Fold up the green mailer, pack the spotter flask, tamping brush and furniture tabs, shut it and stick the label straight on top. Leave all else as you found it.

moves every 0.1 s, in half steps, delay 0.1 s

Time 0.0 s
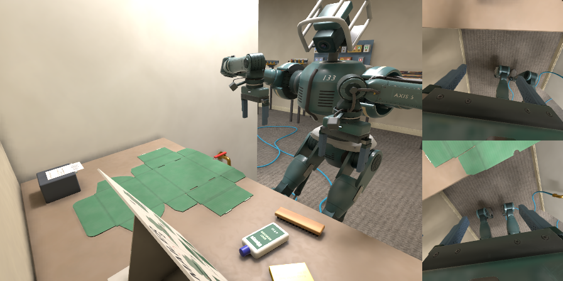C522 R539569472500600500452500588110e523525545 L590584405499600500452500588110e661541383

hold
R500496500 L500498500
R500488500e500490500 L500490500e500490500
R500478500e500478500 L500478500e500476500
R500468500e500466500 L500468500e500466500
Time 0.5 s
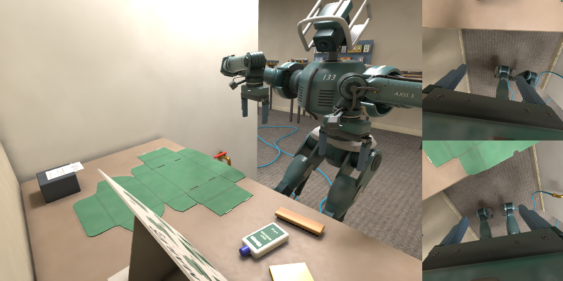C522 R539567472500600500452501588110e523524545 L590582405499600500452500588110e661540383

R500460500e500460500 L500460500e500462500
R500452500e501456498 L500450500e498458499
R500450500e501454498 L500448500e498456499
R500452500e500454500 L500452500e500454500
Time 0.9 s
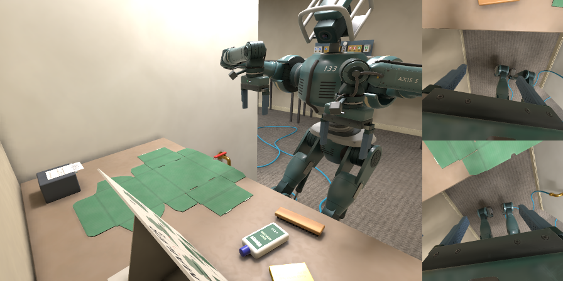C522 R539558472500600500452501588110e523515545 L590572405499600500452500588110e661532383

R500456500e500456500 L500458500e500454500
R500458500e500458500 L500458500e500456500
R500460500e500458500 L500458500e500458500
R500458500e500458500 L500456500e500458500
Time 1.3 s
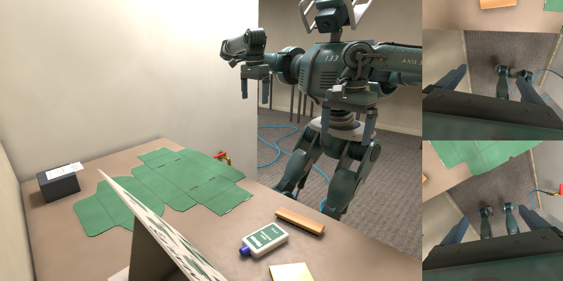C522 R539548472500600500452501588110e523506545 L590562405499600500452500588110e661522383

R500456500e500458500 L500456500e500458500
R500460500e500458500 L500460500e500458500
R500460500e500458500 L500460500e500458500
R500460500e500458500 L500460500e500458500
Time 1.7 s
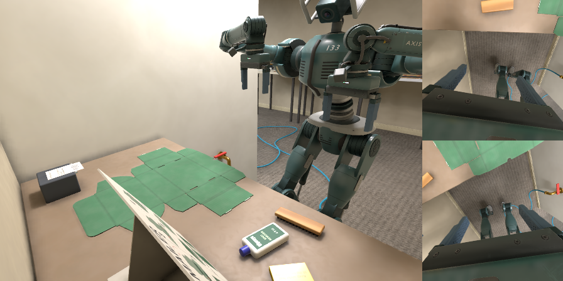C522 R539539472500600500452500588110e523496545 L590553405499600500452500588110e661513383

R500458500e500458500 L500458500e500458500
R500458500e500458500 L500458500e500458500
R500456500e500458500 L500456500e500458500
R500458500e500458500 L500458500e500458500
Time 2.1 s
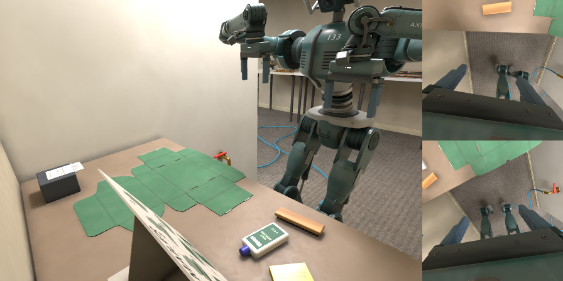C522 R539529472500600500452501588110e523487545 L590544405499600500452500588110e661504383

R500460500e500458500 L500460500e500458500
R500460500e500460500 L500460500e500458500
R500462500e500462500 L500462500e500462500
R500470500e499466502 L500470500e500466500
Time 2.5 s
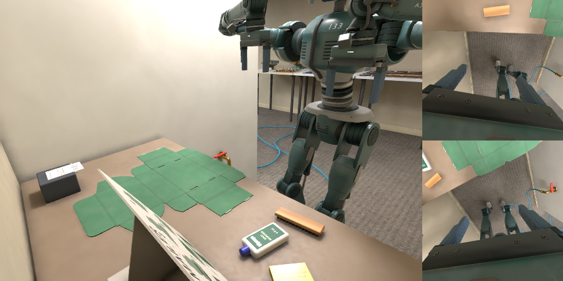C522 R539520472500600500452501588110e523478545 L590535405499600500452500588110e661495383

R500482500e497474500 L500482500e500472500
hold
hold
hold
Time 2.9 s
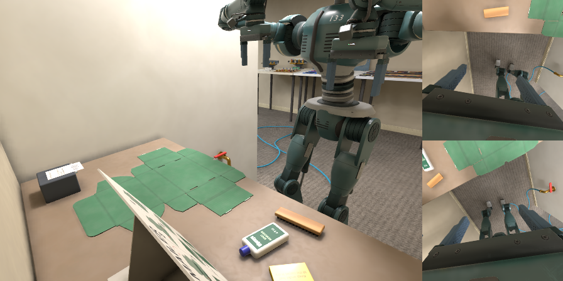C522 R539518472500600500452500588110e522473545 L590532405499600500452500588110e661489383

R500496500
hold
hold
L497502500
L487510500496500499500
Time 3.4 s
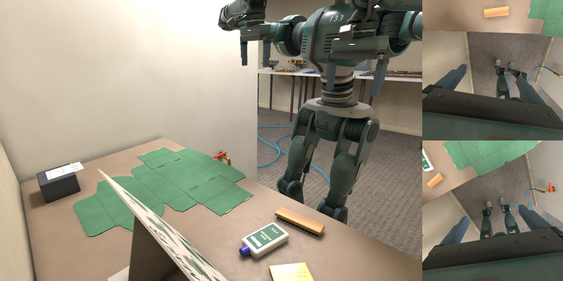C522 R539517472500600500452500588110e523473545 L590532405499600500452500588110e661489383

L476524499492500497500
L463536502490500497500e454514495
L452550507488500499500e440522497
L442564514487500500500e428532498
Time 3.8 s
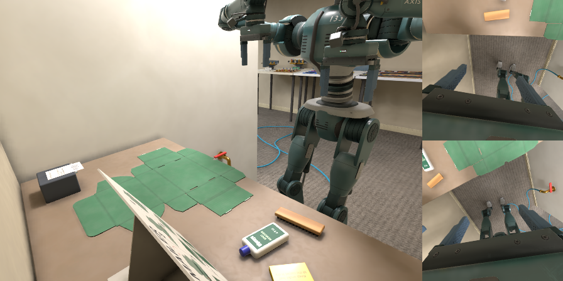C522 R539517472500600500452500588110e523473545 L585537405501600495452505588110e654490382

Re501496498 L433576525486502502500e419542504
L429588541486504505500e413558512
L426596557490504507500e411570521
L428602576494504511500e417582530
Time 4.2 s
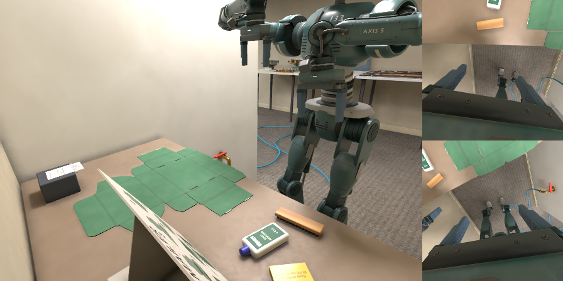C522 R539517472500600500452500588110e523472545 L571553411500599485453513587110e637500383

L433604592498504513500e423594542
L442600606502504514500e432600554
L453594618506502515500e446602562
L463584622508500516500e458596566
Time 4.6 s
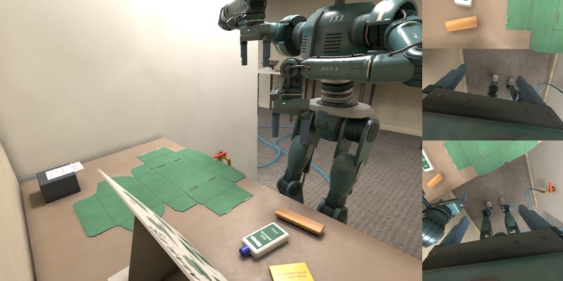C522 R539517472500600500452500588110e523473545 L556575430492598483455511588110e620519392

L471572621511500516500e469586567
L480556613512498514500e480576565
L487542596512496511500e491564558
L492530577510496510500e495548546
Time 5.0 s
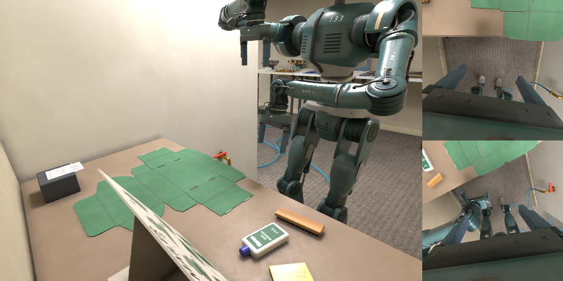C522 R539517472500600500452500588110e523473545 L550591455482598490453500588110e613538407

L495520554507498508500e497532533
L497510530e498518519
L499502512502500501500
hold
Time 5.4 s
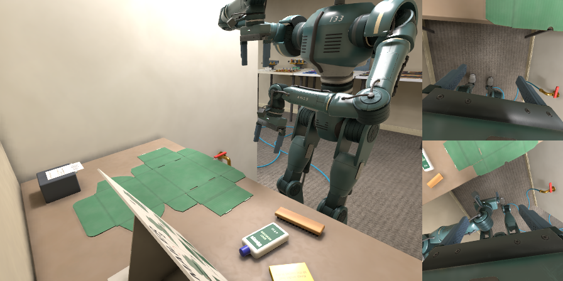C522 R539517472500600500452500588110e523473545 L549596468477597495452493587110e612546415

L501500498
hold
hold
R506506499499500494500
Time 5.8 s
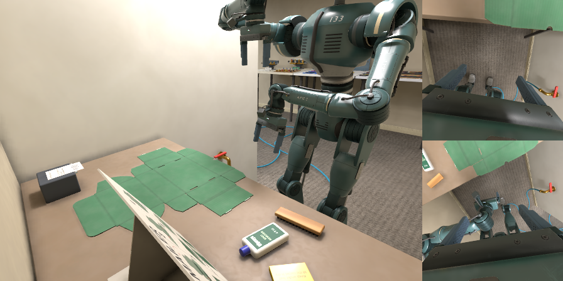C522 R539517472500600500452501588110e523473545 L549596468477597495452493587110e612546415

R517516500496502482500
R534526501491504466500e486534522
R550534503486508449500e482548537
R563532503484514435500e482564544
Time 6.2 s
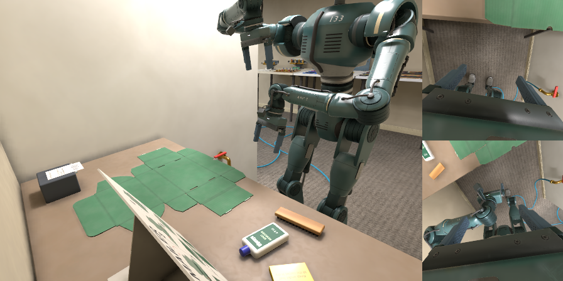C522 R545521472518598495455513588110e521477548 L549595468477597495452493587110e612546415

R568522499481522423500e484578558
R565506497480532414500e489586567
R552490494480540410500e498590576
R529480492482548408500e507584583
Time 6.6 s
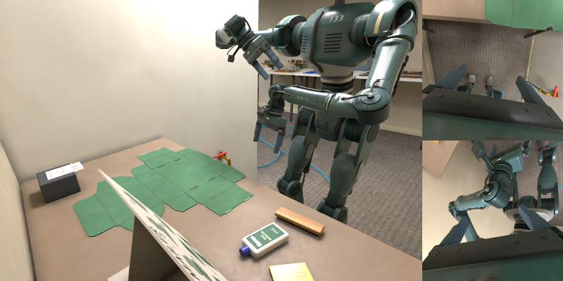C522 R558525472566570473490543590110e518493559 L549596468477597495452493587110e612546414

R498474489488556410500e516578585
R470478493494560415500e526574585
R448488496499560422500e531562581
R434502500505558431500e533546575
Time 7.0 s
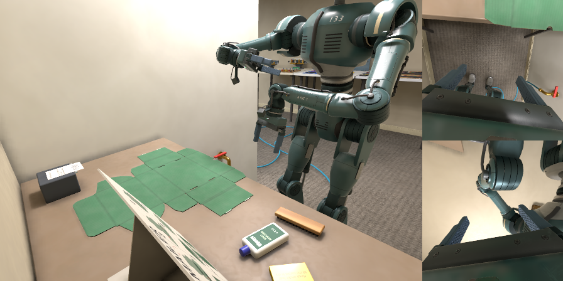C522 R556520470576517438554536576110e521510577 L549595468477597495452493587110e612546414

R432514506509552442500e532530567
R439522511511544453500
R452524511508532466500
R468518509506520479500
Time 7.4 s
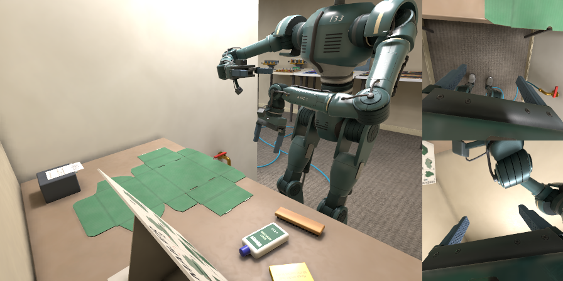C522 R542523472551495414586502551110e528517592 L549596468477597495452493587110e612546414

R486508505504510491500
R497502500
R501500498500500500500
hold
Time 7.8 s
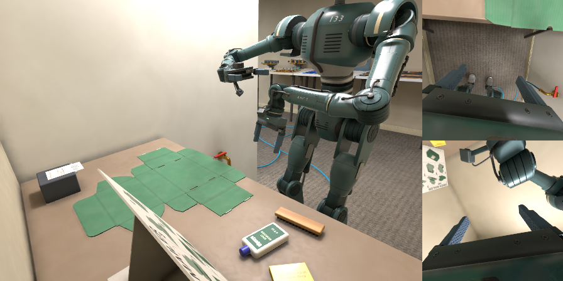C522 R539525473545494411589495545110e530519595 L549596468477597495452493587110e612546414

hold
R498498499
R494498498500502497500
R486494492500508493500
R477490487502514487500
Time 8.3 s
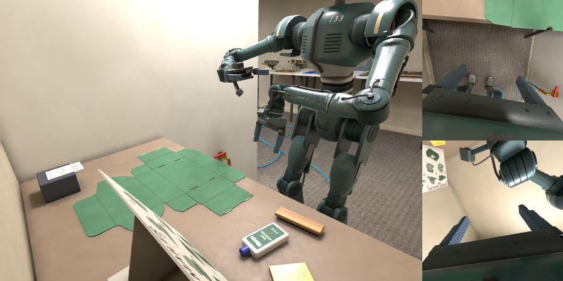C522 R539525473544494411589495545110e530519595 L549596468477597495452493587110e612546415

R466488485503520480500
R455488483505526474500
R445488483504530468500
R436490484505534464500
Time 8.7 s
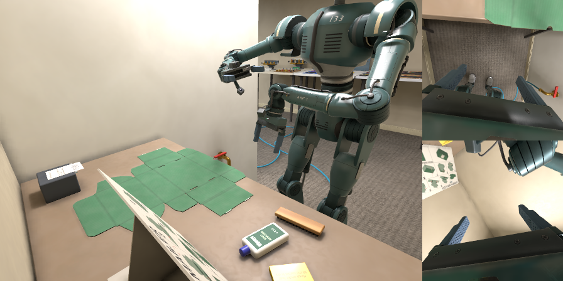C522 R532522469530491405593480531110e531520595 L549596468477597495452493587110e612546415

R426496489507536458500
R421502495507540450500
R415514503510544444500
R415526513510544440500
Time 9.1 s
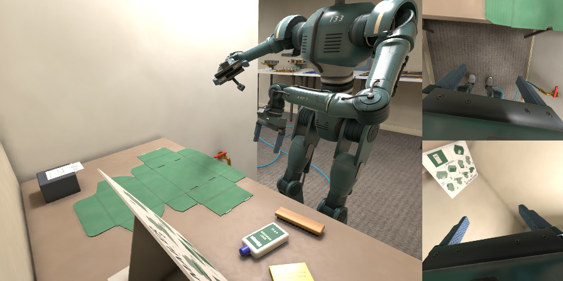C522 R516521467500490400587450505110e532524595 L549596468477597495452493587110e612546415

R416538524511546436500
R423554535512546431500
R435566546513546427500
R448576556514546422500e522530507
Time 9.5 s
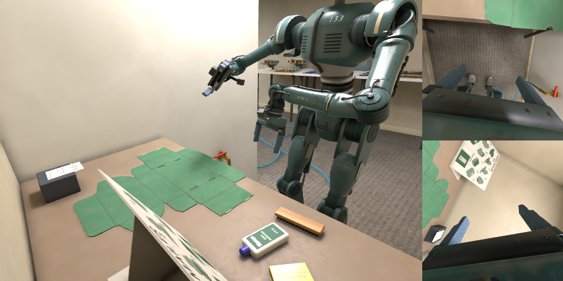C522 R498529472467507406550417476110e536530596 L549596468477597495452493587110e612546415

R462586564513548420500e528538503
R476594572508554413500e532542501
R481596581500562407500e537544501
R488592586493570410500e541548499
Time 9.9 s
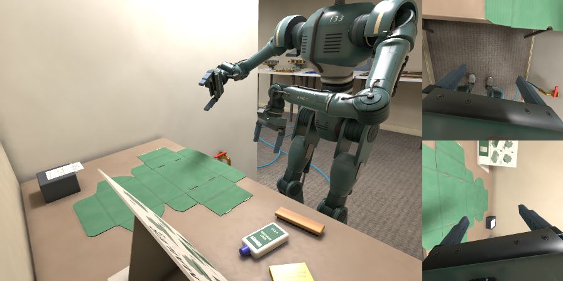C522 R489547486450541423482409463110e542537598 L549596468477597495452493587110e612546414

R492588587489574419500e544548498
R500584590488576426500e546546499
R507580593490576430500e548542499
R516576595491576436500e548538499
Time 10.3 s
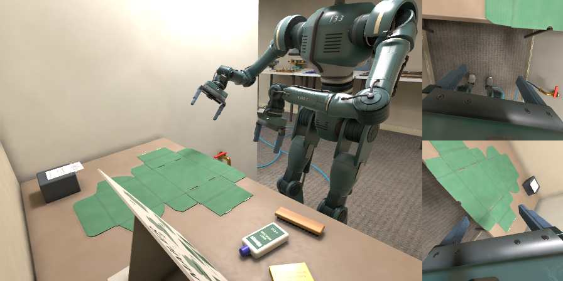C522 R488567504451568446420440498110e551547598 L549596468477597495452493587110e612546414

R524572594495574441500e549532502
R531568591497570448500e546528502
R535560587498566453500e545522504
R538552579501560458500e540518503
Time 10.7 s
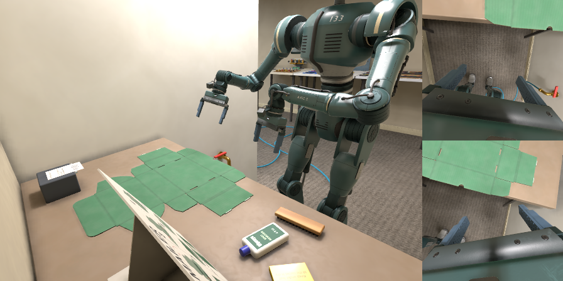C522 R493583525463586465414482548110e562554599 L549596468477597495452493587110e612546414

R537544571504554465500e533514503
R537536561505546471500e530512503
R533528550504538475500e526510502
R524520538503528482500
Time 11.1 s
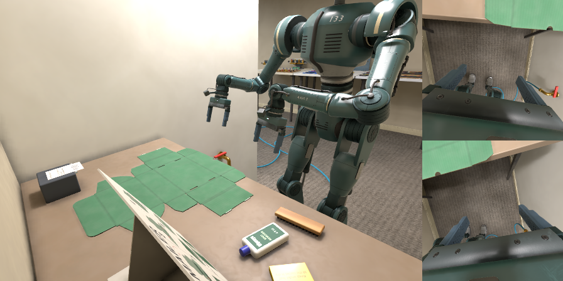C522 R501593540477595479438503579110e570558600 L549596468477597495452493587110e612546414

R515512526502518487500
R510506513502510494500
R503502502501504498500
R500500500
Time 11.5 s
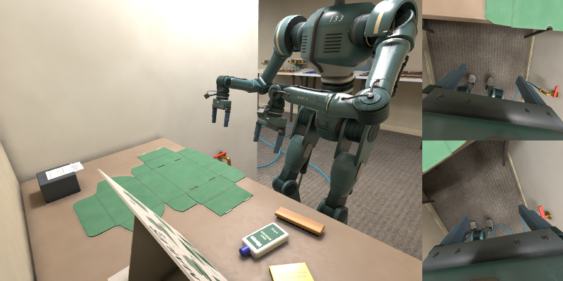C522 R505596546483597483452507587110e573558600 L549596468477597495452493587110e612546415

hold
hold
B502499501
B510497507
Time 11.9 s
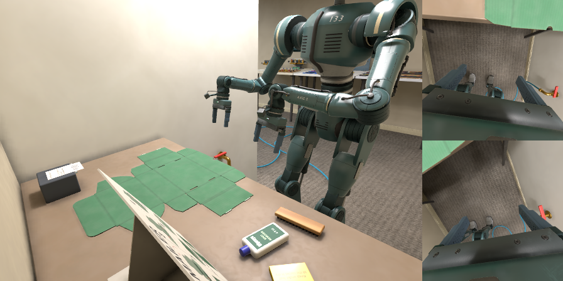C522 R505596546483597483452507588110e573558600 L549596468477597495452493587110e612546415

B524493516
B538490526
B549487533
B555485537
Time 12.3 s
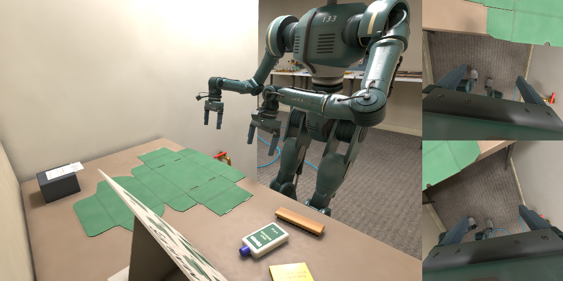C522 R492596536484597482447507585110e560558595 L540595460477597494447493584110e607546411

B556485538
B552486536
B543488530
B531491522
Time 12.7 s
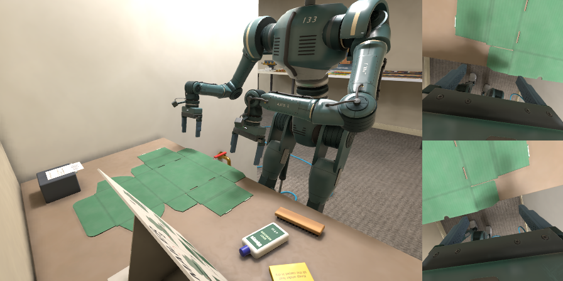C522 R467596514487597481438507578110e528558580 L523596444478597491438493578110e595546403

B517495512
hold
hold
hold
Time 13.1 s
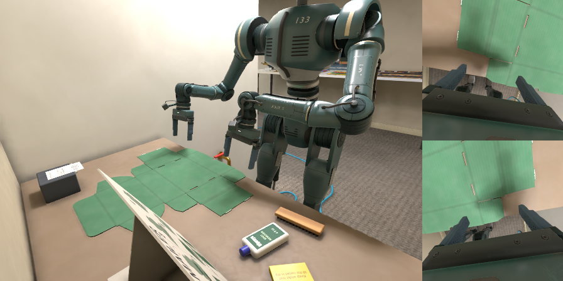C522 R460596507487597481436507576110e516558573 L518596439479597491435493576110e591546399

hold
R499502499
hold
hold
hold
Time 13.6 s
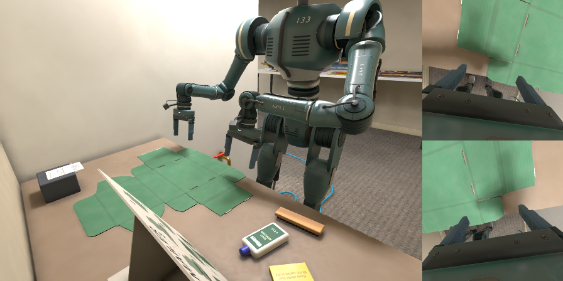C522 R461596508487597480436507576110e517558574 L519596439478597491436493576110e591546399

E494504
E479514
E465523
E466523
hold
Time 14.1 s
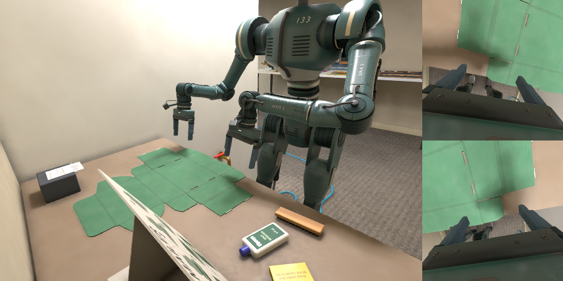C522 R461596508487597480436507576110e517558574 L519596439478597491436493576110e591546399

hold
hold
hold
hold
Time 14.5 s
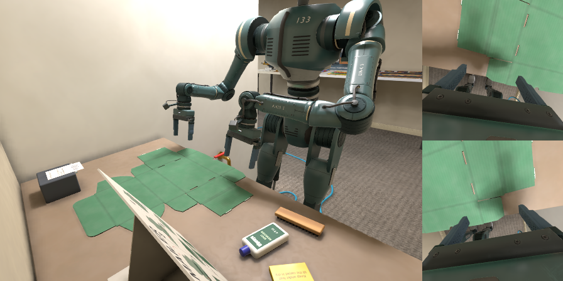C522 R461596508487597480436507576110e517558574 L519596439478597491436493576110e591546399

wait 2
R494512500500500500460 L496514499500500500460
R490526499500500500460 L491526498500500500460
R490532499500500500460 L491532498500500500460
R490530499500500500460 L491532498500500500460
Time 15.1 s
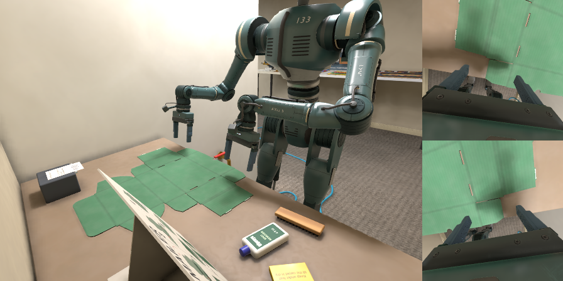C522 R459599507487597480436507576095e517559573 L518599439479597491435493576096e591546400

R490530499500500500460 L488532498500500500460
R488530498 L488530498500500500468
R491532498 L493532499
R496532499 L494534500
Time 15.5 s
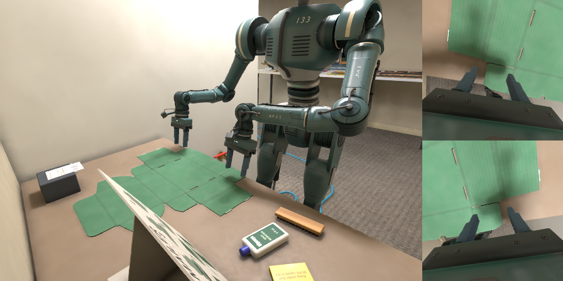C522 R457606507487597480436507576059e517560572 L515606438479597491435493576060e590548402

R498530499 L496532502
R501526498 L497526503
R503522497 L499522502
R503516500 L500516500
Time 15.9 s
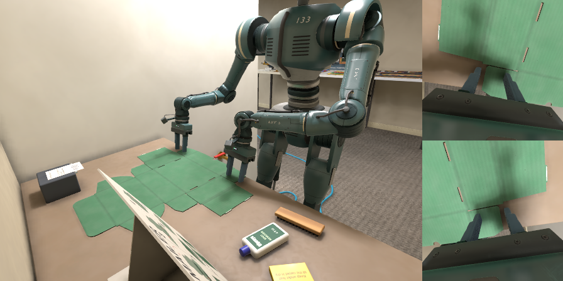C522 R457612507487597480436507576051e518561570 L515613439479597491435493576051e590550405

R500508500 L500510500
hold
hold
R505504494 L495506506
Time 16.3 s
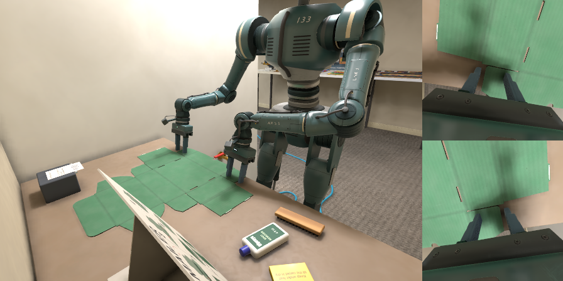C522 R457613507486597480436506576051e518561570 L514613439479597490435494576051e590551405

R512502489 L490502512
R516502485 L486500517
R512500486 L487500515
R509500489 L491500511
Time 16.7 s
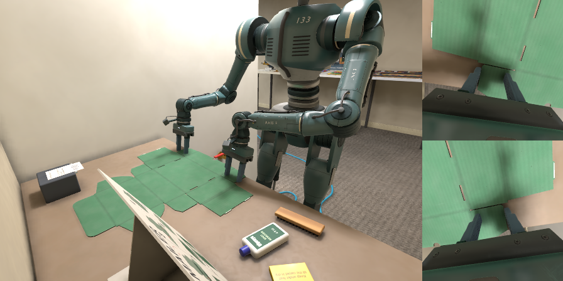C522 R459613505486597481436506577052e519561569 L513613441480597490435495576052e588551407

R509498489 L491498511
R509492489497498497500 L491492511e494494498
R510488488 L490486512
R510482488 L490478512
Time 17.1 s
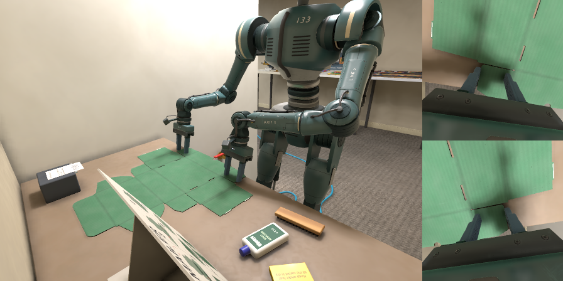C522 R459612505486597482436505576053e519561569 L513613440480597489435495576053e587551407

R512478486 L490472515
R513474485 L487470518
R513474485 L486468520
R514476483494500495500 L485470521506502505500
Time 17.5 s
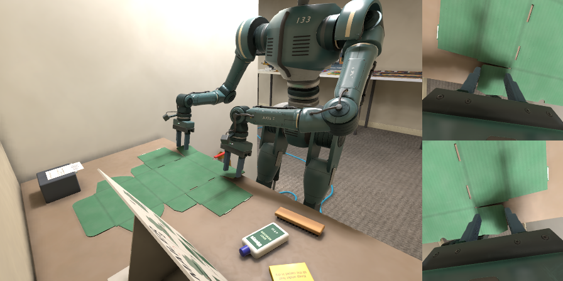C522 R460607504486597482436505576053e518561570 L512608441480597488435496576053e586549406

R513480485492500494500 L487474518509502508500
R505490494489498491500 L495486509512500510500
R496502505488498487500 L504500498514500512500
R487520515486500488500 L513518488514500512500
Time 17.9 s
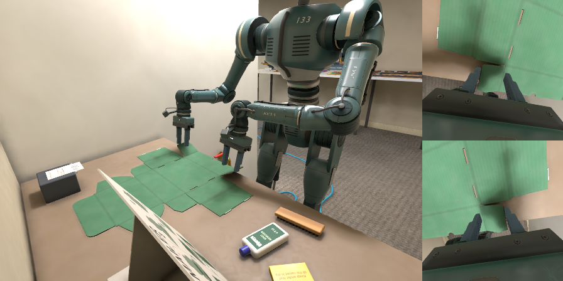C522 R460603503489597478435510576051e517560570 L511603442476597493435490576051e587548405

R482532521488500490500 L520532480512500510500
R488536514492500494500 L513536485508500506500
R497534503495500496500 L503534497505500504500
R501522498 L497522500
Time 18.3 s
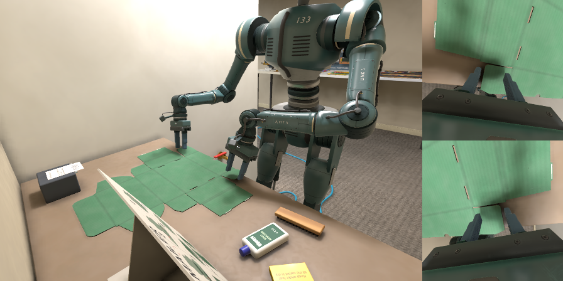C522 R458610506496595471436520575051e518560571 L514610439471596500437480575051e595551402

hold
L500500500
hold
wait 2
R506500492 L492500506
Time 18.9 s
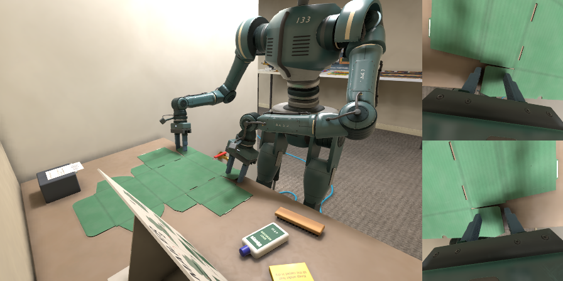C522 R458612506496595470436521574051e518561570 L514612440470595501437480575051e596552403

R510498485 L485498511
R509494486498502499500 L488492511502500501500e489496501
R508488491495500496500 L489486509505500504500e495494496
R512478489494500495500 L490476512508502506500e500494494
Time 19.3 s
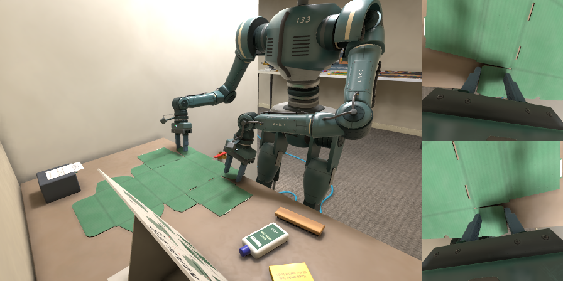C522 R459611504496595470437520575052e518561570 L512611441470595501436480574052e594551404

R514468483492500494500 L487466518508502506500
R521462476 L481460526506500505500
R528462466497498495500 L474458533505500504500
R539472457495498493500 L463466544506500505500
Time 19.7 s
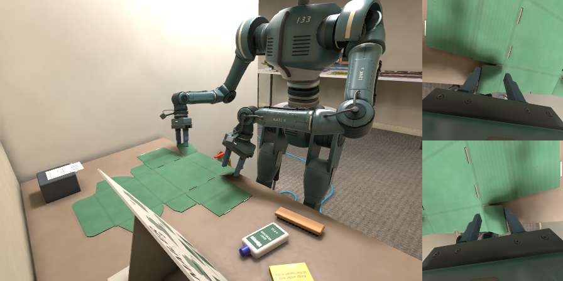C522 R461604502498594467438525574051e518561570 L510605443468595504437476574051e593550403

R544482448491500492500 L456480552508500506500
R547496445486500488500 L452494556512500510500
R545510447483500486500e525522471 L455508553517500514500
R537530456485500487500 L463526544514500514500
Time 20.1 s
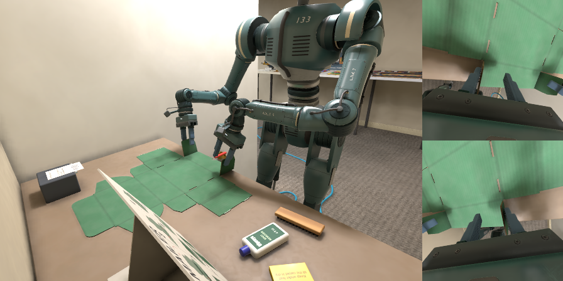C522 R470600492503592461439532572051e519563566 L502600453463593509438468572051e586551409

R527544468489500491500 L474542533509500511500e496514523
R516542482 L485542521506500505500
R509532492 L492534509
R505516497 L497520503
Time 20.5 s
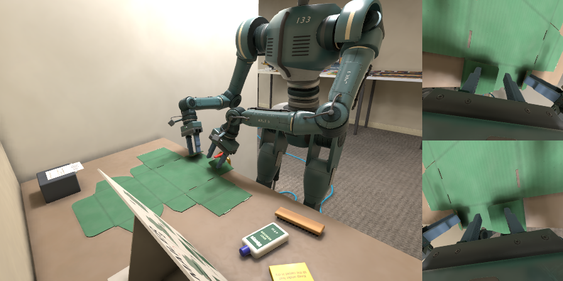C522 R476607484509588454442542569051e524567562 L495607461456589516441458569051e584554414

R508508496 L504508498
R520506488 L518506491
R537506481 L533506483
R550506475 L548506478
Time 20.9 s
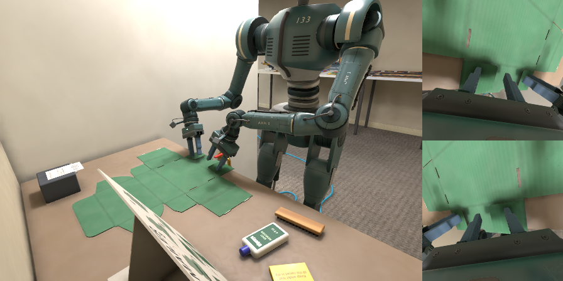C522 R477609483508589455441541570051e526567561 L496608461456588516441458569050e586555414

R557506470 L554506473
R553504471 L552506473
R545502475 L542504478
R527496486 L529496485
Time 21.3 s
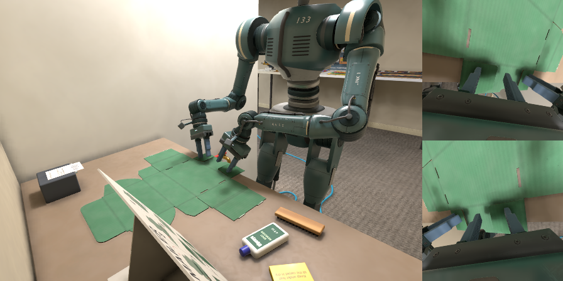C522 R487609478508589455441541570051e531569560 L507608455456588516441458569050e595555408

R511482496 L518482489
R494450510500500500500 L517452483498500499500e508480472
R479424524505500504500 L522426474494500495500e503468463
R467422535512500510500 L529422462488500490500e497464463
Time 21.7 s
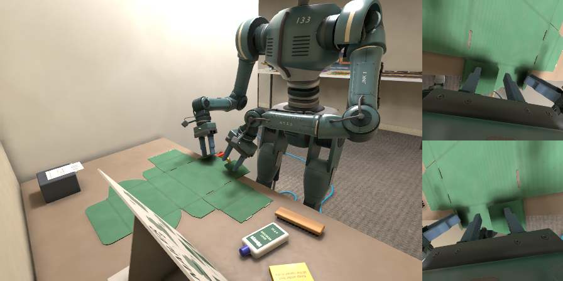C522 R490604477509589455441541570051e531569560 L512604452457589516441459569051e600554403

R457436542517500514500 L534434453483500486500e496464465
R439456538518500516500 L526456435482500484500
R421476525517498514500 L512474418483500483500
R406492509515498513500 L495490404484500484500
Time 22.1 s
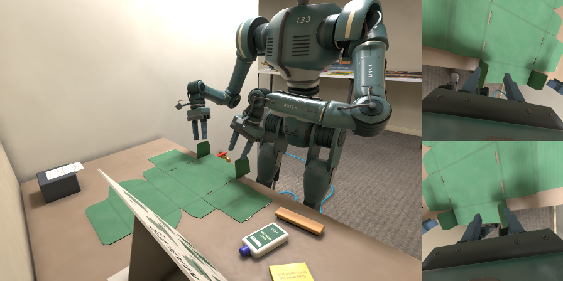C522 R481590485500594465438528573051e521565562 L518590442464593506438472573051e599546396

R399504496514500512500 L480502399486500488500
R403516481511500509500 L464516407489500491500
R411528466509500508500 L450528416492500494500
R417538453506500505500 L440538426494500495500
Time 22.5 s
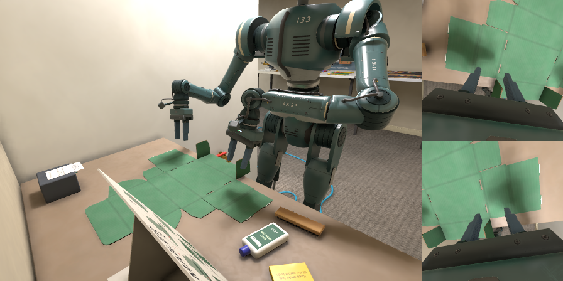C522 R460590485493596474436515575051e508561555 L514590421474596497436485575051e597540392

R420544443503500505500 L435544432495500496500e449490517
R423548440503500505500 L431546433494500498500e441490523
R424546441503500505500 L431546433e436492532
R429542448503500505500 L435542440496500499500e434490538
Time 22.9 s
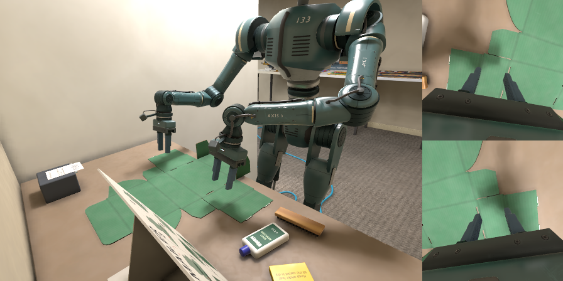C522 R443599474490597478435510576051e499557540 L500599406477597493436490576051e586538395

R439536454 L445536448496500499500
R466522472 L468522470
R489508488500500503500 L488506490
hold
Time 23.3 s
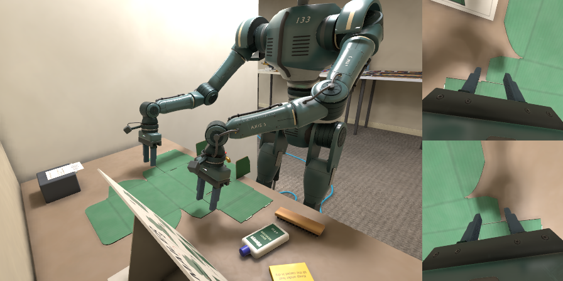C522 R430606465488597480435508576051e493551526 L489606395479597491435493576051e575536403

hold
hold
hold
L502502501
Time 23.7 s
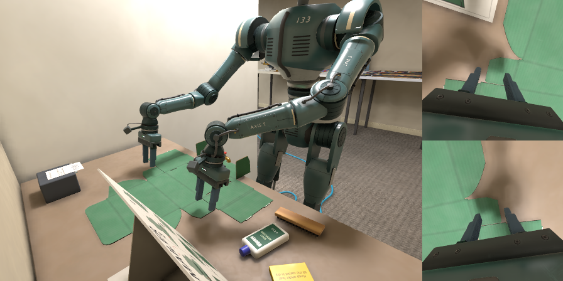C522 R430606464487597480435507576051e493551526 L489606395478597491435493576051e574536403

hold
hold
hold
R503516500 L495514503
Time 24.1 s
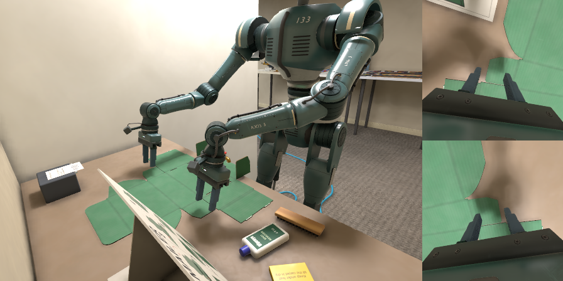C522 R430606464487597480435507576051e493551526 L489606395478597491435493576051e575536403

R503530500 L492528504
R500532500500502500500 L493530505
R498522499 L495522503
R501516498 L499518502
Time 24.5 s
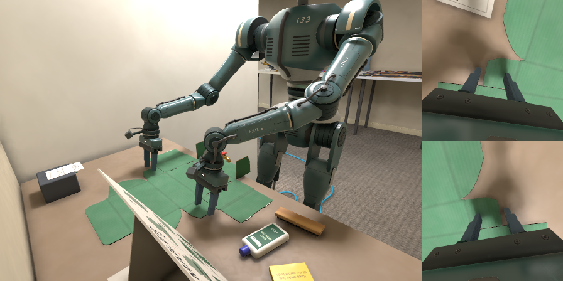C522 R431612464487597480436507576051e494551525 L488611396478597491435493576051e572537406

R501512498 L499514502
R500508500 L500508500
hold
hold
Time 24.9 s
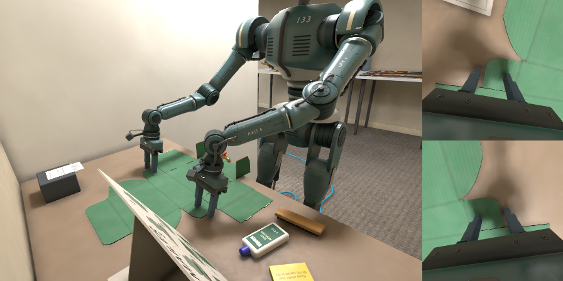C522 R431613464486597480436507577051e494551524 L488613396478597490435493576051e571537408

R505504494 L496506507
R510504488 L492504512
R513502485 L490502518
R512502486 L487502518
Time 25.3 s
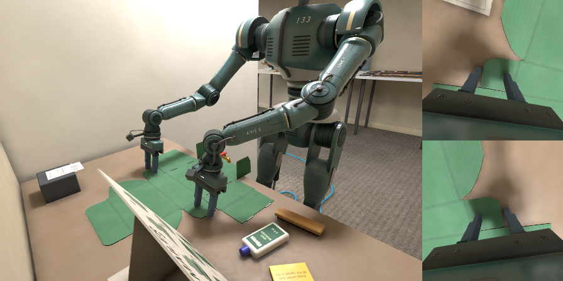C522 R432613462486597481436506577051e495552524 L487613397479597490435494576051e570537409

R508502491 L491502514
R506500490 L491500514
R506494490 L491494514
R508488488 L491486514503502503500
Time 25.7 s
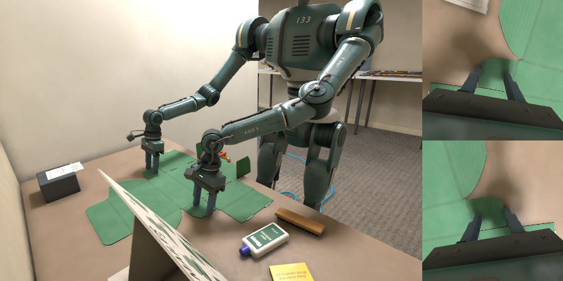C522 R433613462486597481436506577052e495552523 L486613398479597489435495576052e569537410

R509480489 L488478514
R510476488 L487474515
R512474486 L487472518
R511474483 L486470520
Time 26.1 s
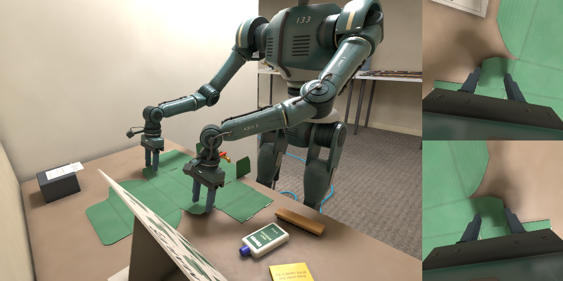C522 R433609461486597482436505577053e495552524 L486609398480597489435495576053e570536408

R513474482495498496500 L485470521505502504500
R511478483492498494500 L484474518508502506500
R504488493489500491500 L494486508511500509500
R493502505488500490500 L504500495514500512500
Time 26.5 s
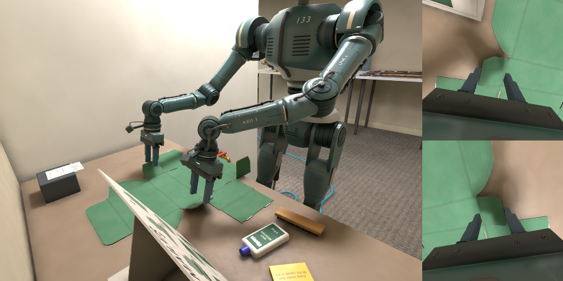C522 R434603460488597480436508576052e495552524 L485603400478597491436493576052e570535407

R487520515488500490500 L514520486514500512500
R482532521488500490500 L518532481512500510500
R487536515491500492500 L512538486508500506500
R496532505495500496500 L503536497505500504500
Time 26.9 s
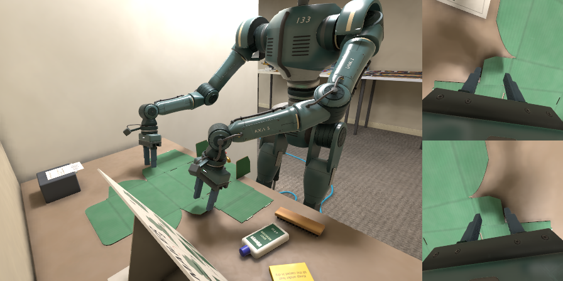C522 R431608463495596471437519575051e493551525 L487608397471596499437481575051e576538403

R501522498 L499522502
hold
hold
hold
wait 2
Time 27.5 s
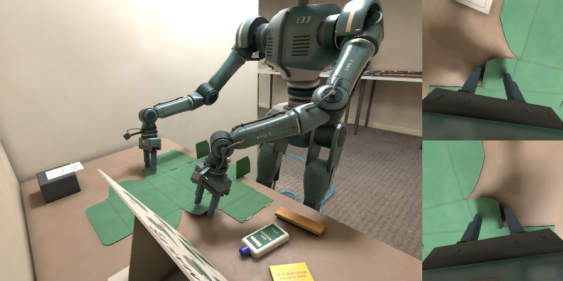C522 R431612463496595470437520575051e493551524 L487612397470595501437480575051e576540405

L498500499
hold
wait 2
R506500492 L495498506
R510500485 L487498512
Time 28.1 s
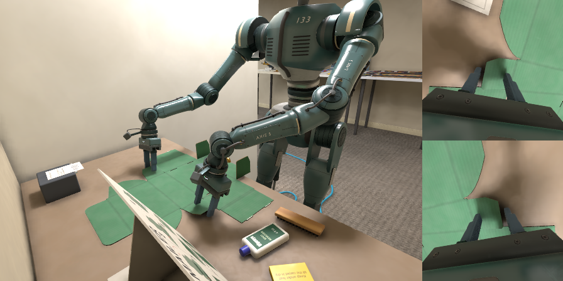C522 R431612463496595470437520575051e493551524 L487612397470595501437480575051e576540405

R511496483498498499500 L487494512502498501500
R509488486497498497500 L491488511503498503500
R510478485494500495500 L488476514506500505500e505492488
R513470482491500492500 L484466518508502506500
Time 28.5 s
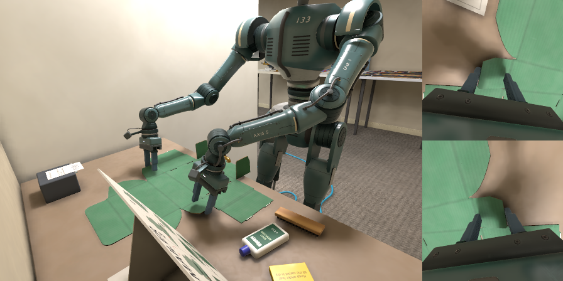C522 R433610461496595470437521575052e494551524 L485610398469595501436479574052e575539406

R521464476 L480458527508502506500
R528460466495498496500 L472456536
R539470454494498495500 L460468550506500505500
R545480447491500492500 L452484556509500508500
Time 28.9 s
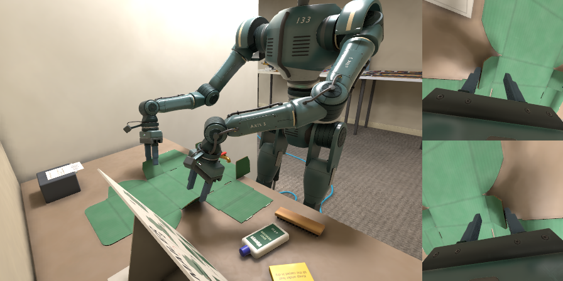C522 R437602456499594466437525574051e494552524 L481601403466594504437474574051e575537403

R549494442486500488500 L451498558514500512500
R548506444483500486500 L455510553517500514500
R539526454485500487500 L463530544515500513500
R530542468489498491500 L474546531509500508500
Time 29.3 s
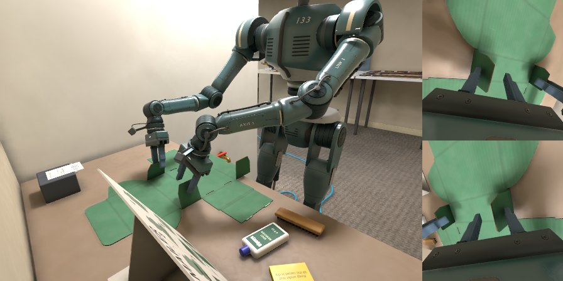C522 R447601444506590457440538571051e498553520 L471601415458590514440462570051e568537411

R518544481 L484542518505500504500
R508534491498500499500 L494530508
R503518497 L497514503
R501504498 L500502500
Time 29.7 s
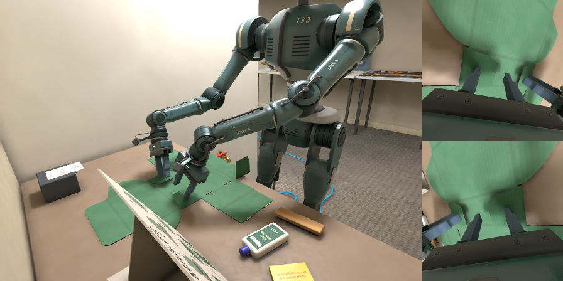C522 R450608441509588454441542569051e500554517 L468608418456588516441458569050e564538419

R496478505501500498500 L506472492
R488448514 L514438483497500497500
R475424526506500505500 L526420469492500494500e530480436
R469422537512500510500 L534424463488500490500
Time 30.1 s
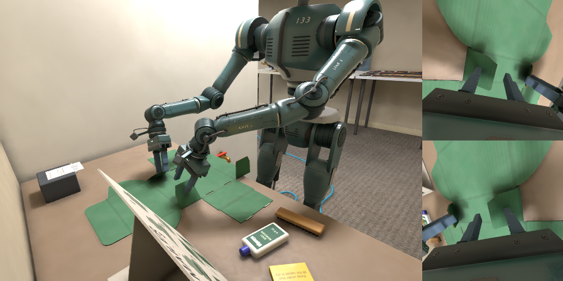C522 R448601443509589455441541569051e499554518 L470600416457589515441460570051e567538413

R462434541517500514500 L536440457485500487500
R464452543517500514500 L534458460484500484500
R477474527511500509500 L521478476491500489500
R491492511
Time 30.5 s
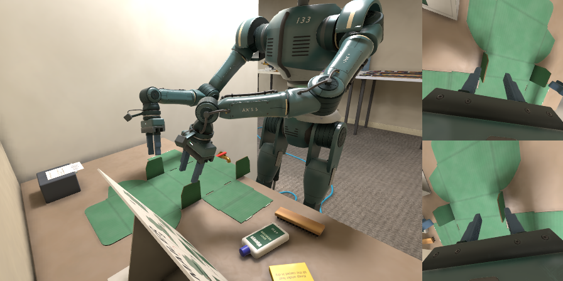C522 R441589451500594465438527573051e494551522 L478588407466594505437474573051e571533403

hold
hold
hold
hold
hold
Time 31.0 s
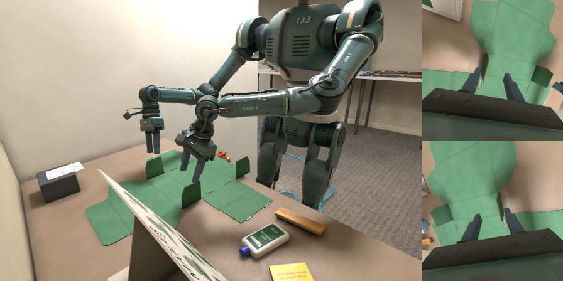C522 R441588452499594466437526573051e494551522 L478588407466594505437474573051e572532403

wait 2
B498503500
B492509501
L502498501 B486517503
B483522504
B484521503
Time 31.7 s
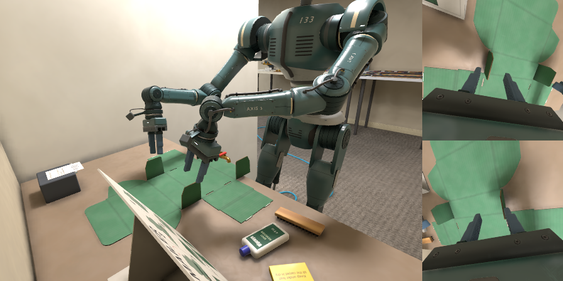C522 R445589450500594466437526573051e498551521 L482588406467594505437474573051e576532402

B489514502
hold
hold
hold
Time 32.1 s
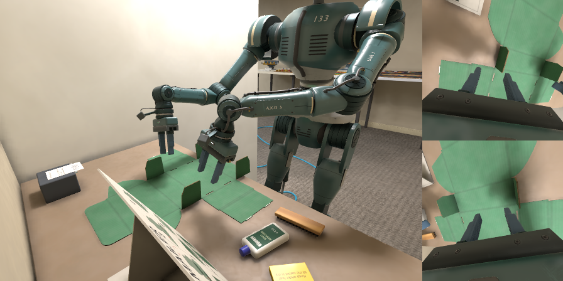C522 R454588447500594466437526573051e506551519 L492588404466594504436474573051e585532400

hold
hold
hold
hold
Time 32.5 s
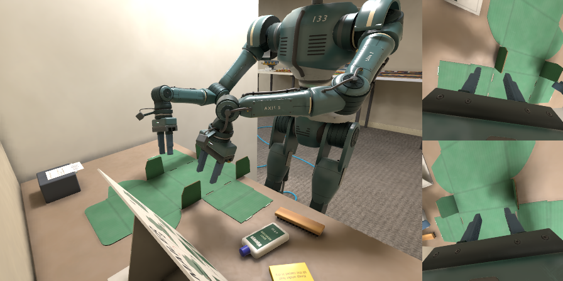C522 R453588448500594466437526573051e506551519 L491588404466594504436474573051e585532400

R491500498505474510540 L507498517490528505500
R483500496511448518540 L515496534484556510500
R482498493513438522540 L517496541481568513500
R485498490511438520540 L516494543481568513500
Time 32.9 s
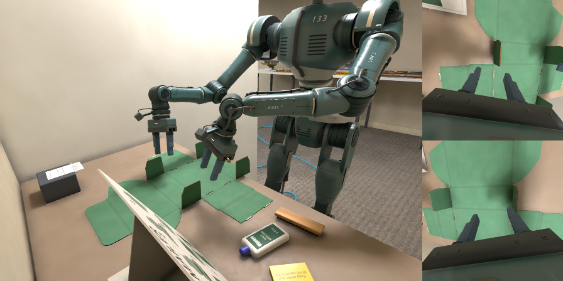C522 R451588447499596471419517556067e503548518 L493587408463593506459478589051e587533398

R488500490511438520500 L516494546480568511500
R489500488512438523500 L515494547480568511500
R493500486512436523500 L515492550480568511500e508492488
R499500486513436522500 L516492551480568511500e505488488
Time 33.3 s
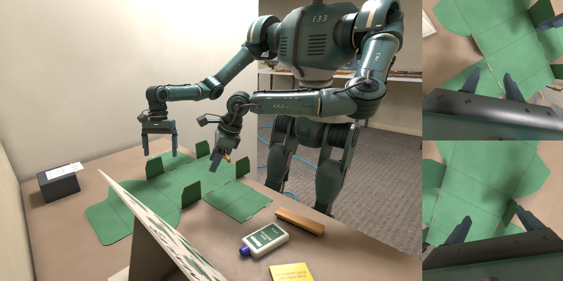C522 R449588445495597478401498513102e500542515 L496586419459591512510492599051e592534395

R502500486511438520500 L515490553481568510500
R505502485511438520500 L515492556481566510500
R509502487513438522500 L516494558481564513500
R512504489511440520500 L516498564481558513500
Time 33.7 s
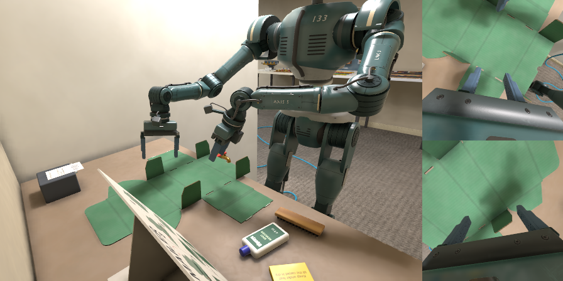C522 R449588441488598483407483466102e499540513 L500584430460590518557509582051e592532393

R511506491510452516500 L514510573484540513500
R508514494506466511500 L510522586485522514500
R507530492502482507500 L508532594487508512500
R502550491 L507534596488502514500
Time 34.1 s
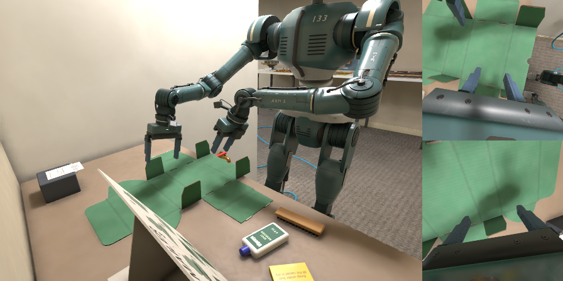C522 R451591439482597484426476438102e499540513 L502587447456588518574525563051e591534396

R502560489 L507534596487500515500
R502562489 L507536596487500515500
R501556493 L507536596487500515500
R500548494 L507536590487500515500e482534567
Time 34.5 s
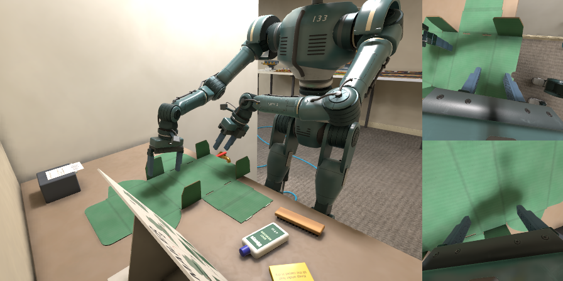C522 R452604437481597484426476437102e502542510 L504595468446584510571538559051e587542407

R498538496 L504542569488500516500e489530559
R500530497 L497550543487500518500
R500520500 L493554515486500517500
R500520500500500500500 L488554495488500514500
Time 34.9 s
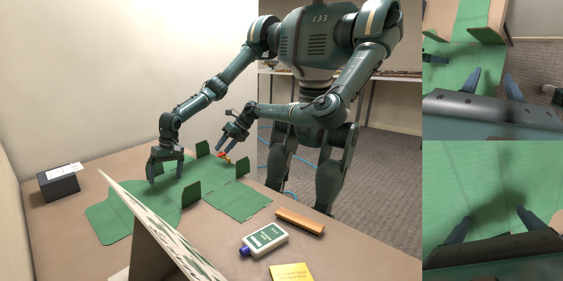C522 R452610437481597484426476437102e504542506 L504604481436577502565553555051e584549420

R500520500 L483550483492500509500
L479540482
L478524483501500498500
L477510480505500494500
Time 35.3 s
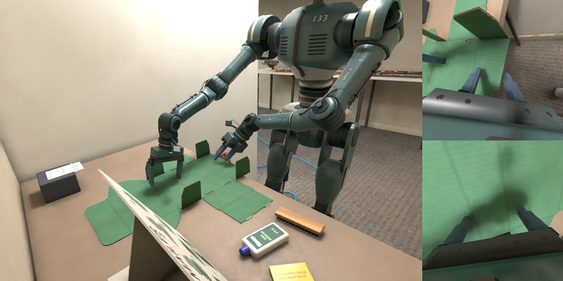C522 R452610437483597486426477437102e504541504 L501614478432573498562559552051e586553425

L483492483512500486500
L488474487518500479500
L483464483521498473500
L480462483522500471500e470458477
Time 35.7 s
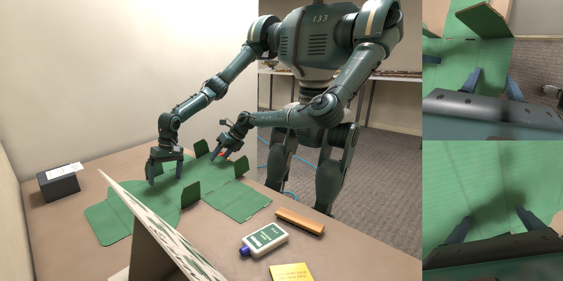C522 R451610436482597485426476437101e504541504 L498611476441581506568545558052e583549423

L474464478521500473500e472458481
L470466471522498474500e472462489
L463474466522498474500
L463480466521500473500
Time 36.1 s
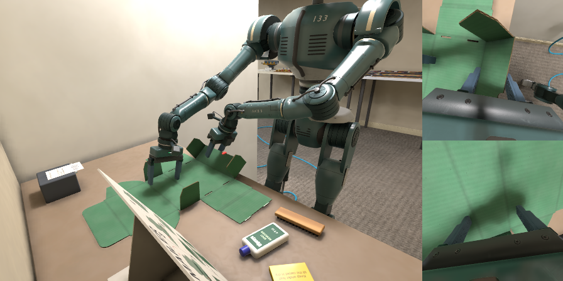C522 R451610436481597484427475437100e504541504 L494604473459589521575519563052e578542419

L471486472517500478500
L479492479513500485500
hold
L494502492501500498500
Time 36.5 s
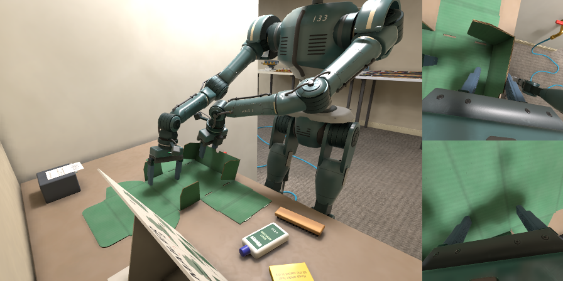C522 R451610436481597484427475437100e504541504 L489601469473591532577500564051e573537422

hold
hold
R506522508501502498510 L498504496500500500460
L498504496500500500460
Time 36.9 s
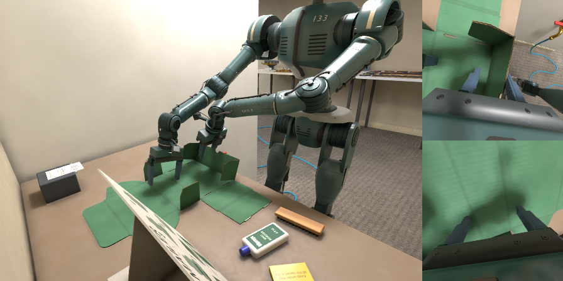C522 R451610436481597484426475437100e504541504 L489601469473590533577500564050e572537423

L498504496498500499460
L498502496498500499464
hold
hold
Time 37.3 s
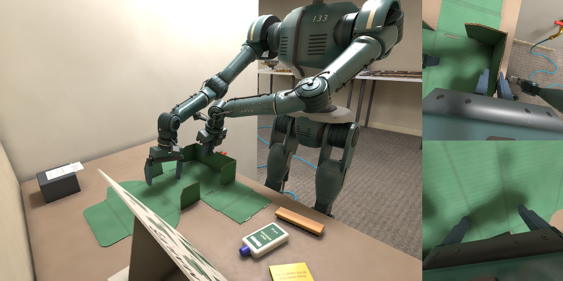C522 R451610435481597484426476437108e504541504 L489601469473591533577500564014e572537423

hold
R506522508 L500504500500500500500
R505520507 L498504499
R496510507 L494504495
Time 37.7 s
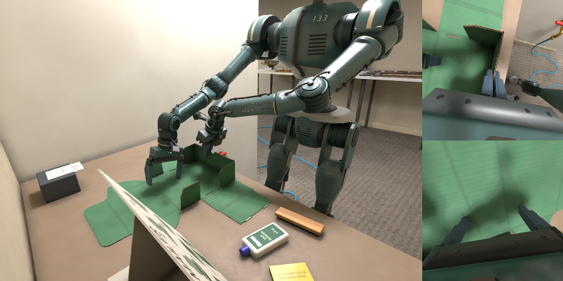C522 R451610436482597484426476437108e504541504 L489601469472591532576501564003e572537423

R488500508 L491504492
R486494519
R491490529 L503504500
R503490539 L518504513
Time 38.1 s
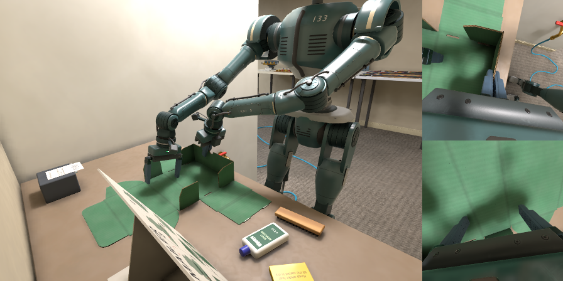C522 R449609438482597485426476437110e503541505 L488601468473591532577500564003e572536423

R512494550 L532504525
R515498556 L544504535
R517498554 L550504540
R517498554 L553502543e516510485
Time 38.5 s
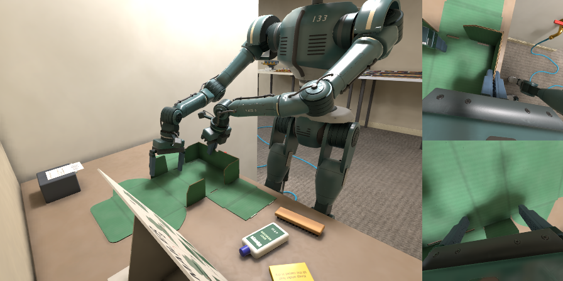C522 R451607449481597484426476437110e502546519 L495601473471590531576502565003e575539420

R515498556 L551502542
R515498556 L545502536
R515498553 L538502530
R512498545 L524502521
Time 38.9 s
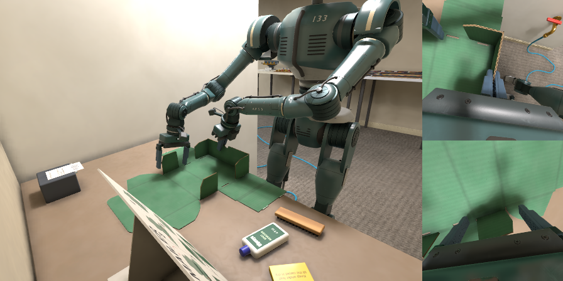C522 R455607461481597484426475438110e502549533 L504601481472591532576501565003e578541417

R508498531 L514502512
R503500515 L509502505
hold
R500500500
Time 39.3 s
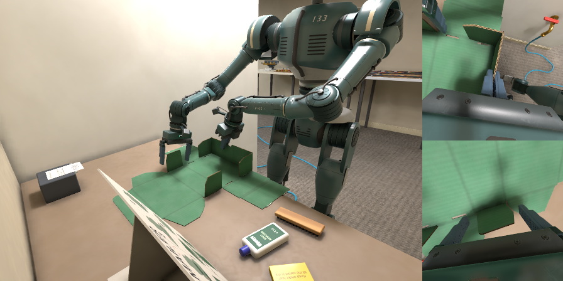C522 R456606467481597485426475438110e503550541 L507601483472591532576501564003e579542417

hold
R501500498500500500474
R500506497
R501508498
R504506501
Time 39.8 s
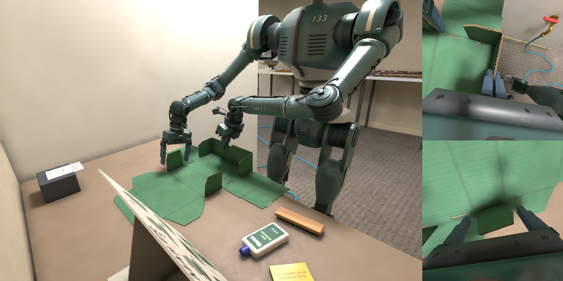C522 R456607466481597485426476438098e503550541 L507601483472591532577501564003e579542417

R509502508 L500502500
R514500512
R518498516501498498500
R521494518504498495500
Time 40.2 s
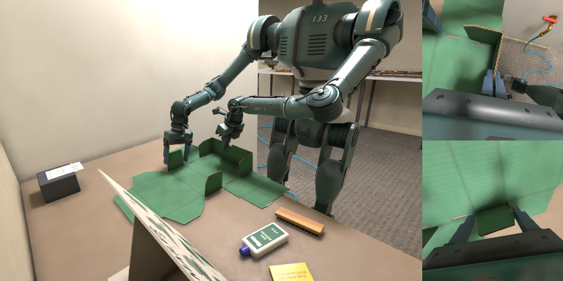C522 R457607467480597484426475438085e503550543 L508601484473591533577500564003e579542417

R523492520508500491500
R524488521509500489500
R526486522510500488500
R530480523512500484500
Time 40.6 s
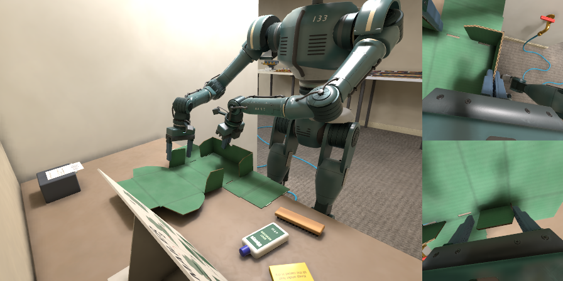C522 R461603470483598487426479437086e503549545 L508601484474591534578499563003e579542417

R533478526513500482500
R536480531516500482500
R538484533516500482500
R539492534513500485500
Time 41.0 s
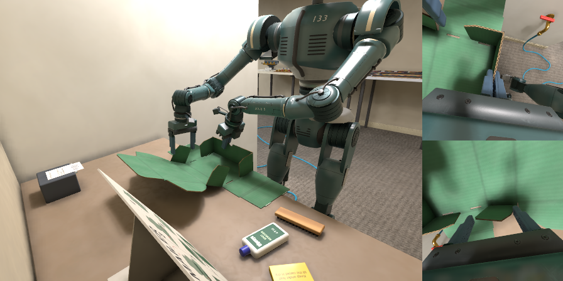C522 R466597474492599493424489436086e501547546 L509601484474591534578499563003e579542417

R541500535510500488500
R540506537
R538514536
R533520532507500492500
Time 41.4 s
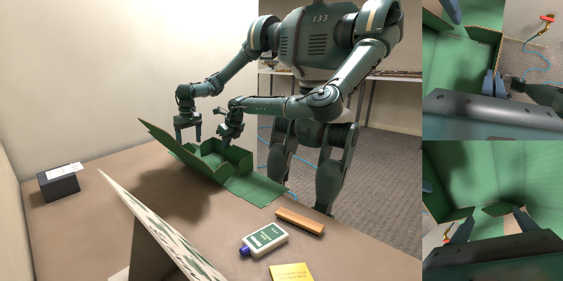C522 R473593480497600497424495436085e502547551 L509601484474591534578499563003e579542417

R532524527
R526528525
R521528521
R514526515
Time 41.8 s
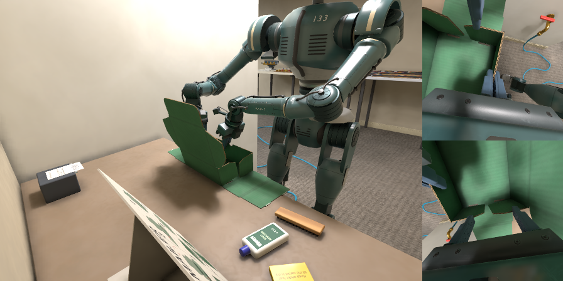C522 R478594485497600497424496435084e504547557 L509601484474591534578499563003e579542417

hold
hold
R508522507505500494488
R512522508
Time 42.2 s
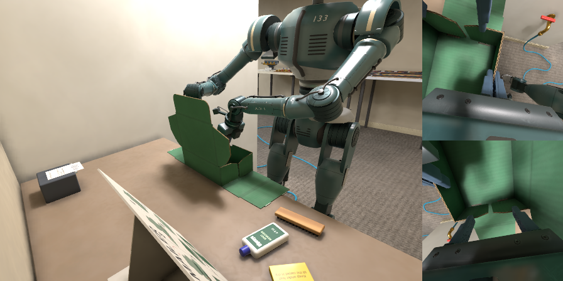C522 R480594486497600497424496435083e504547558 L508601484474591533578499563003e579542417

R518522507
R517518504
R519522503
R519526503
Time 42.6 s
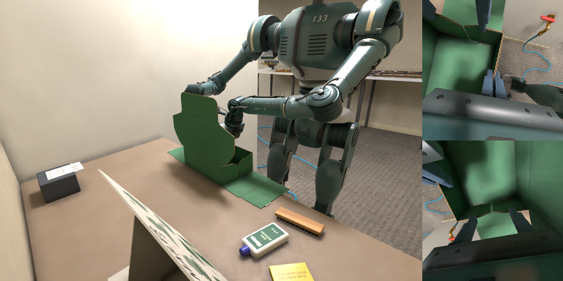C522 R481595486498600499424498435071e504547558 L508601484474591534578499563003e579542417

R517530502502500494500
hold
hold
R517530502
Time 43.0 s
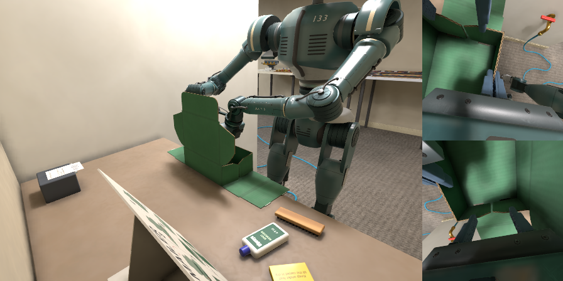C522 R481595486497600499424498435071e504547558 L508601484474591533578499563003e579542417

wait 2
R517532502 L491502492499496502540
L491502492499496502540
L491502492499496502540
L496500499499498502536
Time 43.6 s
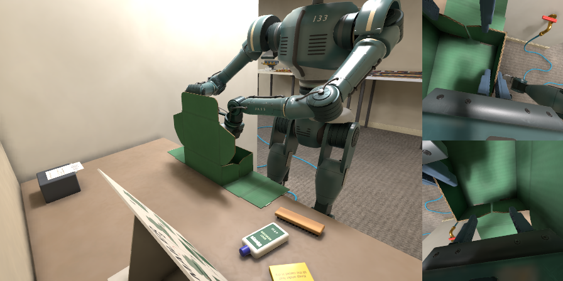C522 R481595486498600500424498435071e504547558 L508601483473591533577500564017e579542417

hold
hold
hold
hold
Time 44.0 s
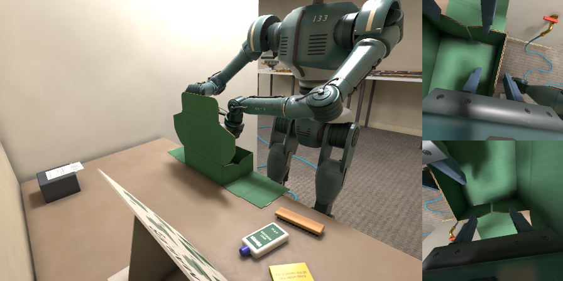C522 R481595486498600500424498435071e504547558 L507601483472591532577501564048e579542417

L498498499
L498496499
L504484493
L509464487
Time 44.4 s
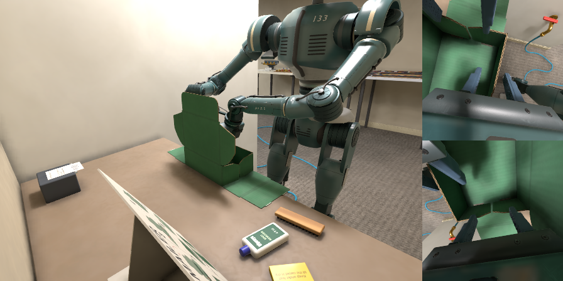C522 R481595486498600500424498435071e504547558 L508600483472591532577501564048e579542417

L518450476
L527444468
L541450459
L557464446e545482433
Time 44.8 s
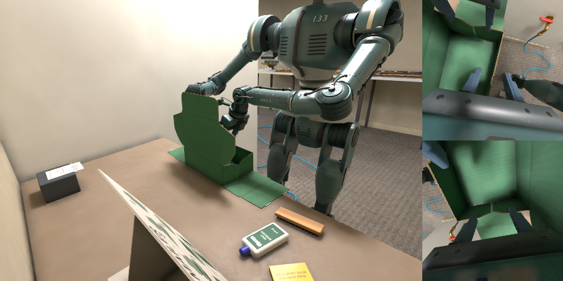C522 R481595486498600500424498435071e504547558 L513589478472590532577501564048e582539409

L568476434503498497500
L570484428503492497500
L567496426508476494500
L561512420515454489500
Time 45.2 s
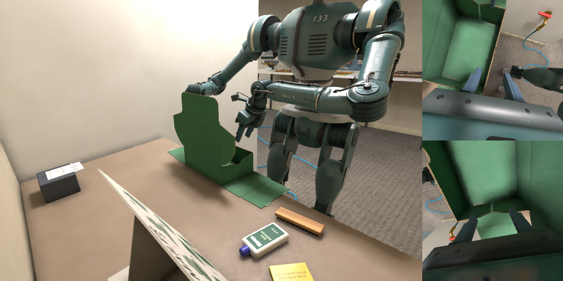C522 R481595486498600500424498435071e504547558 L528584463471590532573499568048e595536395

L555522415520438486500
L553528414523432486500
L555530415524428484500
L557528419524426484500
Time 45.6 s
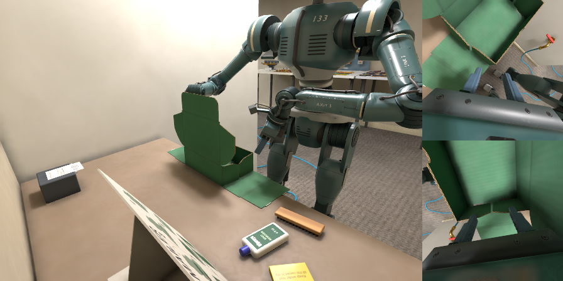C522 R481595486498600500424498435071e504547558 L540588445465588532534481592048e618539386

L555528424524428484500
L556528426523428486500
L556528429523428486500e589478498
L553526432523430486500
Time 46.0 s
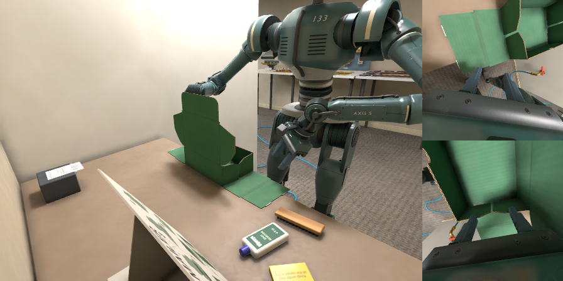C522 R481595486498600500424498435071e504547558 L553594428459587527480462590048e641538384

L544532437520442489500
L533544444513462491500
L522552447507480495500
L513558451501492498500
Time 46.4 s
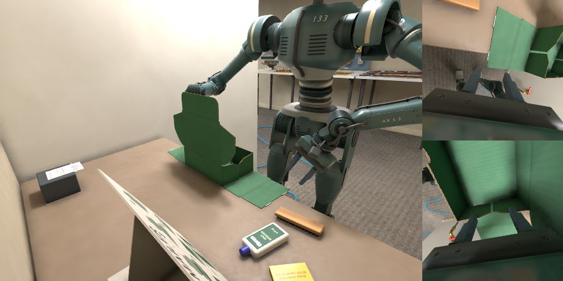C522 R481595486498600500424498435071e504547558 L562602415456587522446455571048e655533385

L510554458
L505542470
L503526481
hold
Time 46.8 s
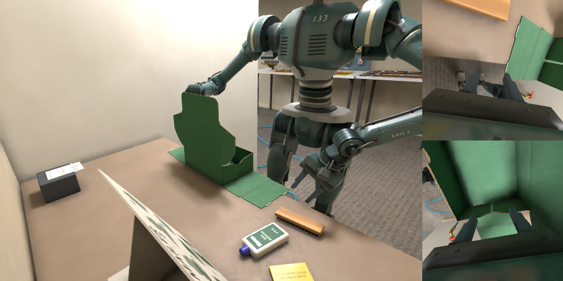C522 R481595486498600500424498435071e504547558 L564612407456587522445455570048e656534386

hold
hold
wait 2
L496502499
hold
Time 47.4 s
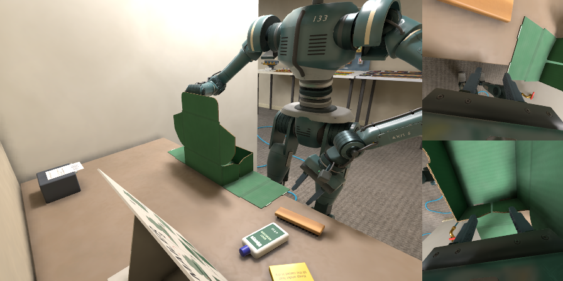C522 R481595486498600500424498436071e504547558 L564613407456587522445455570048e656534386

hold
hold
L495522506
L490544512
L488552514
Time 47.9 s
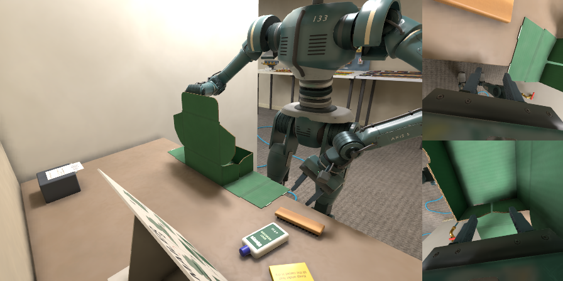C522 R481595486498600500424498436071e504547558 L563614407456587522445455570048e655535386

L488544514
L488526514
L488504511
L491484508503500500500
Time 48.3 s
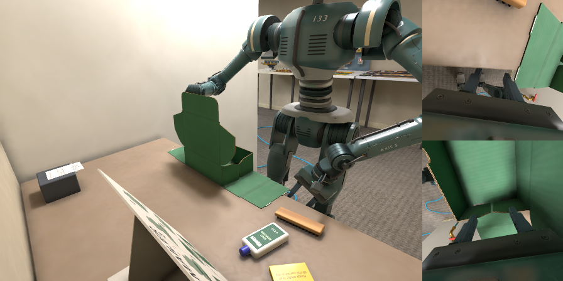C522 R481595486498600500424498436071e504547558 L561623410456587522445455570048e651541389

L492468506
L491460508507502501500
L485456511513504503500
L479452519520504507500
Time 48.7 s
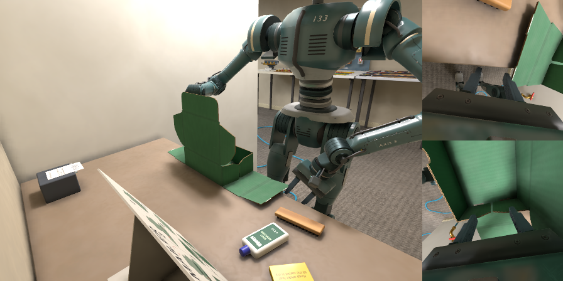C522 R481595486498600500424498435071e504547558 L560618412456586524445453569048e652540388

L472452526526506509500e494488489
L463458537528506514500e487498494
L458464546529506515500
L457470550528506514500
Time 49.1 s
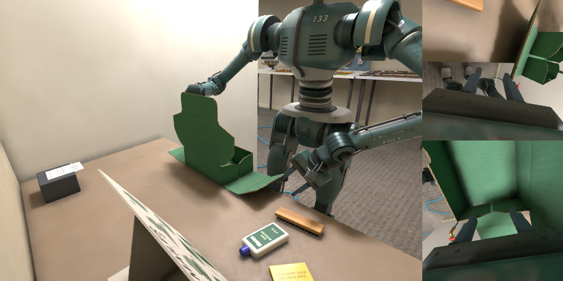C522 R481595486498600499424498435071e504547558 L555608417451578540451438562048e651537386

L456474551525506511500
L452474559522506508500
L454474556516506506500
L457474553510506501500
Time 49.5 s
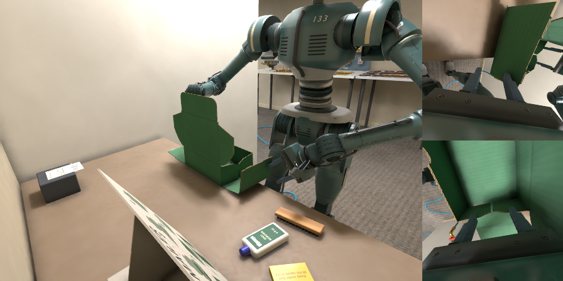C522 R481595486498600499424498436072e504547558 L546602427448564556460424551048e646542388

L460472550505506497500
L458472548
L461478545501502498500
L462486544501502498500
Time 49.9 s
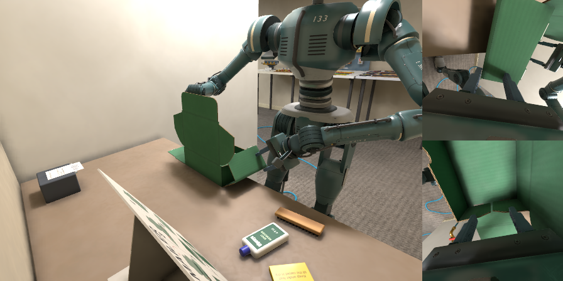C522 R481595486498600499424498436071e504547558 L538596438450562561462421548048e637545389

L461498545498502499500e452508509
L461512545494500495500
R513534503 L462526541486500488500
L471534530482500481500
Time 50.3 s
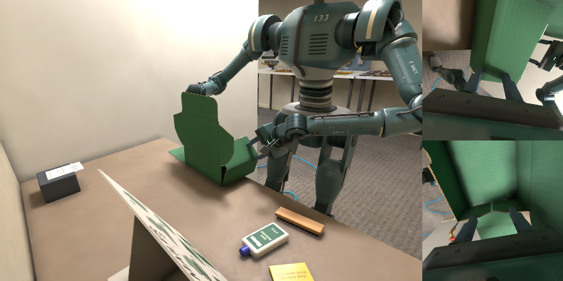C522 R482595486497600499423497436071e505547558 L531590447451563561461422550046e628545390

L478516523479500482500
L488510514474502478500
L492510509473502476500
R510532506 L492510506474502475500
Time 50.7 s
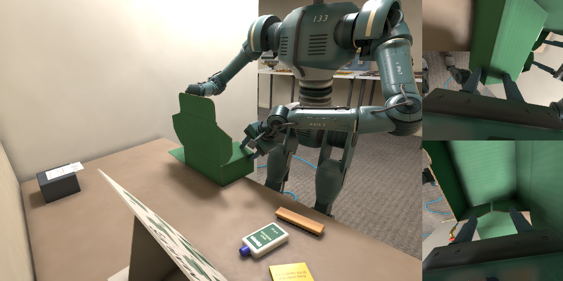C522 R481595486498600499424498436072e504547558 L527594451462579549451438562049e615545392

L493512505474502472500
L493514505474502472500
L495516503473502474500
L497522503474502475500
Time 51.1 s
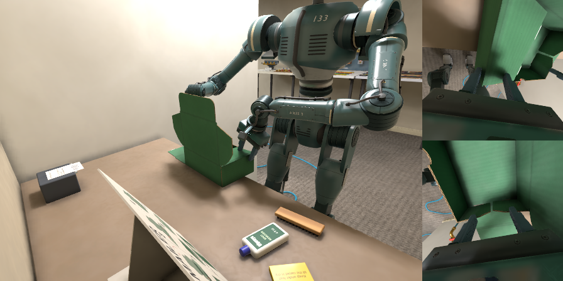C522 R481595486498600499424498436072e504547558 L526596452480593532442462572049e601541395

L499526502474502472500
L499536502474502472500e439488540
L498544499477500475500
L500548497485500484500
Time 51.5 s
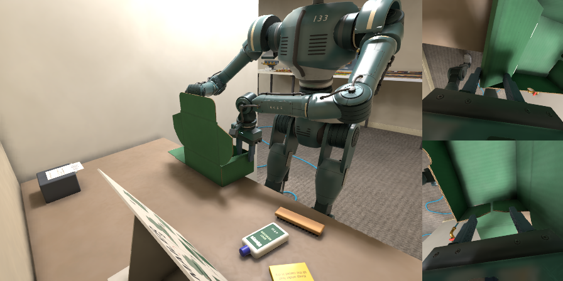C522 R482595486498600499424498436072e504547558 L526599452499599513438489578049e588538402

L503548497492500491500
L503544497498500496497
L501538498
L500524497500500500500
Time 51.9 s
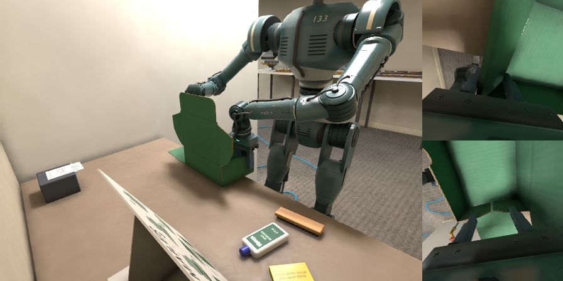C522 R482595486498600499424498436072e504547558 L526608452507600505438500578046e584540408

hold
hold
hold
L498502499500500500503
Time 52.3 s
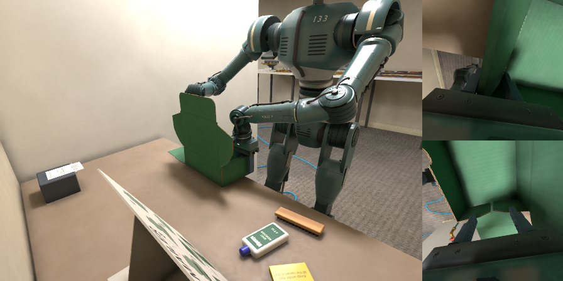C522 R482595486498600499423498436072e504547558 L527611452507600506438500578046e584541408

hold
hold
R510530506503500497505 L500502497498500499460
L501502496498500499460
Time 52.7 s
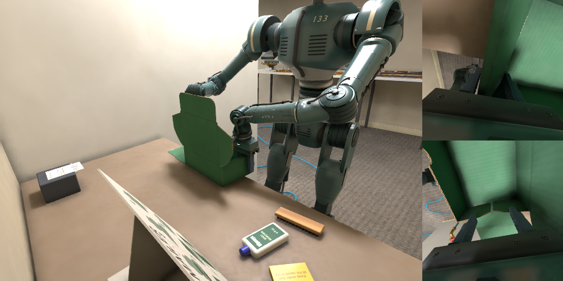C522 R482595486498600499423498436072e504547558 L527611452506600506438500578049e584541408

R510528506 L504502493500500500460
L504500490500500500490
L502500491500500500471
L504502490
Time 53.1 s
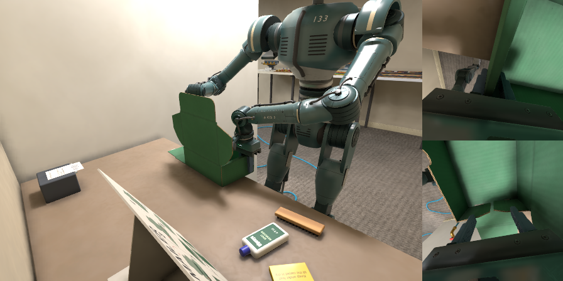C522 R482594486498600500423498436076e504547558 L528611450506600505438500578028e586541407

L504502490
L502500494
L498500499
hold
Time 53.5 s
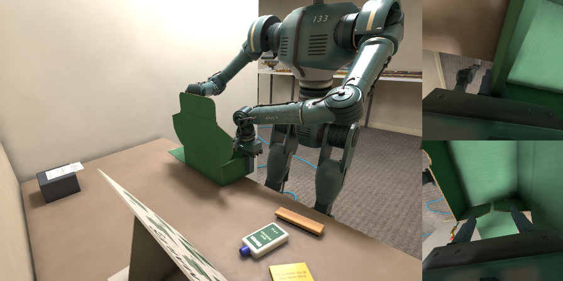C522 R482594486499600500423499436076e504547558 L529611448507600505438500579009e587541405

hold
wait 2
L498500499500498500506
hold
L498500499501500498500
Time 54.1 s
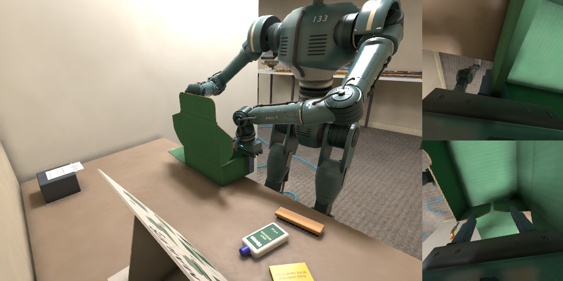C522 R482594486499600500423499436076e504547558 L529611448507600505438500579009e587541405

L498500499505500494500
L498500499509500489500
L500500500512500484500
L500502500513498482500
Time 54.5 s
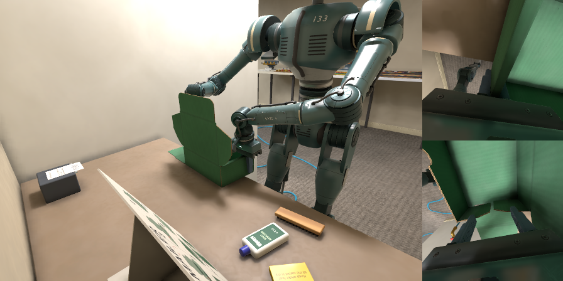C522 R482595486499600500423499436076e504547558 L529611448511599508439500579010e587541406

L498504499513498485500
L498506499510498488506
L498508499509498489500
L498508499508496491500
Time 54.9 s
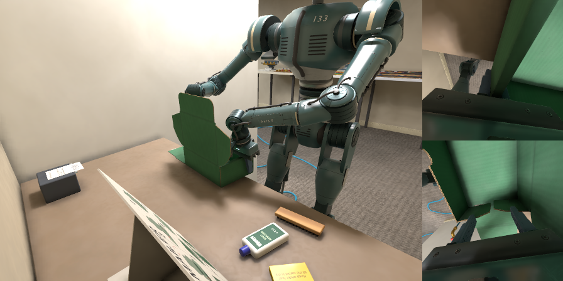C522 R482595486499600500423499436076e504547558 L529611448520597515440500580010e584541408

hold
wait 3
L498512499503498497500
L497516497
hold
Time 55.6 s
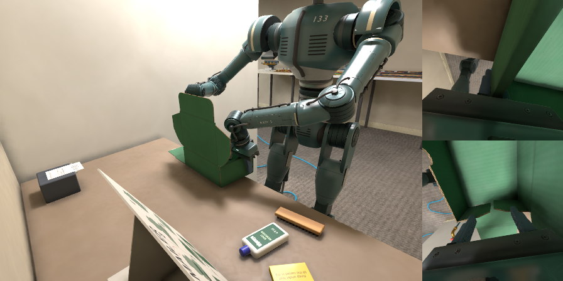C522 R482595486499600500423499436076e504547558 L529611448522596517439500580009e584541409

hold
L497520497
L497522497
L498522499
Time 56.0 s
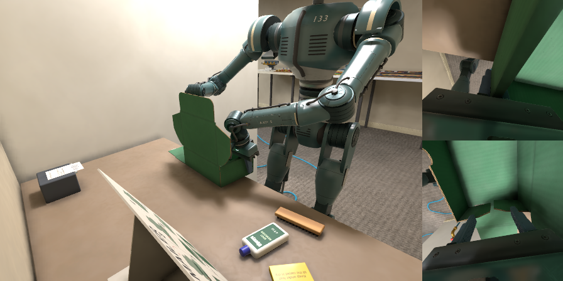C522 R482595486499600500423499436076e504547558 L529611448522596517440500580010e584541409

L498522499
hold
hold
hold
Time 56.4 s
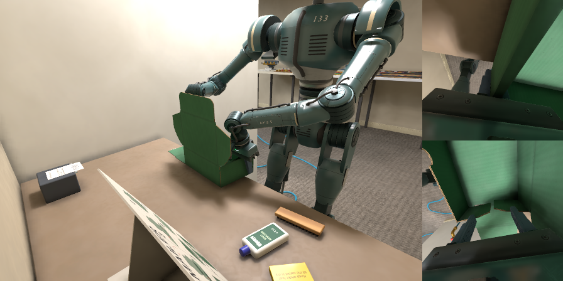C522 R482595486499600500423499436076e504547558 L529611448522596517440500580010e584541409

L498524499
L498526499
L498526499
L500526500
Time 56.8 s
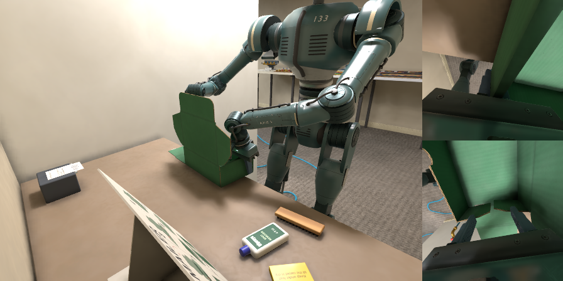C522 R482595486499600500423499436076e504547558 L529612448521596516440500580010e584541410

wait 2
L500530500
L500534500
L502536501
L502538501
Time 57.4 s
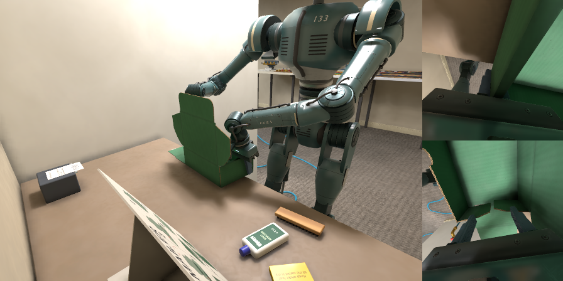C522 R482594486499600500423499436076e504547557 L529612448520597515440500580010e584541410

L503538503
hold
hold
hold
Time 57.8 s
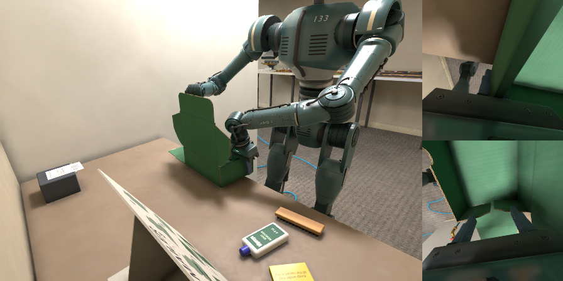C522 R482594486499600500423499436076e504547557 L528612448519597514440500580010e584541410

hold
R503528508
R502526513
R498524517
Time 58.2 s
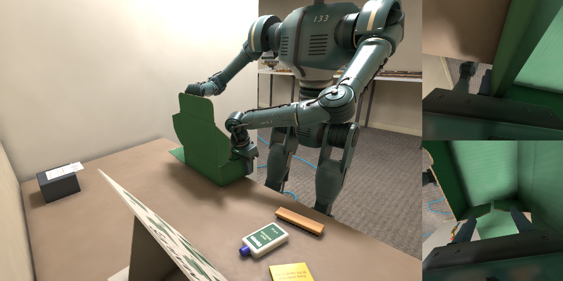C522 R482594486500600500423499436076e504547557 L528612448519597514440500580010e584541410

R496522517
R497522513
R501520508500498500500
hold
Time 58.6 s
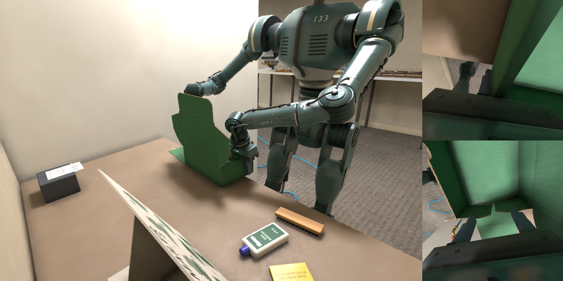C522 R481594488500600500423500436076e504547559 L528612448519597514440500580010e584541410

hold
hold
L503526503505496494490
L503516500503498497500e501500498
L501504498499500502500
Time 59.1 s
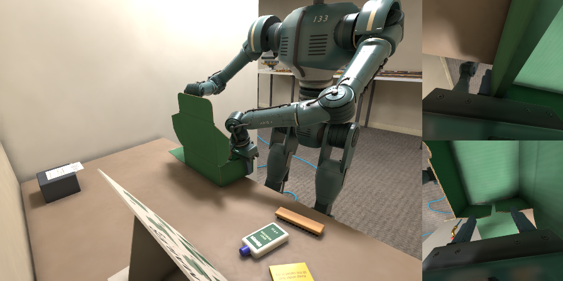C522 R481594488500600500423500436076e504547559 L528612448519597514440500580009e584541409

R502518504 L500494497496500505500
hold
L498496496
R502518501
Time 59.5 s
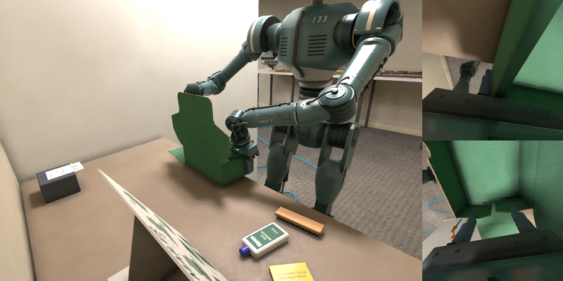C522 R481594488500600500424500435076e504547560 L528612448518598513440501580009e584540408

hold
hold
L500500500500500500500
hold
hold
L498502499
L500500500500500500500
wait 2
L498502499
L498502499500500500536
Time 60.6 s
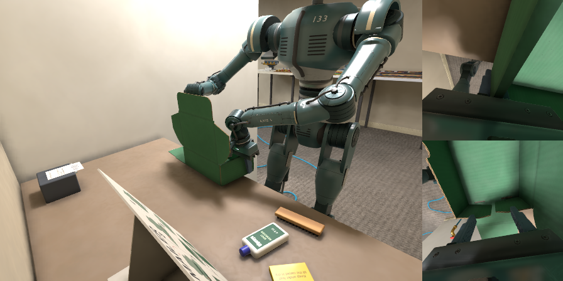C522 R481594488500600500424500435076e504546560 L529611448519597512440502580009e584540408

hold
hold
hold
hold
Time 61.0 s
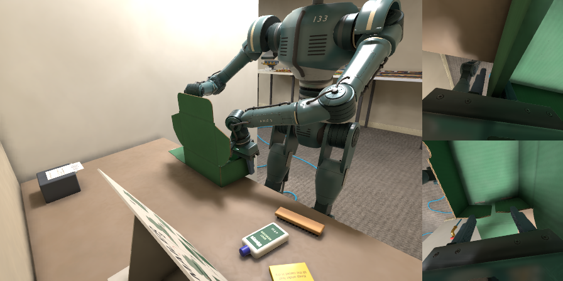C522 R481594488500600500424500435076e504546560 L529611448519597512440502580034e584540408

hold
hold
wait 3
L497506497504502498460
L497510495507502498460
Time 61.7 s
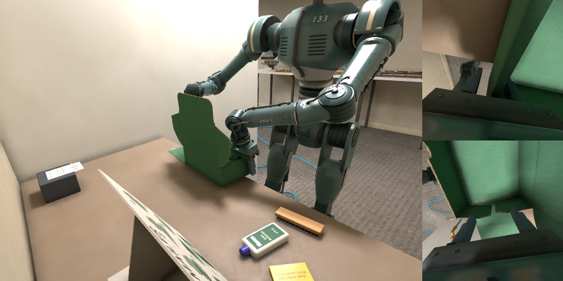C522 R481594488500600500424500435076e504546560 L529611448519597513440501580045e584540408

L498510496508502497460
L500508497507500495467
hold
L503510497
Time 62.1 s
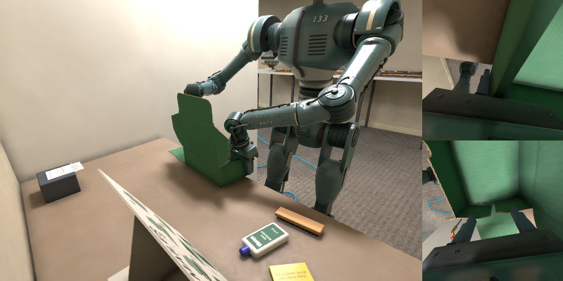C522 R481594488500600500423500436077e504546559 L528612447520596517441498581011e584540409

hold
L501510498
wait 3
R511496509500498500472
R518474519 L501508498
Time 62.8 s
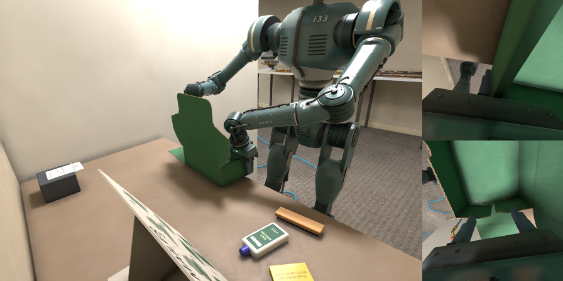C522 R481594488500600500423500436077e504546559 L528612447521597516441499581009e583540409

R518462540 L504508495
R517466563500504500500 L511508491
R508480567498518493500 L524508478503496497500
R500496558495536488500 L539508467503494497500
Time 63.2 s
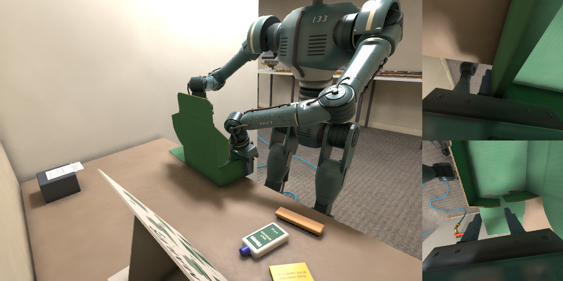C522 R485588497500600500423500436048e505542569 L528612447520597517441498581009e584541408

R489510543492554482500 L549508458503492497500
R483518532490566478500 L552510455501492496500
R482522527488572477500e529504528 L545510463501494496500
R485524527490574475500e533510526 L535510472501496496500
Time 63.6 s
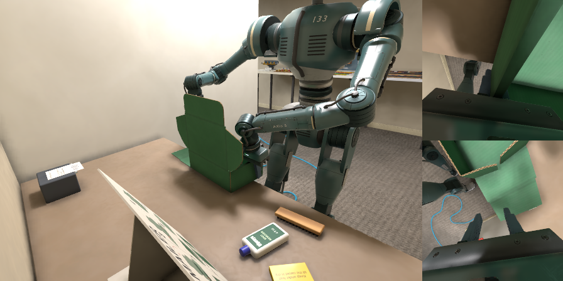C522 R483589507511599492406508468049e509537580 L537612439519596518437498578009e593541400

R488524526491574477500e536510526 L523510483
R491524526490572478500e540510527 L515510492
R493526526488572477500e547514525
R498524524488572477500e551518523
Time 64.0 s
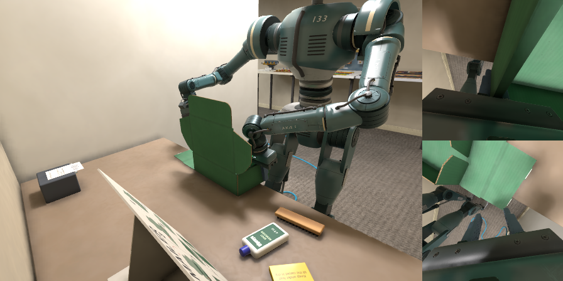C522 R481594513520595475405525521049e517539586 L541612435519596518436498577009e598541396

R499524523490570478500e554522517
R497528521491566479500 L507510498
R486538519495548485500
R476548519497526492500
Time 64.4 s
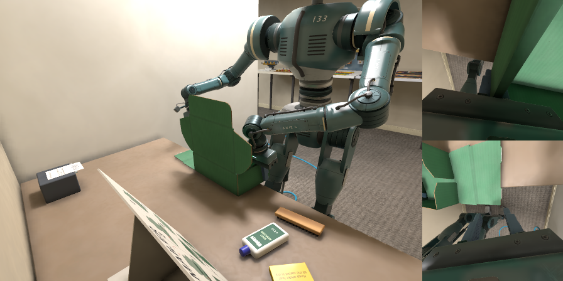C522 R480599518517588457434543561049e528543590 L541612435519597518436498577009e598541396

R466556518498510496500
R462558517
R467548514502500501500
R478534510
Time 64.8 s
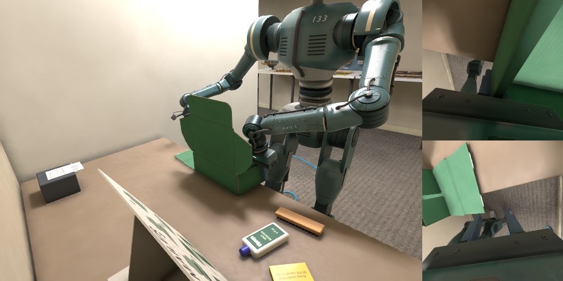C522 R473611523516587453444547568049e528547586 L541612435519597518436498577009e598541396

R488516505
R496504502
hold
hold
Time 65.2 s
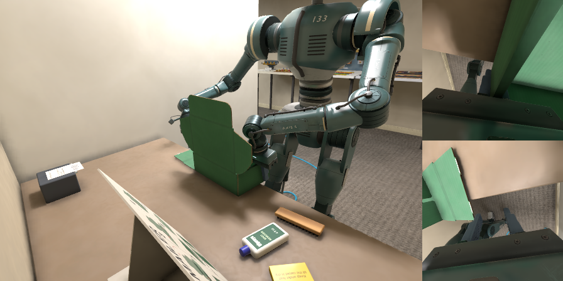C522 R470615524515587453444547568049e527549583 L541612435519597518436498577009e598541396

R498500499
hold
R499510492
R499528480499500502500
R499540473499500504500
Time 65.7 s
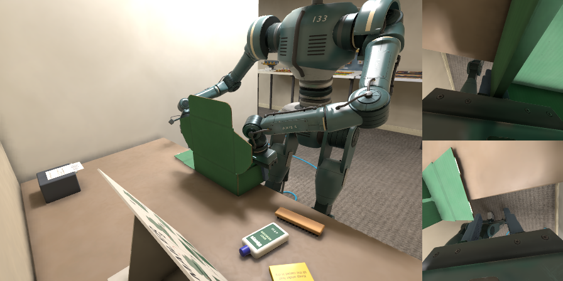C522 R470616524515587453443546568049e526549583 L541612435519597518436498577009e598541396

R501540472499502504500
R502528476
R506508481
R506488490
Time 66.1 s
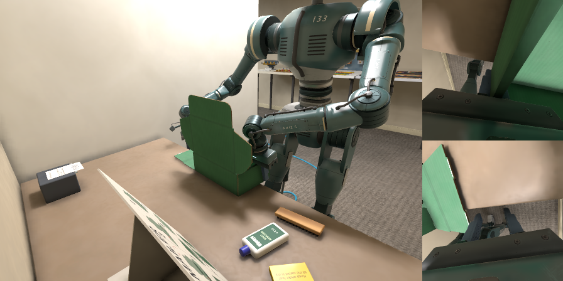C522 R470623518513587452443546568049e527553578 L541612435519597518436498577009e598541396

R507474492500498497500
R508464491498498493500
R509456487495498490500
R516454482492496485500
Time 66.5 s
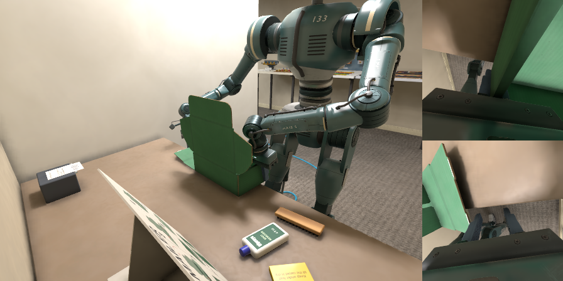C522 R471619516515586452443547568048e526552579 L541612434519597518436499577009e598541396

R521452476487494478500
R526456467483494474500
R533464459481494473500
R539470452481494476500
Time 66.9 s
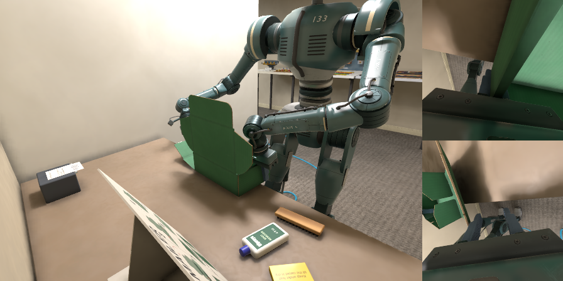C522 R475609511528578445449561561048e524551578 L541612434519597518436498577009e598541396

R542474449484494478500
R542474449487494481500
R540474450490494484500
R542474449494494489500
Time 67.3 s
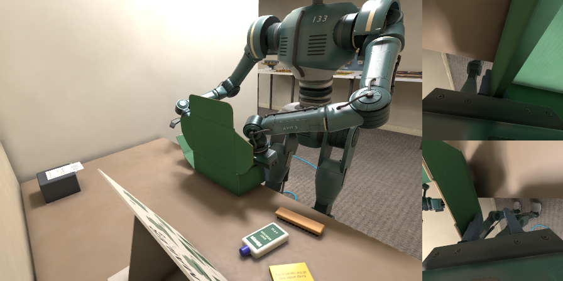C522 R484603501543565438458576550048e524554574 L541612434519596518436498577009e598541396

R542474452500494494500
R541474453503496497500
R538476453503496497500
R536482455
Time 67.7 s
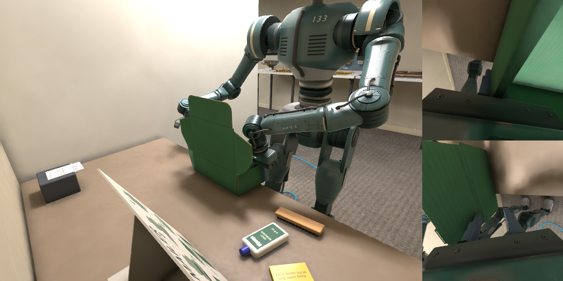C522 R493597491549562438460579547048e525556571 L541612434519597518436499577009e598541396

R534488458
R533496459505500504500
R530502462511500509500
R529504464515498513500
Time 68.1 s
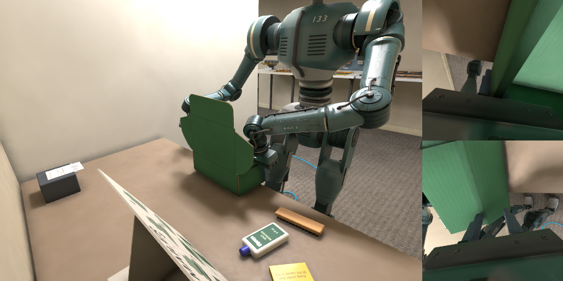C522 R500594482549563440459577549047e526558569 L541612434518596519436497577009e599541396

R527506468521498515500
R518510479526498519500
R508510491529498522500
R503510497531498522500
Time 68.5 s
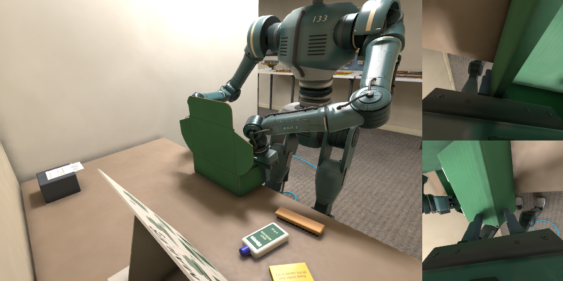C522 R505594476542577451451564559048e523558566 L542612433520597517436500577009e598541396

R500510497533498520500
R498512499533496520500
R498514499531498522500
R499516502530498521500
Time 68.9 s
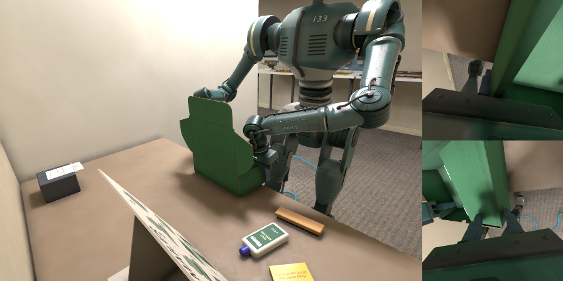C522 R505596475529591471441541570049e518558560 L542612433520597517436500576009e598541396

R499518502530498521500
R497524500533500520500
R497534500531500519500
R497540503524500515500
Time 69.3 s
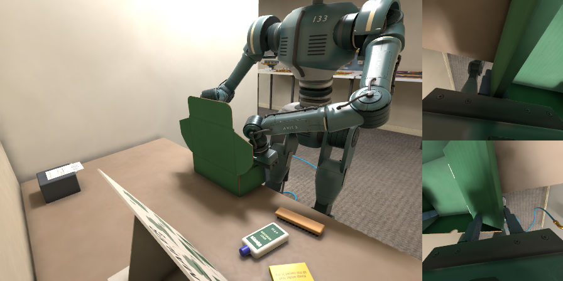C522 R505599476514599494437514576048e514558551 L541612433520597517436499576009e598541396

R496542505513500509500
R496542505506500505500
R499538502
R500526500
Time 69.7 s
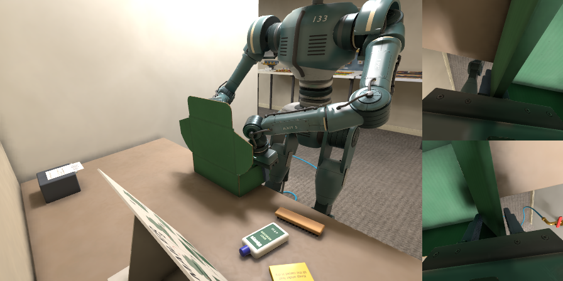C522 R505608476506600505436500577049e515560547 L541612434520596518436499576009e598541396

R500512500
hold
hold
R496502502501500498460
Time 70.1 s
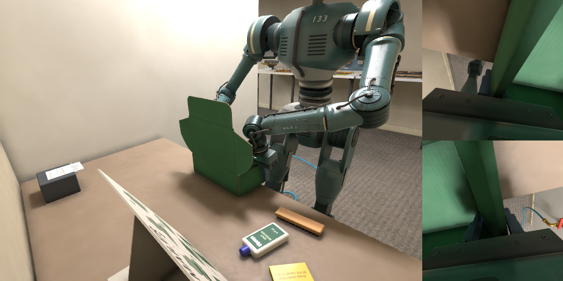C522 R505611476506600505436500577049e516560547 L541612434520596518436499576009e598541396

R495502503501500498460
R492502506500500500460
R493500508500500500490
R493500508500500500490
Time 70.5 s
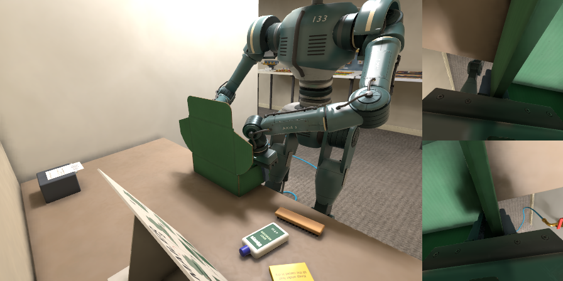C522 R504611477507600505436501577030e515560548 L541612434519596518436499576009e598541396

R492502509502500501490
R491502511503500503490
R492502509503500503490
R493502508503500503490
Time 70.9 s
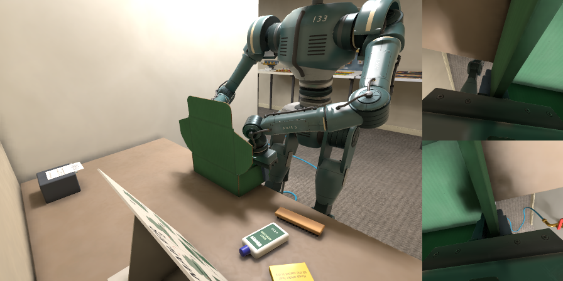C522 R503611478508600504436502577020e515559549 L541612434520596518436499577009e598541396

R496502505503500503491
R497502503503500503492
R498502499502498501495
R500502497502498501495
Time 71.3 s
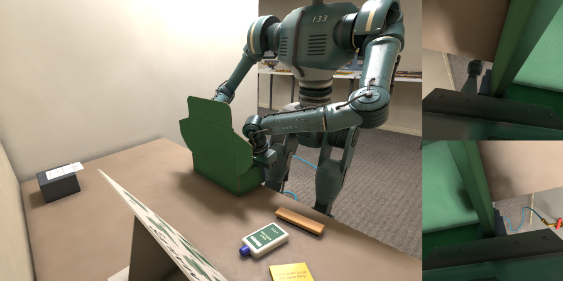C522 R502611479507600505436501577009e515559550 L541612434520596518436499577009e598541396

R501502498502500501495
hold
hold
R500502497500500500506
hold
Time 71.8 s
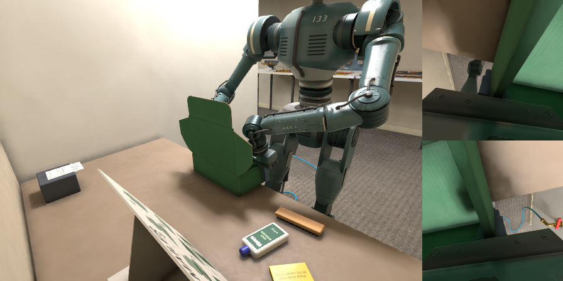C522 R502611479507600505436500577009e515559550 L541612434520596518436499577009e598541396

hold
R500502497503498497500
R500502497507498492500
R501502498512500486500
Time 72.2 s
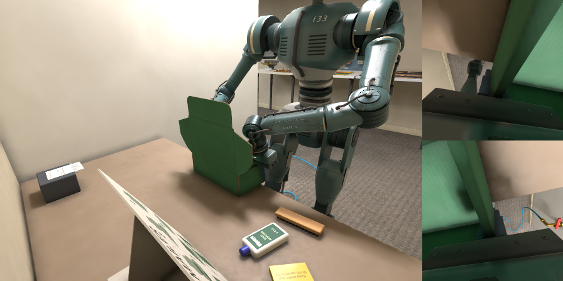C522 R502611479507600506436500577009e515559550 L541612434520596518435499576009e598541396

R501502498514500483500
R500504497513500485506
R500504497512500486500
R500506497510502488500
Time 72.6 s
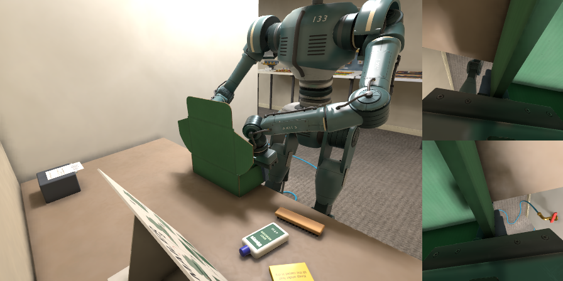C522 R502611480516598514435500576010e513559545 L541612434519596518434499575009e598541396

R498508496509502489500
hold
hold
R500508494 L507510504
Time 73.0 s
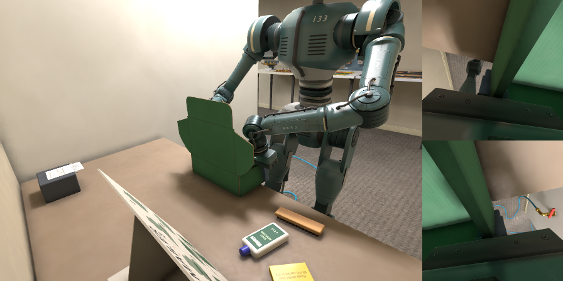C522 R503611480521596518435500576010e513559542 L541612434519596518434499575009e598541396

R501510496 L510510504 B501499500
R505508497 L515510505 B503498500
R510508498 L519510506 B505498500
R514508499 L522510506 B506497500
R518508497 L526510507 B508495500
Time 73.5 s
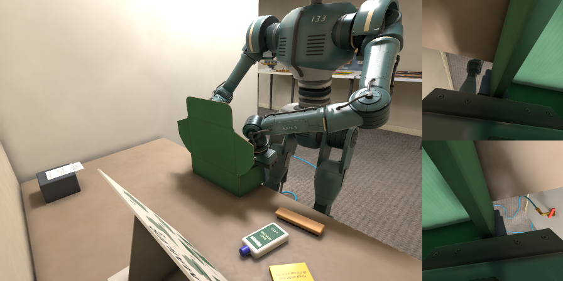C522 R503611480521596518435500576010e512559542 L541612434519596518434499575009e598541395

R523508498 L532510506 B509494500
R527508499 L533510508 B511494499
R528508501 L536510507e520500489 B512493499
R531508501 L538510509 B512492499
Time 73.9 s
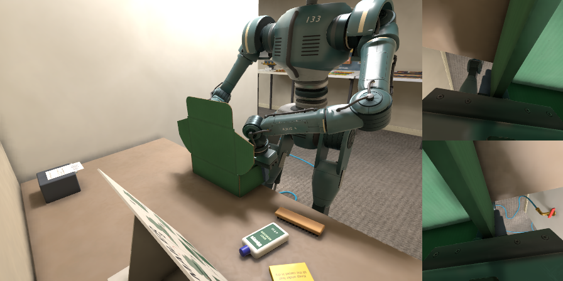C522 R502611480521596519435500576010e509560542 L541612434519596518434499575009e597542393

R531508501 L540510508 B513492500
R533508502 L539510510 B513492500
R533508502 L542510510 B514492499
R533508502 L540510508 B513492499
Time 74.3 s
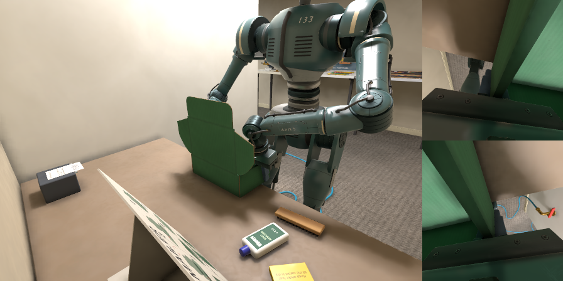C522 R502611479521596519435500576010e505561543 L541612434519596518434499575009e595541389

R533508502 L539510510 B513492500
R530508502 L536510510 B512493500
R527508502 L535508509503504497500 B511494499
R526508501 L532508509 B510494499
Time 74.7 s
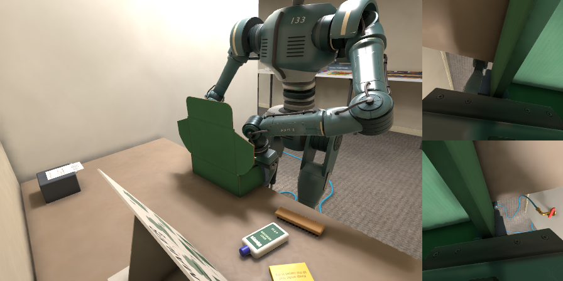C522 R502611479521596519435500576010e501563544 L541612434519596518434499575009e593542386

R521508500 L530508508 B509494500
R518508500 L525508508 B507496500
R513508500 L520508507 B505497500
R510508498 L516508506 B504498500
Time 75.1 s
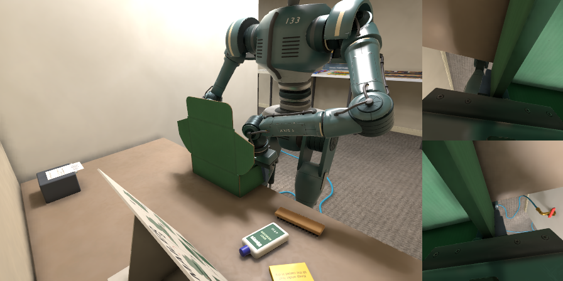C522 R502611479521596519435500576010e499564544 L541612434519596518434499575009e592542384

hold
L509508505
hold
hold
R498496499500500500490 L497498497500500500500
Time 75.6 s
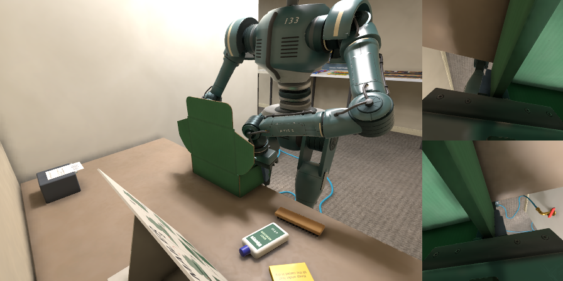C522 R502611479521596519435500576010e498564544 L541612434519596518434499575009e592542384

R497494497e486492498 L495496493
R492494488e479490490 L489494485
R487498478e477490478 L485496477
R479500463e469484466 L477498462500500500500
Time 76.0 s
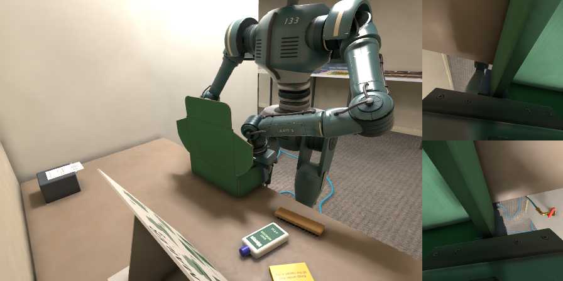C522 R501610478522596519435500576009e496563543 L540611432519596518434499575009e592541384

R471500451e457476452 L470500448
R463500439502502501500e459474441 L462500436
R458502432e475482431 L456500428
R455502427e487486426 L453500423499502502500
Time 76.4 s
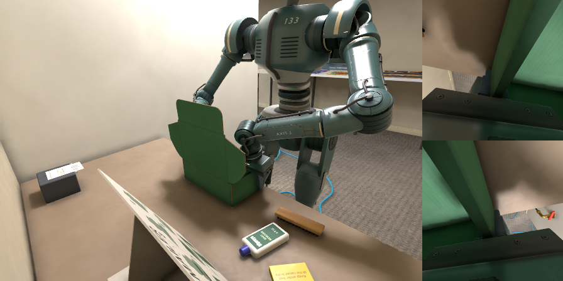C522 R495610466522596519435500576009e488559533 L533611420520596519435499576009e590539382

R454502424499502502500e493484423 L454500421
R456502425499502502500 L454500421
R458502430 L456500425
R461502441500502503500 L464500438
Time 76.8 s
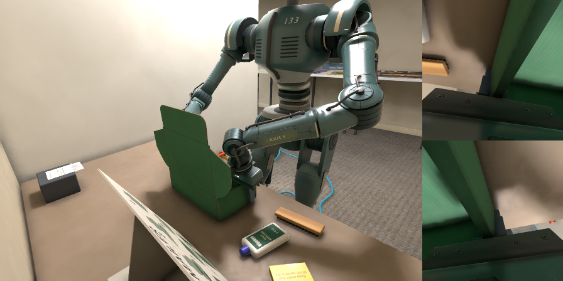C522 R486610450523596518436500577009e486555516 L523611403520596518436499577009e584536383

R471500454 L472500453500500500500
R479502469 L480502465
R484506479 L487502475
R491508489 L495506488
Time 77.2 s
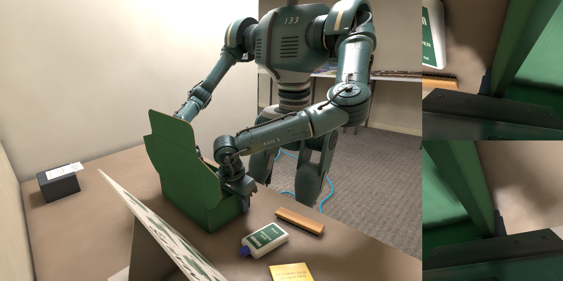C522 R480610441523596518437500577009e486550504 L517611394520596518436499577009e578534385

R497508497 L498506496
R499506502 L501506498500500500500
hold
hold
R499502502502502501523 L503502500500500500540
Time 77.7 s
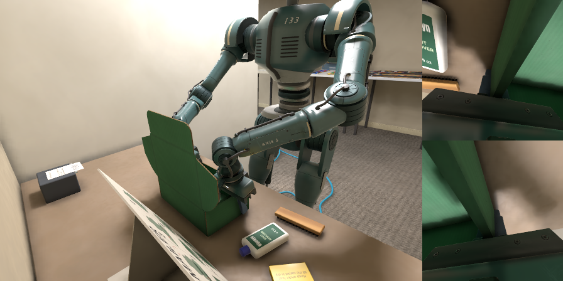C522 R479611440522596518437500577009e486549502 L516612393520596517436499577009e576534385

R499496502 L501498498500500500540
R497482500 L500484500502500501540
R497466497 L497468500502500501540
R495450496499498502500 L495448496499500502540
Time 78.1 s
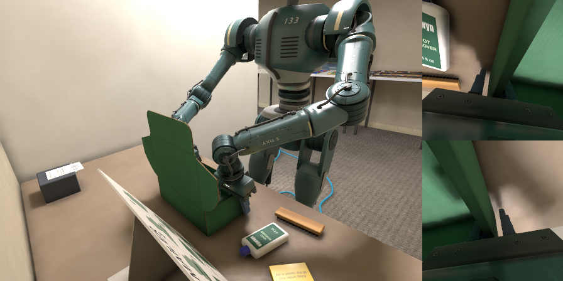C522 R479608440522596518437499578032e486549502 L516609393519596518436499577034e577534385

R494438495496498505500 L492434493497500503540
R492432501492498509500 L496430489495498506539e518464473
R489432509490498512500e467484532 L501434480491498508500
R482442527487498515500e453476558 L509450465488500511500
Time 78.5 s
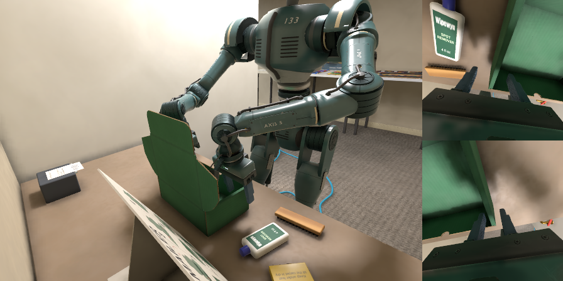C522 R477595439517598514436500577032e483547504 L515595390516598514436499577070e580528380

R477456546484498518500e451474579 L516468448490504512500
R471472565479498524500e460486605 L524488426491508511500
R468482575472498529500 L530506415491512511500
R467488582466500537500 L531522418492516512500
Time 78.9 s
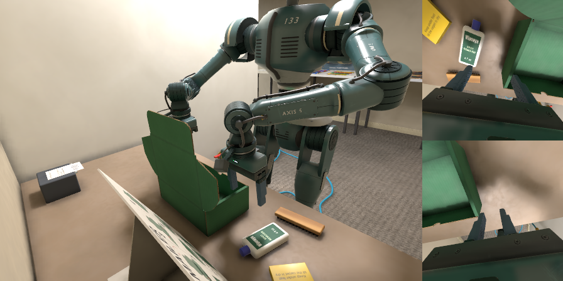C522 R472586450500600500435500576032e473543521 L519590377508599506439500579087e588523375

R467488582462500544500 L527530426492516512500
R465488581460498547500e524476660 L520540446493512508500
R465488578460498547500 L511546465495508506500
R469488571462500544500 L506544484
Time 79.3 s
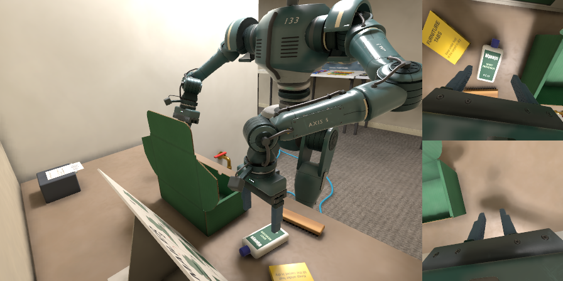C522 R464583468467590473435500576032e474540554 L524597363501600501447500585087e596523373

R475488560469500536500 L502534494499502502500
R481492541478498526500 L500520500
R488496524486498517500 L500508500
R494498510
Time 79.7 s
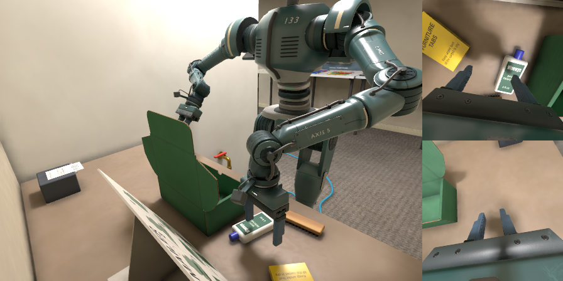C522 R459581480448573455435500576032e480529577 L525603362500600500449500586087e596526374

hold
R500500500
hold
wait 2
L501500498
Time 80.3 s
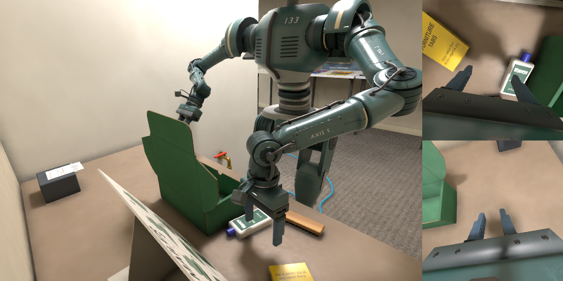C522 R459581481447571454435500576032e481527579 L525603362500600500449500586087e596526374

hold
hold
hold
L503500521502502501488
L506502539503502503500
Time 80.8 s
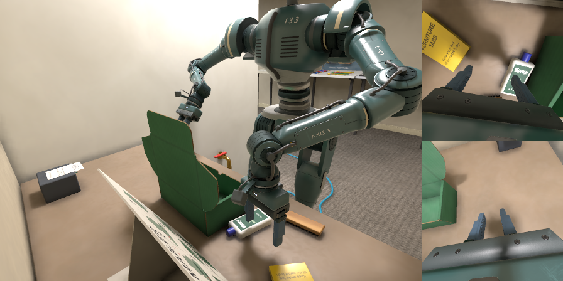C522 R459581481447571454435500576032e481527579 L525603362500600500449500586087e596526374

L506502545504502501500
L506502545506502502500
L505502544506502502500
L505502541503504503500
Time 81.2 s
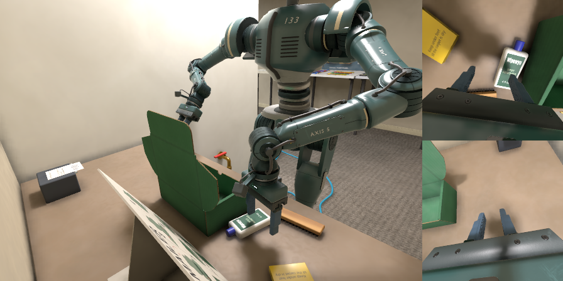C522 R459581481447571454435500576032e481527579 L526604371498600503450497587075e599527374

L504502538503504503500
L504500529
L502500520503500500500e501496498
L502502513
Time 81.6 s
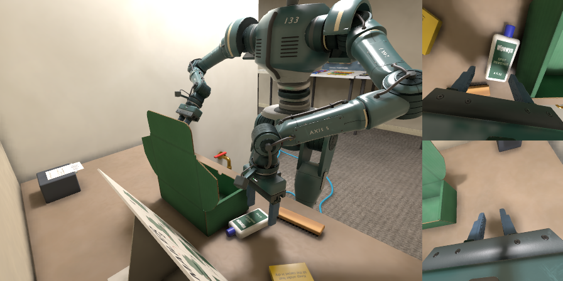C522 R459581481447571454435500576032e481527579 L527604379497600505452494588075e601528374

L500500506
hold
hold
L499514502502500501500
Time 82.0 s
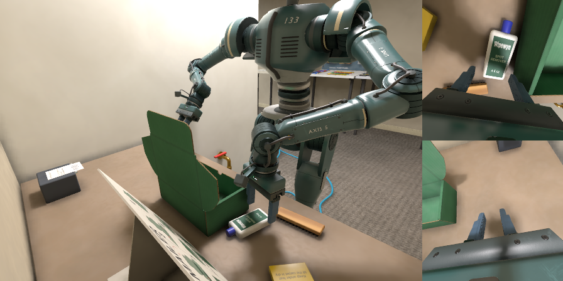C522 R459581481446571454435500576032e481527579 L527604381497600506452493588075e601528374

L496528505
L497534503502500501500
L499530502
L500522500
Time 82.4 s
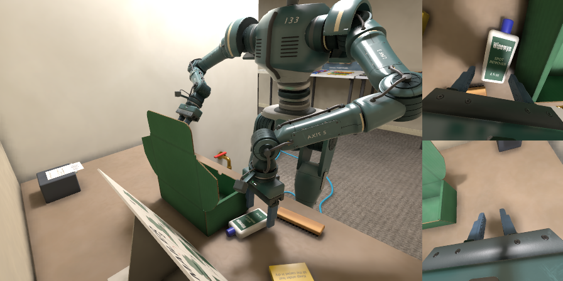C522 R459581481447571454435500576032e481527579 L527609381496600507452492587075e600530375

L500514500
hold
L500502500
hold
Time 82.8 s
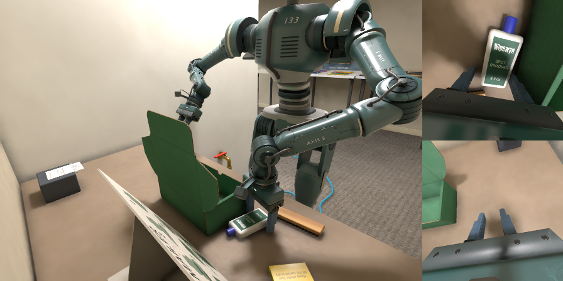C522 R459581481447571454435500576032e481527579 L527612381496600507452492587075e600532376

hold
L500500500500500500494
hold
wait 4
L500500500500500500494
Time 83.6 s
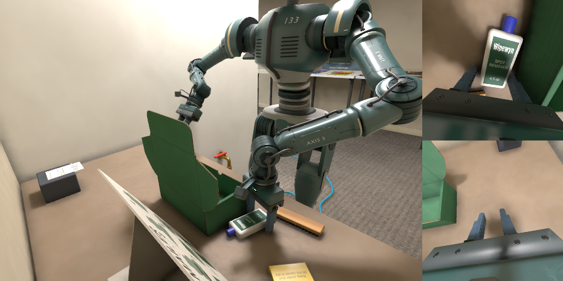C522 R459581481447571454435500576032e481527579 L527612381496600507452492587069e600532376

hold
L500500500500500500494
hold
L500500500500500500494
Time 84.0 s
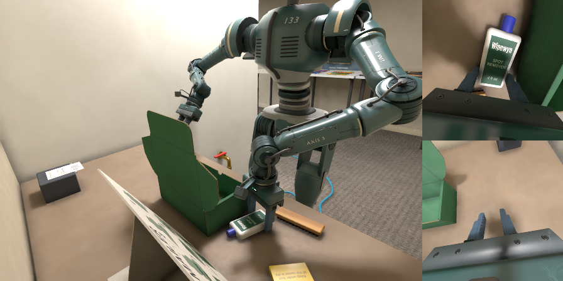C522 R459581481447571454435500576032e481527579 L527612381496600507452492587059e600532376

hold
L500500500500500500494
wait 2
L501496498
L501490498
L503472497498500499500
L504454495494500498500
L504436493493500496500
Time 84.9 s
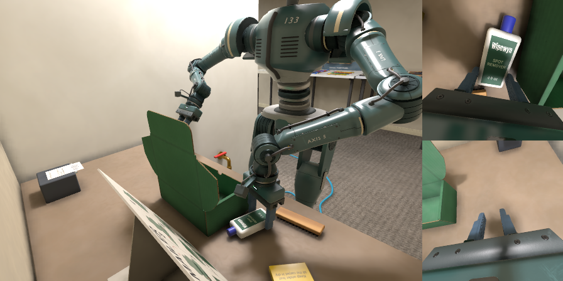C522 R459581480447571454435500576032e481527579 L527610381497600507452492587059e600530376

L502424494491500495500
L498422499493500496500e497464485
L489430509497498497500
L473448522498496499500
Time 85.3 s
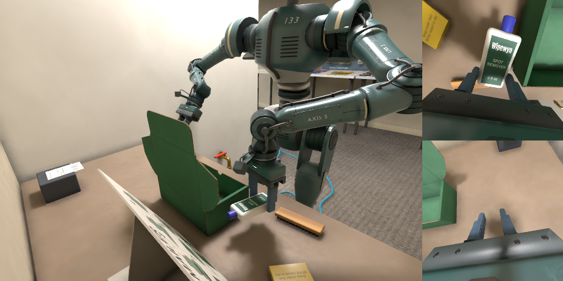C522 R459581481447571454435500576032e481527579 L528594380499600501452499588059e601524373

L457466535498492499500
L446484548500490500500
L436494553500488500500
L435500555499486502500
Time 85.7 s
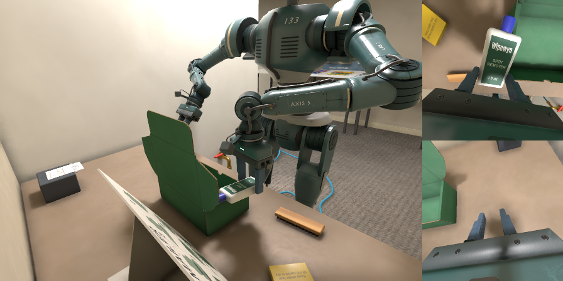C522 R459581481446571454435500576032e481527579 L519586387500600500447500585059e593523373

L435500555499486502500
L439500553502488501500e434504528
L443500548502490501500
L457500535499492502500
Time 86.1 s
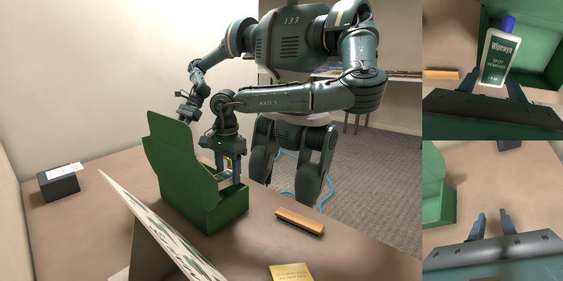C522 R459581481446571454435500576032e481527579 L506586399500600500439500579059e578525379

L473498522499494502500
L488498511
hold
hold
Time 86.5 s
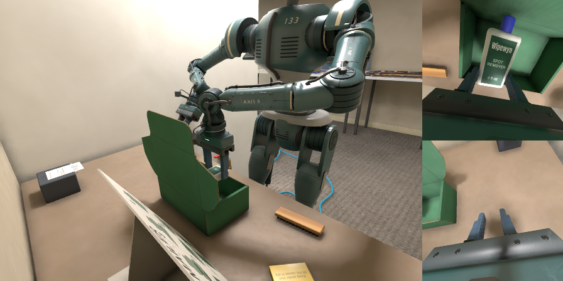C522 R459581481447571454435500576032e481527579 L499586404500600500435500576059e571526383

L500516497
L497534497
L497546497
L498550499
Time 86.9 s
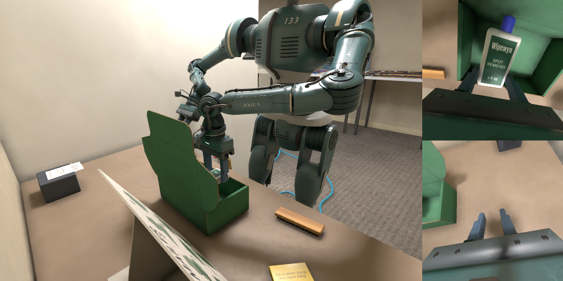C522 R459581481446571454435500576032e481527579 L499590404500600500436500576059e571527384

L498554499500498500500
L497556497
L495554496500500500500
L495550496
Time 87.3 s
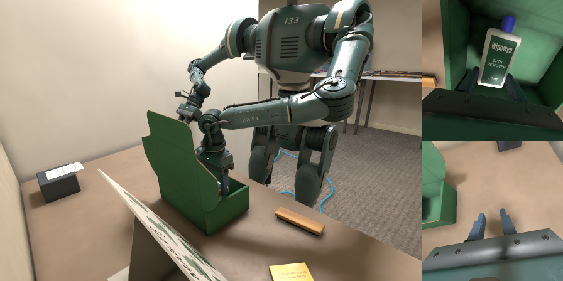C522 R459581481446571454435500576032e481527579 L498602403500600500435500576059e570532387

L497538497
L498526499
L498516499
L500510500
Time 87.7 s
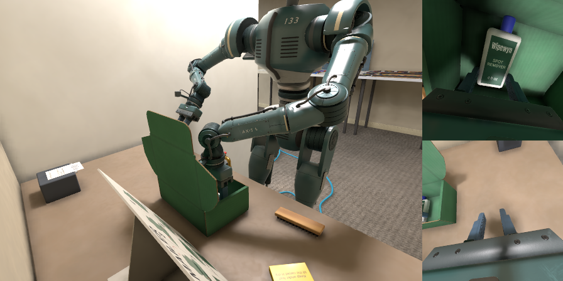C522 R459581481447571454435500576032e481527579 L497611403500600500435500576059e569536391

hold
hold
hold
hold
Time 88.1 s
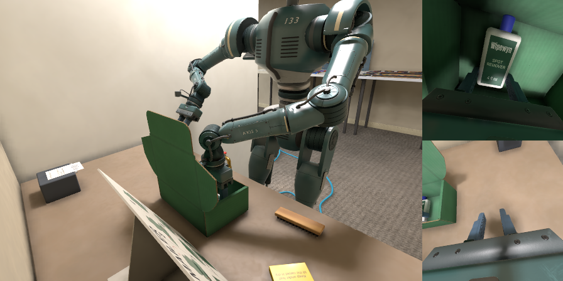C522 R459581481446571454435500576032e481527579 L497611403499600500435499576059e569536391

L500500500500500500500
L500500500500500500504
hold
hold
L500500500500500500515
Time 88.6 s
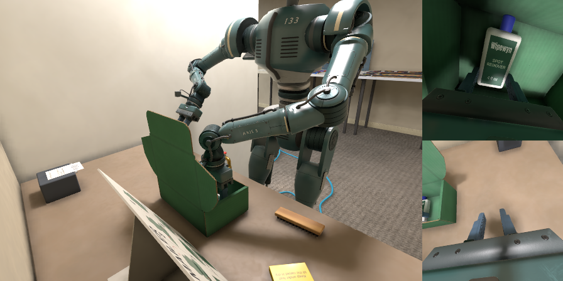C522 R459581481447571454435500576032e481527579 L497611403499600500435499576058e569536391

hold
hold
hold
hold
L498492499498500499500
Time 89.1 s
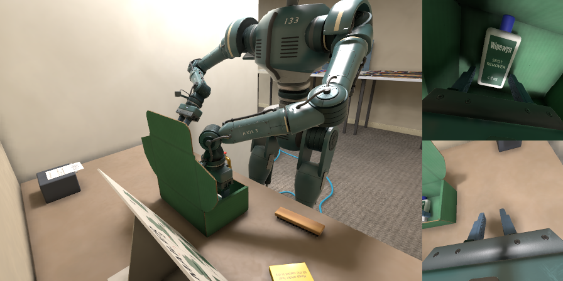C522 R459581481446571454435500576032e481527579 L497611403499600501435499576073e569536391

L497480497
L492462493
L491446489
L486430485
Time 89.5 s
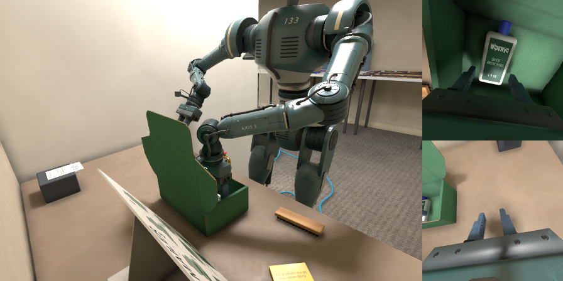C522 R459581481446571454435500576032e481527579 L496605402500600500435500576073e569534390

L486424483
L498432477
L520450477501502498500
L546472474501510498500
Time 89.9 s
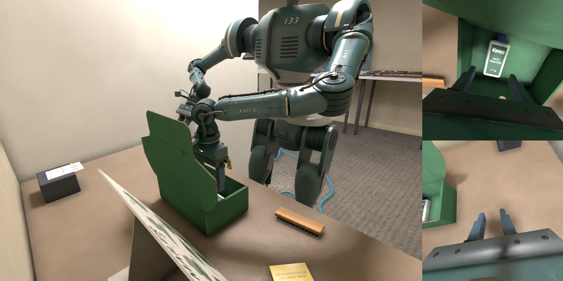C522 R459581481447571454435500576032e481527579 L495591398500600500435500576073e569528386

L564488471500522500500e561486460
L576500473500536500500
L579506473500548500500
L579510475501556498500
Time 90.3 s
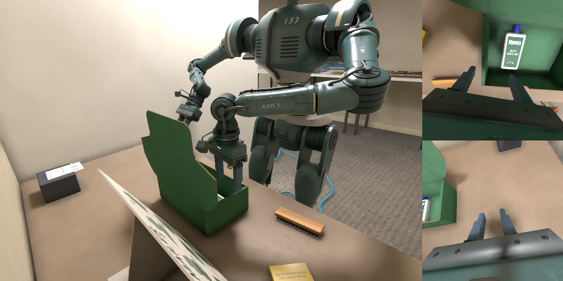C522 R459581481447571454435500576032e481527579 L509588392500600500452500588073e581525378

L577508474501562498500
L577508474501564498500
L577510474501564498500
L576510476500564500500
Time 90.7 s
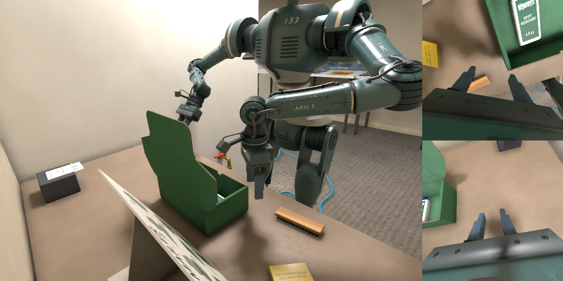C522 R459581481447571454435500576032e481527579 L526590386500600500497500600073e597523373

L576508476500564500500
L575508474500564500500
L573510476501562498500e564476496
L562520480501554498500e554478499
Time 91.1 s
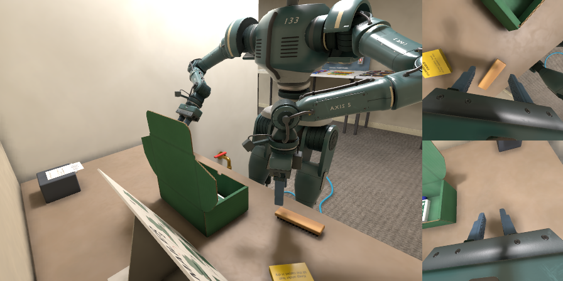C522 R459581481447571454435500576032e481527579 L543592381500600500543500590073e613519371

L550530482500542500500
L533540489500528500500
L520544496501516498500
L507536498500508500500
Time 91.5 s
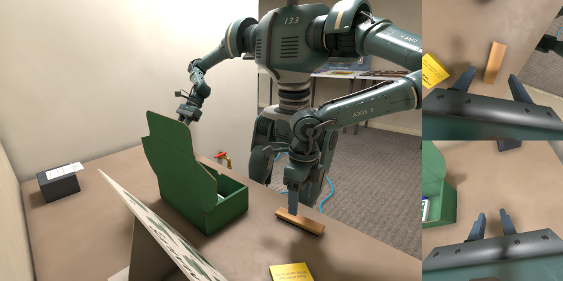C522 R459581481447571454435500576032e481527579 L552599378500600500566500575073e622517371

L501524498
L500512500500500500500
hold
hold
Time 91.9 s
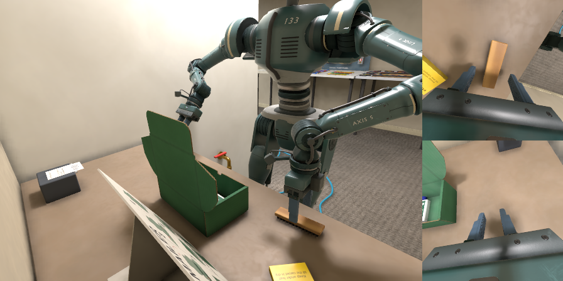C522 R459581481446571454435500576032e481527579 L553604377500600500568500573073e622519372

L500518500500500500494
L500536500
L500540500500500500494
L498530499500500500496
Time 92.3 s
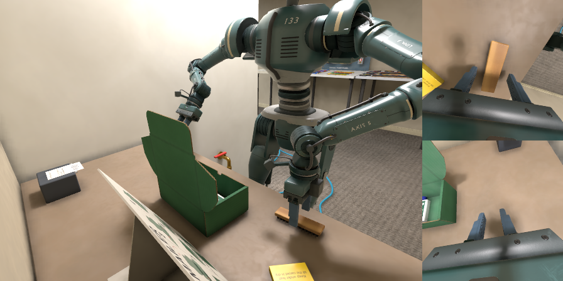C522 R459581481447571454435500576032e481527579 L553609377501600500568499573067e621521372

L500522500
L500514500
L500506500
hold
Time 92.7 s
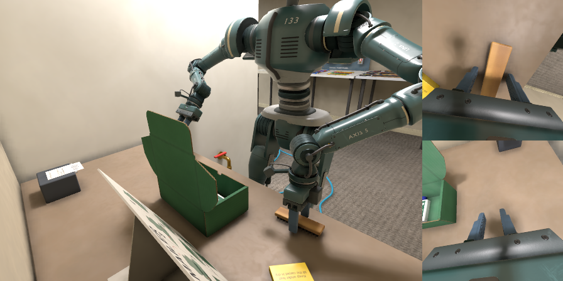C522 R459581481447571454435500576032e481527579 L553613377501600500568499573063e619523373

hold
L500500500500500500494
hold
hold
L500500500500500500494
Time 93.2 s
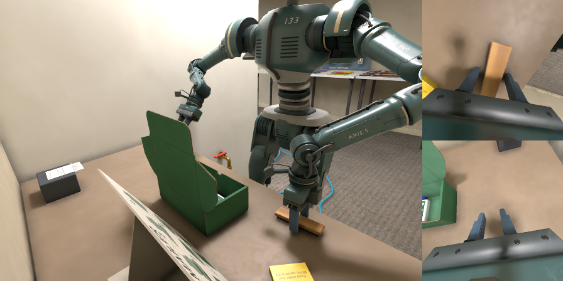C522 R459581481447571454435500576032e481527579 L553613377501600500568499573057e619523373

hold
L500500500500500500494
hold
L500500500500500500494
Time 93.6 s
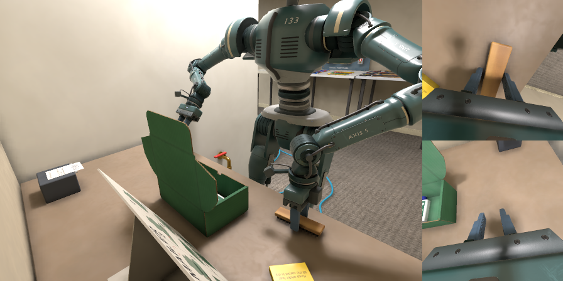C522 R459581481447571454435500576032e481527579 L553613377501600500568499573045e619523373

hold
L500500500500500500494
hold
L500500500500500500494
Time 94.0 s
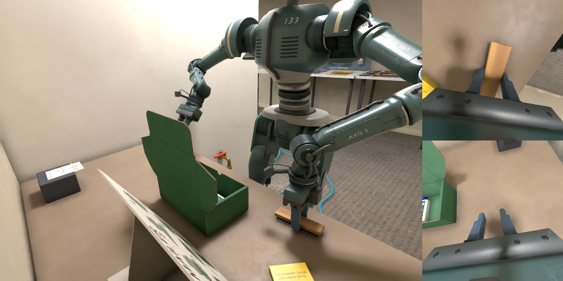C522 R459581481447571454435500576032e481527579 L553613377501600500568499573035e619523373

hold
L500500500500500500494
L500494500
L500486500
L500472500
L500454500
L495438503500496500500
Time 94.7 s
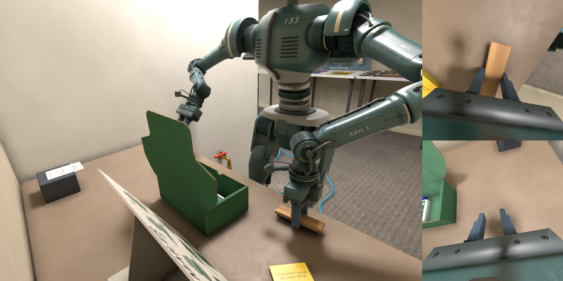C522 R459581481447571454435500576032e481527579 L553610377500600500568500573035e620522372

L489430509500492500500
L480430523500482500500
L467438538500468500500
L453448552500456500500e456498494
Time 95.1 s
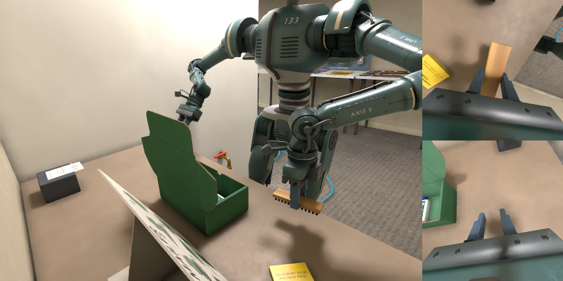C522 R459581481446571454435500576032e481527579 L550596380500600500563500578035e622517371

L442458558500448500500e439504495
L432470558500442500500
L425480551500440500500
L417490542500442500500
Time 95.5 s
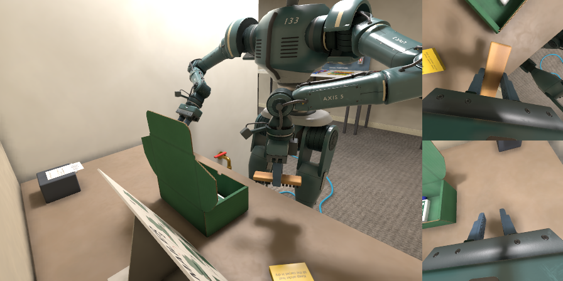C522 R459581481447571454435500576032e481527579 L539586392500600500530500595035e610519370

L411498537500442500500
L406504533500440500500
L406506530500440500500
L404506529499442502500
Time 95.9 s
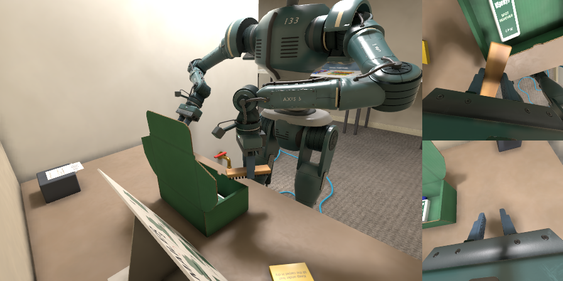C522 R459581481446571454435500576032e481527579 L520585400501600500486500599035e590524375

L404506529499444502500
L404506529499450502500e413504549
L404506529499458502500e413498555
L408506527499472502500e418494559
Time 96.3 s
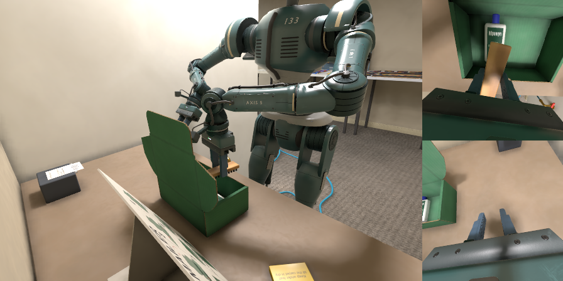C522 R459581481446571454435499576032e481527579 L499587406501600501447500585035e571527384

L420504523499484502500
L438502518
L460502510
L478502505
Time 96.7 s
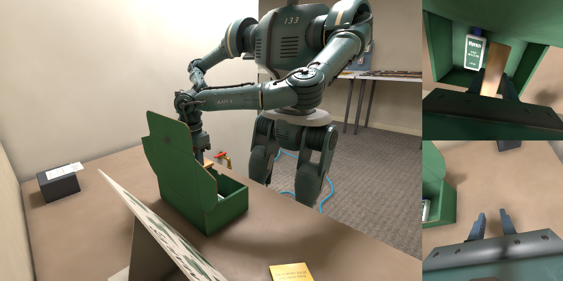C522 R459581481446571454435500576032e481527579 L482588412501600500435501576035e555526397

hold
hold
hold
hold
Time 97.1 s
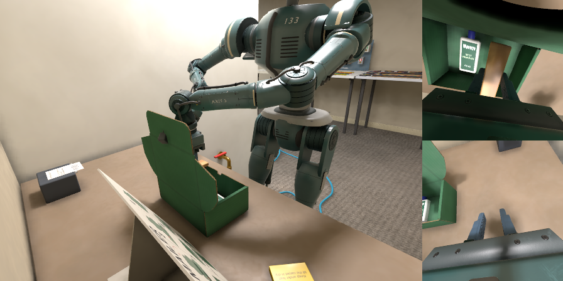C522 R459581481447571454435500576032e481527579 L479588412500600500436500576035e553525399

L500522500
L500544500500502500500
L500560500
L497562500
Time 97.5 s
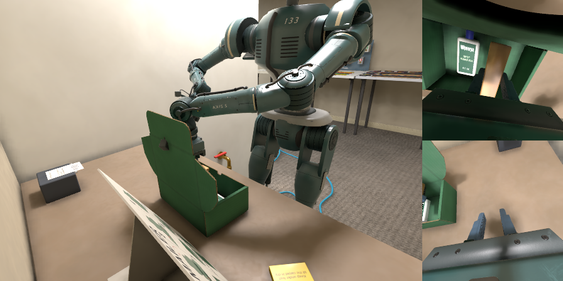C522 R459581481447571454435500576032e481527579 L479594412500600500436500577035e553527401

L497566497
L495562496
L495552496
L497538497
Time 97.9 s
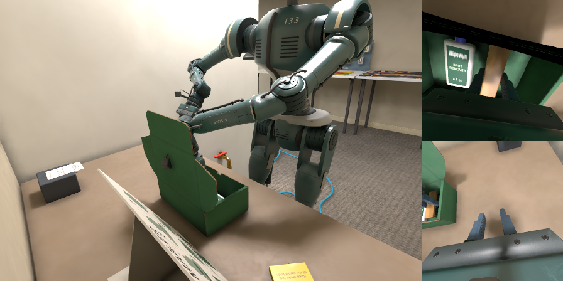C522 R459581481446571454435500576032e481527579 L478608412500600500436500577035e551532407

L498524499
L500514500
L500506500
L500506500
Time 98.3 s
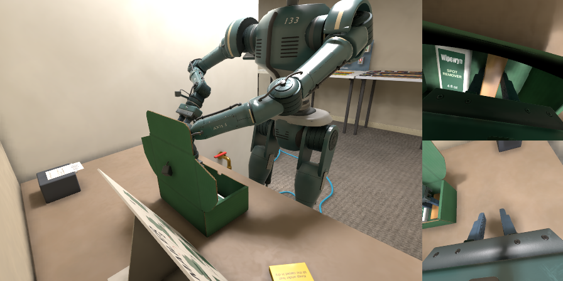C522 R459581481446571454435500576032e481527579 L478612412500600500436500577035e549534411

hold
hold
L500500500
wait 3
L500500500500500500515
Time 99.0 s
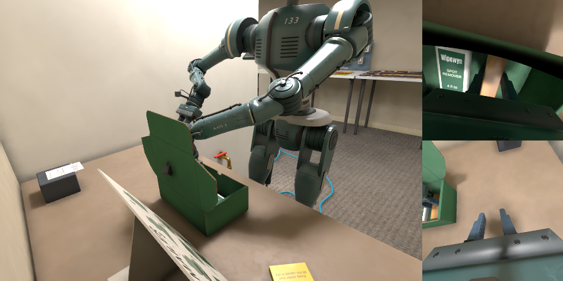C522 R459581481447571454435500576032e481527579 L478612412500600500436500577035e549534411

hold
hold
hold
L500496500
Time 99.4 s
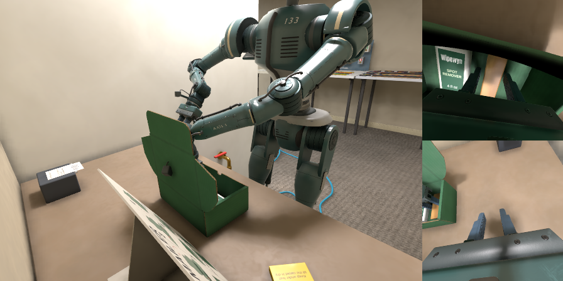C522 R459581481447571454435500576032e481527579 L478612412500600500436500577050e549534411

L500486500
L500468500
L502446501
L503428500
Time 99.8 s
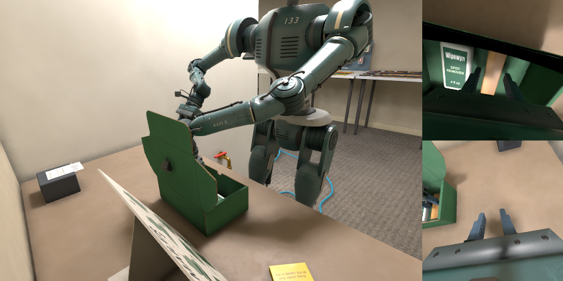C522 R459581481447571454435500576032e481527579 L478607412500600500436500577050e550533409

L507418495
L516422487
L529436472501498498500
L543456453500494500500e544484443
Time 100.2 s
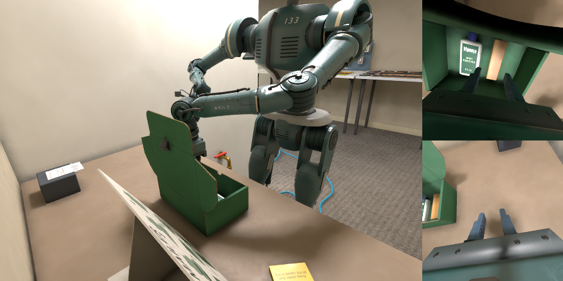C522 R459581481447571454435500576032e481527579 L481591410500600500436500577050e554529400

L556476435497488500500e558490439
L565490424497482500500e568496442
L569494419496474502500e575500446
L570496418493470502500e576498452
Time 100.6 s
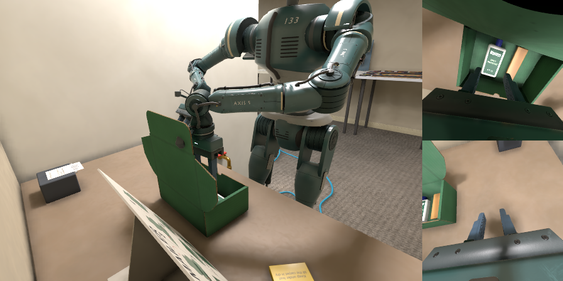C522 R459581481446571454435500576032e481527579 L493585395499600498428501570050e566526387

L572498416493468502500
L569498417493468502500
L567500415493466502500
L563506414493466502500
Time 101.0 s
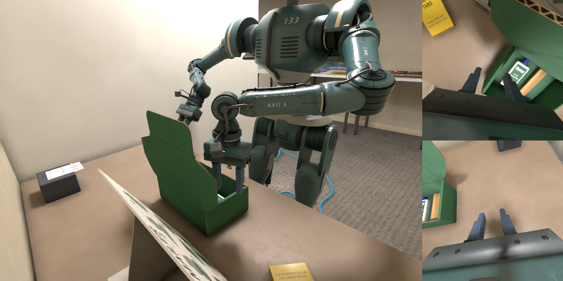C522 R459581481447571454435500576032e481527579 L508585377498600492414502550050e582526378

L560512409492466503500
L555514408492468503500e549492486
L555518408493468502500e542490488
L552518408493466502500
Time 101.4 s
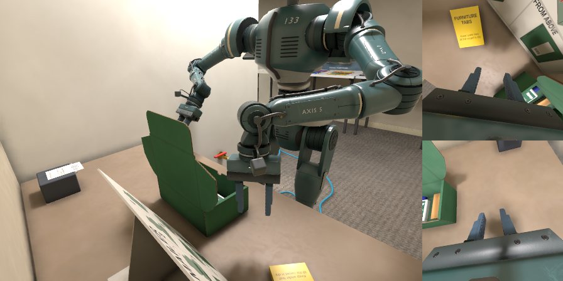C522 R459581481446571454435500576032e481527579 L521587358498599487404502527050e595525374

L551520409493466502500
L547522414492470503500
L542532426493474502500
L532540444494480500500
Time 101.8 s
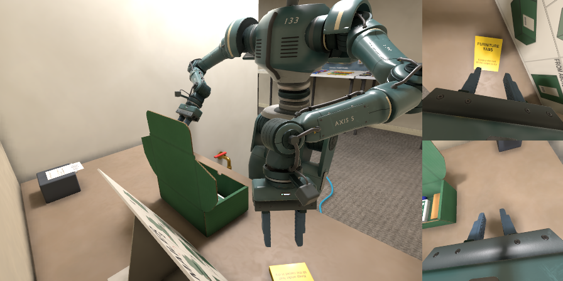C522 R459581481447571454435500576032e481527579 L532592338500598481400501503050e601525373

L520546464496488502500
L510544482497494500500
L505534494
L500520500
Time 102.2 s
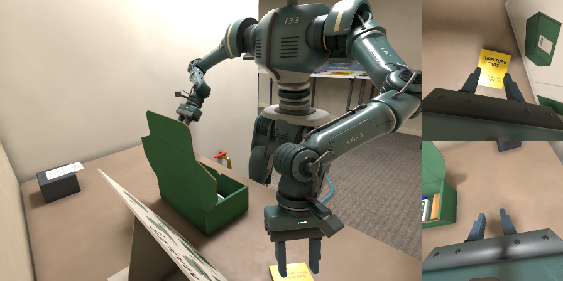C522 R459581481446571454435500576032e481527579 L536601331502598480400501494050e601528374

L499510502
hold
hold
L500500500500500500540
L500502500500500500540
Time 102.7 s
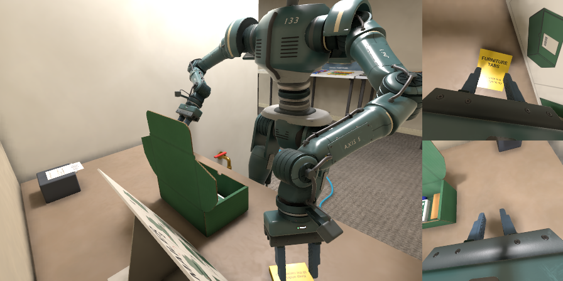C522 R459581481446571454435500576032e481527579 L536603332502598479400501494050e600529375

L500504500500500500540
L500504500500500500540
L500504500500500500538
hold
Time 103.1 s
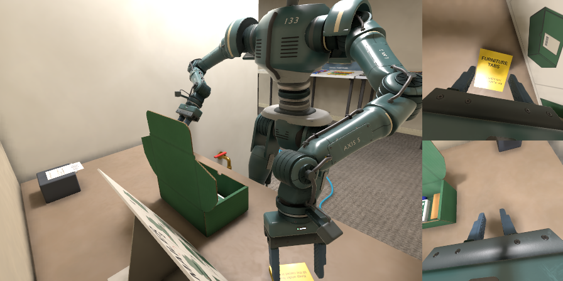C522 R459581481447571454435500576032e481527579 L536604332502598479400501494078e599530375

L500504500
L500506500
L500514500
L500522500
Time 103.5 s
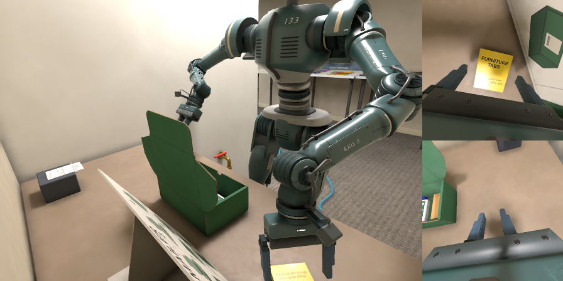C522 R459581481447571454435500576032e481527579 L536605332502598479400501494107e599530375

L500528500
L500530500
L500524500
L500514500
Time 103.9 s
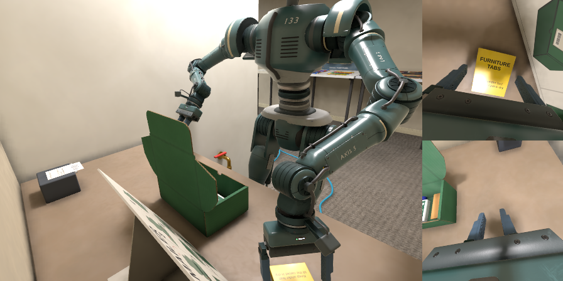C522 R459581481447571454435500576032e481527579 L536611331502598480400501494107e597532377

hold
L500502500
hold
L500500500
L500500500500500500495
hold
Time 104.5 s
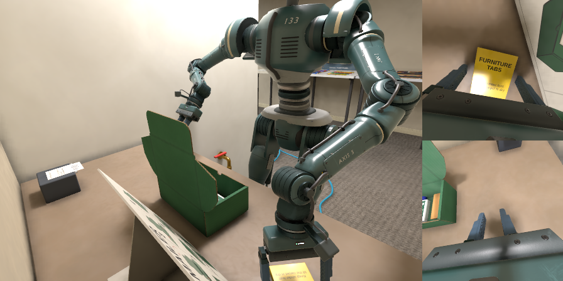C522 R459581481447571454435500576032e481527579 L535613332502598479400501495107e596533377

hold
L500500500500500500495
hold
L500500500500500500495
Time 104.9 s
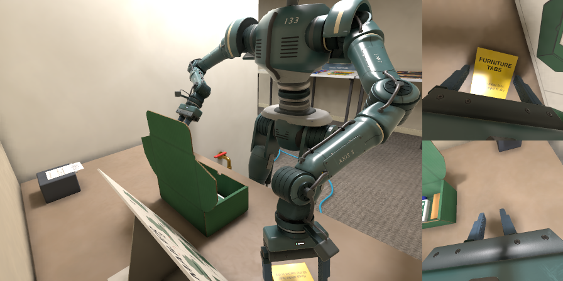C522 R459581481447571454435500576032e481527579 L535613332502598479400501495097e596533377

hold
L500500500500500500495
hold
L500498500500500500495
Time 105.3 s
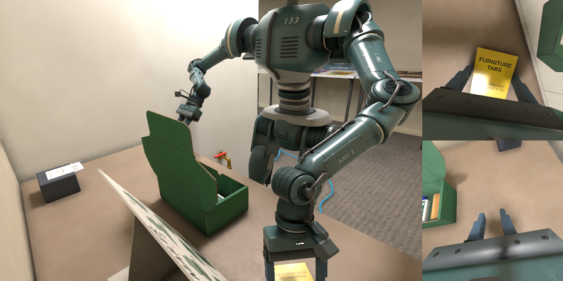C522 R459581481447571454435500576032e481527579 L535613332502598479400501495087e596533377

hold
L501500498500500500495
hold
L500500500500500500495
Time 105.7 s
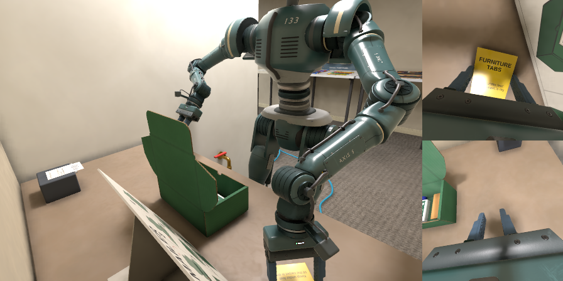C522 R459581481447571454435500576032e481527579 L536613331502598479400501495080e596533377

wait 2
L500500500500500500505
L500492500e504490495
L500482500
L500464500
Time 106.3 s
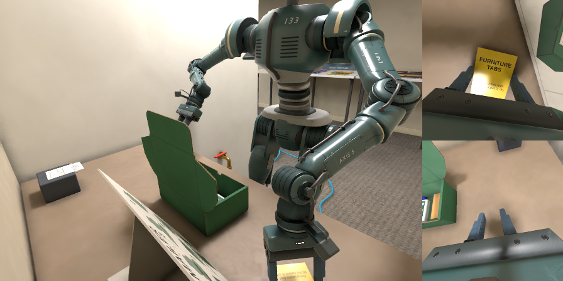C522 R459581481447571454435500576032e481527579 L536612332502598479400501494078e597532377

L499450502
L495436506500502500500
L491432516500508500500
L484440534500516500500
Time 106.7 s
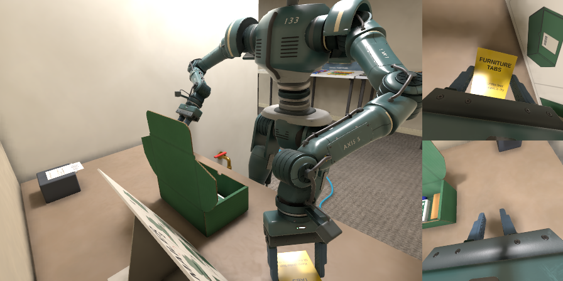C522 R459581481446571454435500576032e481527579 L535602332502598479400501495078e600528374

L476450550502524501500
L467462566502530501500e508486494
L463470577500534500500e498490496
L461476582501538498500e493496499
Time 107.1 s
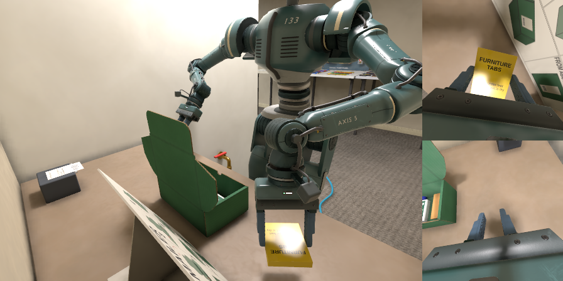C522 R459581481447571454435500576032e481527579 L530590342497598479401500512078e604525373

L458478583501540498500e484498500
L454482582500540500500
L450488581502538501500
L445494577502538501500
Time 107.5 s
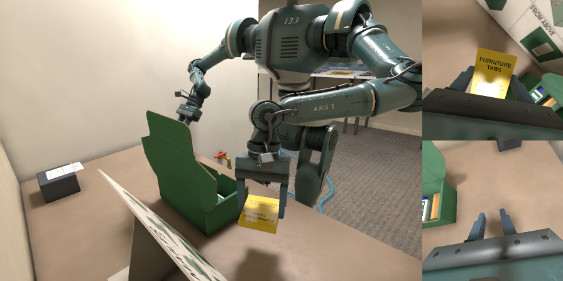C522 R459581481447571454435500576032e481527579 L521586360492598480408501540078e601524373

L442500574500538500500
L439504574500538500500
L438506573500536500500e442506519
L436506572502528501500e439504522
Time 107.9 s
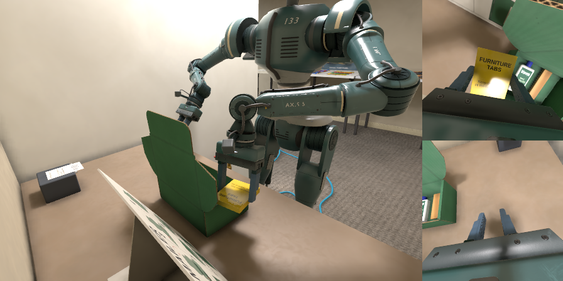C522 R459581481446571454435500576032e481527579 L509585377487598484424500564078e591527375

L439506571502522501500e438506526
L445506564500514500500
L454504553500506500500
L467502538
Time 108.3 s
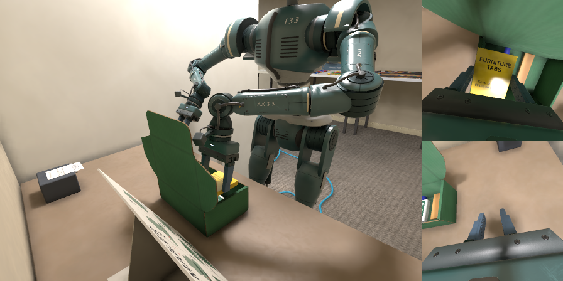C522 R459581481446571454435500576032e481527579 L496587392484598487436500577078e577528381

L480502523
L492500509
L499500502
hold
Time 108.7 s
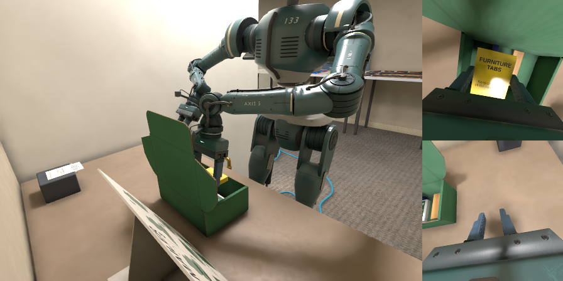C522 R459581481447571454435500576032e481527579 L491587397484598487436500577078e572529384

hold
L500518500
L498538499
L500550500500498500500
L500552500
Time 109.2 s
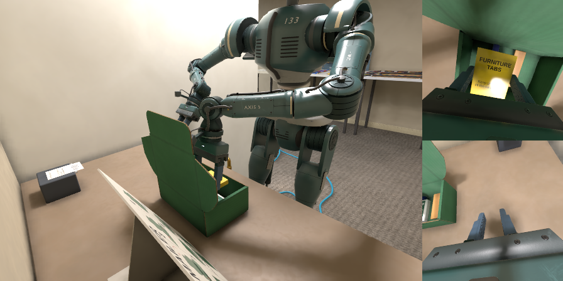C522 R459581481447571454435500576032e481527579 L491591397484598487436500577078e572530385

L498552499
L498548499
L498538499
L498526499
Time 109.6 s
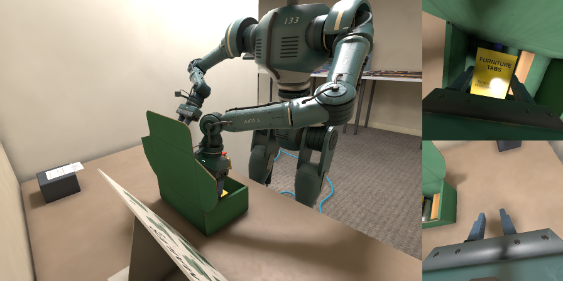C522 R459581481447571454435500576032e481527579 L491602397485598487435500576078e572535389

L500516500
L500510500
hold
hold
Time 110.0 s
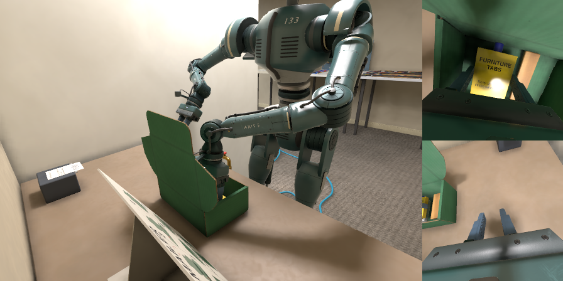C522 R459581481446571454435500576032e481527579 L490606397484598486435500576078e571537390

L500500500500500500500
hold
hold
hold
R500500500499500502503 L498500499500500500516
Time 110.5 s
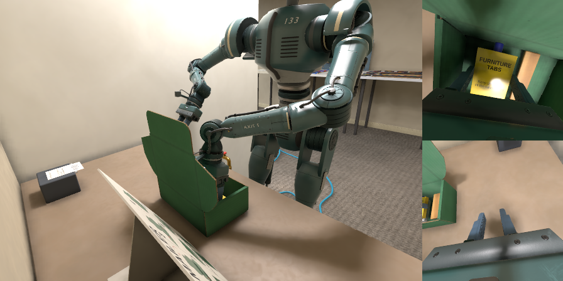C522 R459581481447571454435500576032e481527579 L490606397484598486435500576078e571537390

hold
R500500500 L500500500
hold
R498498499501498498500
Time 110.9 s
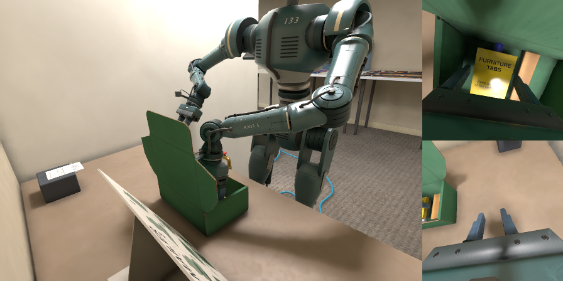C522 R459581481446570454435500576035e481527579 L490606397484598486435501576094e571537390

R488492474501478498500 L500492500
R476482442500452500500 L502480501
R469476426500438500500 L503460500
R470474424500434497500 L503442500502502501500
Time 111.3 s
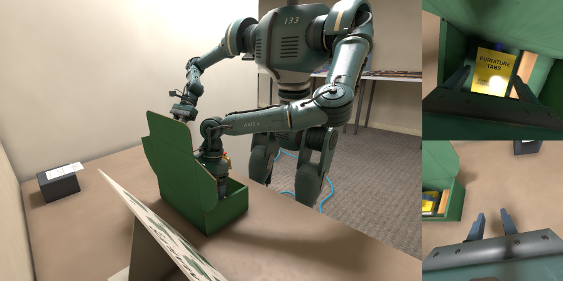C522 R455579472458571443419499559035e479525578 L491603397484598486435501576094e571536389

R472474428500436497500 L505434497502506501500
R472474434500440500500 L511434493500510503500
R475476437500442500500 L522442487501518508500
R477476438500442500500 L531452479502530513500
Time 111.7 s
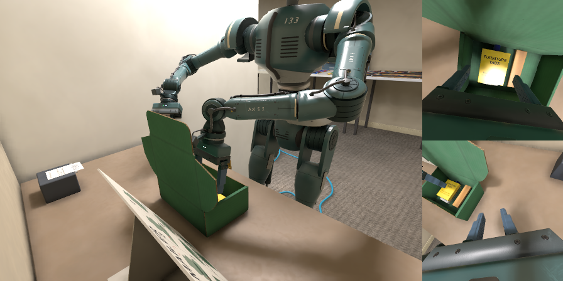C522 R448573457488571431401500517035e471521570 L492589396481597488440499580094e574531384

R478476436498440499500 L540460471503540515500e580476455
R475474434498438499500 L550466464503550521500e599472455
R472472434500436500500 L559472459503556524500
R474472438500438500500 L563472457503560524500
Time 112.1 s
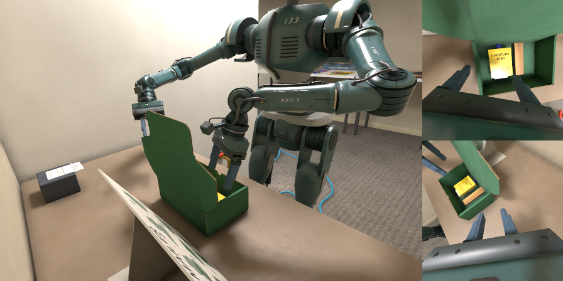C522 R443567443519571432404500473035e465524552 L502581389466594498470491595094e591526375

R476476448500444500500 L558470457503560524500
R478482461499458502500 L546470455502560525500
R485490474499472502500 L530470449502560525500
R489496488500486500500 L507468440503558524500
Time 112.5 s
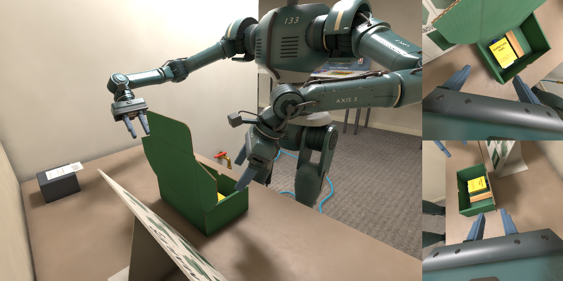C522 R439562433543570443421500439035e462523525 L514574380452586518515488598094e613521371

L485468435502558523500
R497502500 L466468432502556523500
R497502500502500501500 L456468431502552523500
L458472438502546520500
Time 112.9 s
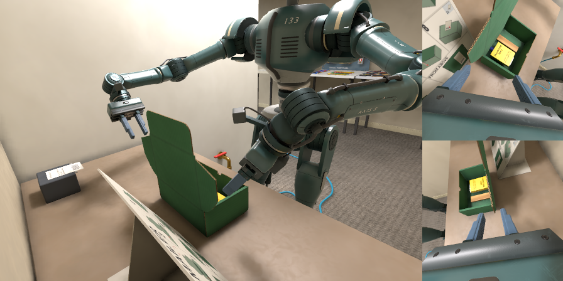C522 R438562432545570445423500436035e462522519 L509567365450577540555492583094e609521371

R500500500 L466478447500538516500
L477484462500528513500
L487490475499518507500
L493496486
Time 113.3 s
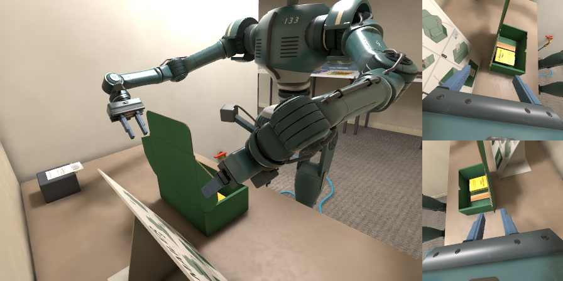C522 R438562432545571446423500436035e462521519 L503562355454571554575499566094e588519373

hold
L501502498500500500500
hold
hold
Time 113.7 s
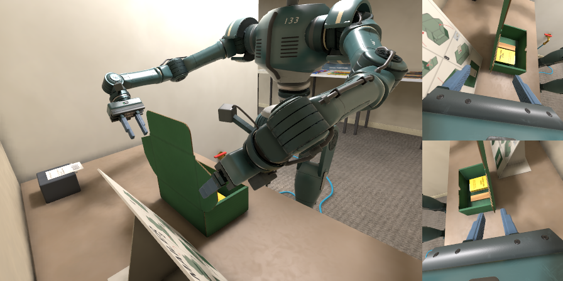C522 R438562432545571446423500436035e462521519 L503562354455571554577499564094e583518374

hold
L500500500
hold
R498498499
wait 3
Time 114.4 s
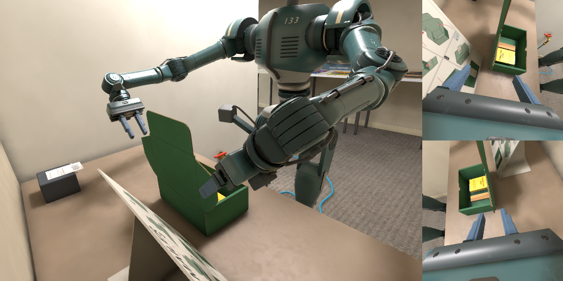C522 R437562432545571446423500436035e462521518 L503562354455571554577499564094e583518374

R509510492 L491510511500500500495
R518520482501500498500 L480520523501500498500
R524528475 L477528527503500497495
R524530475501500498500 L477530527
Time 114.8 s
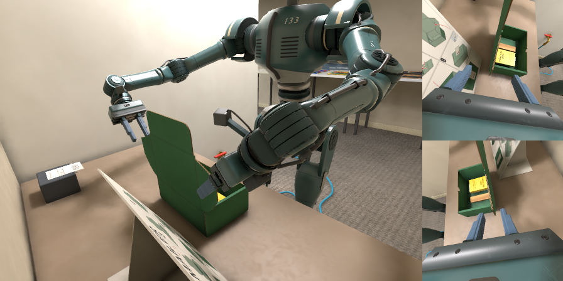C522 R440564429546571446423501436035e463522517 L500565357455571555577498564086e582519375

R524534475 L479534527500500500495
R522534474 L479532527
R518528479 L485528521500500500495
R513518485 L488518514
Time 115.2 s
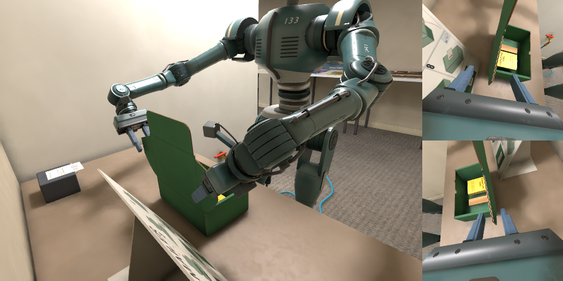C522 R445572423546571446423501436035e465526513 L496572363456571555577498564077e579523378

R505508494 L493510508500500500495
R501502498
L500500500500500500495
hold
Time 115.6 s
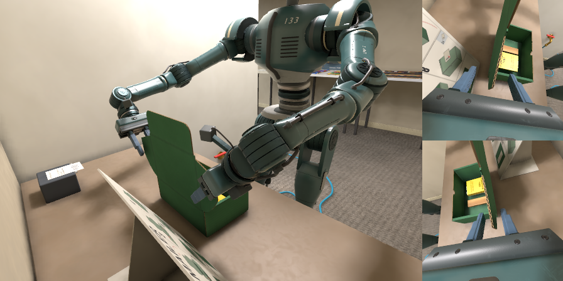C522 R446573422546571446423501436035e466527512 L494574364456571555577498564067e578524379

R500500500 L500500500500500500495
hold
L500500500500500500495
hold
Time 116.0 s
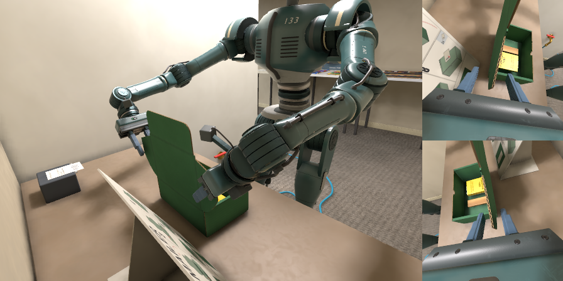C522 R446573422546571446423501436035e466527512 L494574364456571555577498564057e578524379

L500500500500500500495
hold
R500500500498500499494 L500500500500500500494
hold
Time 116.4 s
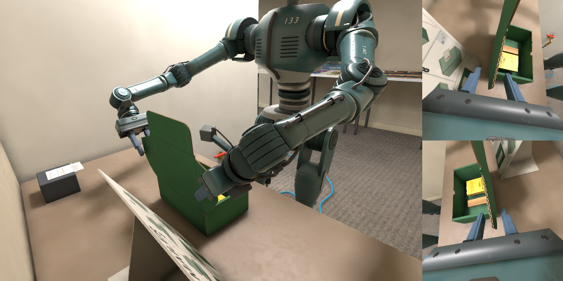C522 R446573422546571446423501436035e466527512 L494574364456571555577498564047e578524379

L500500500500500500494
hold
L500500500500500500494
R500500500502500501494
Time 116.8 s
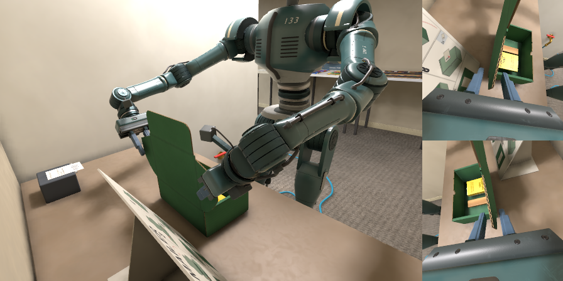C522 R446573422546570446423501436029e466527512 L494574364456571555577498564035e578524379

L500500500500500500494
R500500500500500500494
L500500500500500500494
R500500500500500500494
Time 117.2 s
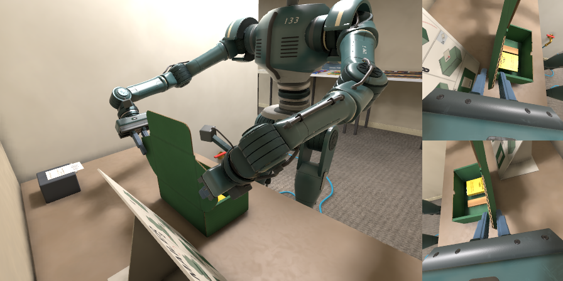C522 R446573422546571446423501436017e466527512 L494574364456571555577498564023e578524379

L500500500500500500494
R500500500500500500497
L500500500500500500495
R500500500500500500497
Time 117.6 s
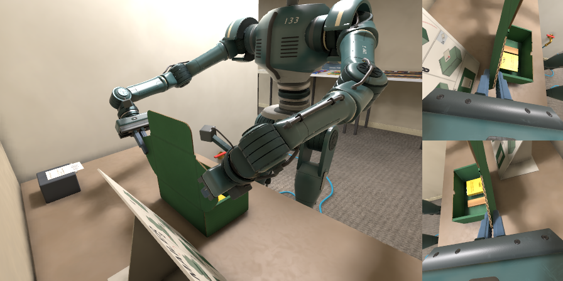C522 R446573422546571446423501436006e466527512 L494574364456571555577498564011e578524379

L500500500500500500497
hold
L500500500500500500497
R502500501500504500500 L501500498500496500500
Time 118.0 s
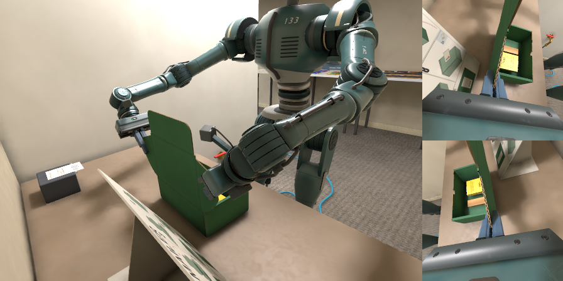C522 R446573422546571446423501436003e466527512 L494574364456571555577498564003e578524379

R504500501500510500504 L503500503500490500500
R506500502500518500500e492506540 L505500504498482499504e548506483
R509500505500526500500 L508500507498474499500
R513502506500534500500 L509500511500466497500
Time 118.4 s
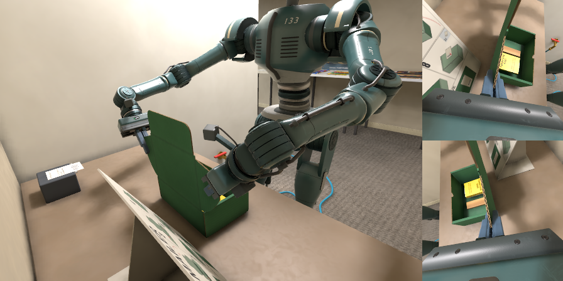C522 R447573423540571442417501444003e465528516 L495574365450571550570498571003e584525377

R516502509502542501500 L510500513500458497500
R518502507502548501500 L510500516500452497500
R519502506502548501500 L508500518500450497500
R519502503502548501500 L507500519500450497500
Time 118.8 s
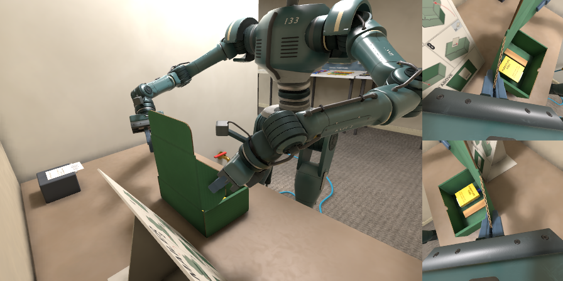C522 R450573424519571432404501474003e464530531 L497574367437571531543499590003e601527374

R520502501503550500500 L504502520500452497500
R520502498503550500500 L503502521501452496500
R518502497503548500500 L500502521501452496500
R518502494502548501500 L499502523501452496500
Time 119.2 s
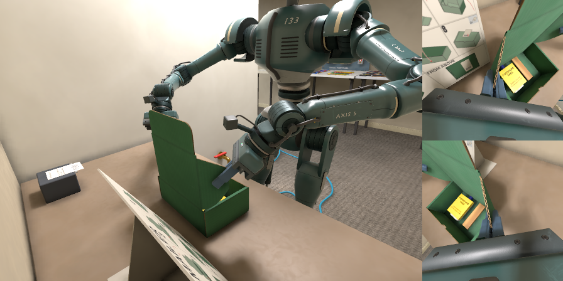C522 R454573425493571430401501511003e464530538 L498573371430571505507499600003e611525373

R518502492502548501500 L497502521500452497500
R516500490502548501500 L495502522500454497500
R516500487500548500500 L490502521501454496500e464530514
R515500486500548500500e521530444 L489502519503452497500e453530518
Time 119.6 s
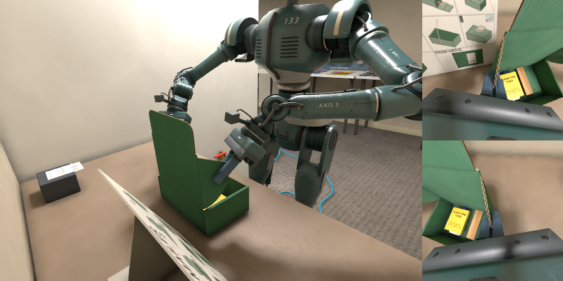C522 R458573424468572438411501546003e468536534 L498573375433572479471500596003e610530375

R515498486500548500500e524526439 L489502519501452498500
R515500486497544503500e527526441 L489502519500456500500
R516500487496540505500 L492504519497462503500
R516504493491530511500 L497506519492472509500
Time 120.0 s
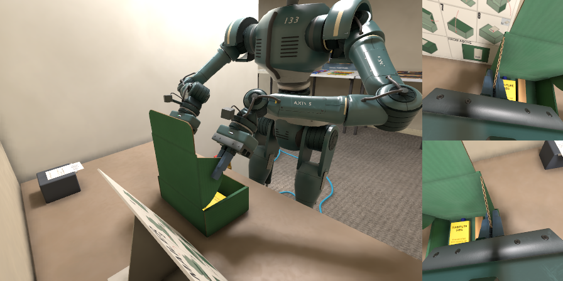C522 R461573422448571453433500574003e473543522 L496573378444571457439500579003e600537379

R517506499487518515500 L503510518490482515500
R517510504483508520500 L507514519486492520500
R518512507480500523500 L511516518482498521500
R519514508479498524500 L513518519480502523500
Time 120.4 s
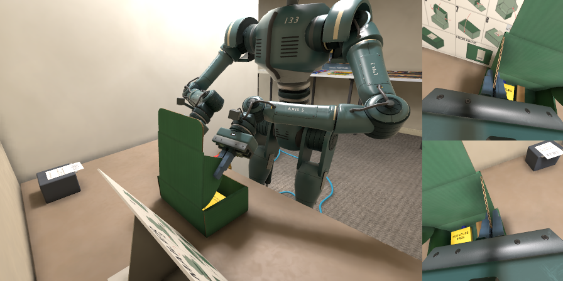C522 R464575423434559454444502583003e478548519 L498575381442558443429499570003e599543384

R518516507479498524500 L511520518480502523500
R518518507481498526500 L511522515480502523500e523522517
R516518506481496526500 L511524515480502523500
R515518505482496524500e516514511 L510524513479502521500
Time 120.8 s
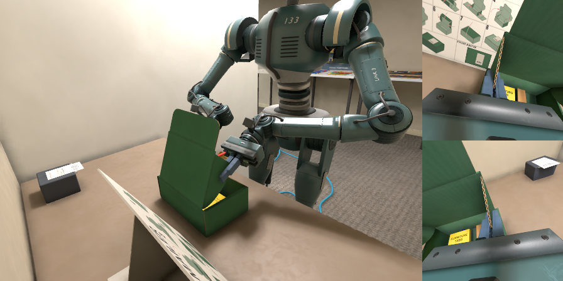C522 R467579425424538447444504583003e483554525 L501579384433538436429496571003e605549388

R515520505481498523500e516514506 L508524515479502521500
R514520502479498524500e518516500 L508526512479502521500
R514520502481498526500 L507528511479502521500
R511518502485496521500 L504524511483502517500
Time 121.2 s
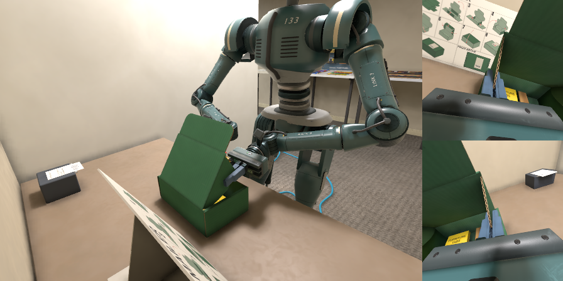C522 R469584427419515443443506582003e487557527 L503583386429515432430494572003e608554392

R510512498489496516500 L502520510487500512500
R507506495 L499514507492500506500
R507502495497498503500 L498508506497502500500
hold
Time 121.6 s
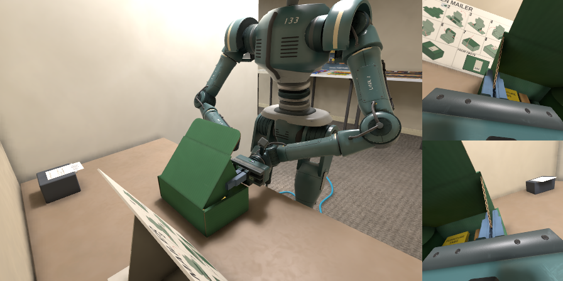C522 R470586428419503442442507581003e490560526 L504586387428503431431493572003e608557396

R505498494502496501500
hold
R504498493502496501540
R505500494502496501540
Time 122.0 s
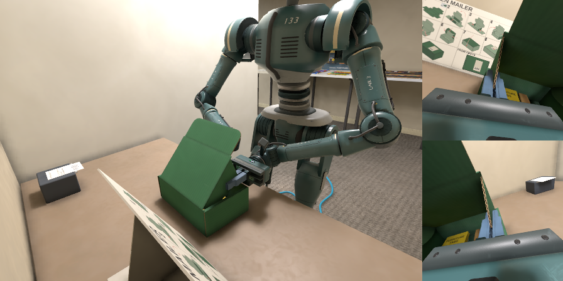C522 R470586428418503442442507581003e490560526 L504586387428502431431493572003e608557396

R503504497502498501540
R511506509500500500540
R529504522500500500540
R544502535500500500540
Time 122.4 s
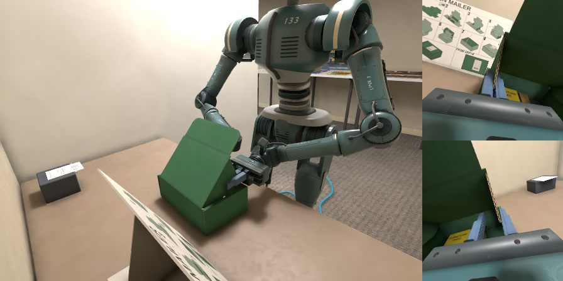C522 R473587429419503441441507581037e491560527 L504586388427502432432494573003e608557396

R549500542502500501540
R529498546500500500538e498498533
R498490548500500500500
R471486549503498500500
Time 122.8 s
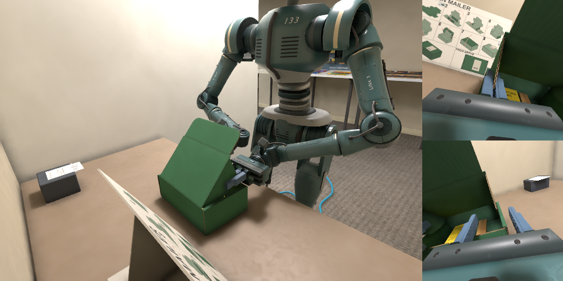C522 R480586438419503441441507580073e493562533 L504586388427502432432494573003e608557396

R461484548507496501500
R459476541523486501500
R463470531543472500500
R467466527554464499500e427402567
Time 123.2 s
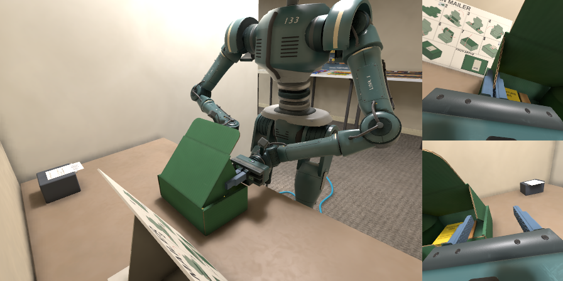C522 R473582447424510435435497576088e485554545 L504586388427502432432494573003e608557396

R469466524557460498500e431390559
R469466524558458500500e443386551
R469466524558460500500
R474464509557462498500
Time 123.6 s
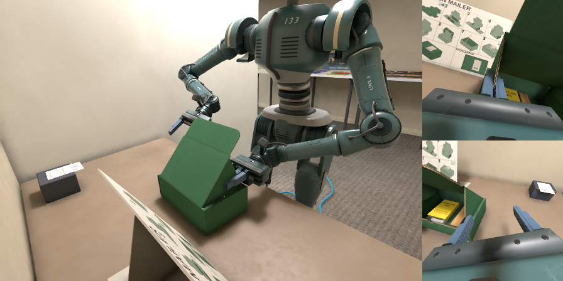C522 R466574453446541426416470545088e471532559 L504586388427502432432494573003e608557396

R482462490554464499500
R487460473551466499500
R491458461551466499500
R495456454554464499500
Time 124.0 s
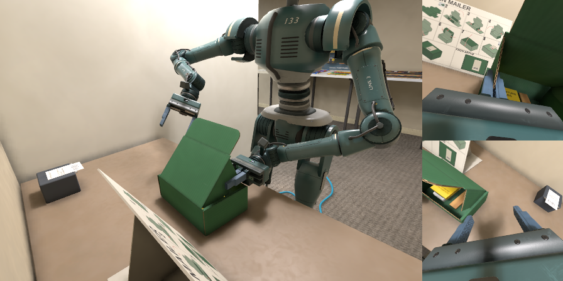C522 R462565450464568436409460508088e463513558 L504586388427502432432494573003e608557396

R497454448557462498500
R500454445559460498500
R504456446561458500500
R507458446558460500500
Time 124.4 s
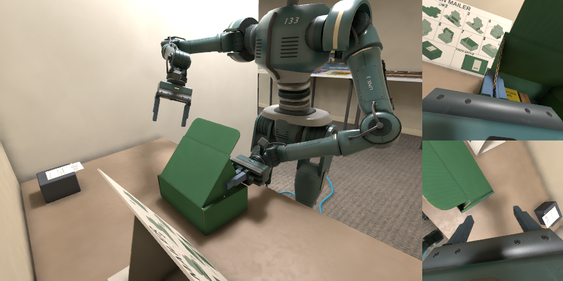C522 R462555438480590462412466466088e457500536 L504586388427502432432494573003e608557396

R521466442547468498500e520456372
R536478436534476497500
R551492431518488500500
R564502426
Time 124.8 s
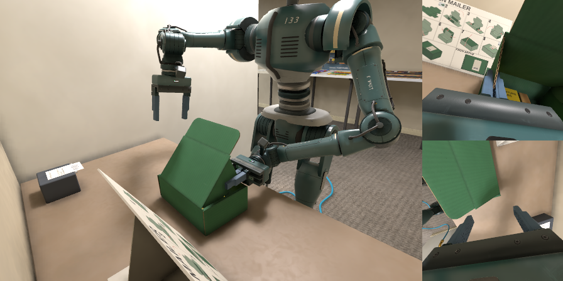C522 R468548425487598488423482439088e460491508 L504586388427502432432494573003e608557396

R567508425
R563510433e540504429
R551516462e526502457
R535522493
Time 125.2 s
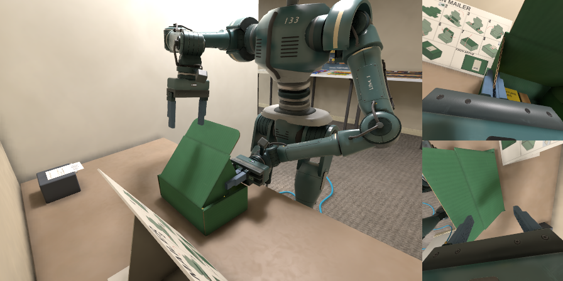C522 R482550410487599489423483439088e469491490 L504586388427502432432494573003e608557396

R522528511
R517532514
R514536512501498498500
R511542509504498495500
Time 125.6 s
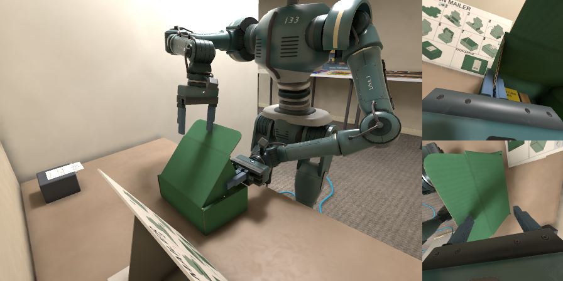C522 R487556412487598489423483439088e470493489 L504586388427502432432494573003e608557396

R505548504505500494500
R500552500505500494500
R498552499506500492500
R494550498509500489500
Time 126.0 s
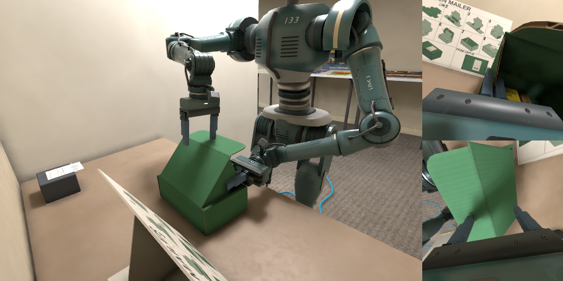C522 R489564413493600494423490437089e470499488 L504586387427502432432494573003e608557397

R491548495512502486500
R487550491514502483500
R482550487517500480500
R475554484518500479500
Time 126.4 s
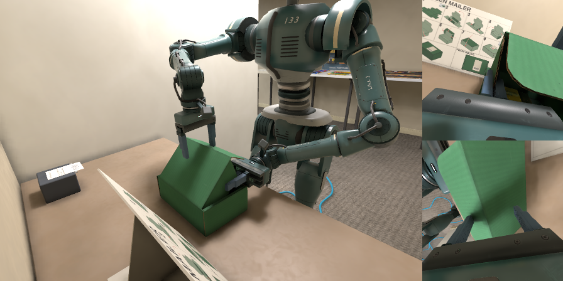C522 R488572412507600505423508437091e474505484 L504587387427500431431495572003e607557397

R473552482514502483500
R473548485508504494500
R476542488500506503500
hold
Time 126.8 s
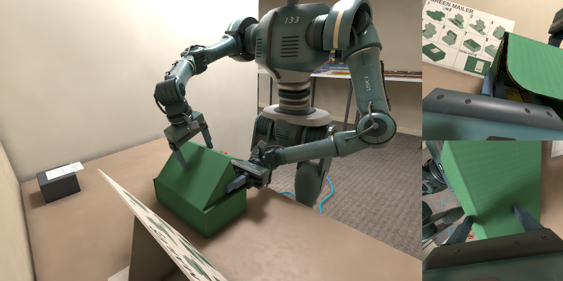C522 R487575411525595520428532439093e485510473 L504587386429500429429496570003e606558398

R478536489491506513505
hold
hold
R479536490
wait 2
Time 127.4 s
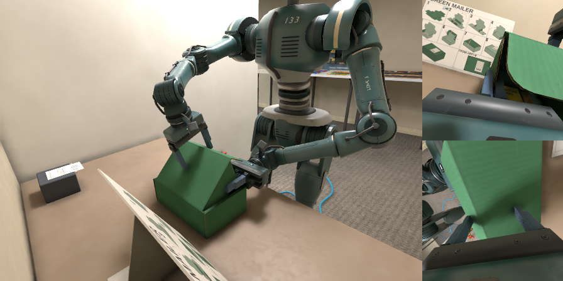C522 R487575411525595520428532439093e486511472 L504587386429500429429496571003e606557398

R466536487491498513509 L500496513508506499523
R458536485490492515500 L503498515
R462534486491494513500 L516498524
R481518494495496506510 L532502530
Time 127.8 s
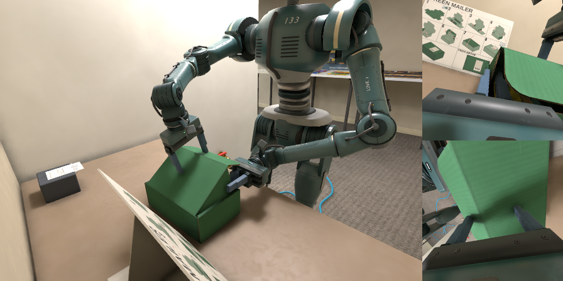C522 R482579409519597517429526435093e488511471 L504587388429500430430495571019e606558398

R493504499499498502500 L543504539
R497502500499500502494 L548500539501502498500e531498500
L547496519e532490490
R500506500496500505500 L543492490
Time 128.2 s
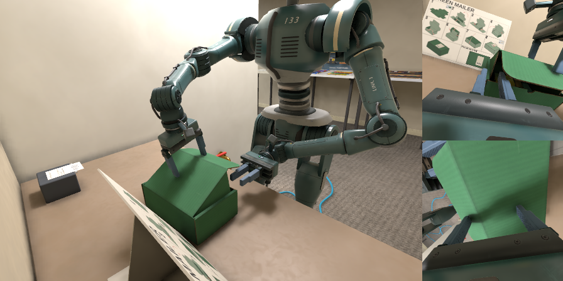C522 R481580409518597516429524434096e488512471 L514587395427503431431494573026e613558398

R503512503491500511497 L543488465
R505518507486500517500e450492544 L540484450
R506524508482500521500 L524480431
R506526508479500524500 L509478416
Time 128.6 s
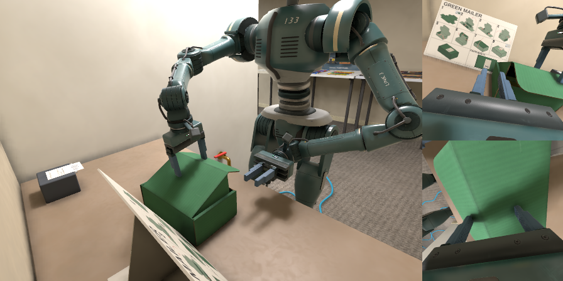C522 R482582409509599508427513433093e482512477 L523584387427503432431494573026e622552393

R508528507476500525500 L501478416
R506526505478500523500 L497482426
R507524504480498520500 L498490456
R506520502484498515500 Le498490490
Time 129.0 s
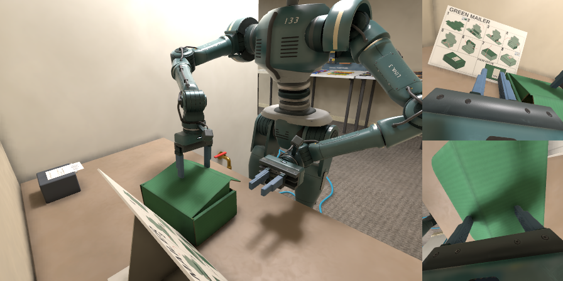C522 R483588411491599492427488433093e474511485 L523580371427503431431494572026e626545387

R502512501491500508500 L500500500
R500504500497500503500
hold
hold
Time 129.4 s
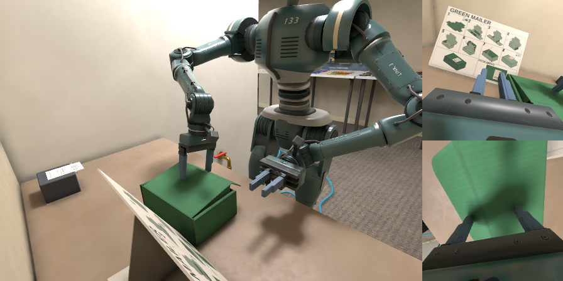C522 R483590411486598486428481433093e472511487 L523579370427503431431494573026e626543386

R498482499 L503490505476510500503
R498464499 L507478511450522500500
R493452496501500498500e493472502 L508476515440528499500
R490450494503498497500e497468495 L508474515440528499500
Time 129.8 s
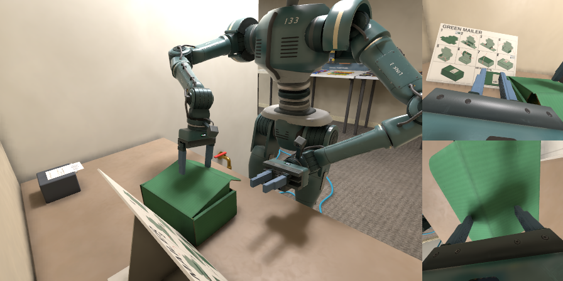C522 R483585411486598487428481433093e472509487 L524576372421488440439512578029e627543385

R482448487504498495500 L507474514440526499500
R477446483507496495500 L505476515442526500500
R474442481508494494500 L507478516442528500500
R475444484505494494500 L507484516440528499500
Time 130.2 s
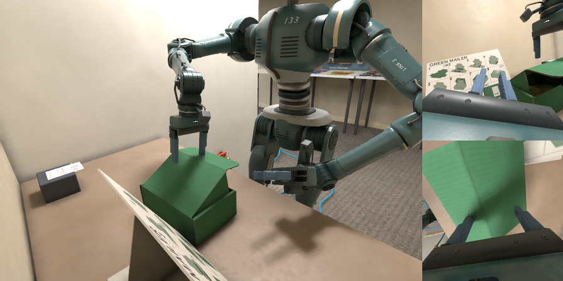C522 R479573408490599490429486431093e472503486 L525571375411468467455548576029e628539383

R480456486504496495500 L503496518440526499500
R487472491503498497500 L499508520442526500500
R494486495 L497518521442528500500
R497494497501500498500 L497520521440528499500
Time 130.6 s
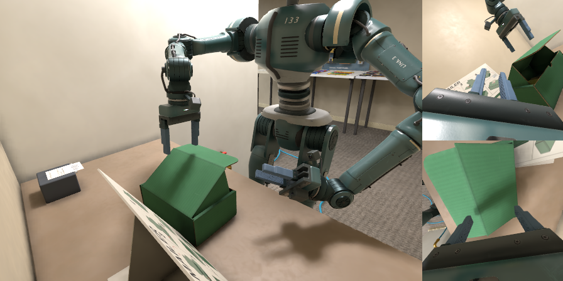C522 R476565406494600493431490428093e473500484 L526571379408461502468577555029e626536380

R498498499 L496522523440526499500
L497522521440526499500
L497522521440528499500
L496522523442528500500
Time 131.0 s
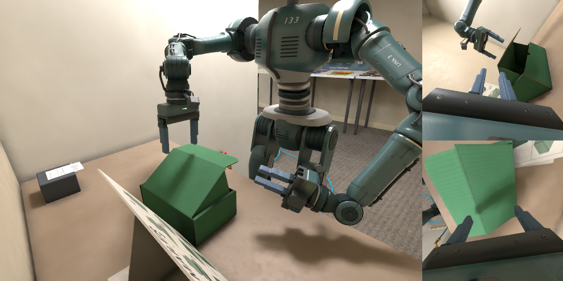C522 R475564405494600493431491428093e473499483 L525576383411471536477595520029e620534378

L496522523442526500500e463470479
L495522522446524499500e458458475
L490522521456520499500e460466482
L489522522472514499500e467480490
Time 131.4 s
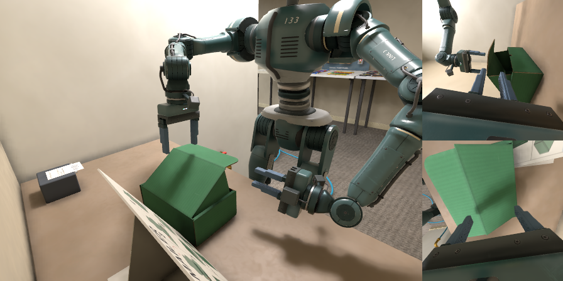C522 R475564405494600493431491428093e473500483 L524581388421491560477596484029e613528374

L489518516484506500500e477492496
L490512512
hold
hold
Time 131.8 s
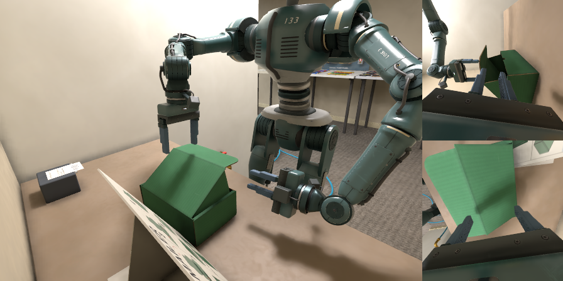C522 R475564405494600493431491428093e473500483 L522584392423498564476594475029e607526373

hold
L489480507512500489495
L481462513522500477500
L477456517525500474500
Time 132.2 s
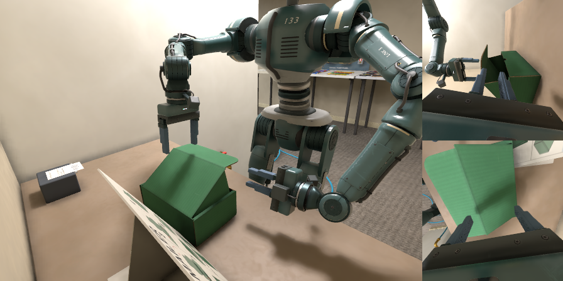C522 R475564405494600493431491428093e473500483 L520581393423498564482596481024e608525373

L477464517524500478500
L476476519515500486500
L476490522505500494500
L476496525
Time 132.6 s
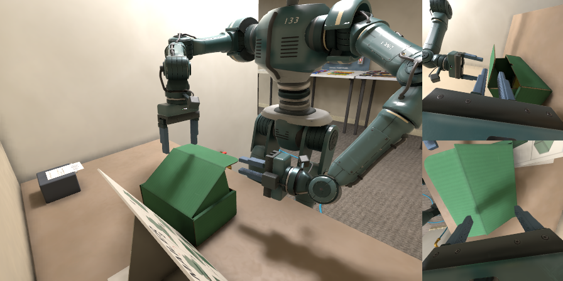C522 R475564405494600493431491428093e473500483 L515575396423500564495600494024e608519371

L476500525
L480500520
L485500514
L492500506
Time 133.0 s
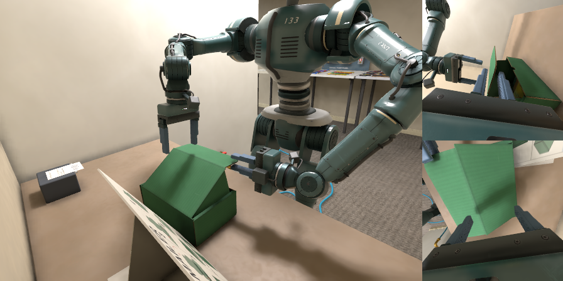C522 R475564405494600493431491428093e473500483 L511575401423500564495600494024e605520371

L496500502501500498500
hold
L500500500
L500500500500500500476
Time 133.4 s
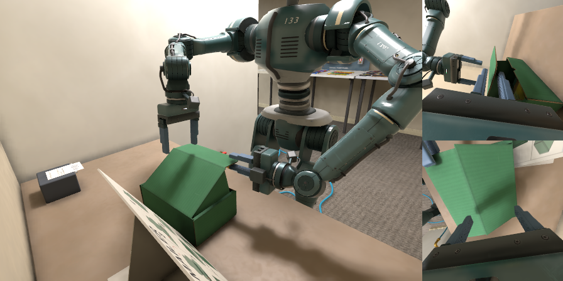C522 R475564405494600493431491428093e473500483 L510575402423500564496600495024e604520371

hold
hold
hold
hold
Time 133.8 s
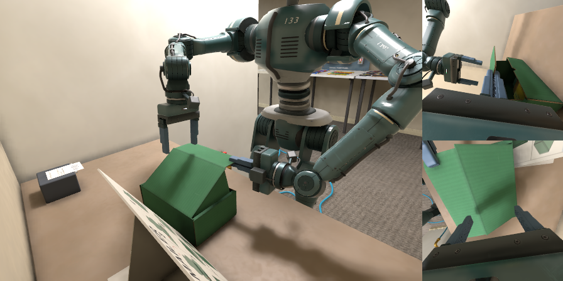C522 R475564405494600493431491428093e473500483 L510574402423500564496600495003e604520371

hold
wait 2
L500502500499500502500
L500506497491500508500
L498508496483500517500
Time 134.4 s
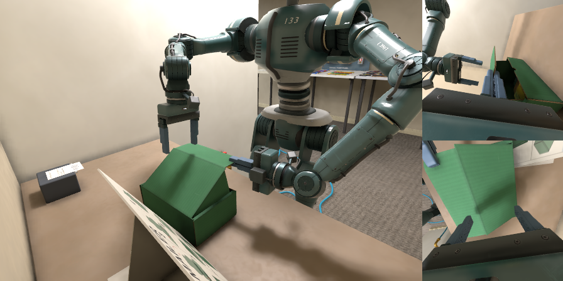C522 R475564405494600493431491428093e473500483 L510575402423500564494600494002e604520371

L497510495476500522500
L494512495472500526500e488510505
L494512495470500529500e485510505
L492512493470500529500e486512507
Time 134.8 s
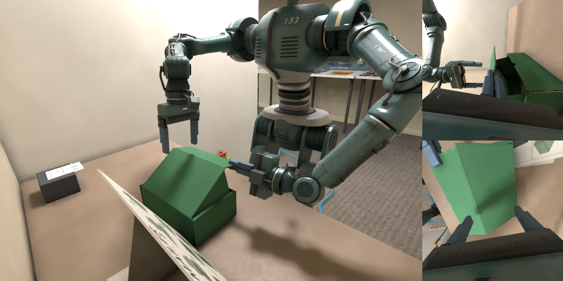C522 R475564405494600493431491428093e473500483 L509577401424498565477594476002e602523372

L492510493470500529500e486512507
L492510493470500529500e482508506
L491510492468500528500e482508506
L489510491468500528500
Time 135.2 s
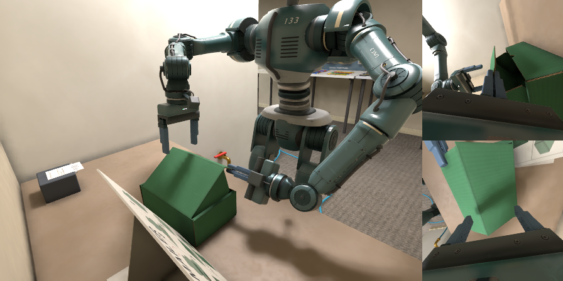C522 R475564405494600493431491428093e473500483 L508580399424496565458580457002e599526373

L491510489470500529500
L491510489470500529500e477508509
L491508489471498528500e478504507
L489506491472498526500
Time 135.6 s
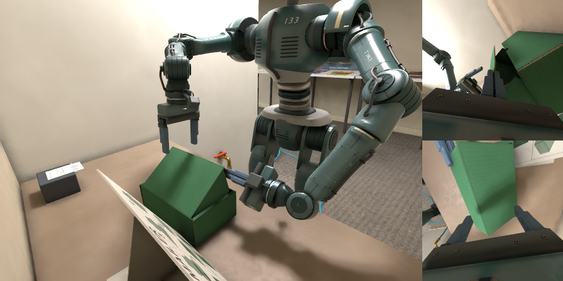C522 R475564405494600493431491428093e473500483 L506582397426494566443558442002e595528375

L491506492475500523500
L492504493479500519500
L494502495484500513500
L495502496489500509500
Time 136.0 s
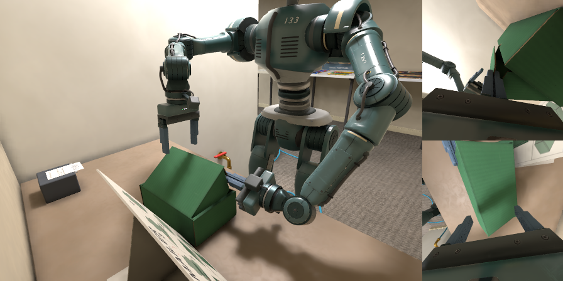C522 R475564405494600493431491428093e473500483 L504583395426493567436539434002e591531377

L498502499492500506500
L500500500
hold
hold
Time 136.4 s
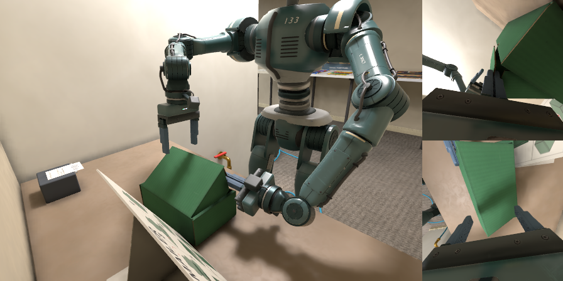C522 R475564405494600493431491428093e473500483 L503583395427493568435534432002e591531378

R510518498505502497514
R520536496509502492500
R520546496508500491500
R514548496505500494500
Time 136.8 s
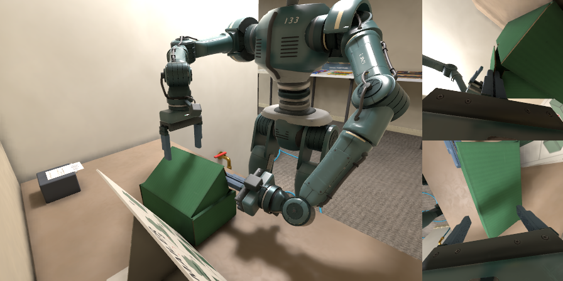C522 R478569405498600498430497429106e476502481 L503583395427493568435534432002e591531378

R507552498
R503550500
R500542500500500500500e510516495
R500530500
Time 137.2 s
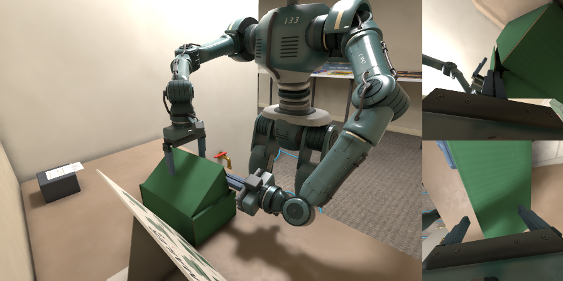C522 R479580404500600499430500429107e479509478 L503583395427493568435534432002e591531378

R500520500
R499512502
hold
hold
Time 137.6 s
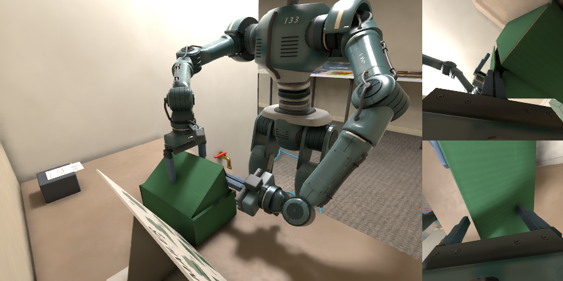C522 R479584404500600499430499429107e480510478 L503583395426493567435534432002e591531378

R497502497500500500494
R494502495
R497502497501500498494
hold
hold
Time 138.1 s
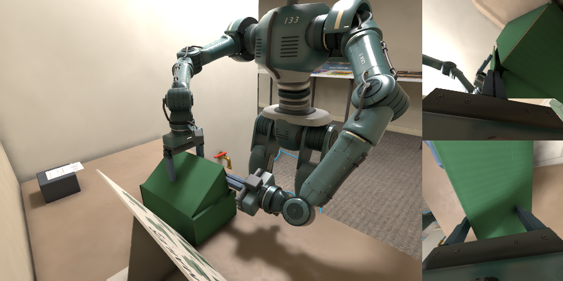C522 R478584404500600499430499429098e481511477 L503583395427493567435534432002e591531378

L502498501499500502510
L503498503499500502508
L506498500
L508500491
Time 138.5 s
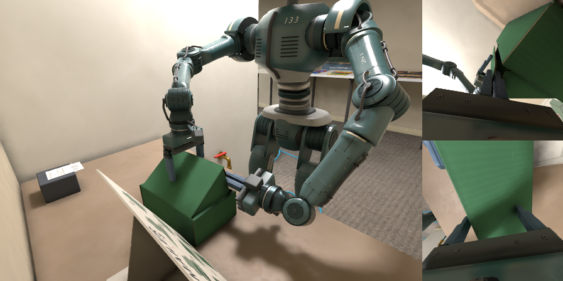C522 R478584404500600499430499429098e481511477 L504583395427493568435534432010e591531378

L516502485
L524504478
L533502470
L538496464
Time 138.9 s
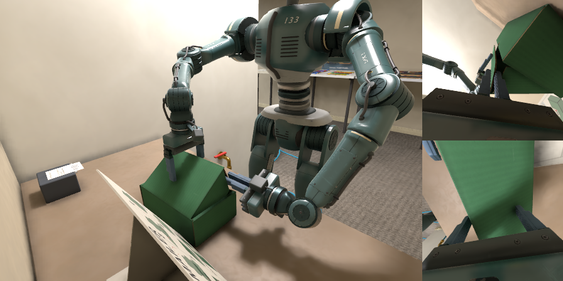C522 R478584404500600499430499429098e481511477 L507583392427493568435533432010e593531377

L546492458
L548492457
L530496471
L511498491
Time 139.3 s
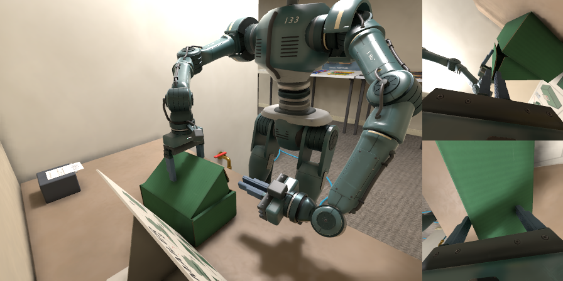C522 R478584404500600499430499429098e481511477 L517582384426493567435533432010e598529375

L500500500
hold
hold
R497502497502500501494
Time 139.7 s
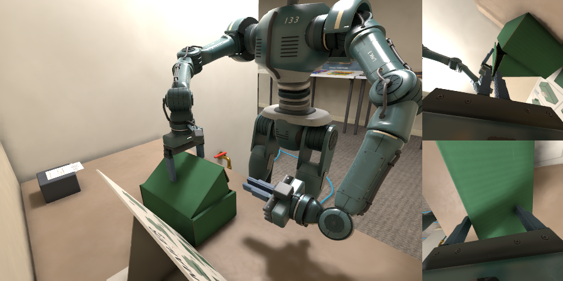C522 R478584404500600499430499429098e481511477 L518581382427493568435533432010e598529375

R494502495
R494502495
R497504497501500498494
hold
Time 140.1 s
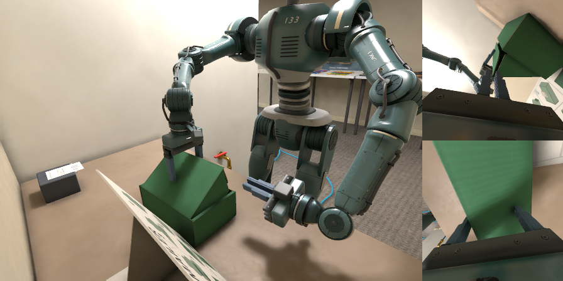C522 R478584403499600499430499429089e482511476 L518581382427493568435533432010e598529375

R500504500501500498497
hold
hold
R502510504495500506500
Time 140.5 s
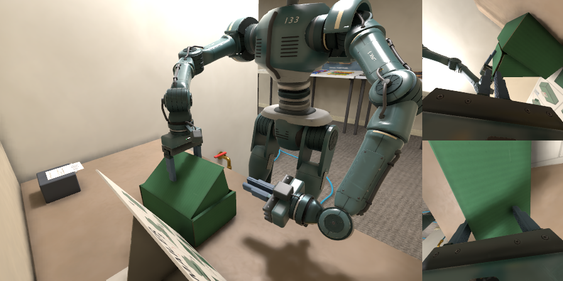C522 R477584403499600499430499429086e483511476 L518581383427493568435533432010e598529375

R503518505488500511500
R505522507487500512500
R503522505487500512500
R503520505488500511500
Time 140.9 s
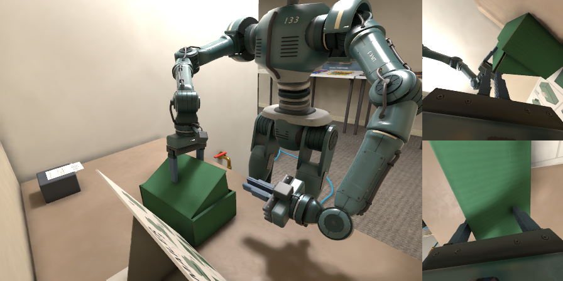C522 R478587403491599490430487430086e478511480 L518581383427493568435533432010e598529375

R502518504492500509500
R502512504496498505500
hold
hold
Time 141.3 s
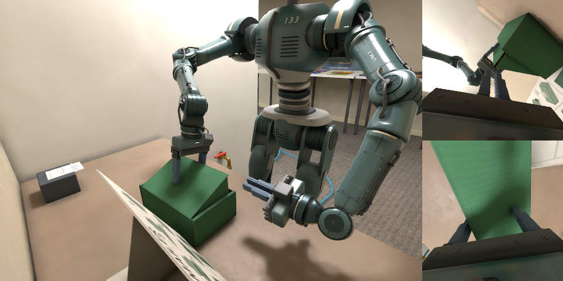C522 R478589404485597484432478431086e476512483 L518581382427493568435533432010e598529375

hold
R506502508509500492522
R514500515517500486500
R511500515521500481500
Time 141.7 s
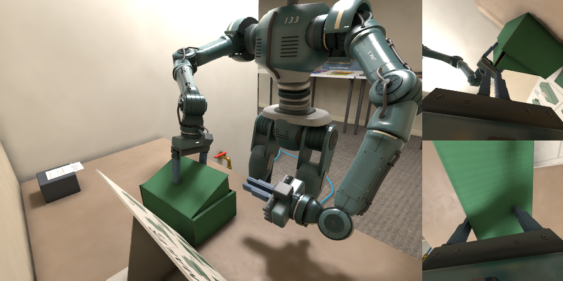C522 R479589405488598487431483430094e476512483 L518581383427493568435533432010e598529375

R509502511523500480500
R506508508521500481500
R506512508517500483500
R505514507515500486500
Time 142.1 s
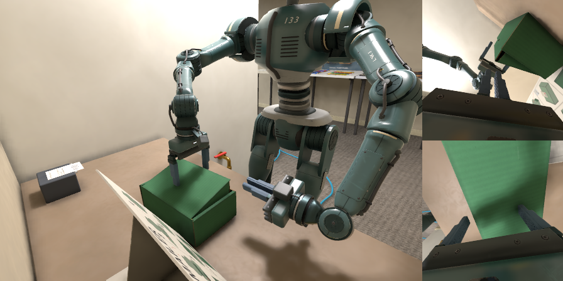C522 R481589407501600501430501429108e480513479 L518581382427493568435533432010e598529375

R503516505513500488500
R505516504509500492500
R505516504507500495500
R503512503
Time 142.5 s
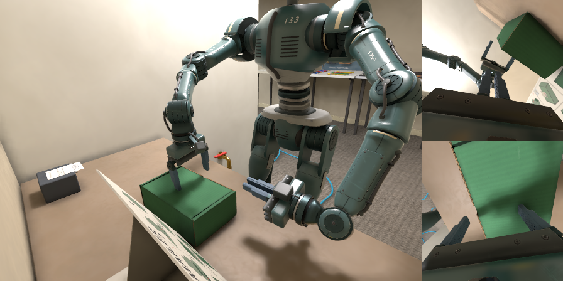C522 R481592407507599508430511429108e485516475 L518581382427493568435533432010e598529375

R503512505
R503514505
hold
hold
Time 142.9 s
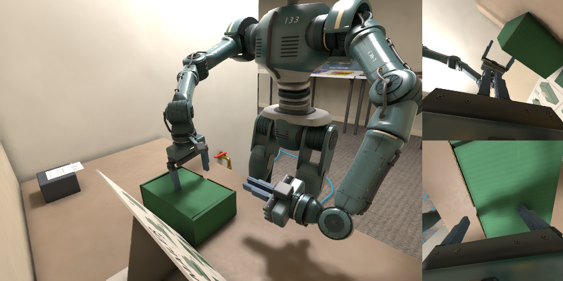C522 R481592407507599507430510429107e486516474 L518581383427493568435533432010e598529375

R502492507 L504486493508478491510
R498474509e487478502 L509470484516456485500
R487462515e473472513 L515460479518444482500e611444481
R474464528499500502500 L514458480520440480500e609450493
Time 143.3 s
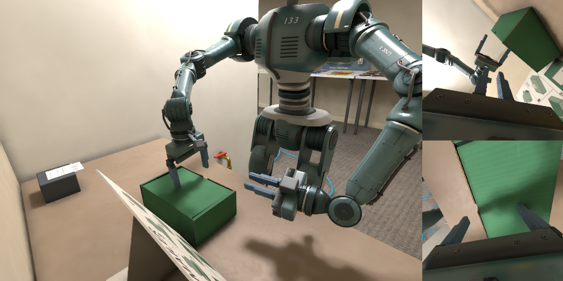C522 R481589408508599509431512429108e484515475 L519577380414495550453543423020e608524372

R455478543496502507500 L510460479521436479500e601462505
R438490557492504512500 L505464478521436479500
R436498559490506515500 L506470481520444480500
R443502551490506518500 L503476487517454483500e551506520
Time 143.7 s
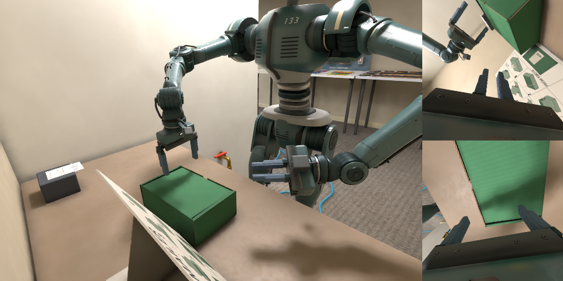C522 R470584418501600504428504430108e473510486 L521569376400505505499559419020e630516373

R452504543489504519500 L502482489515460486500e537514518
R456504542489504519500 L502486489513464488500e518508510
R454502545489506519500 L502484489515464486500
R450504546489506519500 L502488489519462484500
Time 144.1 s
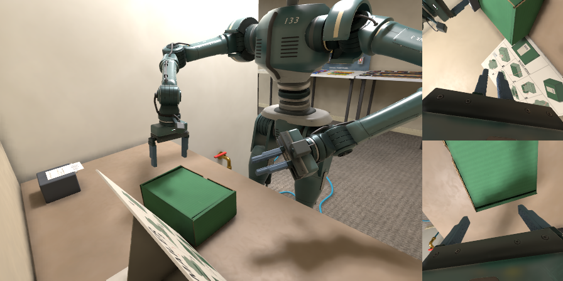C522 R460585428487599496426487433108e464507500 L522565373404516478527566430020e638517376

R448504548487506521500 L505492491520460483500
R440504554484508525500e479488571 L510498498527458478500
R430504564481508528500e481488578 L515504505537456472500
R423504571481508531500 L519510511546456468500
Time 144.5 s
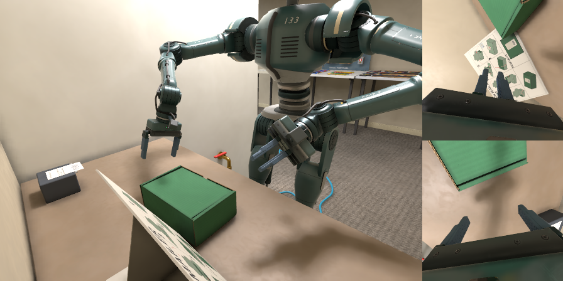C522 R447586439469594486427467440108e459505513 L523563372418536455555571456020e635515374

R422504573480510533500 L524516518549458468500
R422506573480510533500 L526520519550458466500
R423504571480508533500 L526518519551458468500
R422506573480508536500 L524516518551458468500
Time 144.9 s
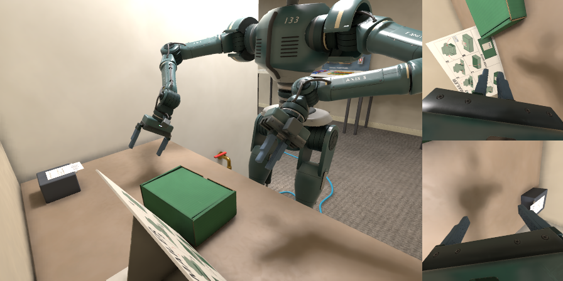C522 R430587455446581476434442452108e457505532 L528566376446569453578562502020e627514371

R420504571480510536500e509518563 L526516519551458468500
R422504570479510534500 L524518521551458468500
R422502570479510534500 L524516521550458469500
R420504571480508533500 L523514520546460471500
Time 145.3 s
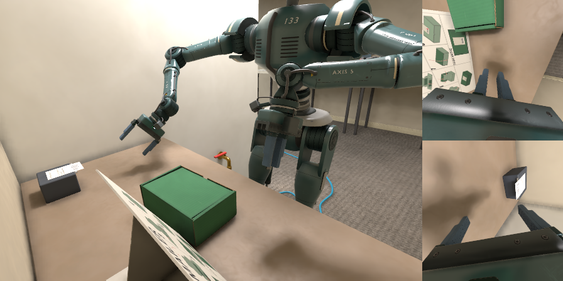C522 R413588471426560470449421467108e459510546 L533569380477593472582534546020e617514369

R420502571480508533500 L520512517542466473500
R422502570479508534500e515528523 L514510515534474479500
R423502568480510536500e512530508 L511506509522482487500
R430504564481508531500e510532498 L506504505511490493500
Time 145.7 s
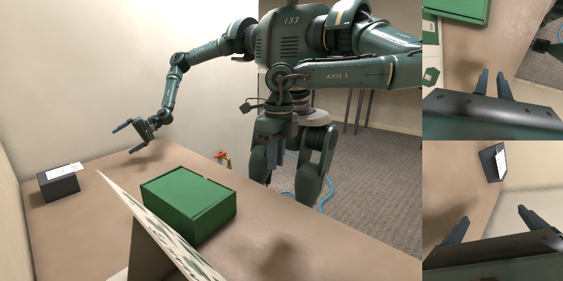C522 R396588487412535469469407483108e463516554 L537571383498600497572504569020e612514369

R440502554484506525500e506532490
R456500539489506519500 L500502500501500498500
R472500526492504512500
R487500512495502506500 L501500498500500500500
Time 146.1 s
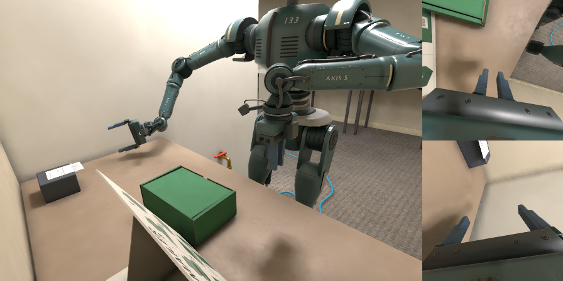C522 R384589497406516471485401494108e464522553 L537572384501600500570499571020e611515369

hold
L500500500
hold
hold
B502500508
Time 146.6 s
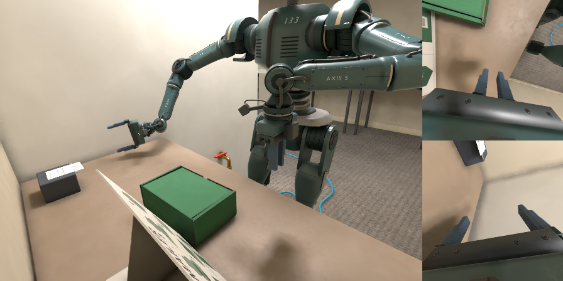C522 R383589498405514471486401496108e465524552 L537572383500600500570500572020e611515369

B506499525
B510498542
B512498553
B512499553
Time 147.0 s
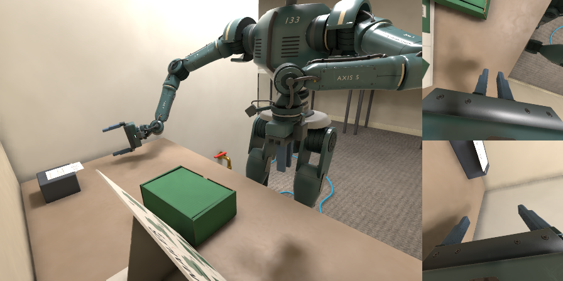C522 R381589484408514464487401495108e459524543 L543572380500600500565500576020e618515370

B511499545
B507499528
hold
hold
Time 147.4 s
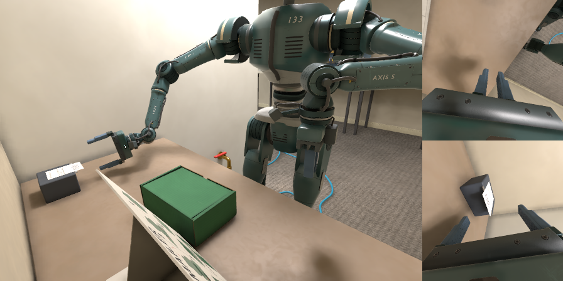C522 R381589455413514453487401493108e450524524 L555572373500600500554500584020e630515374

hold
hold
hold
hold
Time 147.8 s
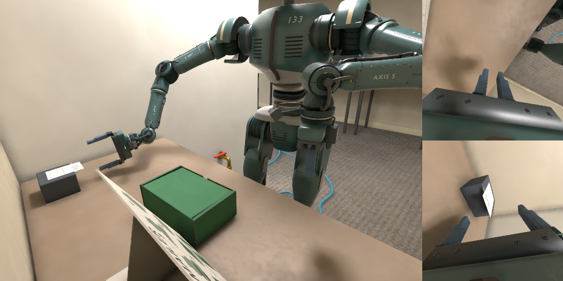C522 R381589455413514453488401493108e450524524 L555572373500600500554500584020e630515374

R487514490500500500494
R473530478
R469532473500498500494
R469524476
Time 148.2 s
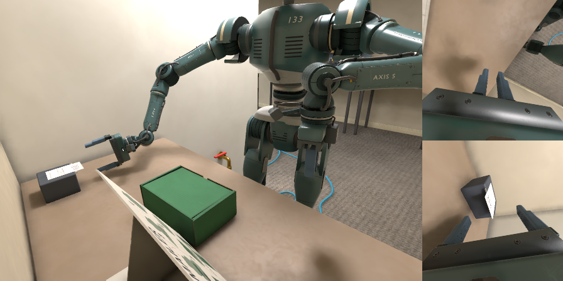C522 R378592453413514453488401493102e451527520 L555572373500600500554500584020e630515374

R468512479500500500494
R471504482
R475500487500500500494
R481500489
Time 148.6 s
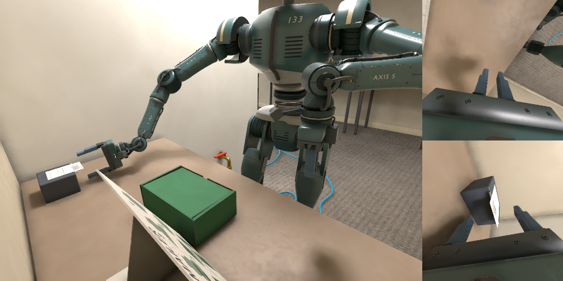C522 R372596448413514452488401493090e454532511 L555572373500600500554500584020e630515374

R491500495500500500494
hold
R498500501500500500494
hold
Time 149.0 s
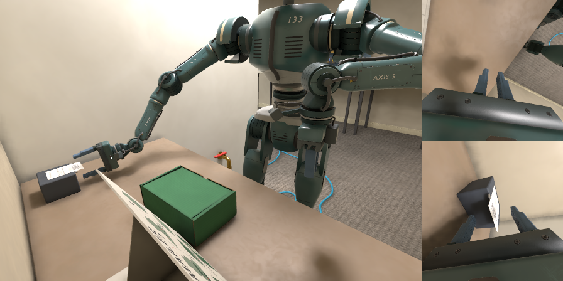C522 R369596447413514452488401493078e456534508 L555572373500600500554500584020e630515374

R500500500500500500494
hold
R500498500500500500494
hold
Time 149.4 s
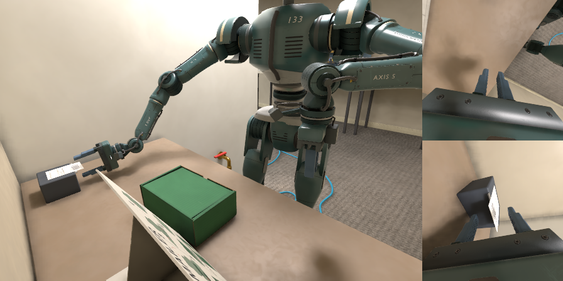C522 R369596447413514452488401493066e456534508 L555572373500600500554500584020e630515374

R500500500500500500494
hold
R500500500500500500494
R500500500
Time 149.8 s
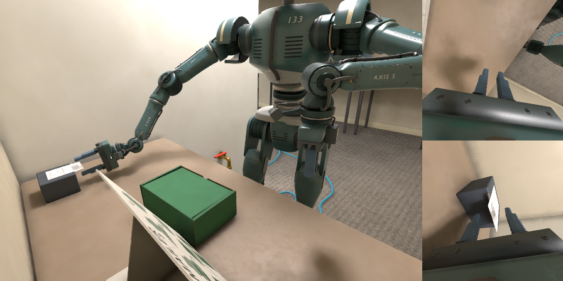C522 R369595447413514452488401493054e455534508 L555572373500600500554500584020e630515374

R500500500500500500494
hold
R500500500500500500494
hold
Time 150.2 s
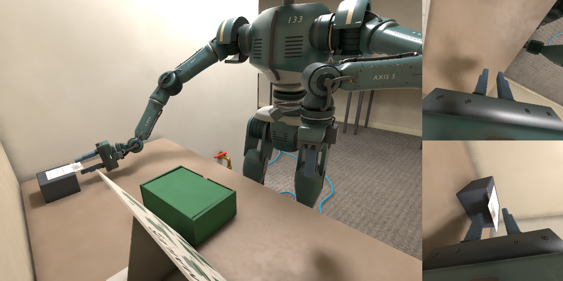C522 R369595447413514452488401493042e455534508 L555572373500600500554500584020e630515374

R500500500500500500494
hold
R500500500500500500494
hold
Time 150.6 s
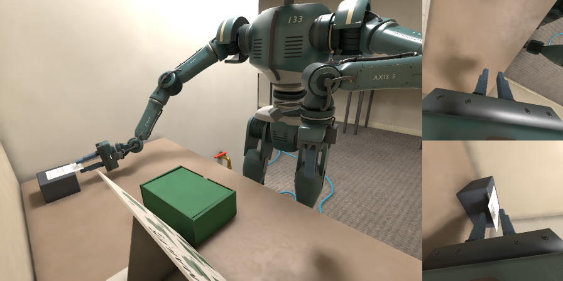C522 R369595447413514452488401493030e455534508 L555572373500600500554500584020e630515374

R500500500500500500494
hold
R500500500500500500494
hold
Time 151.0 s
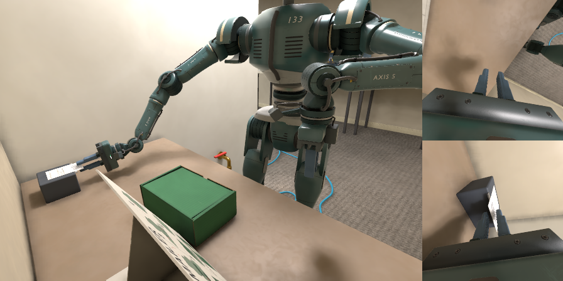C522 R369595447413514452488401493017e455534508 L555572373500600500554500584020e630515374

R500500500500500500497
hold
R500500500500500500497
hold
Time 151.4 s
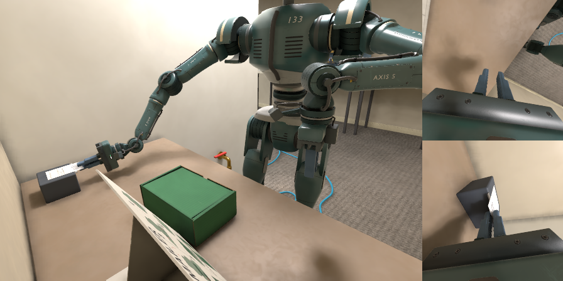C522 R369595447413514452488401493007e455534508 L555572373500600500554500584020e630515374

hold
R501508502502500499500
R504504502
R505500503
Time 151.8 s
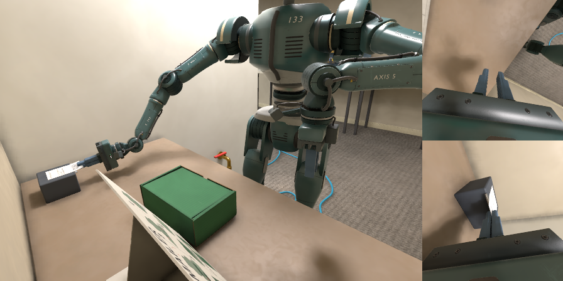C522 R369594447413512452489401494001e455534509 L555572373500600500554500584020e630515374

R512488506
R521476511
R526464517
R532460518e479454552
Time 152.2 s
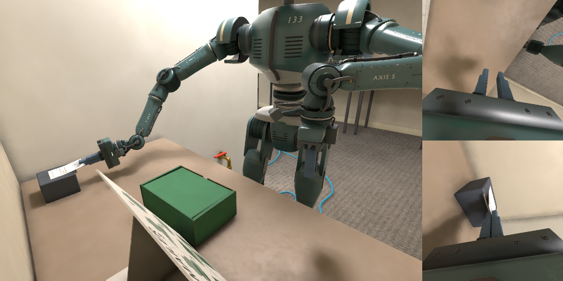C522 R371592448413514452488401493000e453530514 L555572373500600500554500584020e630515374

R542454521
R549452520
R557456511
R566466497
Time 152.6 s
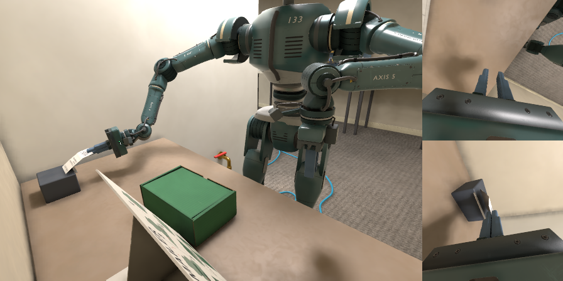C522 R380582453413514452488401493000e449520526 L555572373500600500554500584020e630515374

R576476476500498500500
R582486461500496500500e498498494
R587494452500492500500e498504481
R591496447498490501500e500510477
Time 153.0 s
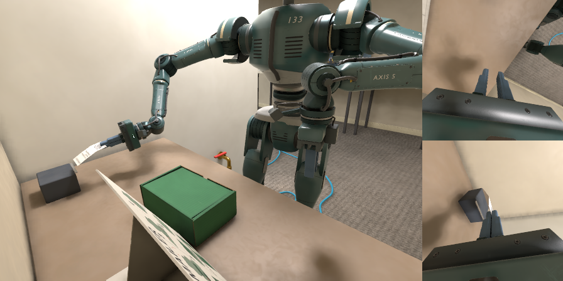C522 R396576449414514451488401493000e449517530 L555572373500600500554500584020e630515374

R591498447498490501500e502514473
R591498447500488500500e501514469
R591498447500488500500
R591496447500488500500
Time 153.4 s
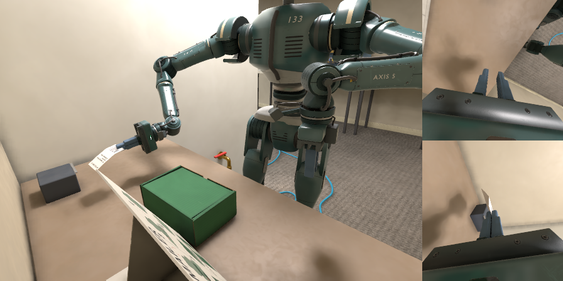C522 R416576437418514444489401492000e449520524 L555572373500600500554500584020e630515374

R591496447499488498500
R591496447499488498500e509522453
R592496446500490500500e511522446
R592496446500490500500e514524443
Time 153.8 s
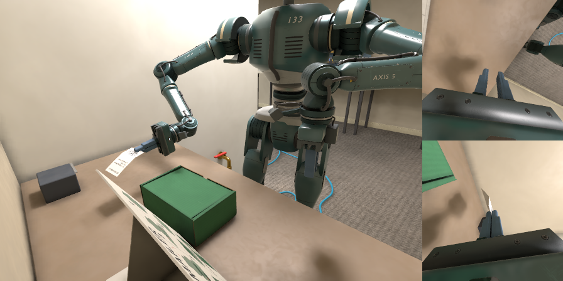C522 R435575426423514437489401491000e450524516 L555572373500600500554500584020e630515374

R591498447500488500500e518524445
R591498447498488501500e521524443
R591496447498488501500e526526442
R591496447500488500500e528524442
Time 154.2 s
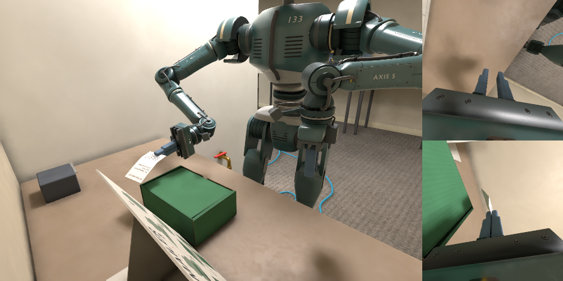C522 R455574414429514431490401491000e454530503 L555572373500600500554500584020e630515374

R591496447500488500500e533524441
R591496447500488500500e536522439
R591498447500488500500e540520441
R591496447500488500500e544518440
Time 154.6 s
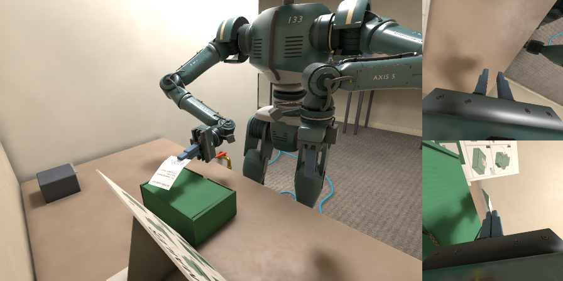C522 R475573403435514425491401490000e461535491 L555572373500600500554500584020e630515374

R591496447500490500500e548518442
R591496447500490500500e551516445
R591496447500488500500e553514448
R589498448500488500500e555510450
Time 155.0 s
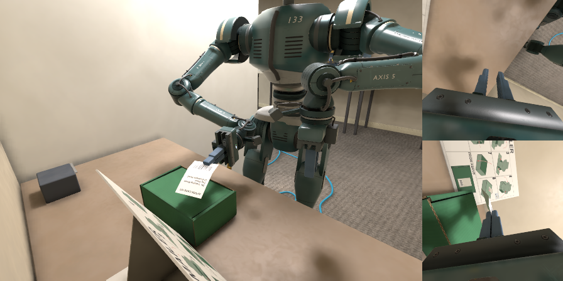C522 R495573391441514420492401489000e472539478 L555572373500600500554500584020e630515374

R581498454500490500500
R570498460500490500500
R549498472
R529498482500496500500
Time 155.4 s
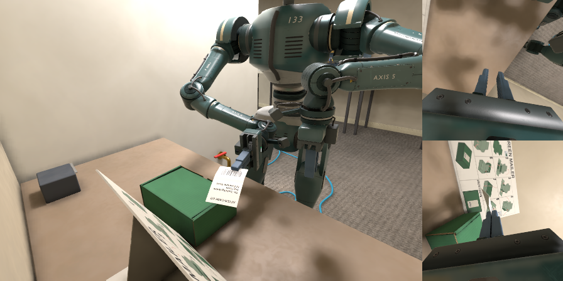C522 R513572381447514416493401488000e483541468 L555572373500600500554500584020e630515374

R514498492
hold
R500500500
hold
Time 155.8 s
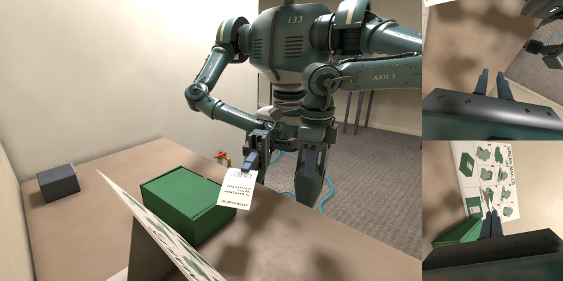C522 R517572378449514415493401488000e486541466 L555572373500600500554500584020e630515374

B500500499
B500501492
B500504479
B501507462
B501509448
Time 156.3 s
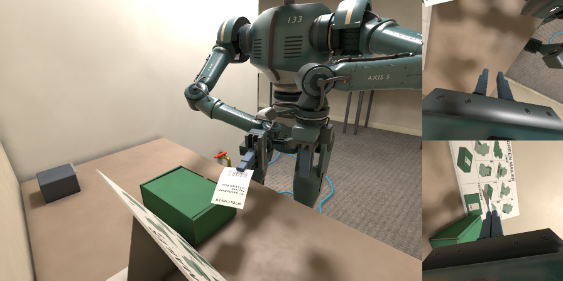C522 R513572380445514417493401489000e486541469 L551572373500600500558500582020e628515372

B502511438
B502512433
B502512432
B502511435
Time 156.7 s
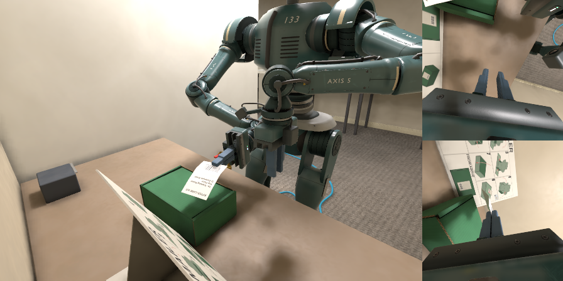C522 R496572390431514429491401490000e486541481 L532572376500600500572500569020e608515361

B502510443
B501508455
B500505469
B500502485
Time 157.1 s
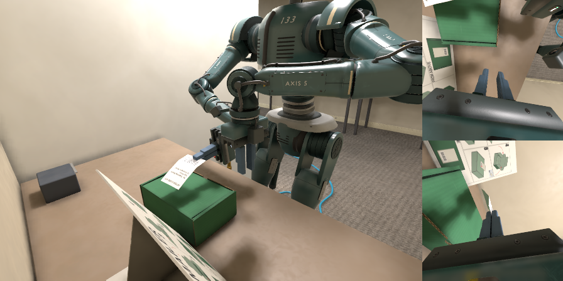C522 R483572401420514441489401492000e489541493 L517572382501600500582500557020e588515354

hold
hold
hold
hold
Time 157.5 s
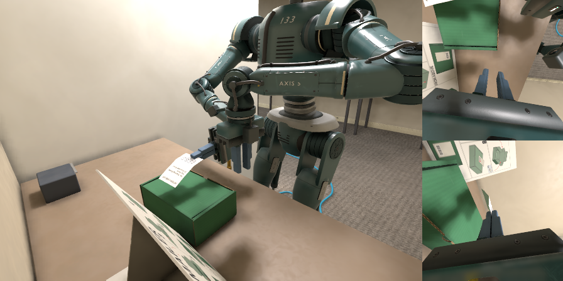C522 R482572402420514442489401492000e489541495 L516572382500600500583500556020e585515354

hold
R501512503 L488502493500472500500
R500524504 L474502486500444500500
R500520504 L467504484500432500500
R501510503 L469504485500432500500
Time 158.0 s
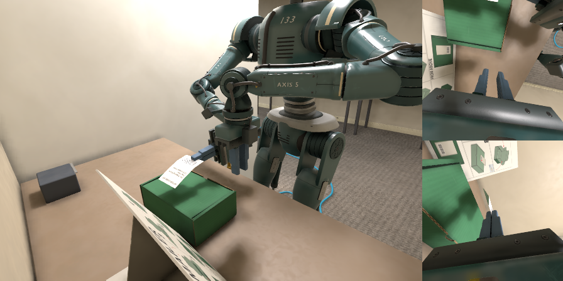C522 R482574403420513442489401492000e490543496 L513572381500600500570500571020e583516354

L470504484498432499500
L470502484497432501500
L470502484499434502500
L470504484500434500500
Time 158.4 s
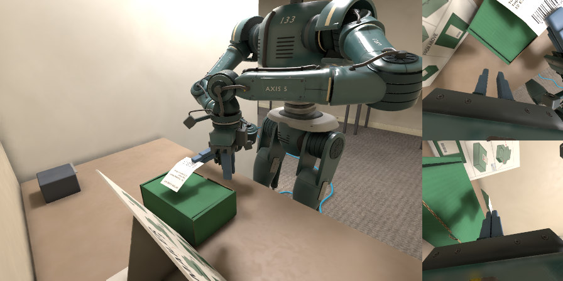C522 R482576403420514442489401492000e490543496 L506573378500600500526500597020e578518356

L470504484500432500500e475504509
L470504484498432499500e475502509
L470502484497432501500e477500508
L469502485499434502500
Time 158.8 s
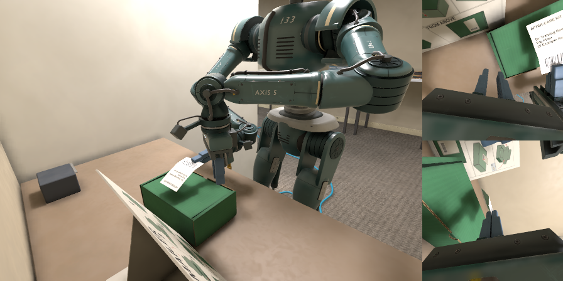C522 R482576403420514442489401492000e490543496 L500574374501600500476500597020e573519358

L474502486499440502500
L477502487500450500500
L484502491500464500500
L489502496500478500500
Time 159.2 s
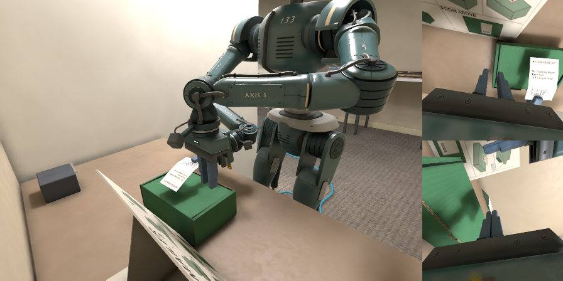C522 R482576403420514442489401492000e490543496 L494574371500600500436500577020e569520360

hold
L498500499499498502500
hold
hold
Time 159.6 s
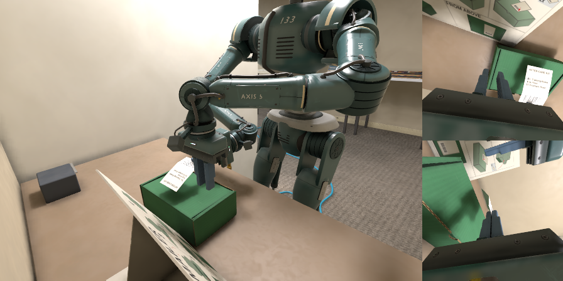C522 R482576403420514442489401492000e490543496 L493574370500600500429500570020e567520361

R500520500 L468506528
R500540500 L439514558
R499542502 L425516571
R501534503 L427516567
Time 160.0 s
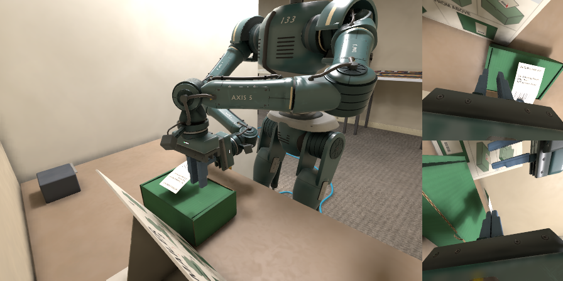C522 R482580403419513442489401492000e492545496 L486576376500600500429500570020e561522364

R505528503 L439522558
R507526504 L451530548
R504524505 L466538534
R504522505 L477542521
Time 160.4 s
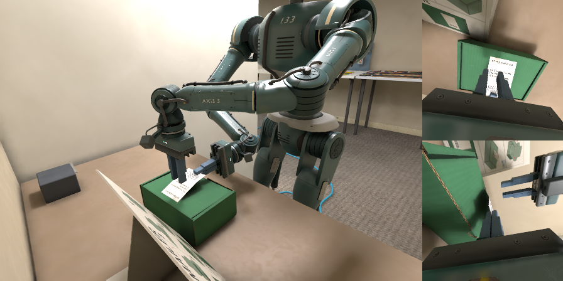C522 R483586404419514442489401492000e495548496 L473581389500600500429500570020e547524376

R503516504 L490546510e488510518
R502506501 L496546503
L501536498
L500526500
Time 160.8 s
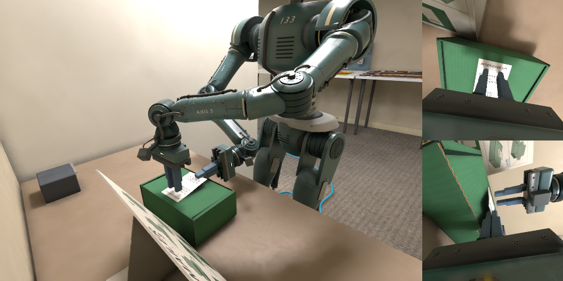C522 R484590405419514442489401492000e496549496 L470590392500600500429500570020e544526381

L500516500
L500512500
L500514500
hold
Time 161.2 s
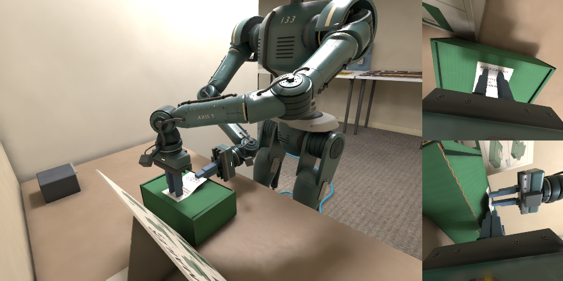C522 R484590405419514442489401492000e496549496 L470593392500600500429500570020e544527382

hold
R500500500499502497513
R500498500e496494495
R501498503
R499498506
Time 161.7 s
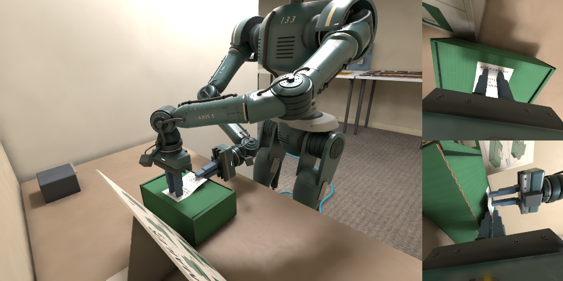C522 R484589405419514443488401492009e496549495 L470593392499600499429500570020e544528382

R499498522500500500500
R497496542 L500512500
R492494552 L500510500
R480492557 L501504503
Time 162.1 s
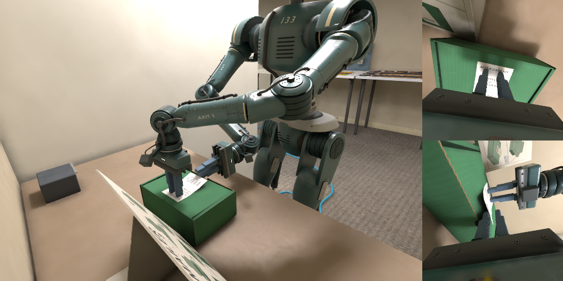C522 R484588410419514443489401492014e493548499 L470593392499600500429500570020e544528382

R458484564e455478557 L509494509
R436474570e446464569 L517484519
R426470573e446458578 L529486527
R423474574e453456581 L533498532
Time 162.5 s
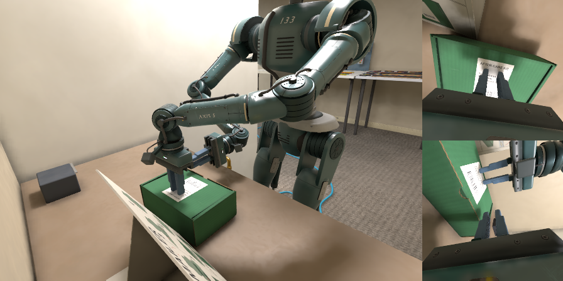C522 R475585423419514443489401492014e484544512 L471592394500600500429500570020e545528380

R423478574e462456582 L522516521
R423482574e469454581 L507522508
R423484574e476454581 L502518501
R425484571e484456575 L500510500
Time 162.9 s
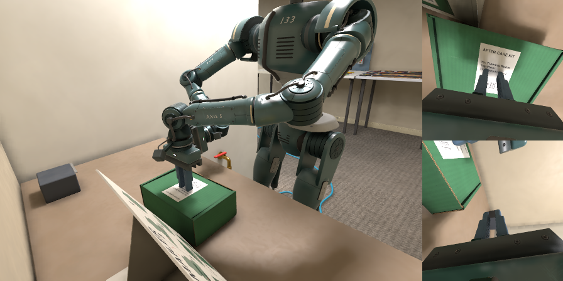C522 R459580440419514443489401492014e475534530 L476593398500600500429500570020e548530378

R443490553e492466557 L500502500
R464494533 L503492504
R483496514 L515486515
R495498504 L527484526
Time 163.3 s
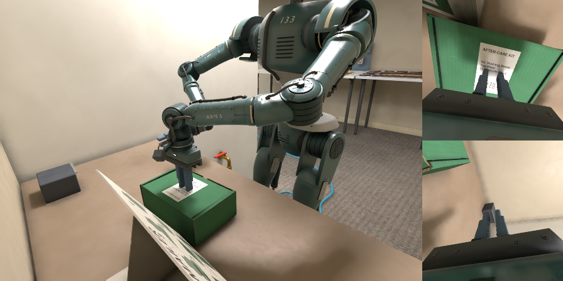C522 R447577451419514442489401492014e473527542 L476593398500600500429500570020e549530378

L531496531
L526508528
L516518516
L506522506
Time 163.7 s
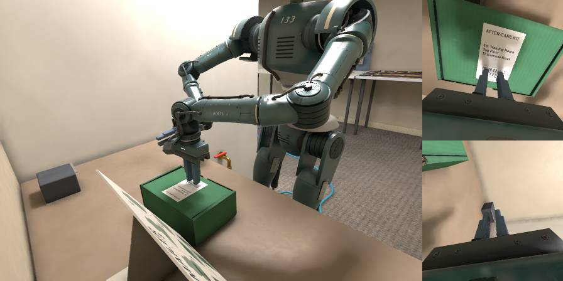C522 R446577452419513443489401492014e473527543 L482592404499600500429500570020e552531376

L500516500
L500506500
L500488500
L500466500
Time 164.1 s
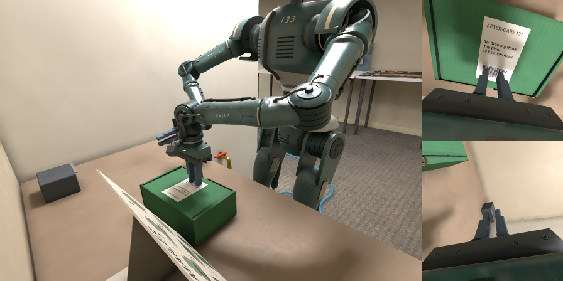C522 R446577452419513443489401492014e473527543 L483594405499600500429500570020e552532376

L502446496
L514444492e508474477
L545456472e537478458
L575472455e567486445
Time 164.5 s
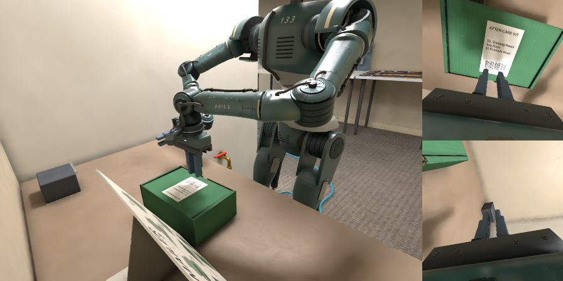C522 R446577452419513443489401492014e473527543 L484584404499600500429500570020e553529373

L590478444
L593478444
L592478445
L592478445
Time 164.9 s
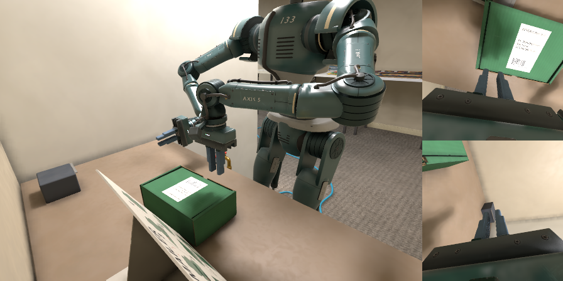C522 R446577452419513443489401492014e473527543 L502579393499600500429499570020e571526361

L592480445
L590480444
L582480451
L568484460
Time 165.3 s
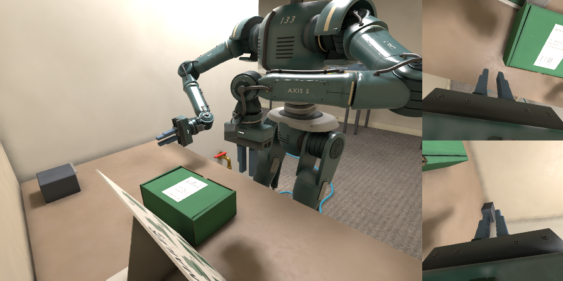C522 R446577452419513443489401492014e473527543 L522574381499600500429499570020e592520354

L539490476
L514498492
hold
hold
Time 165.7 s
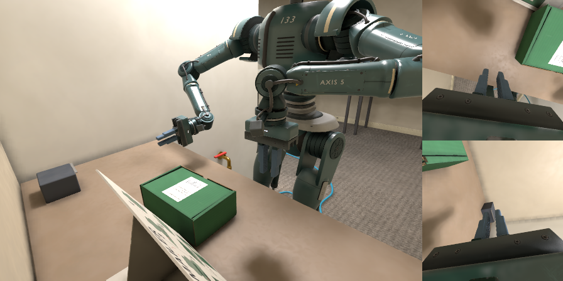C522 R446577452419513443489401492014e473527543 L531572376499600500429499570020e603515353

R500500500500500500540 L498500499501500498540
R500500500500500500540 L498500499500500500540
R500500500500500500540 L500500500500500500540
R500500500500500500540 L502500501500500500540
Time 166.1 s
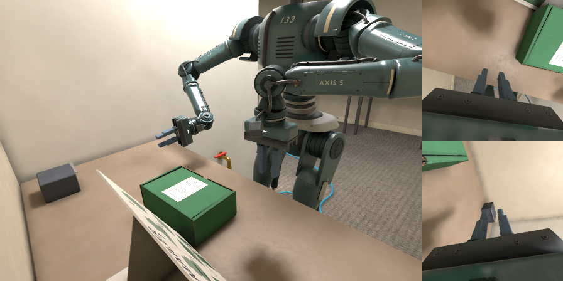C522 R446577452419514443489401492028e473527543 L531572376500600500429500570029e603515353

R500500500500500500535 L500500500500500500534
hold
hold
hold
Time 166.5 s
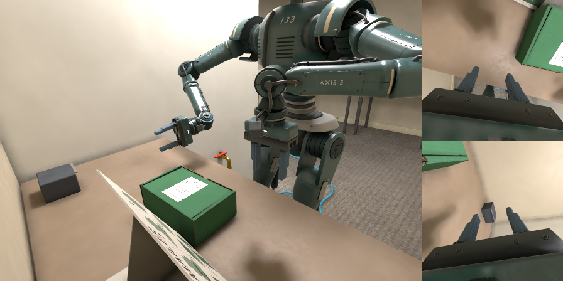C522 R446577452419514443489401492064e473527543 L531572376500600500429500570065e603515353

hold
hold
hold
hold
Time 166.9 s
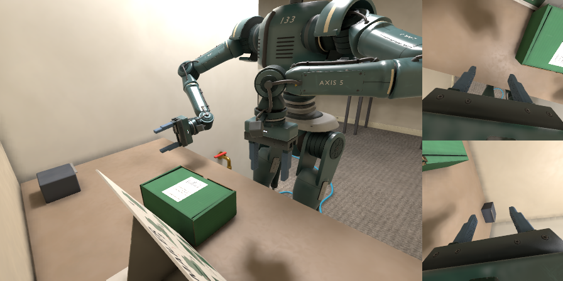C522 R446577452419514443489401492072e473527543 L531572376500600500429500570072e603515353

hold
hold
hold
hold
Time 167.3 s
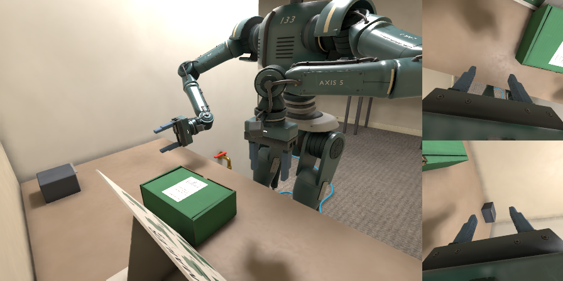C522 R446577452419514443489401492072e473527543 L531572376500600500429500570072e603515353

done
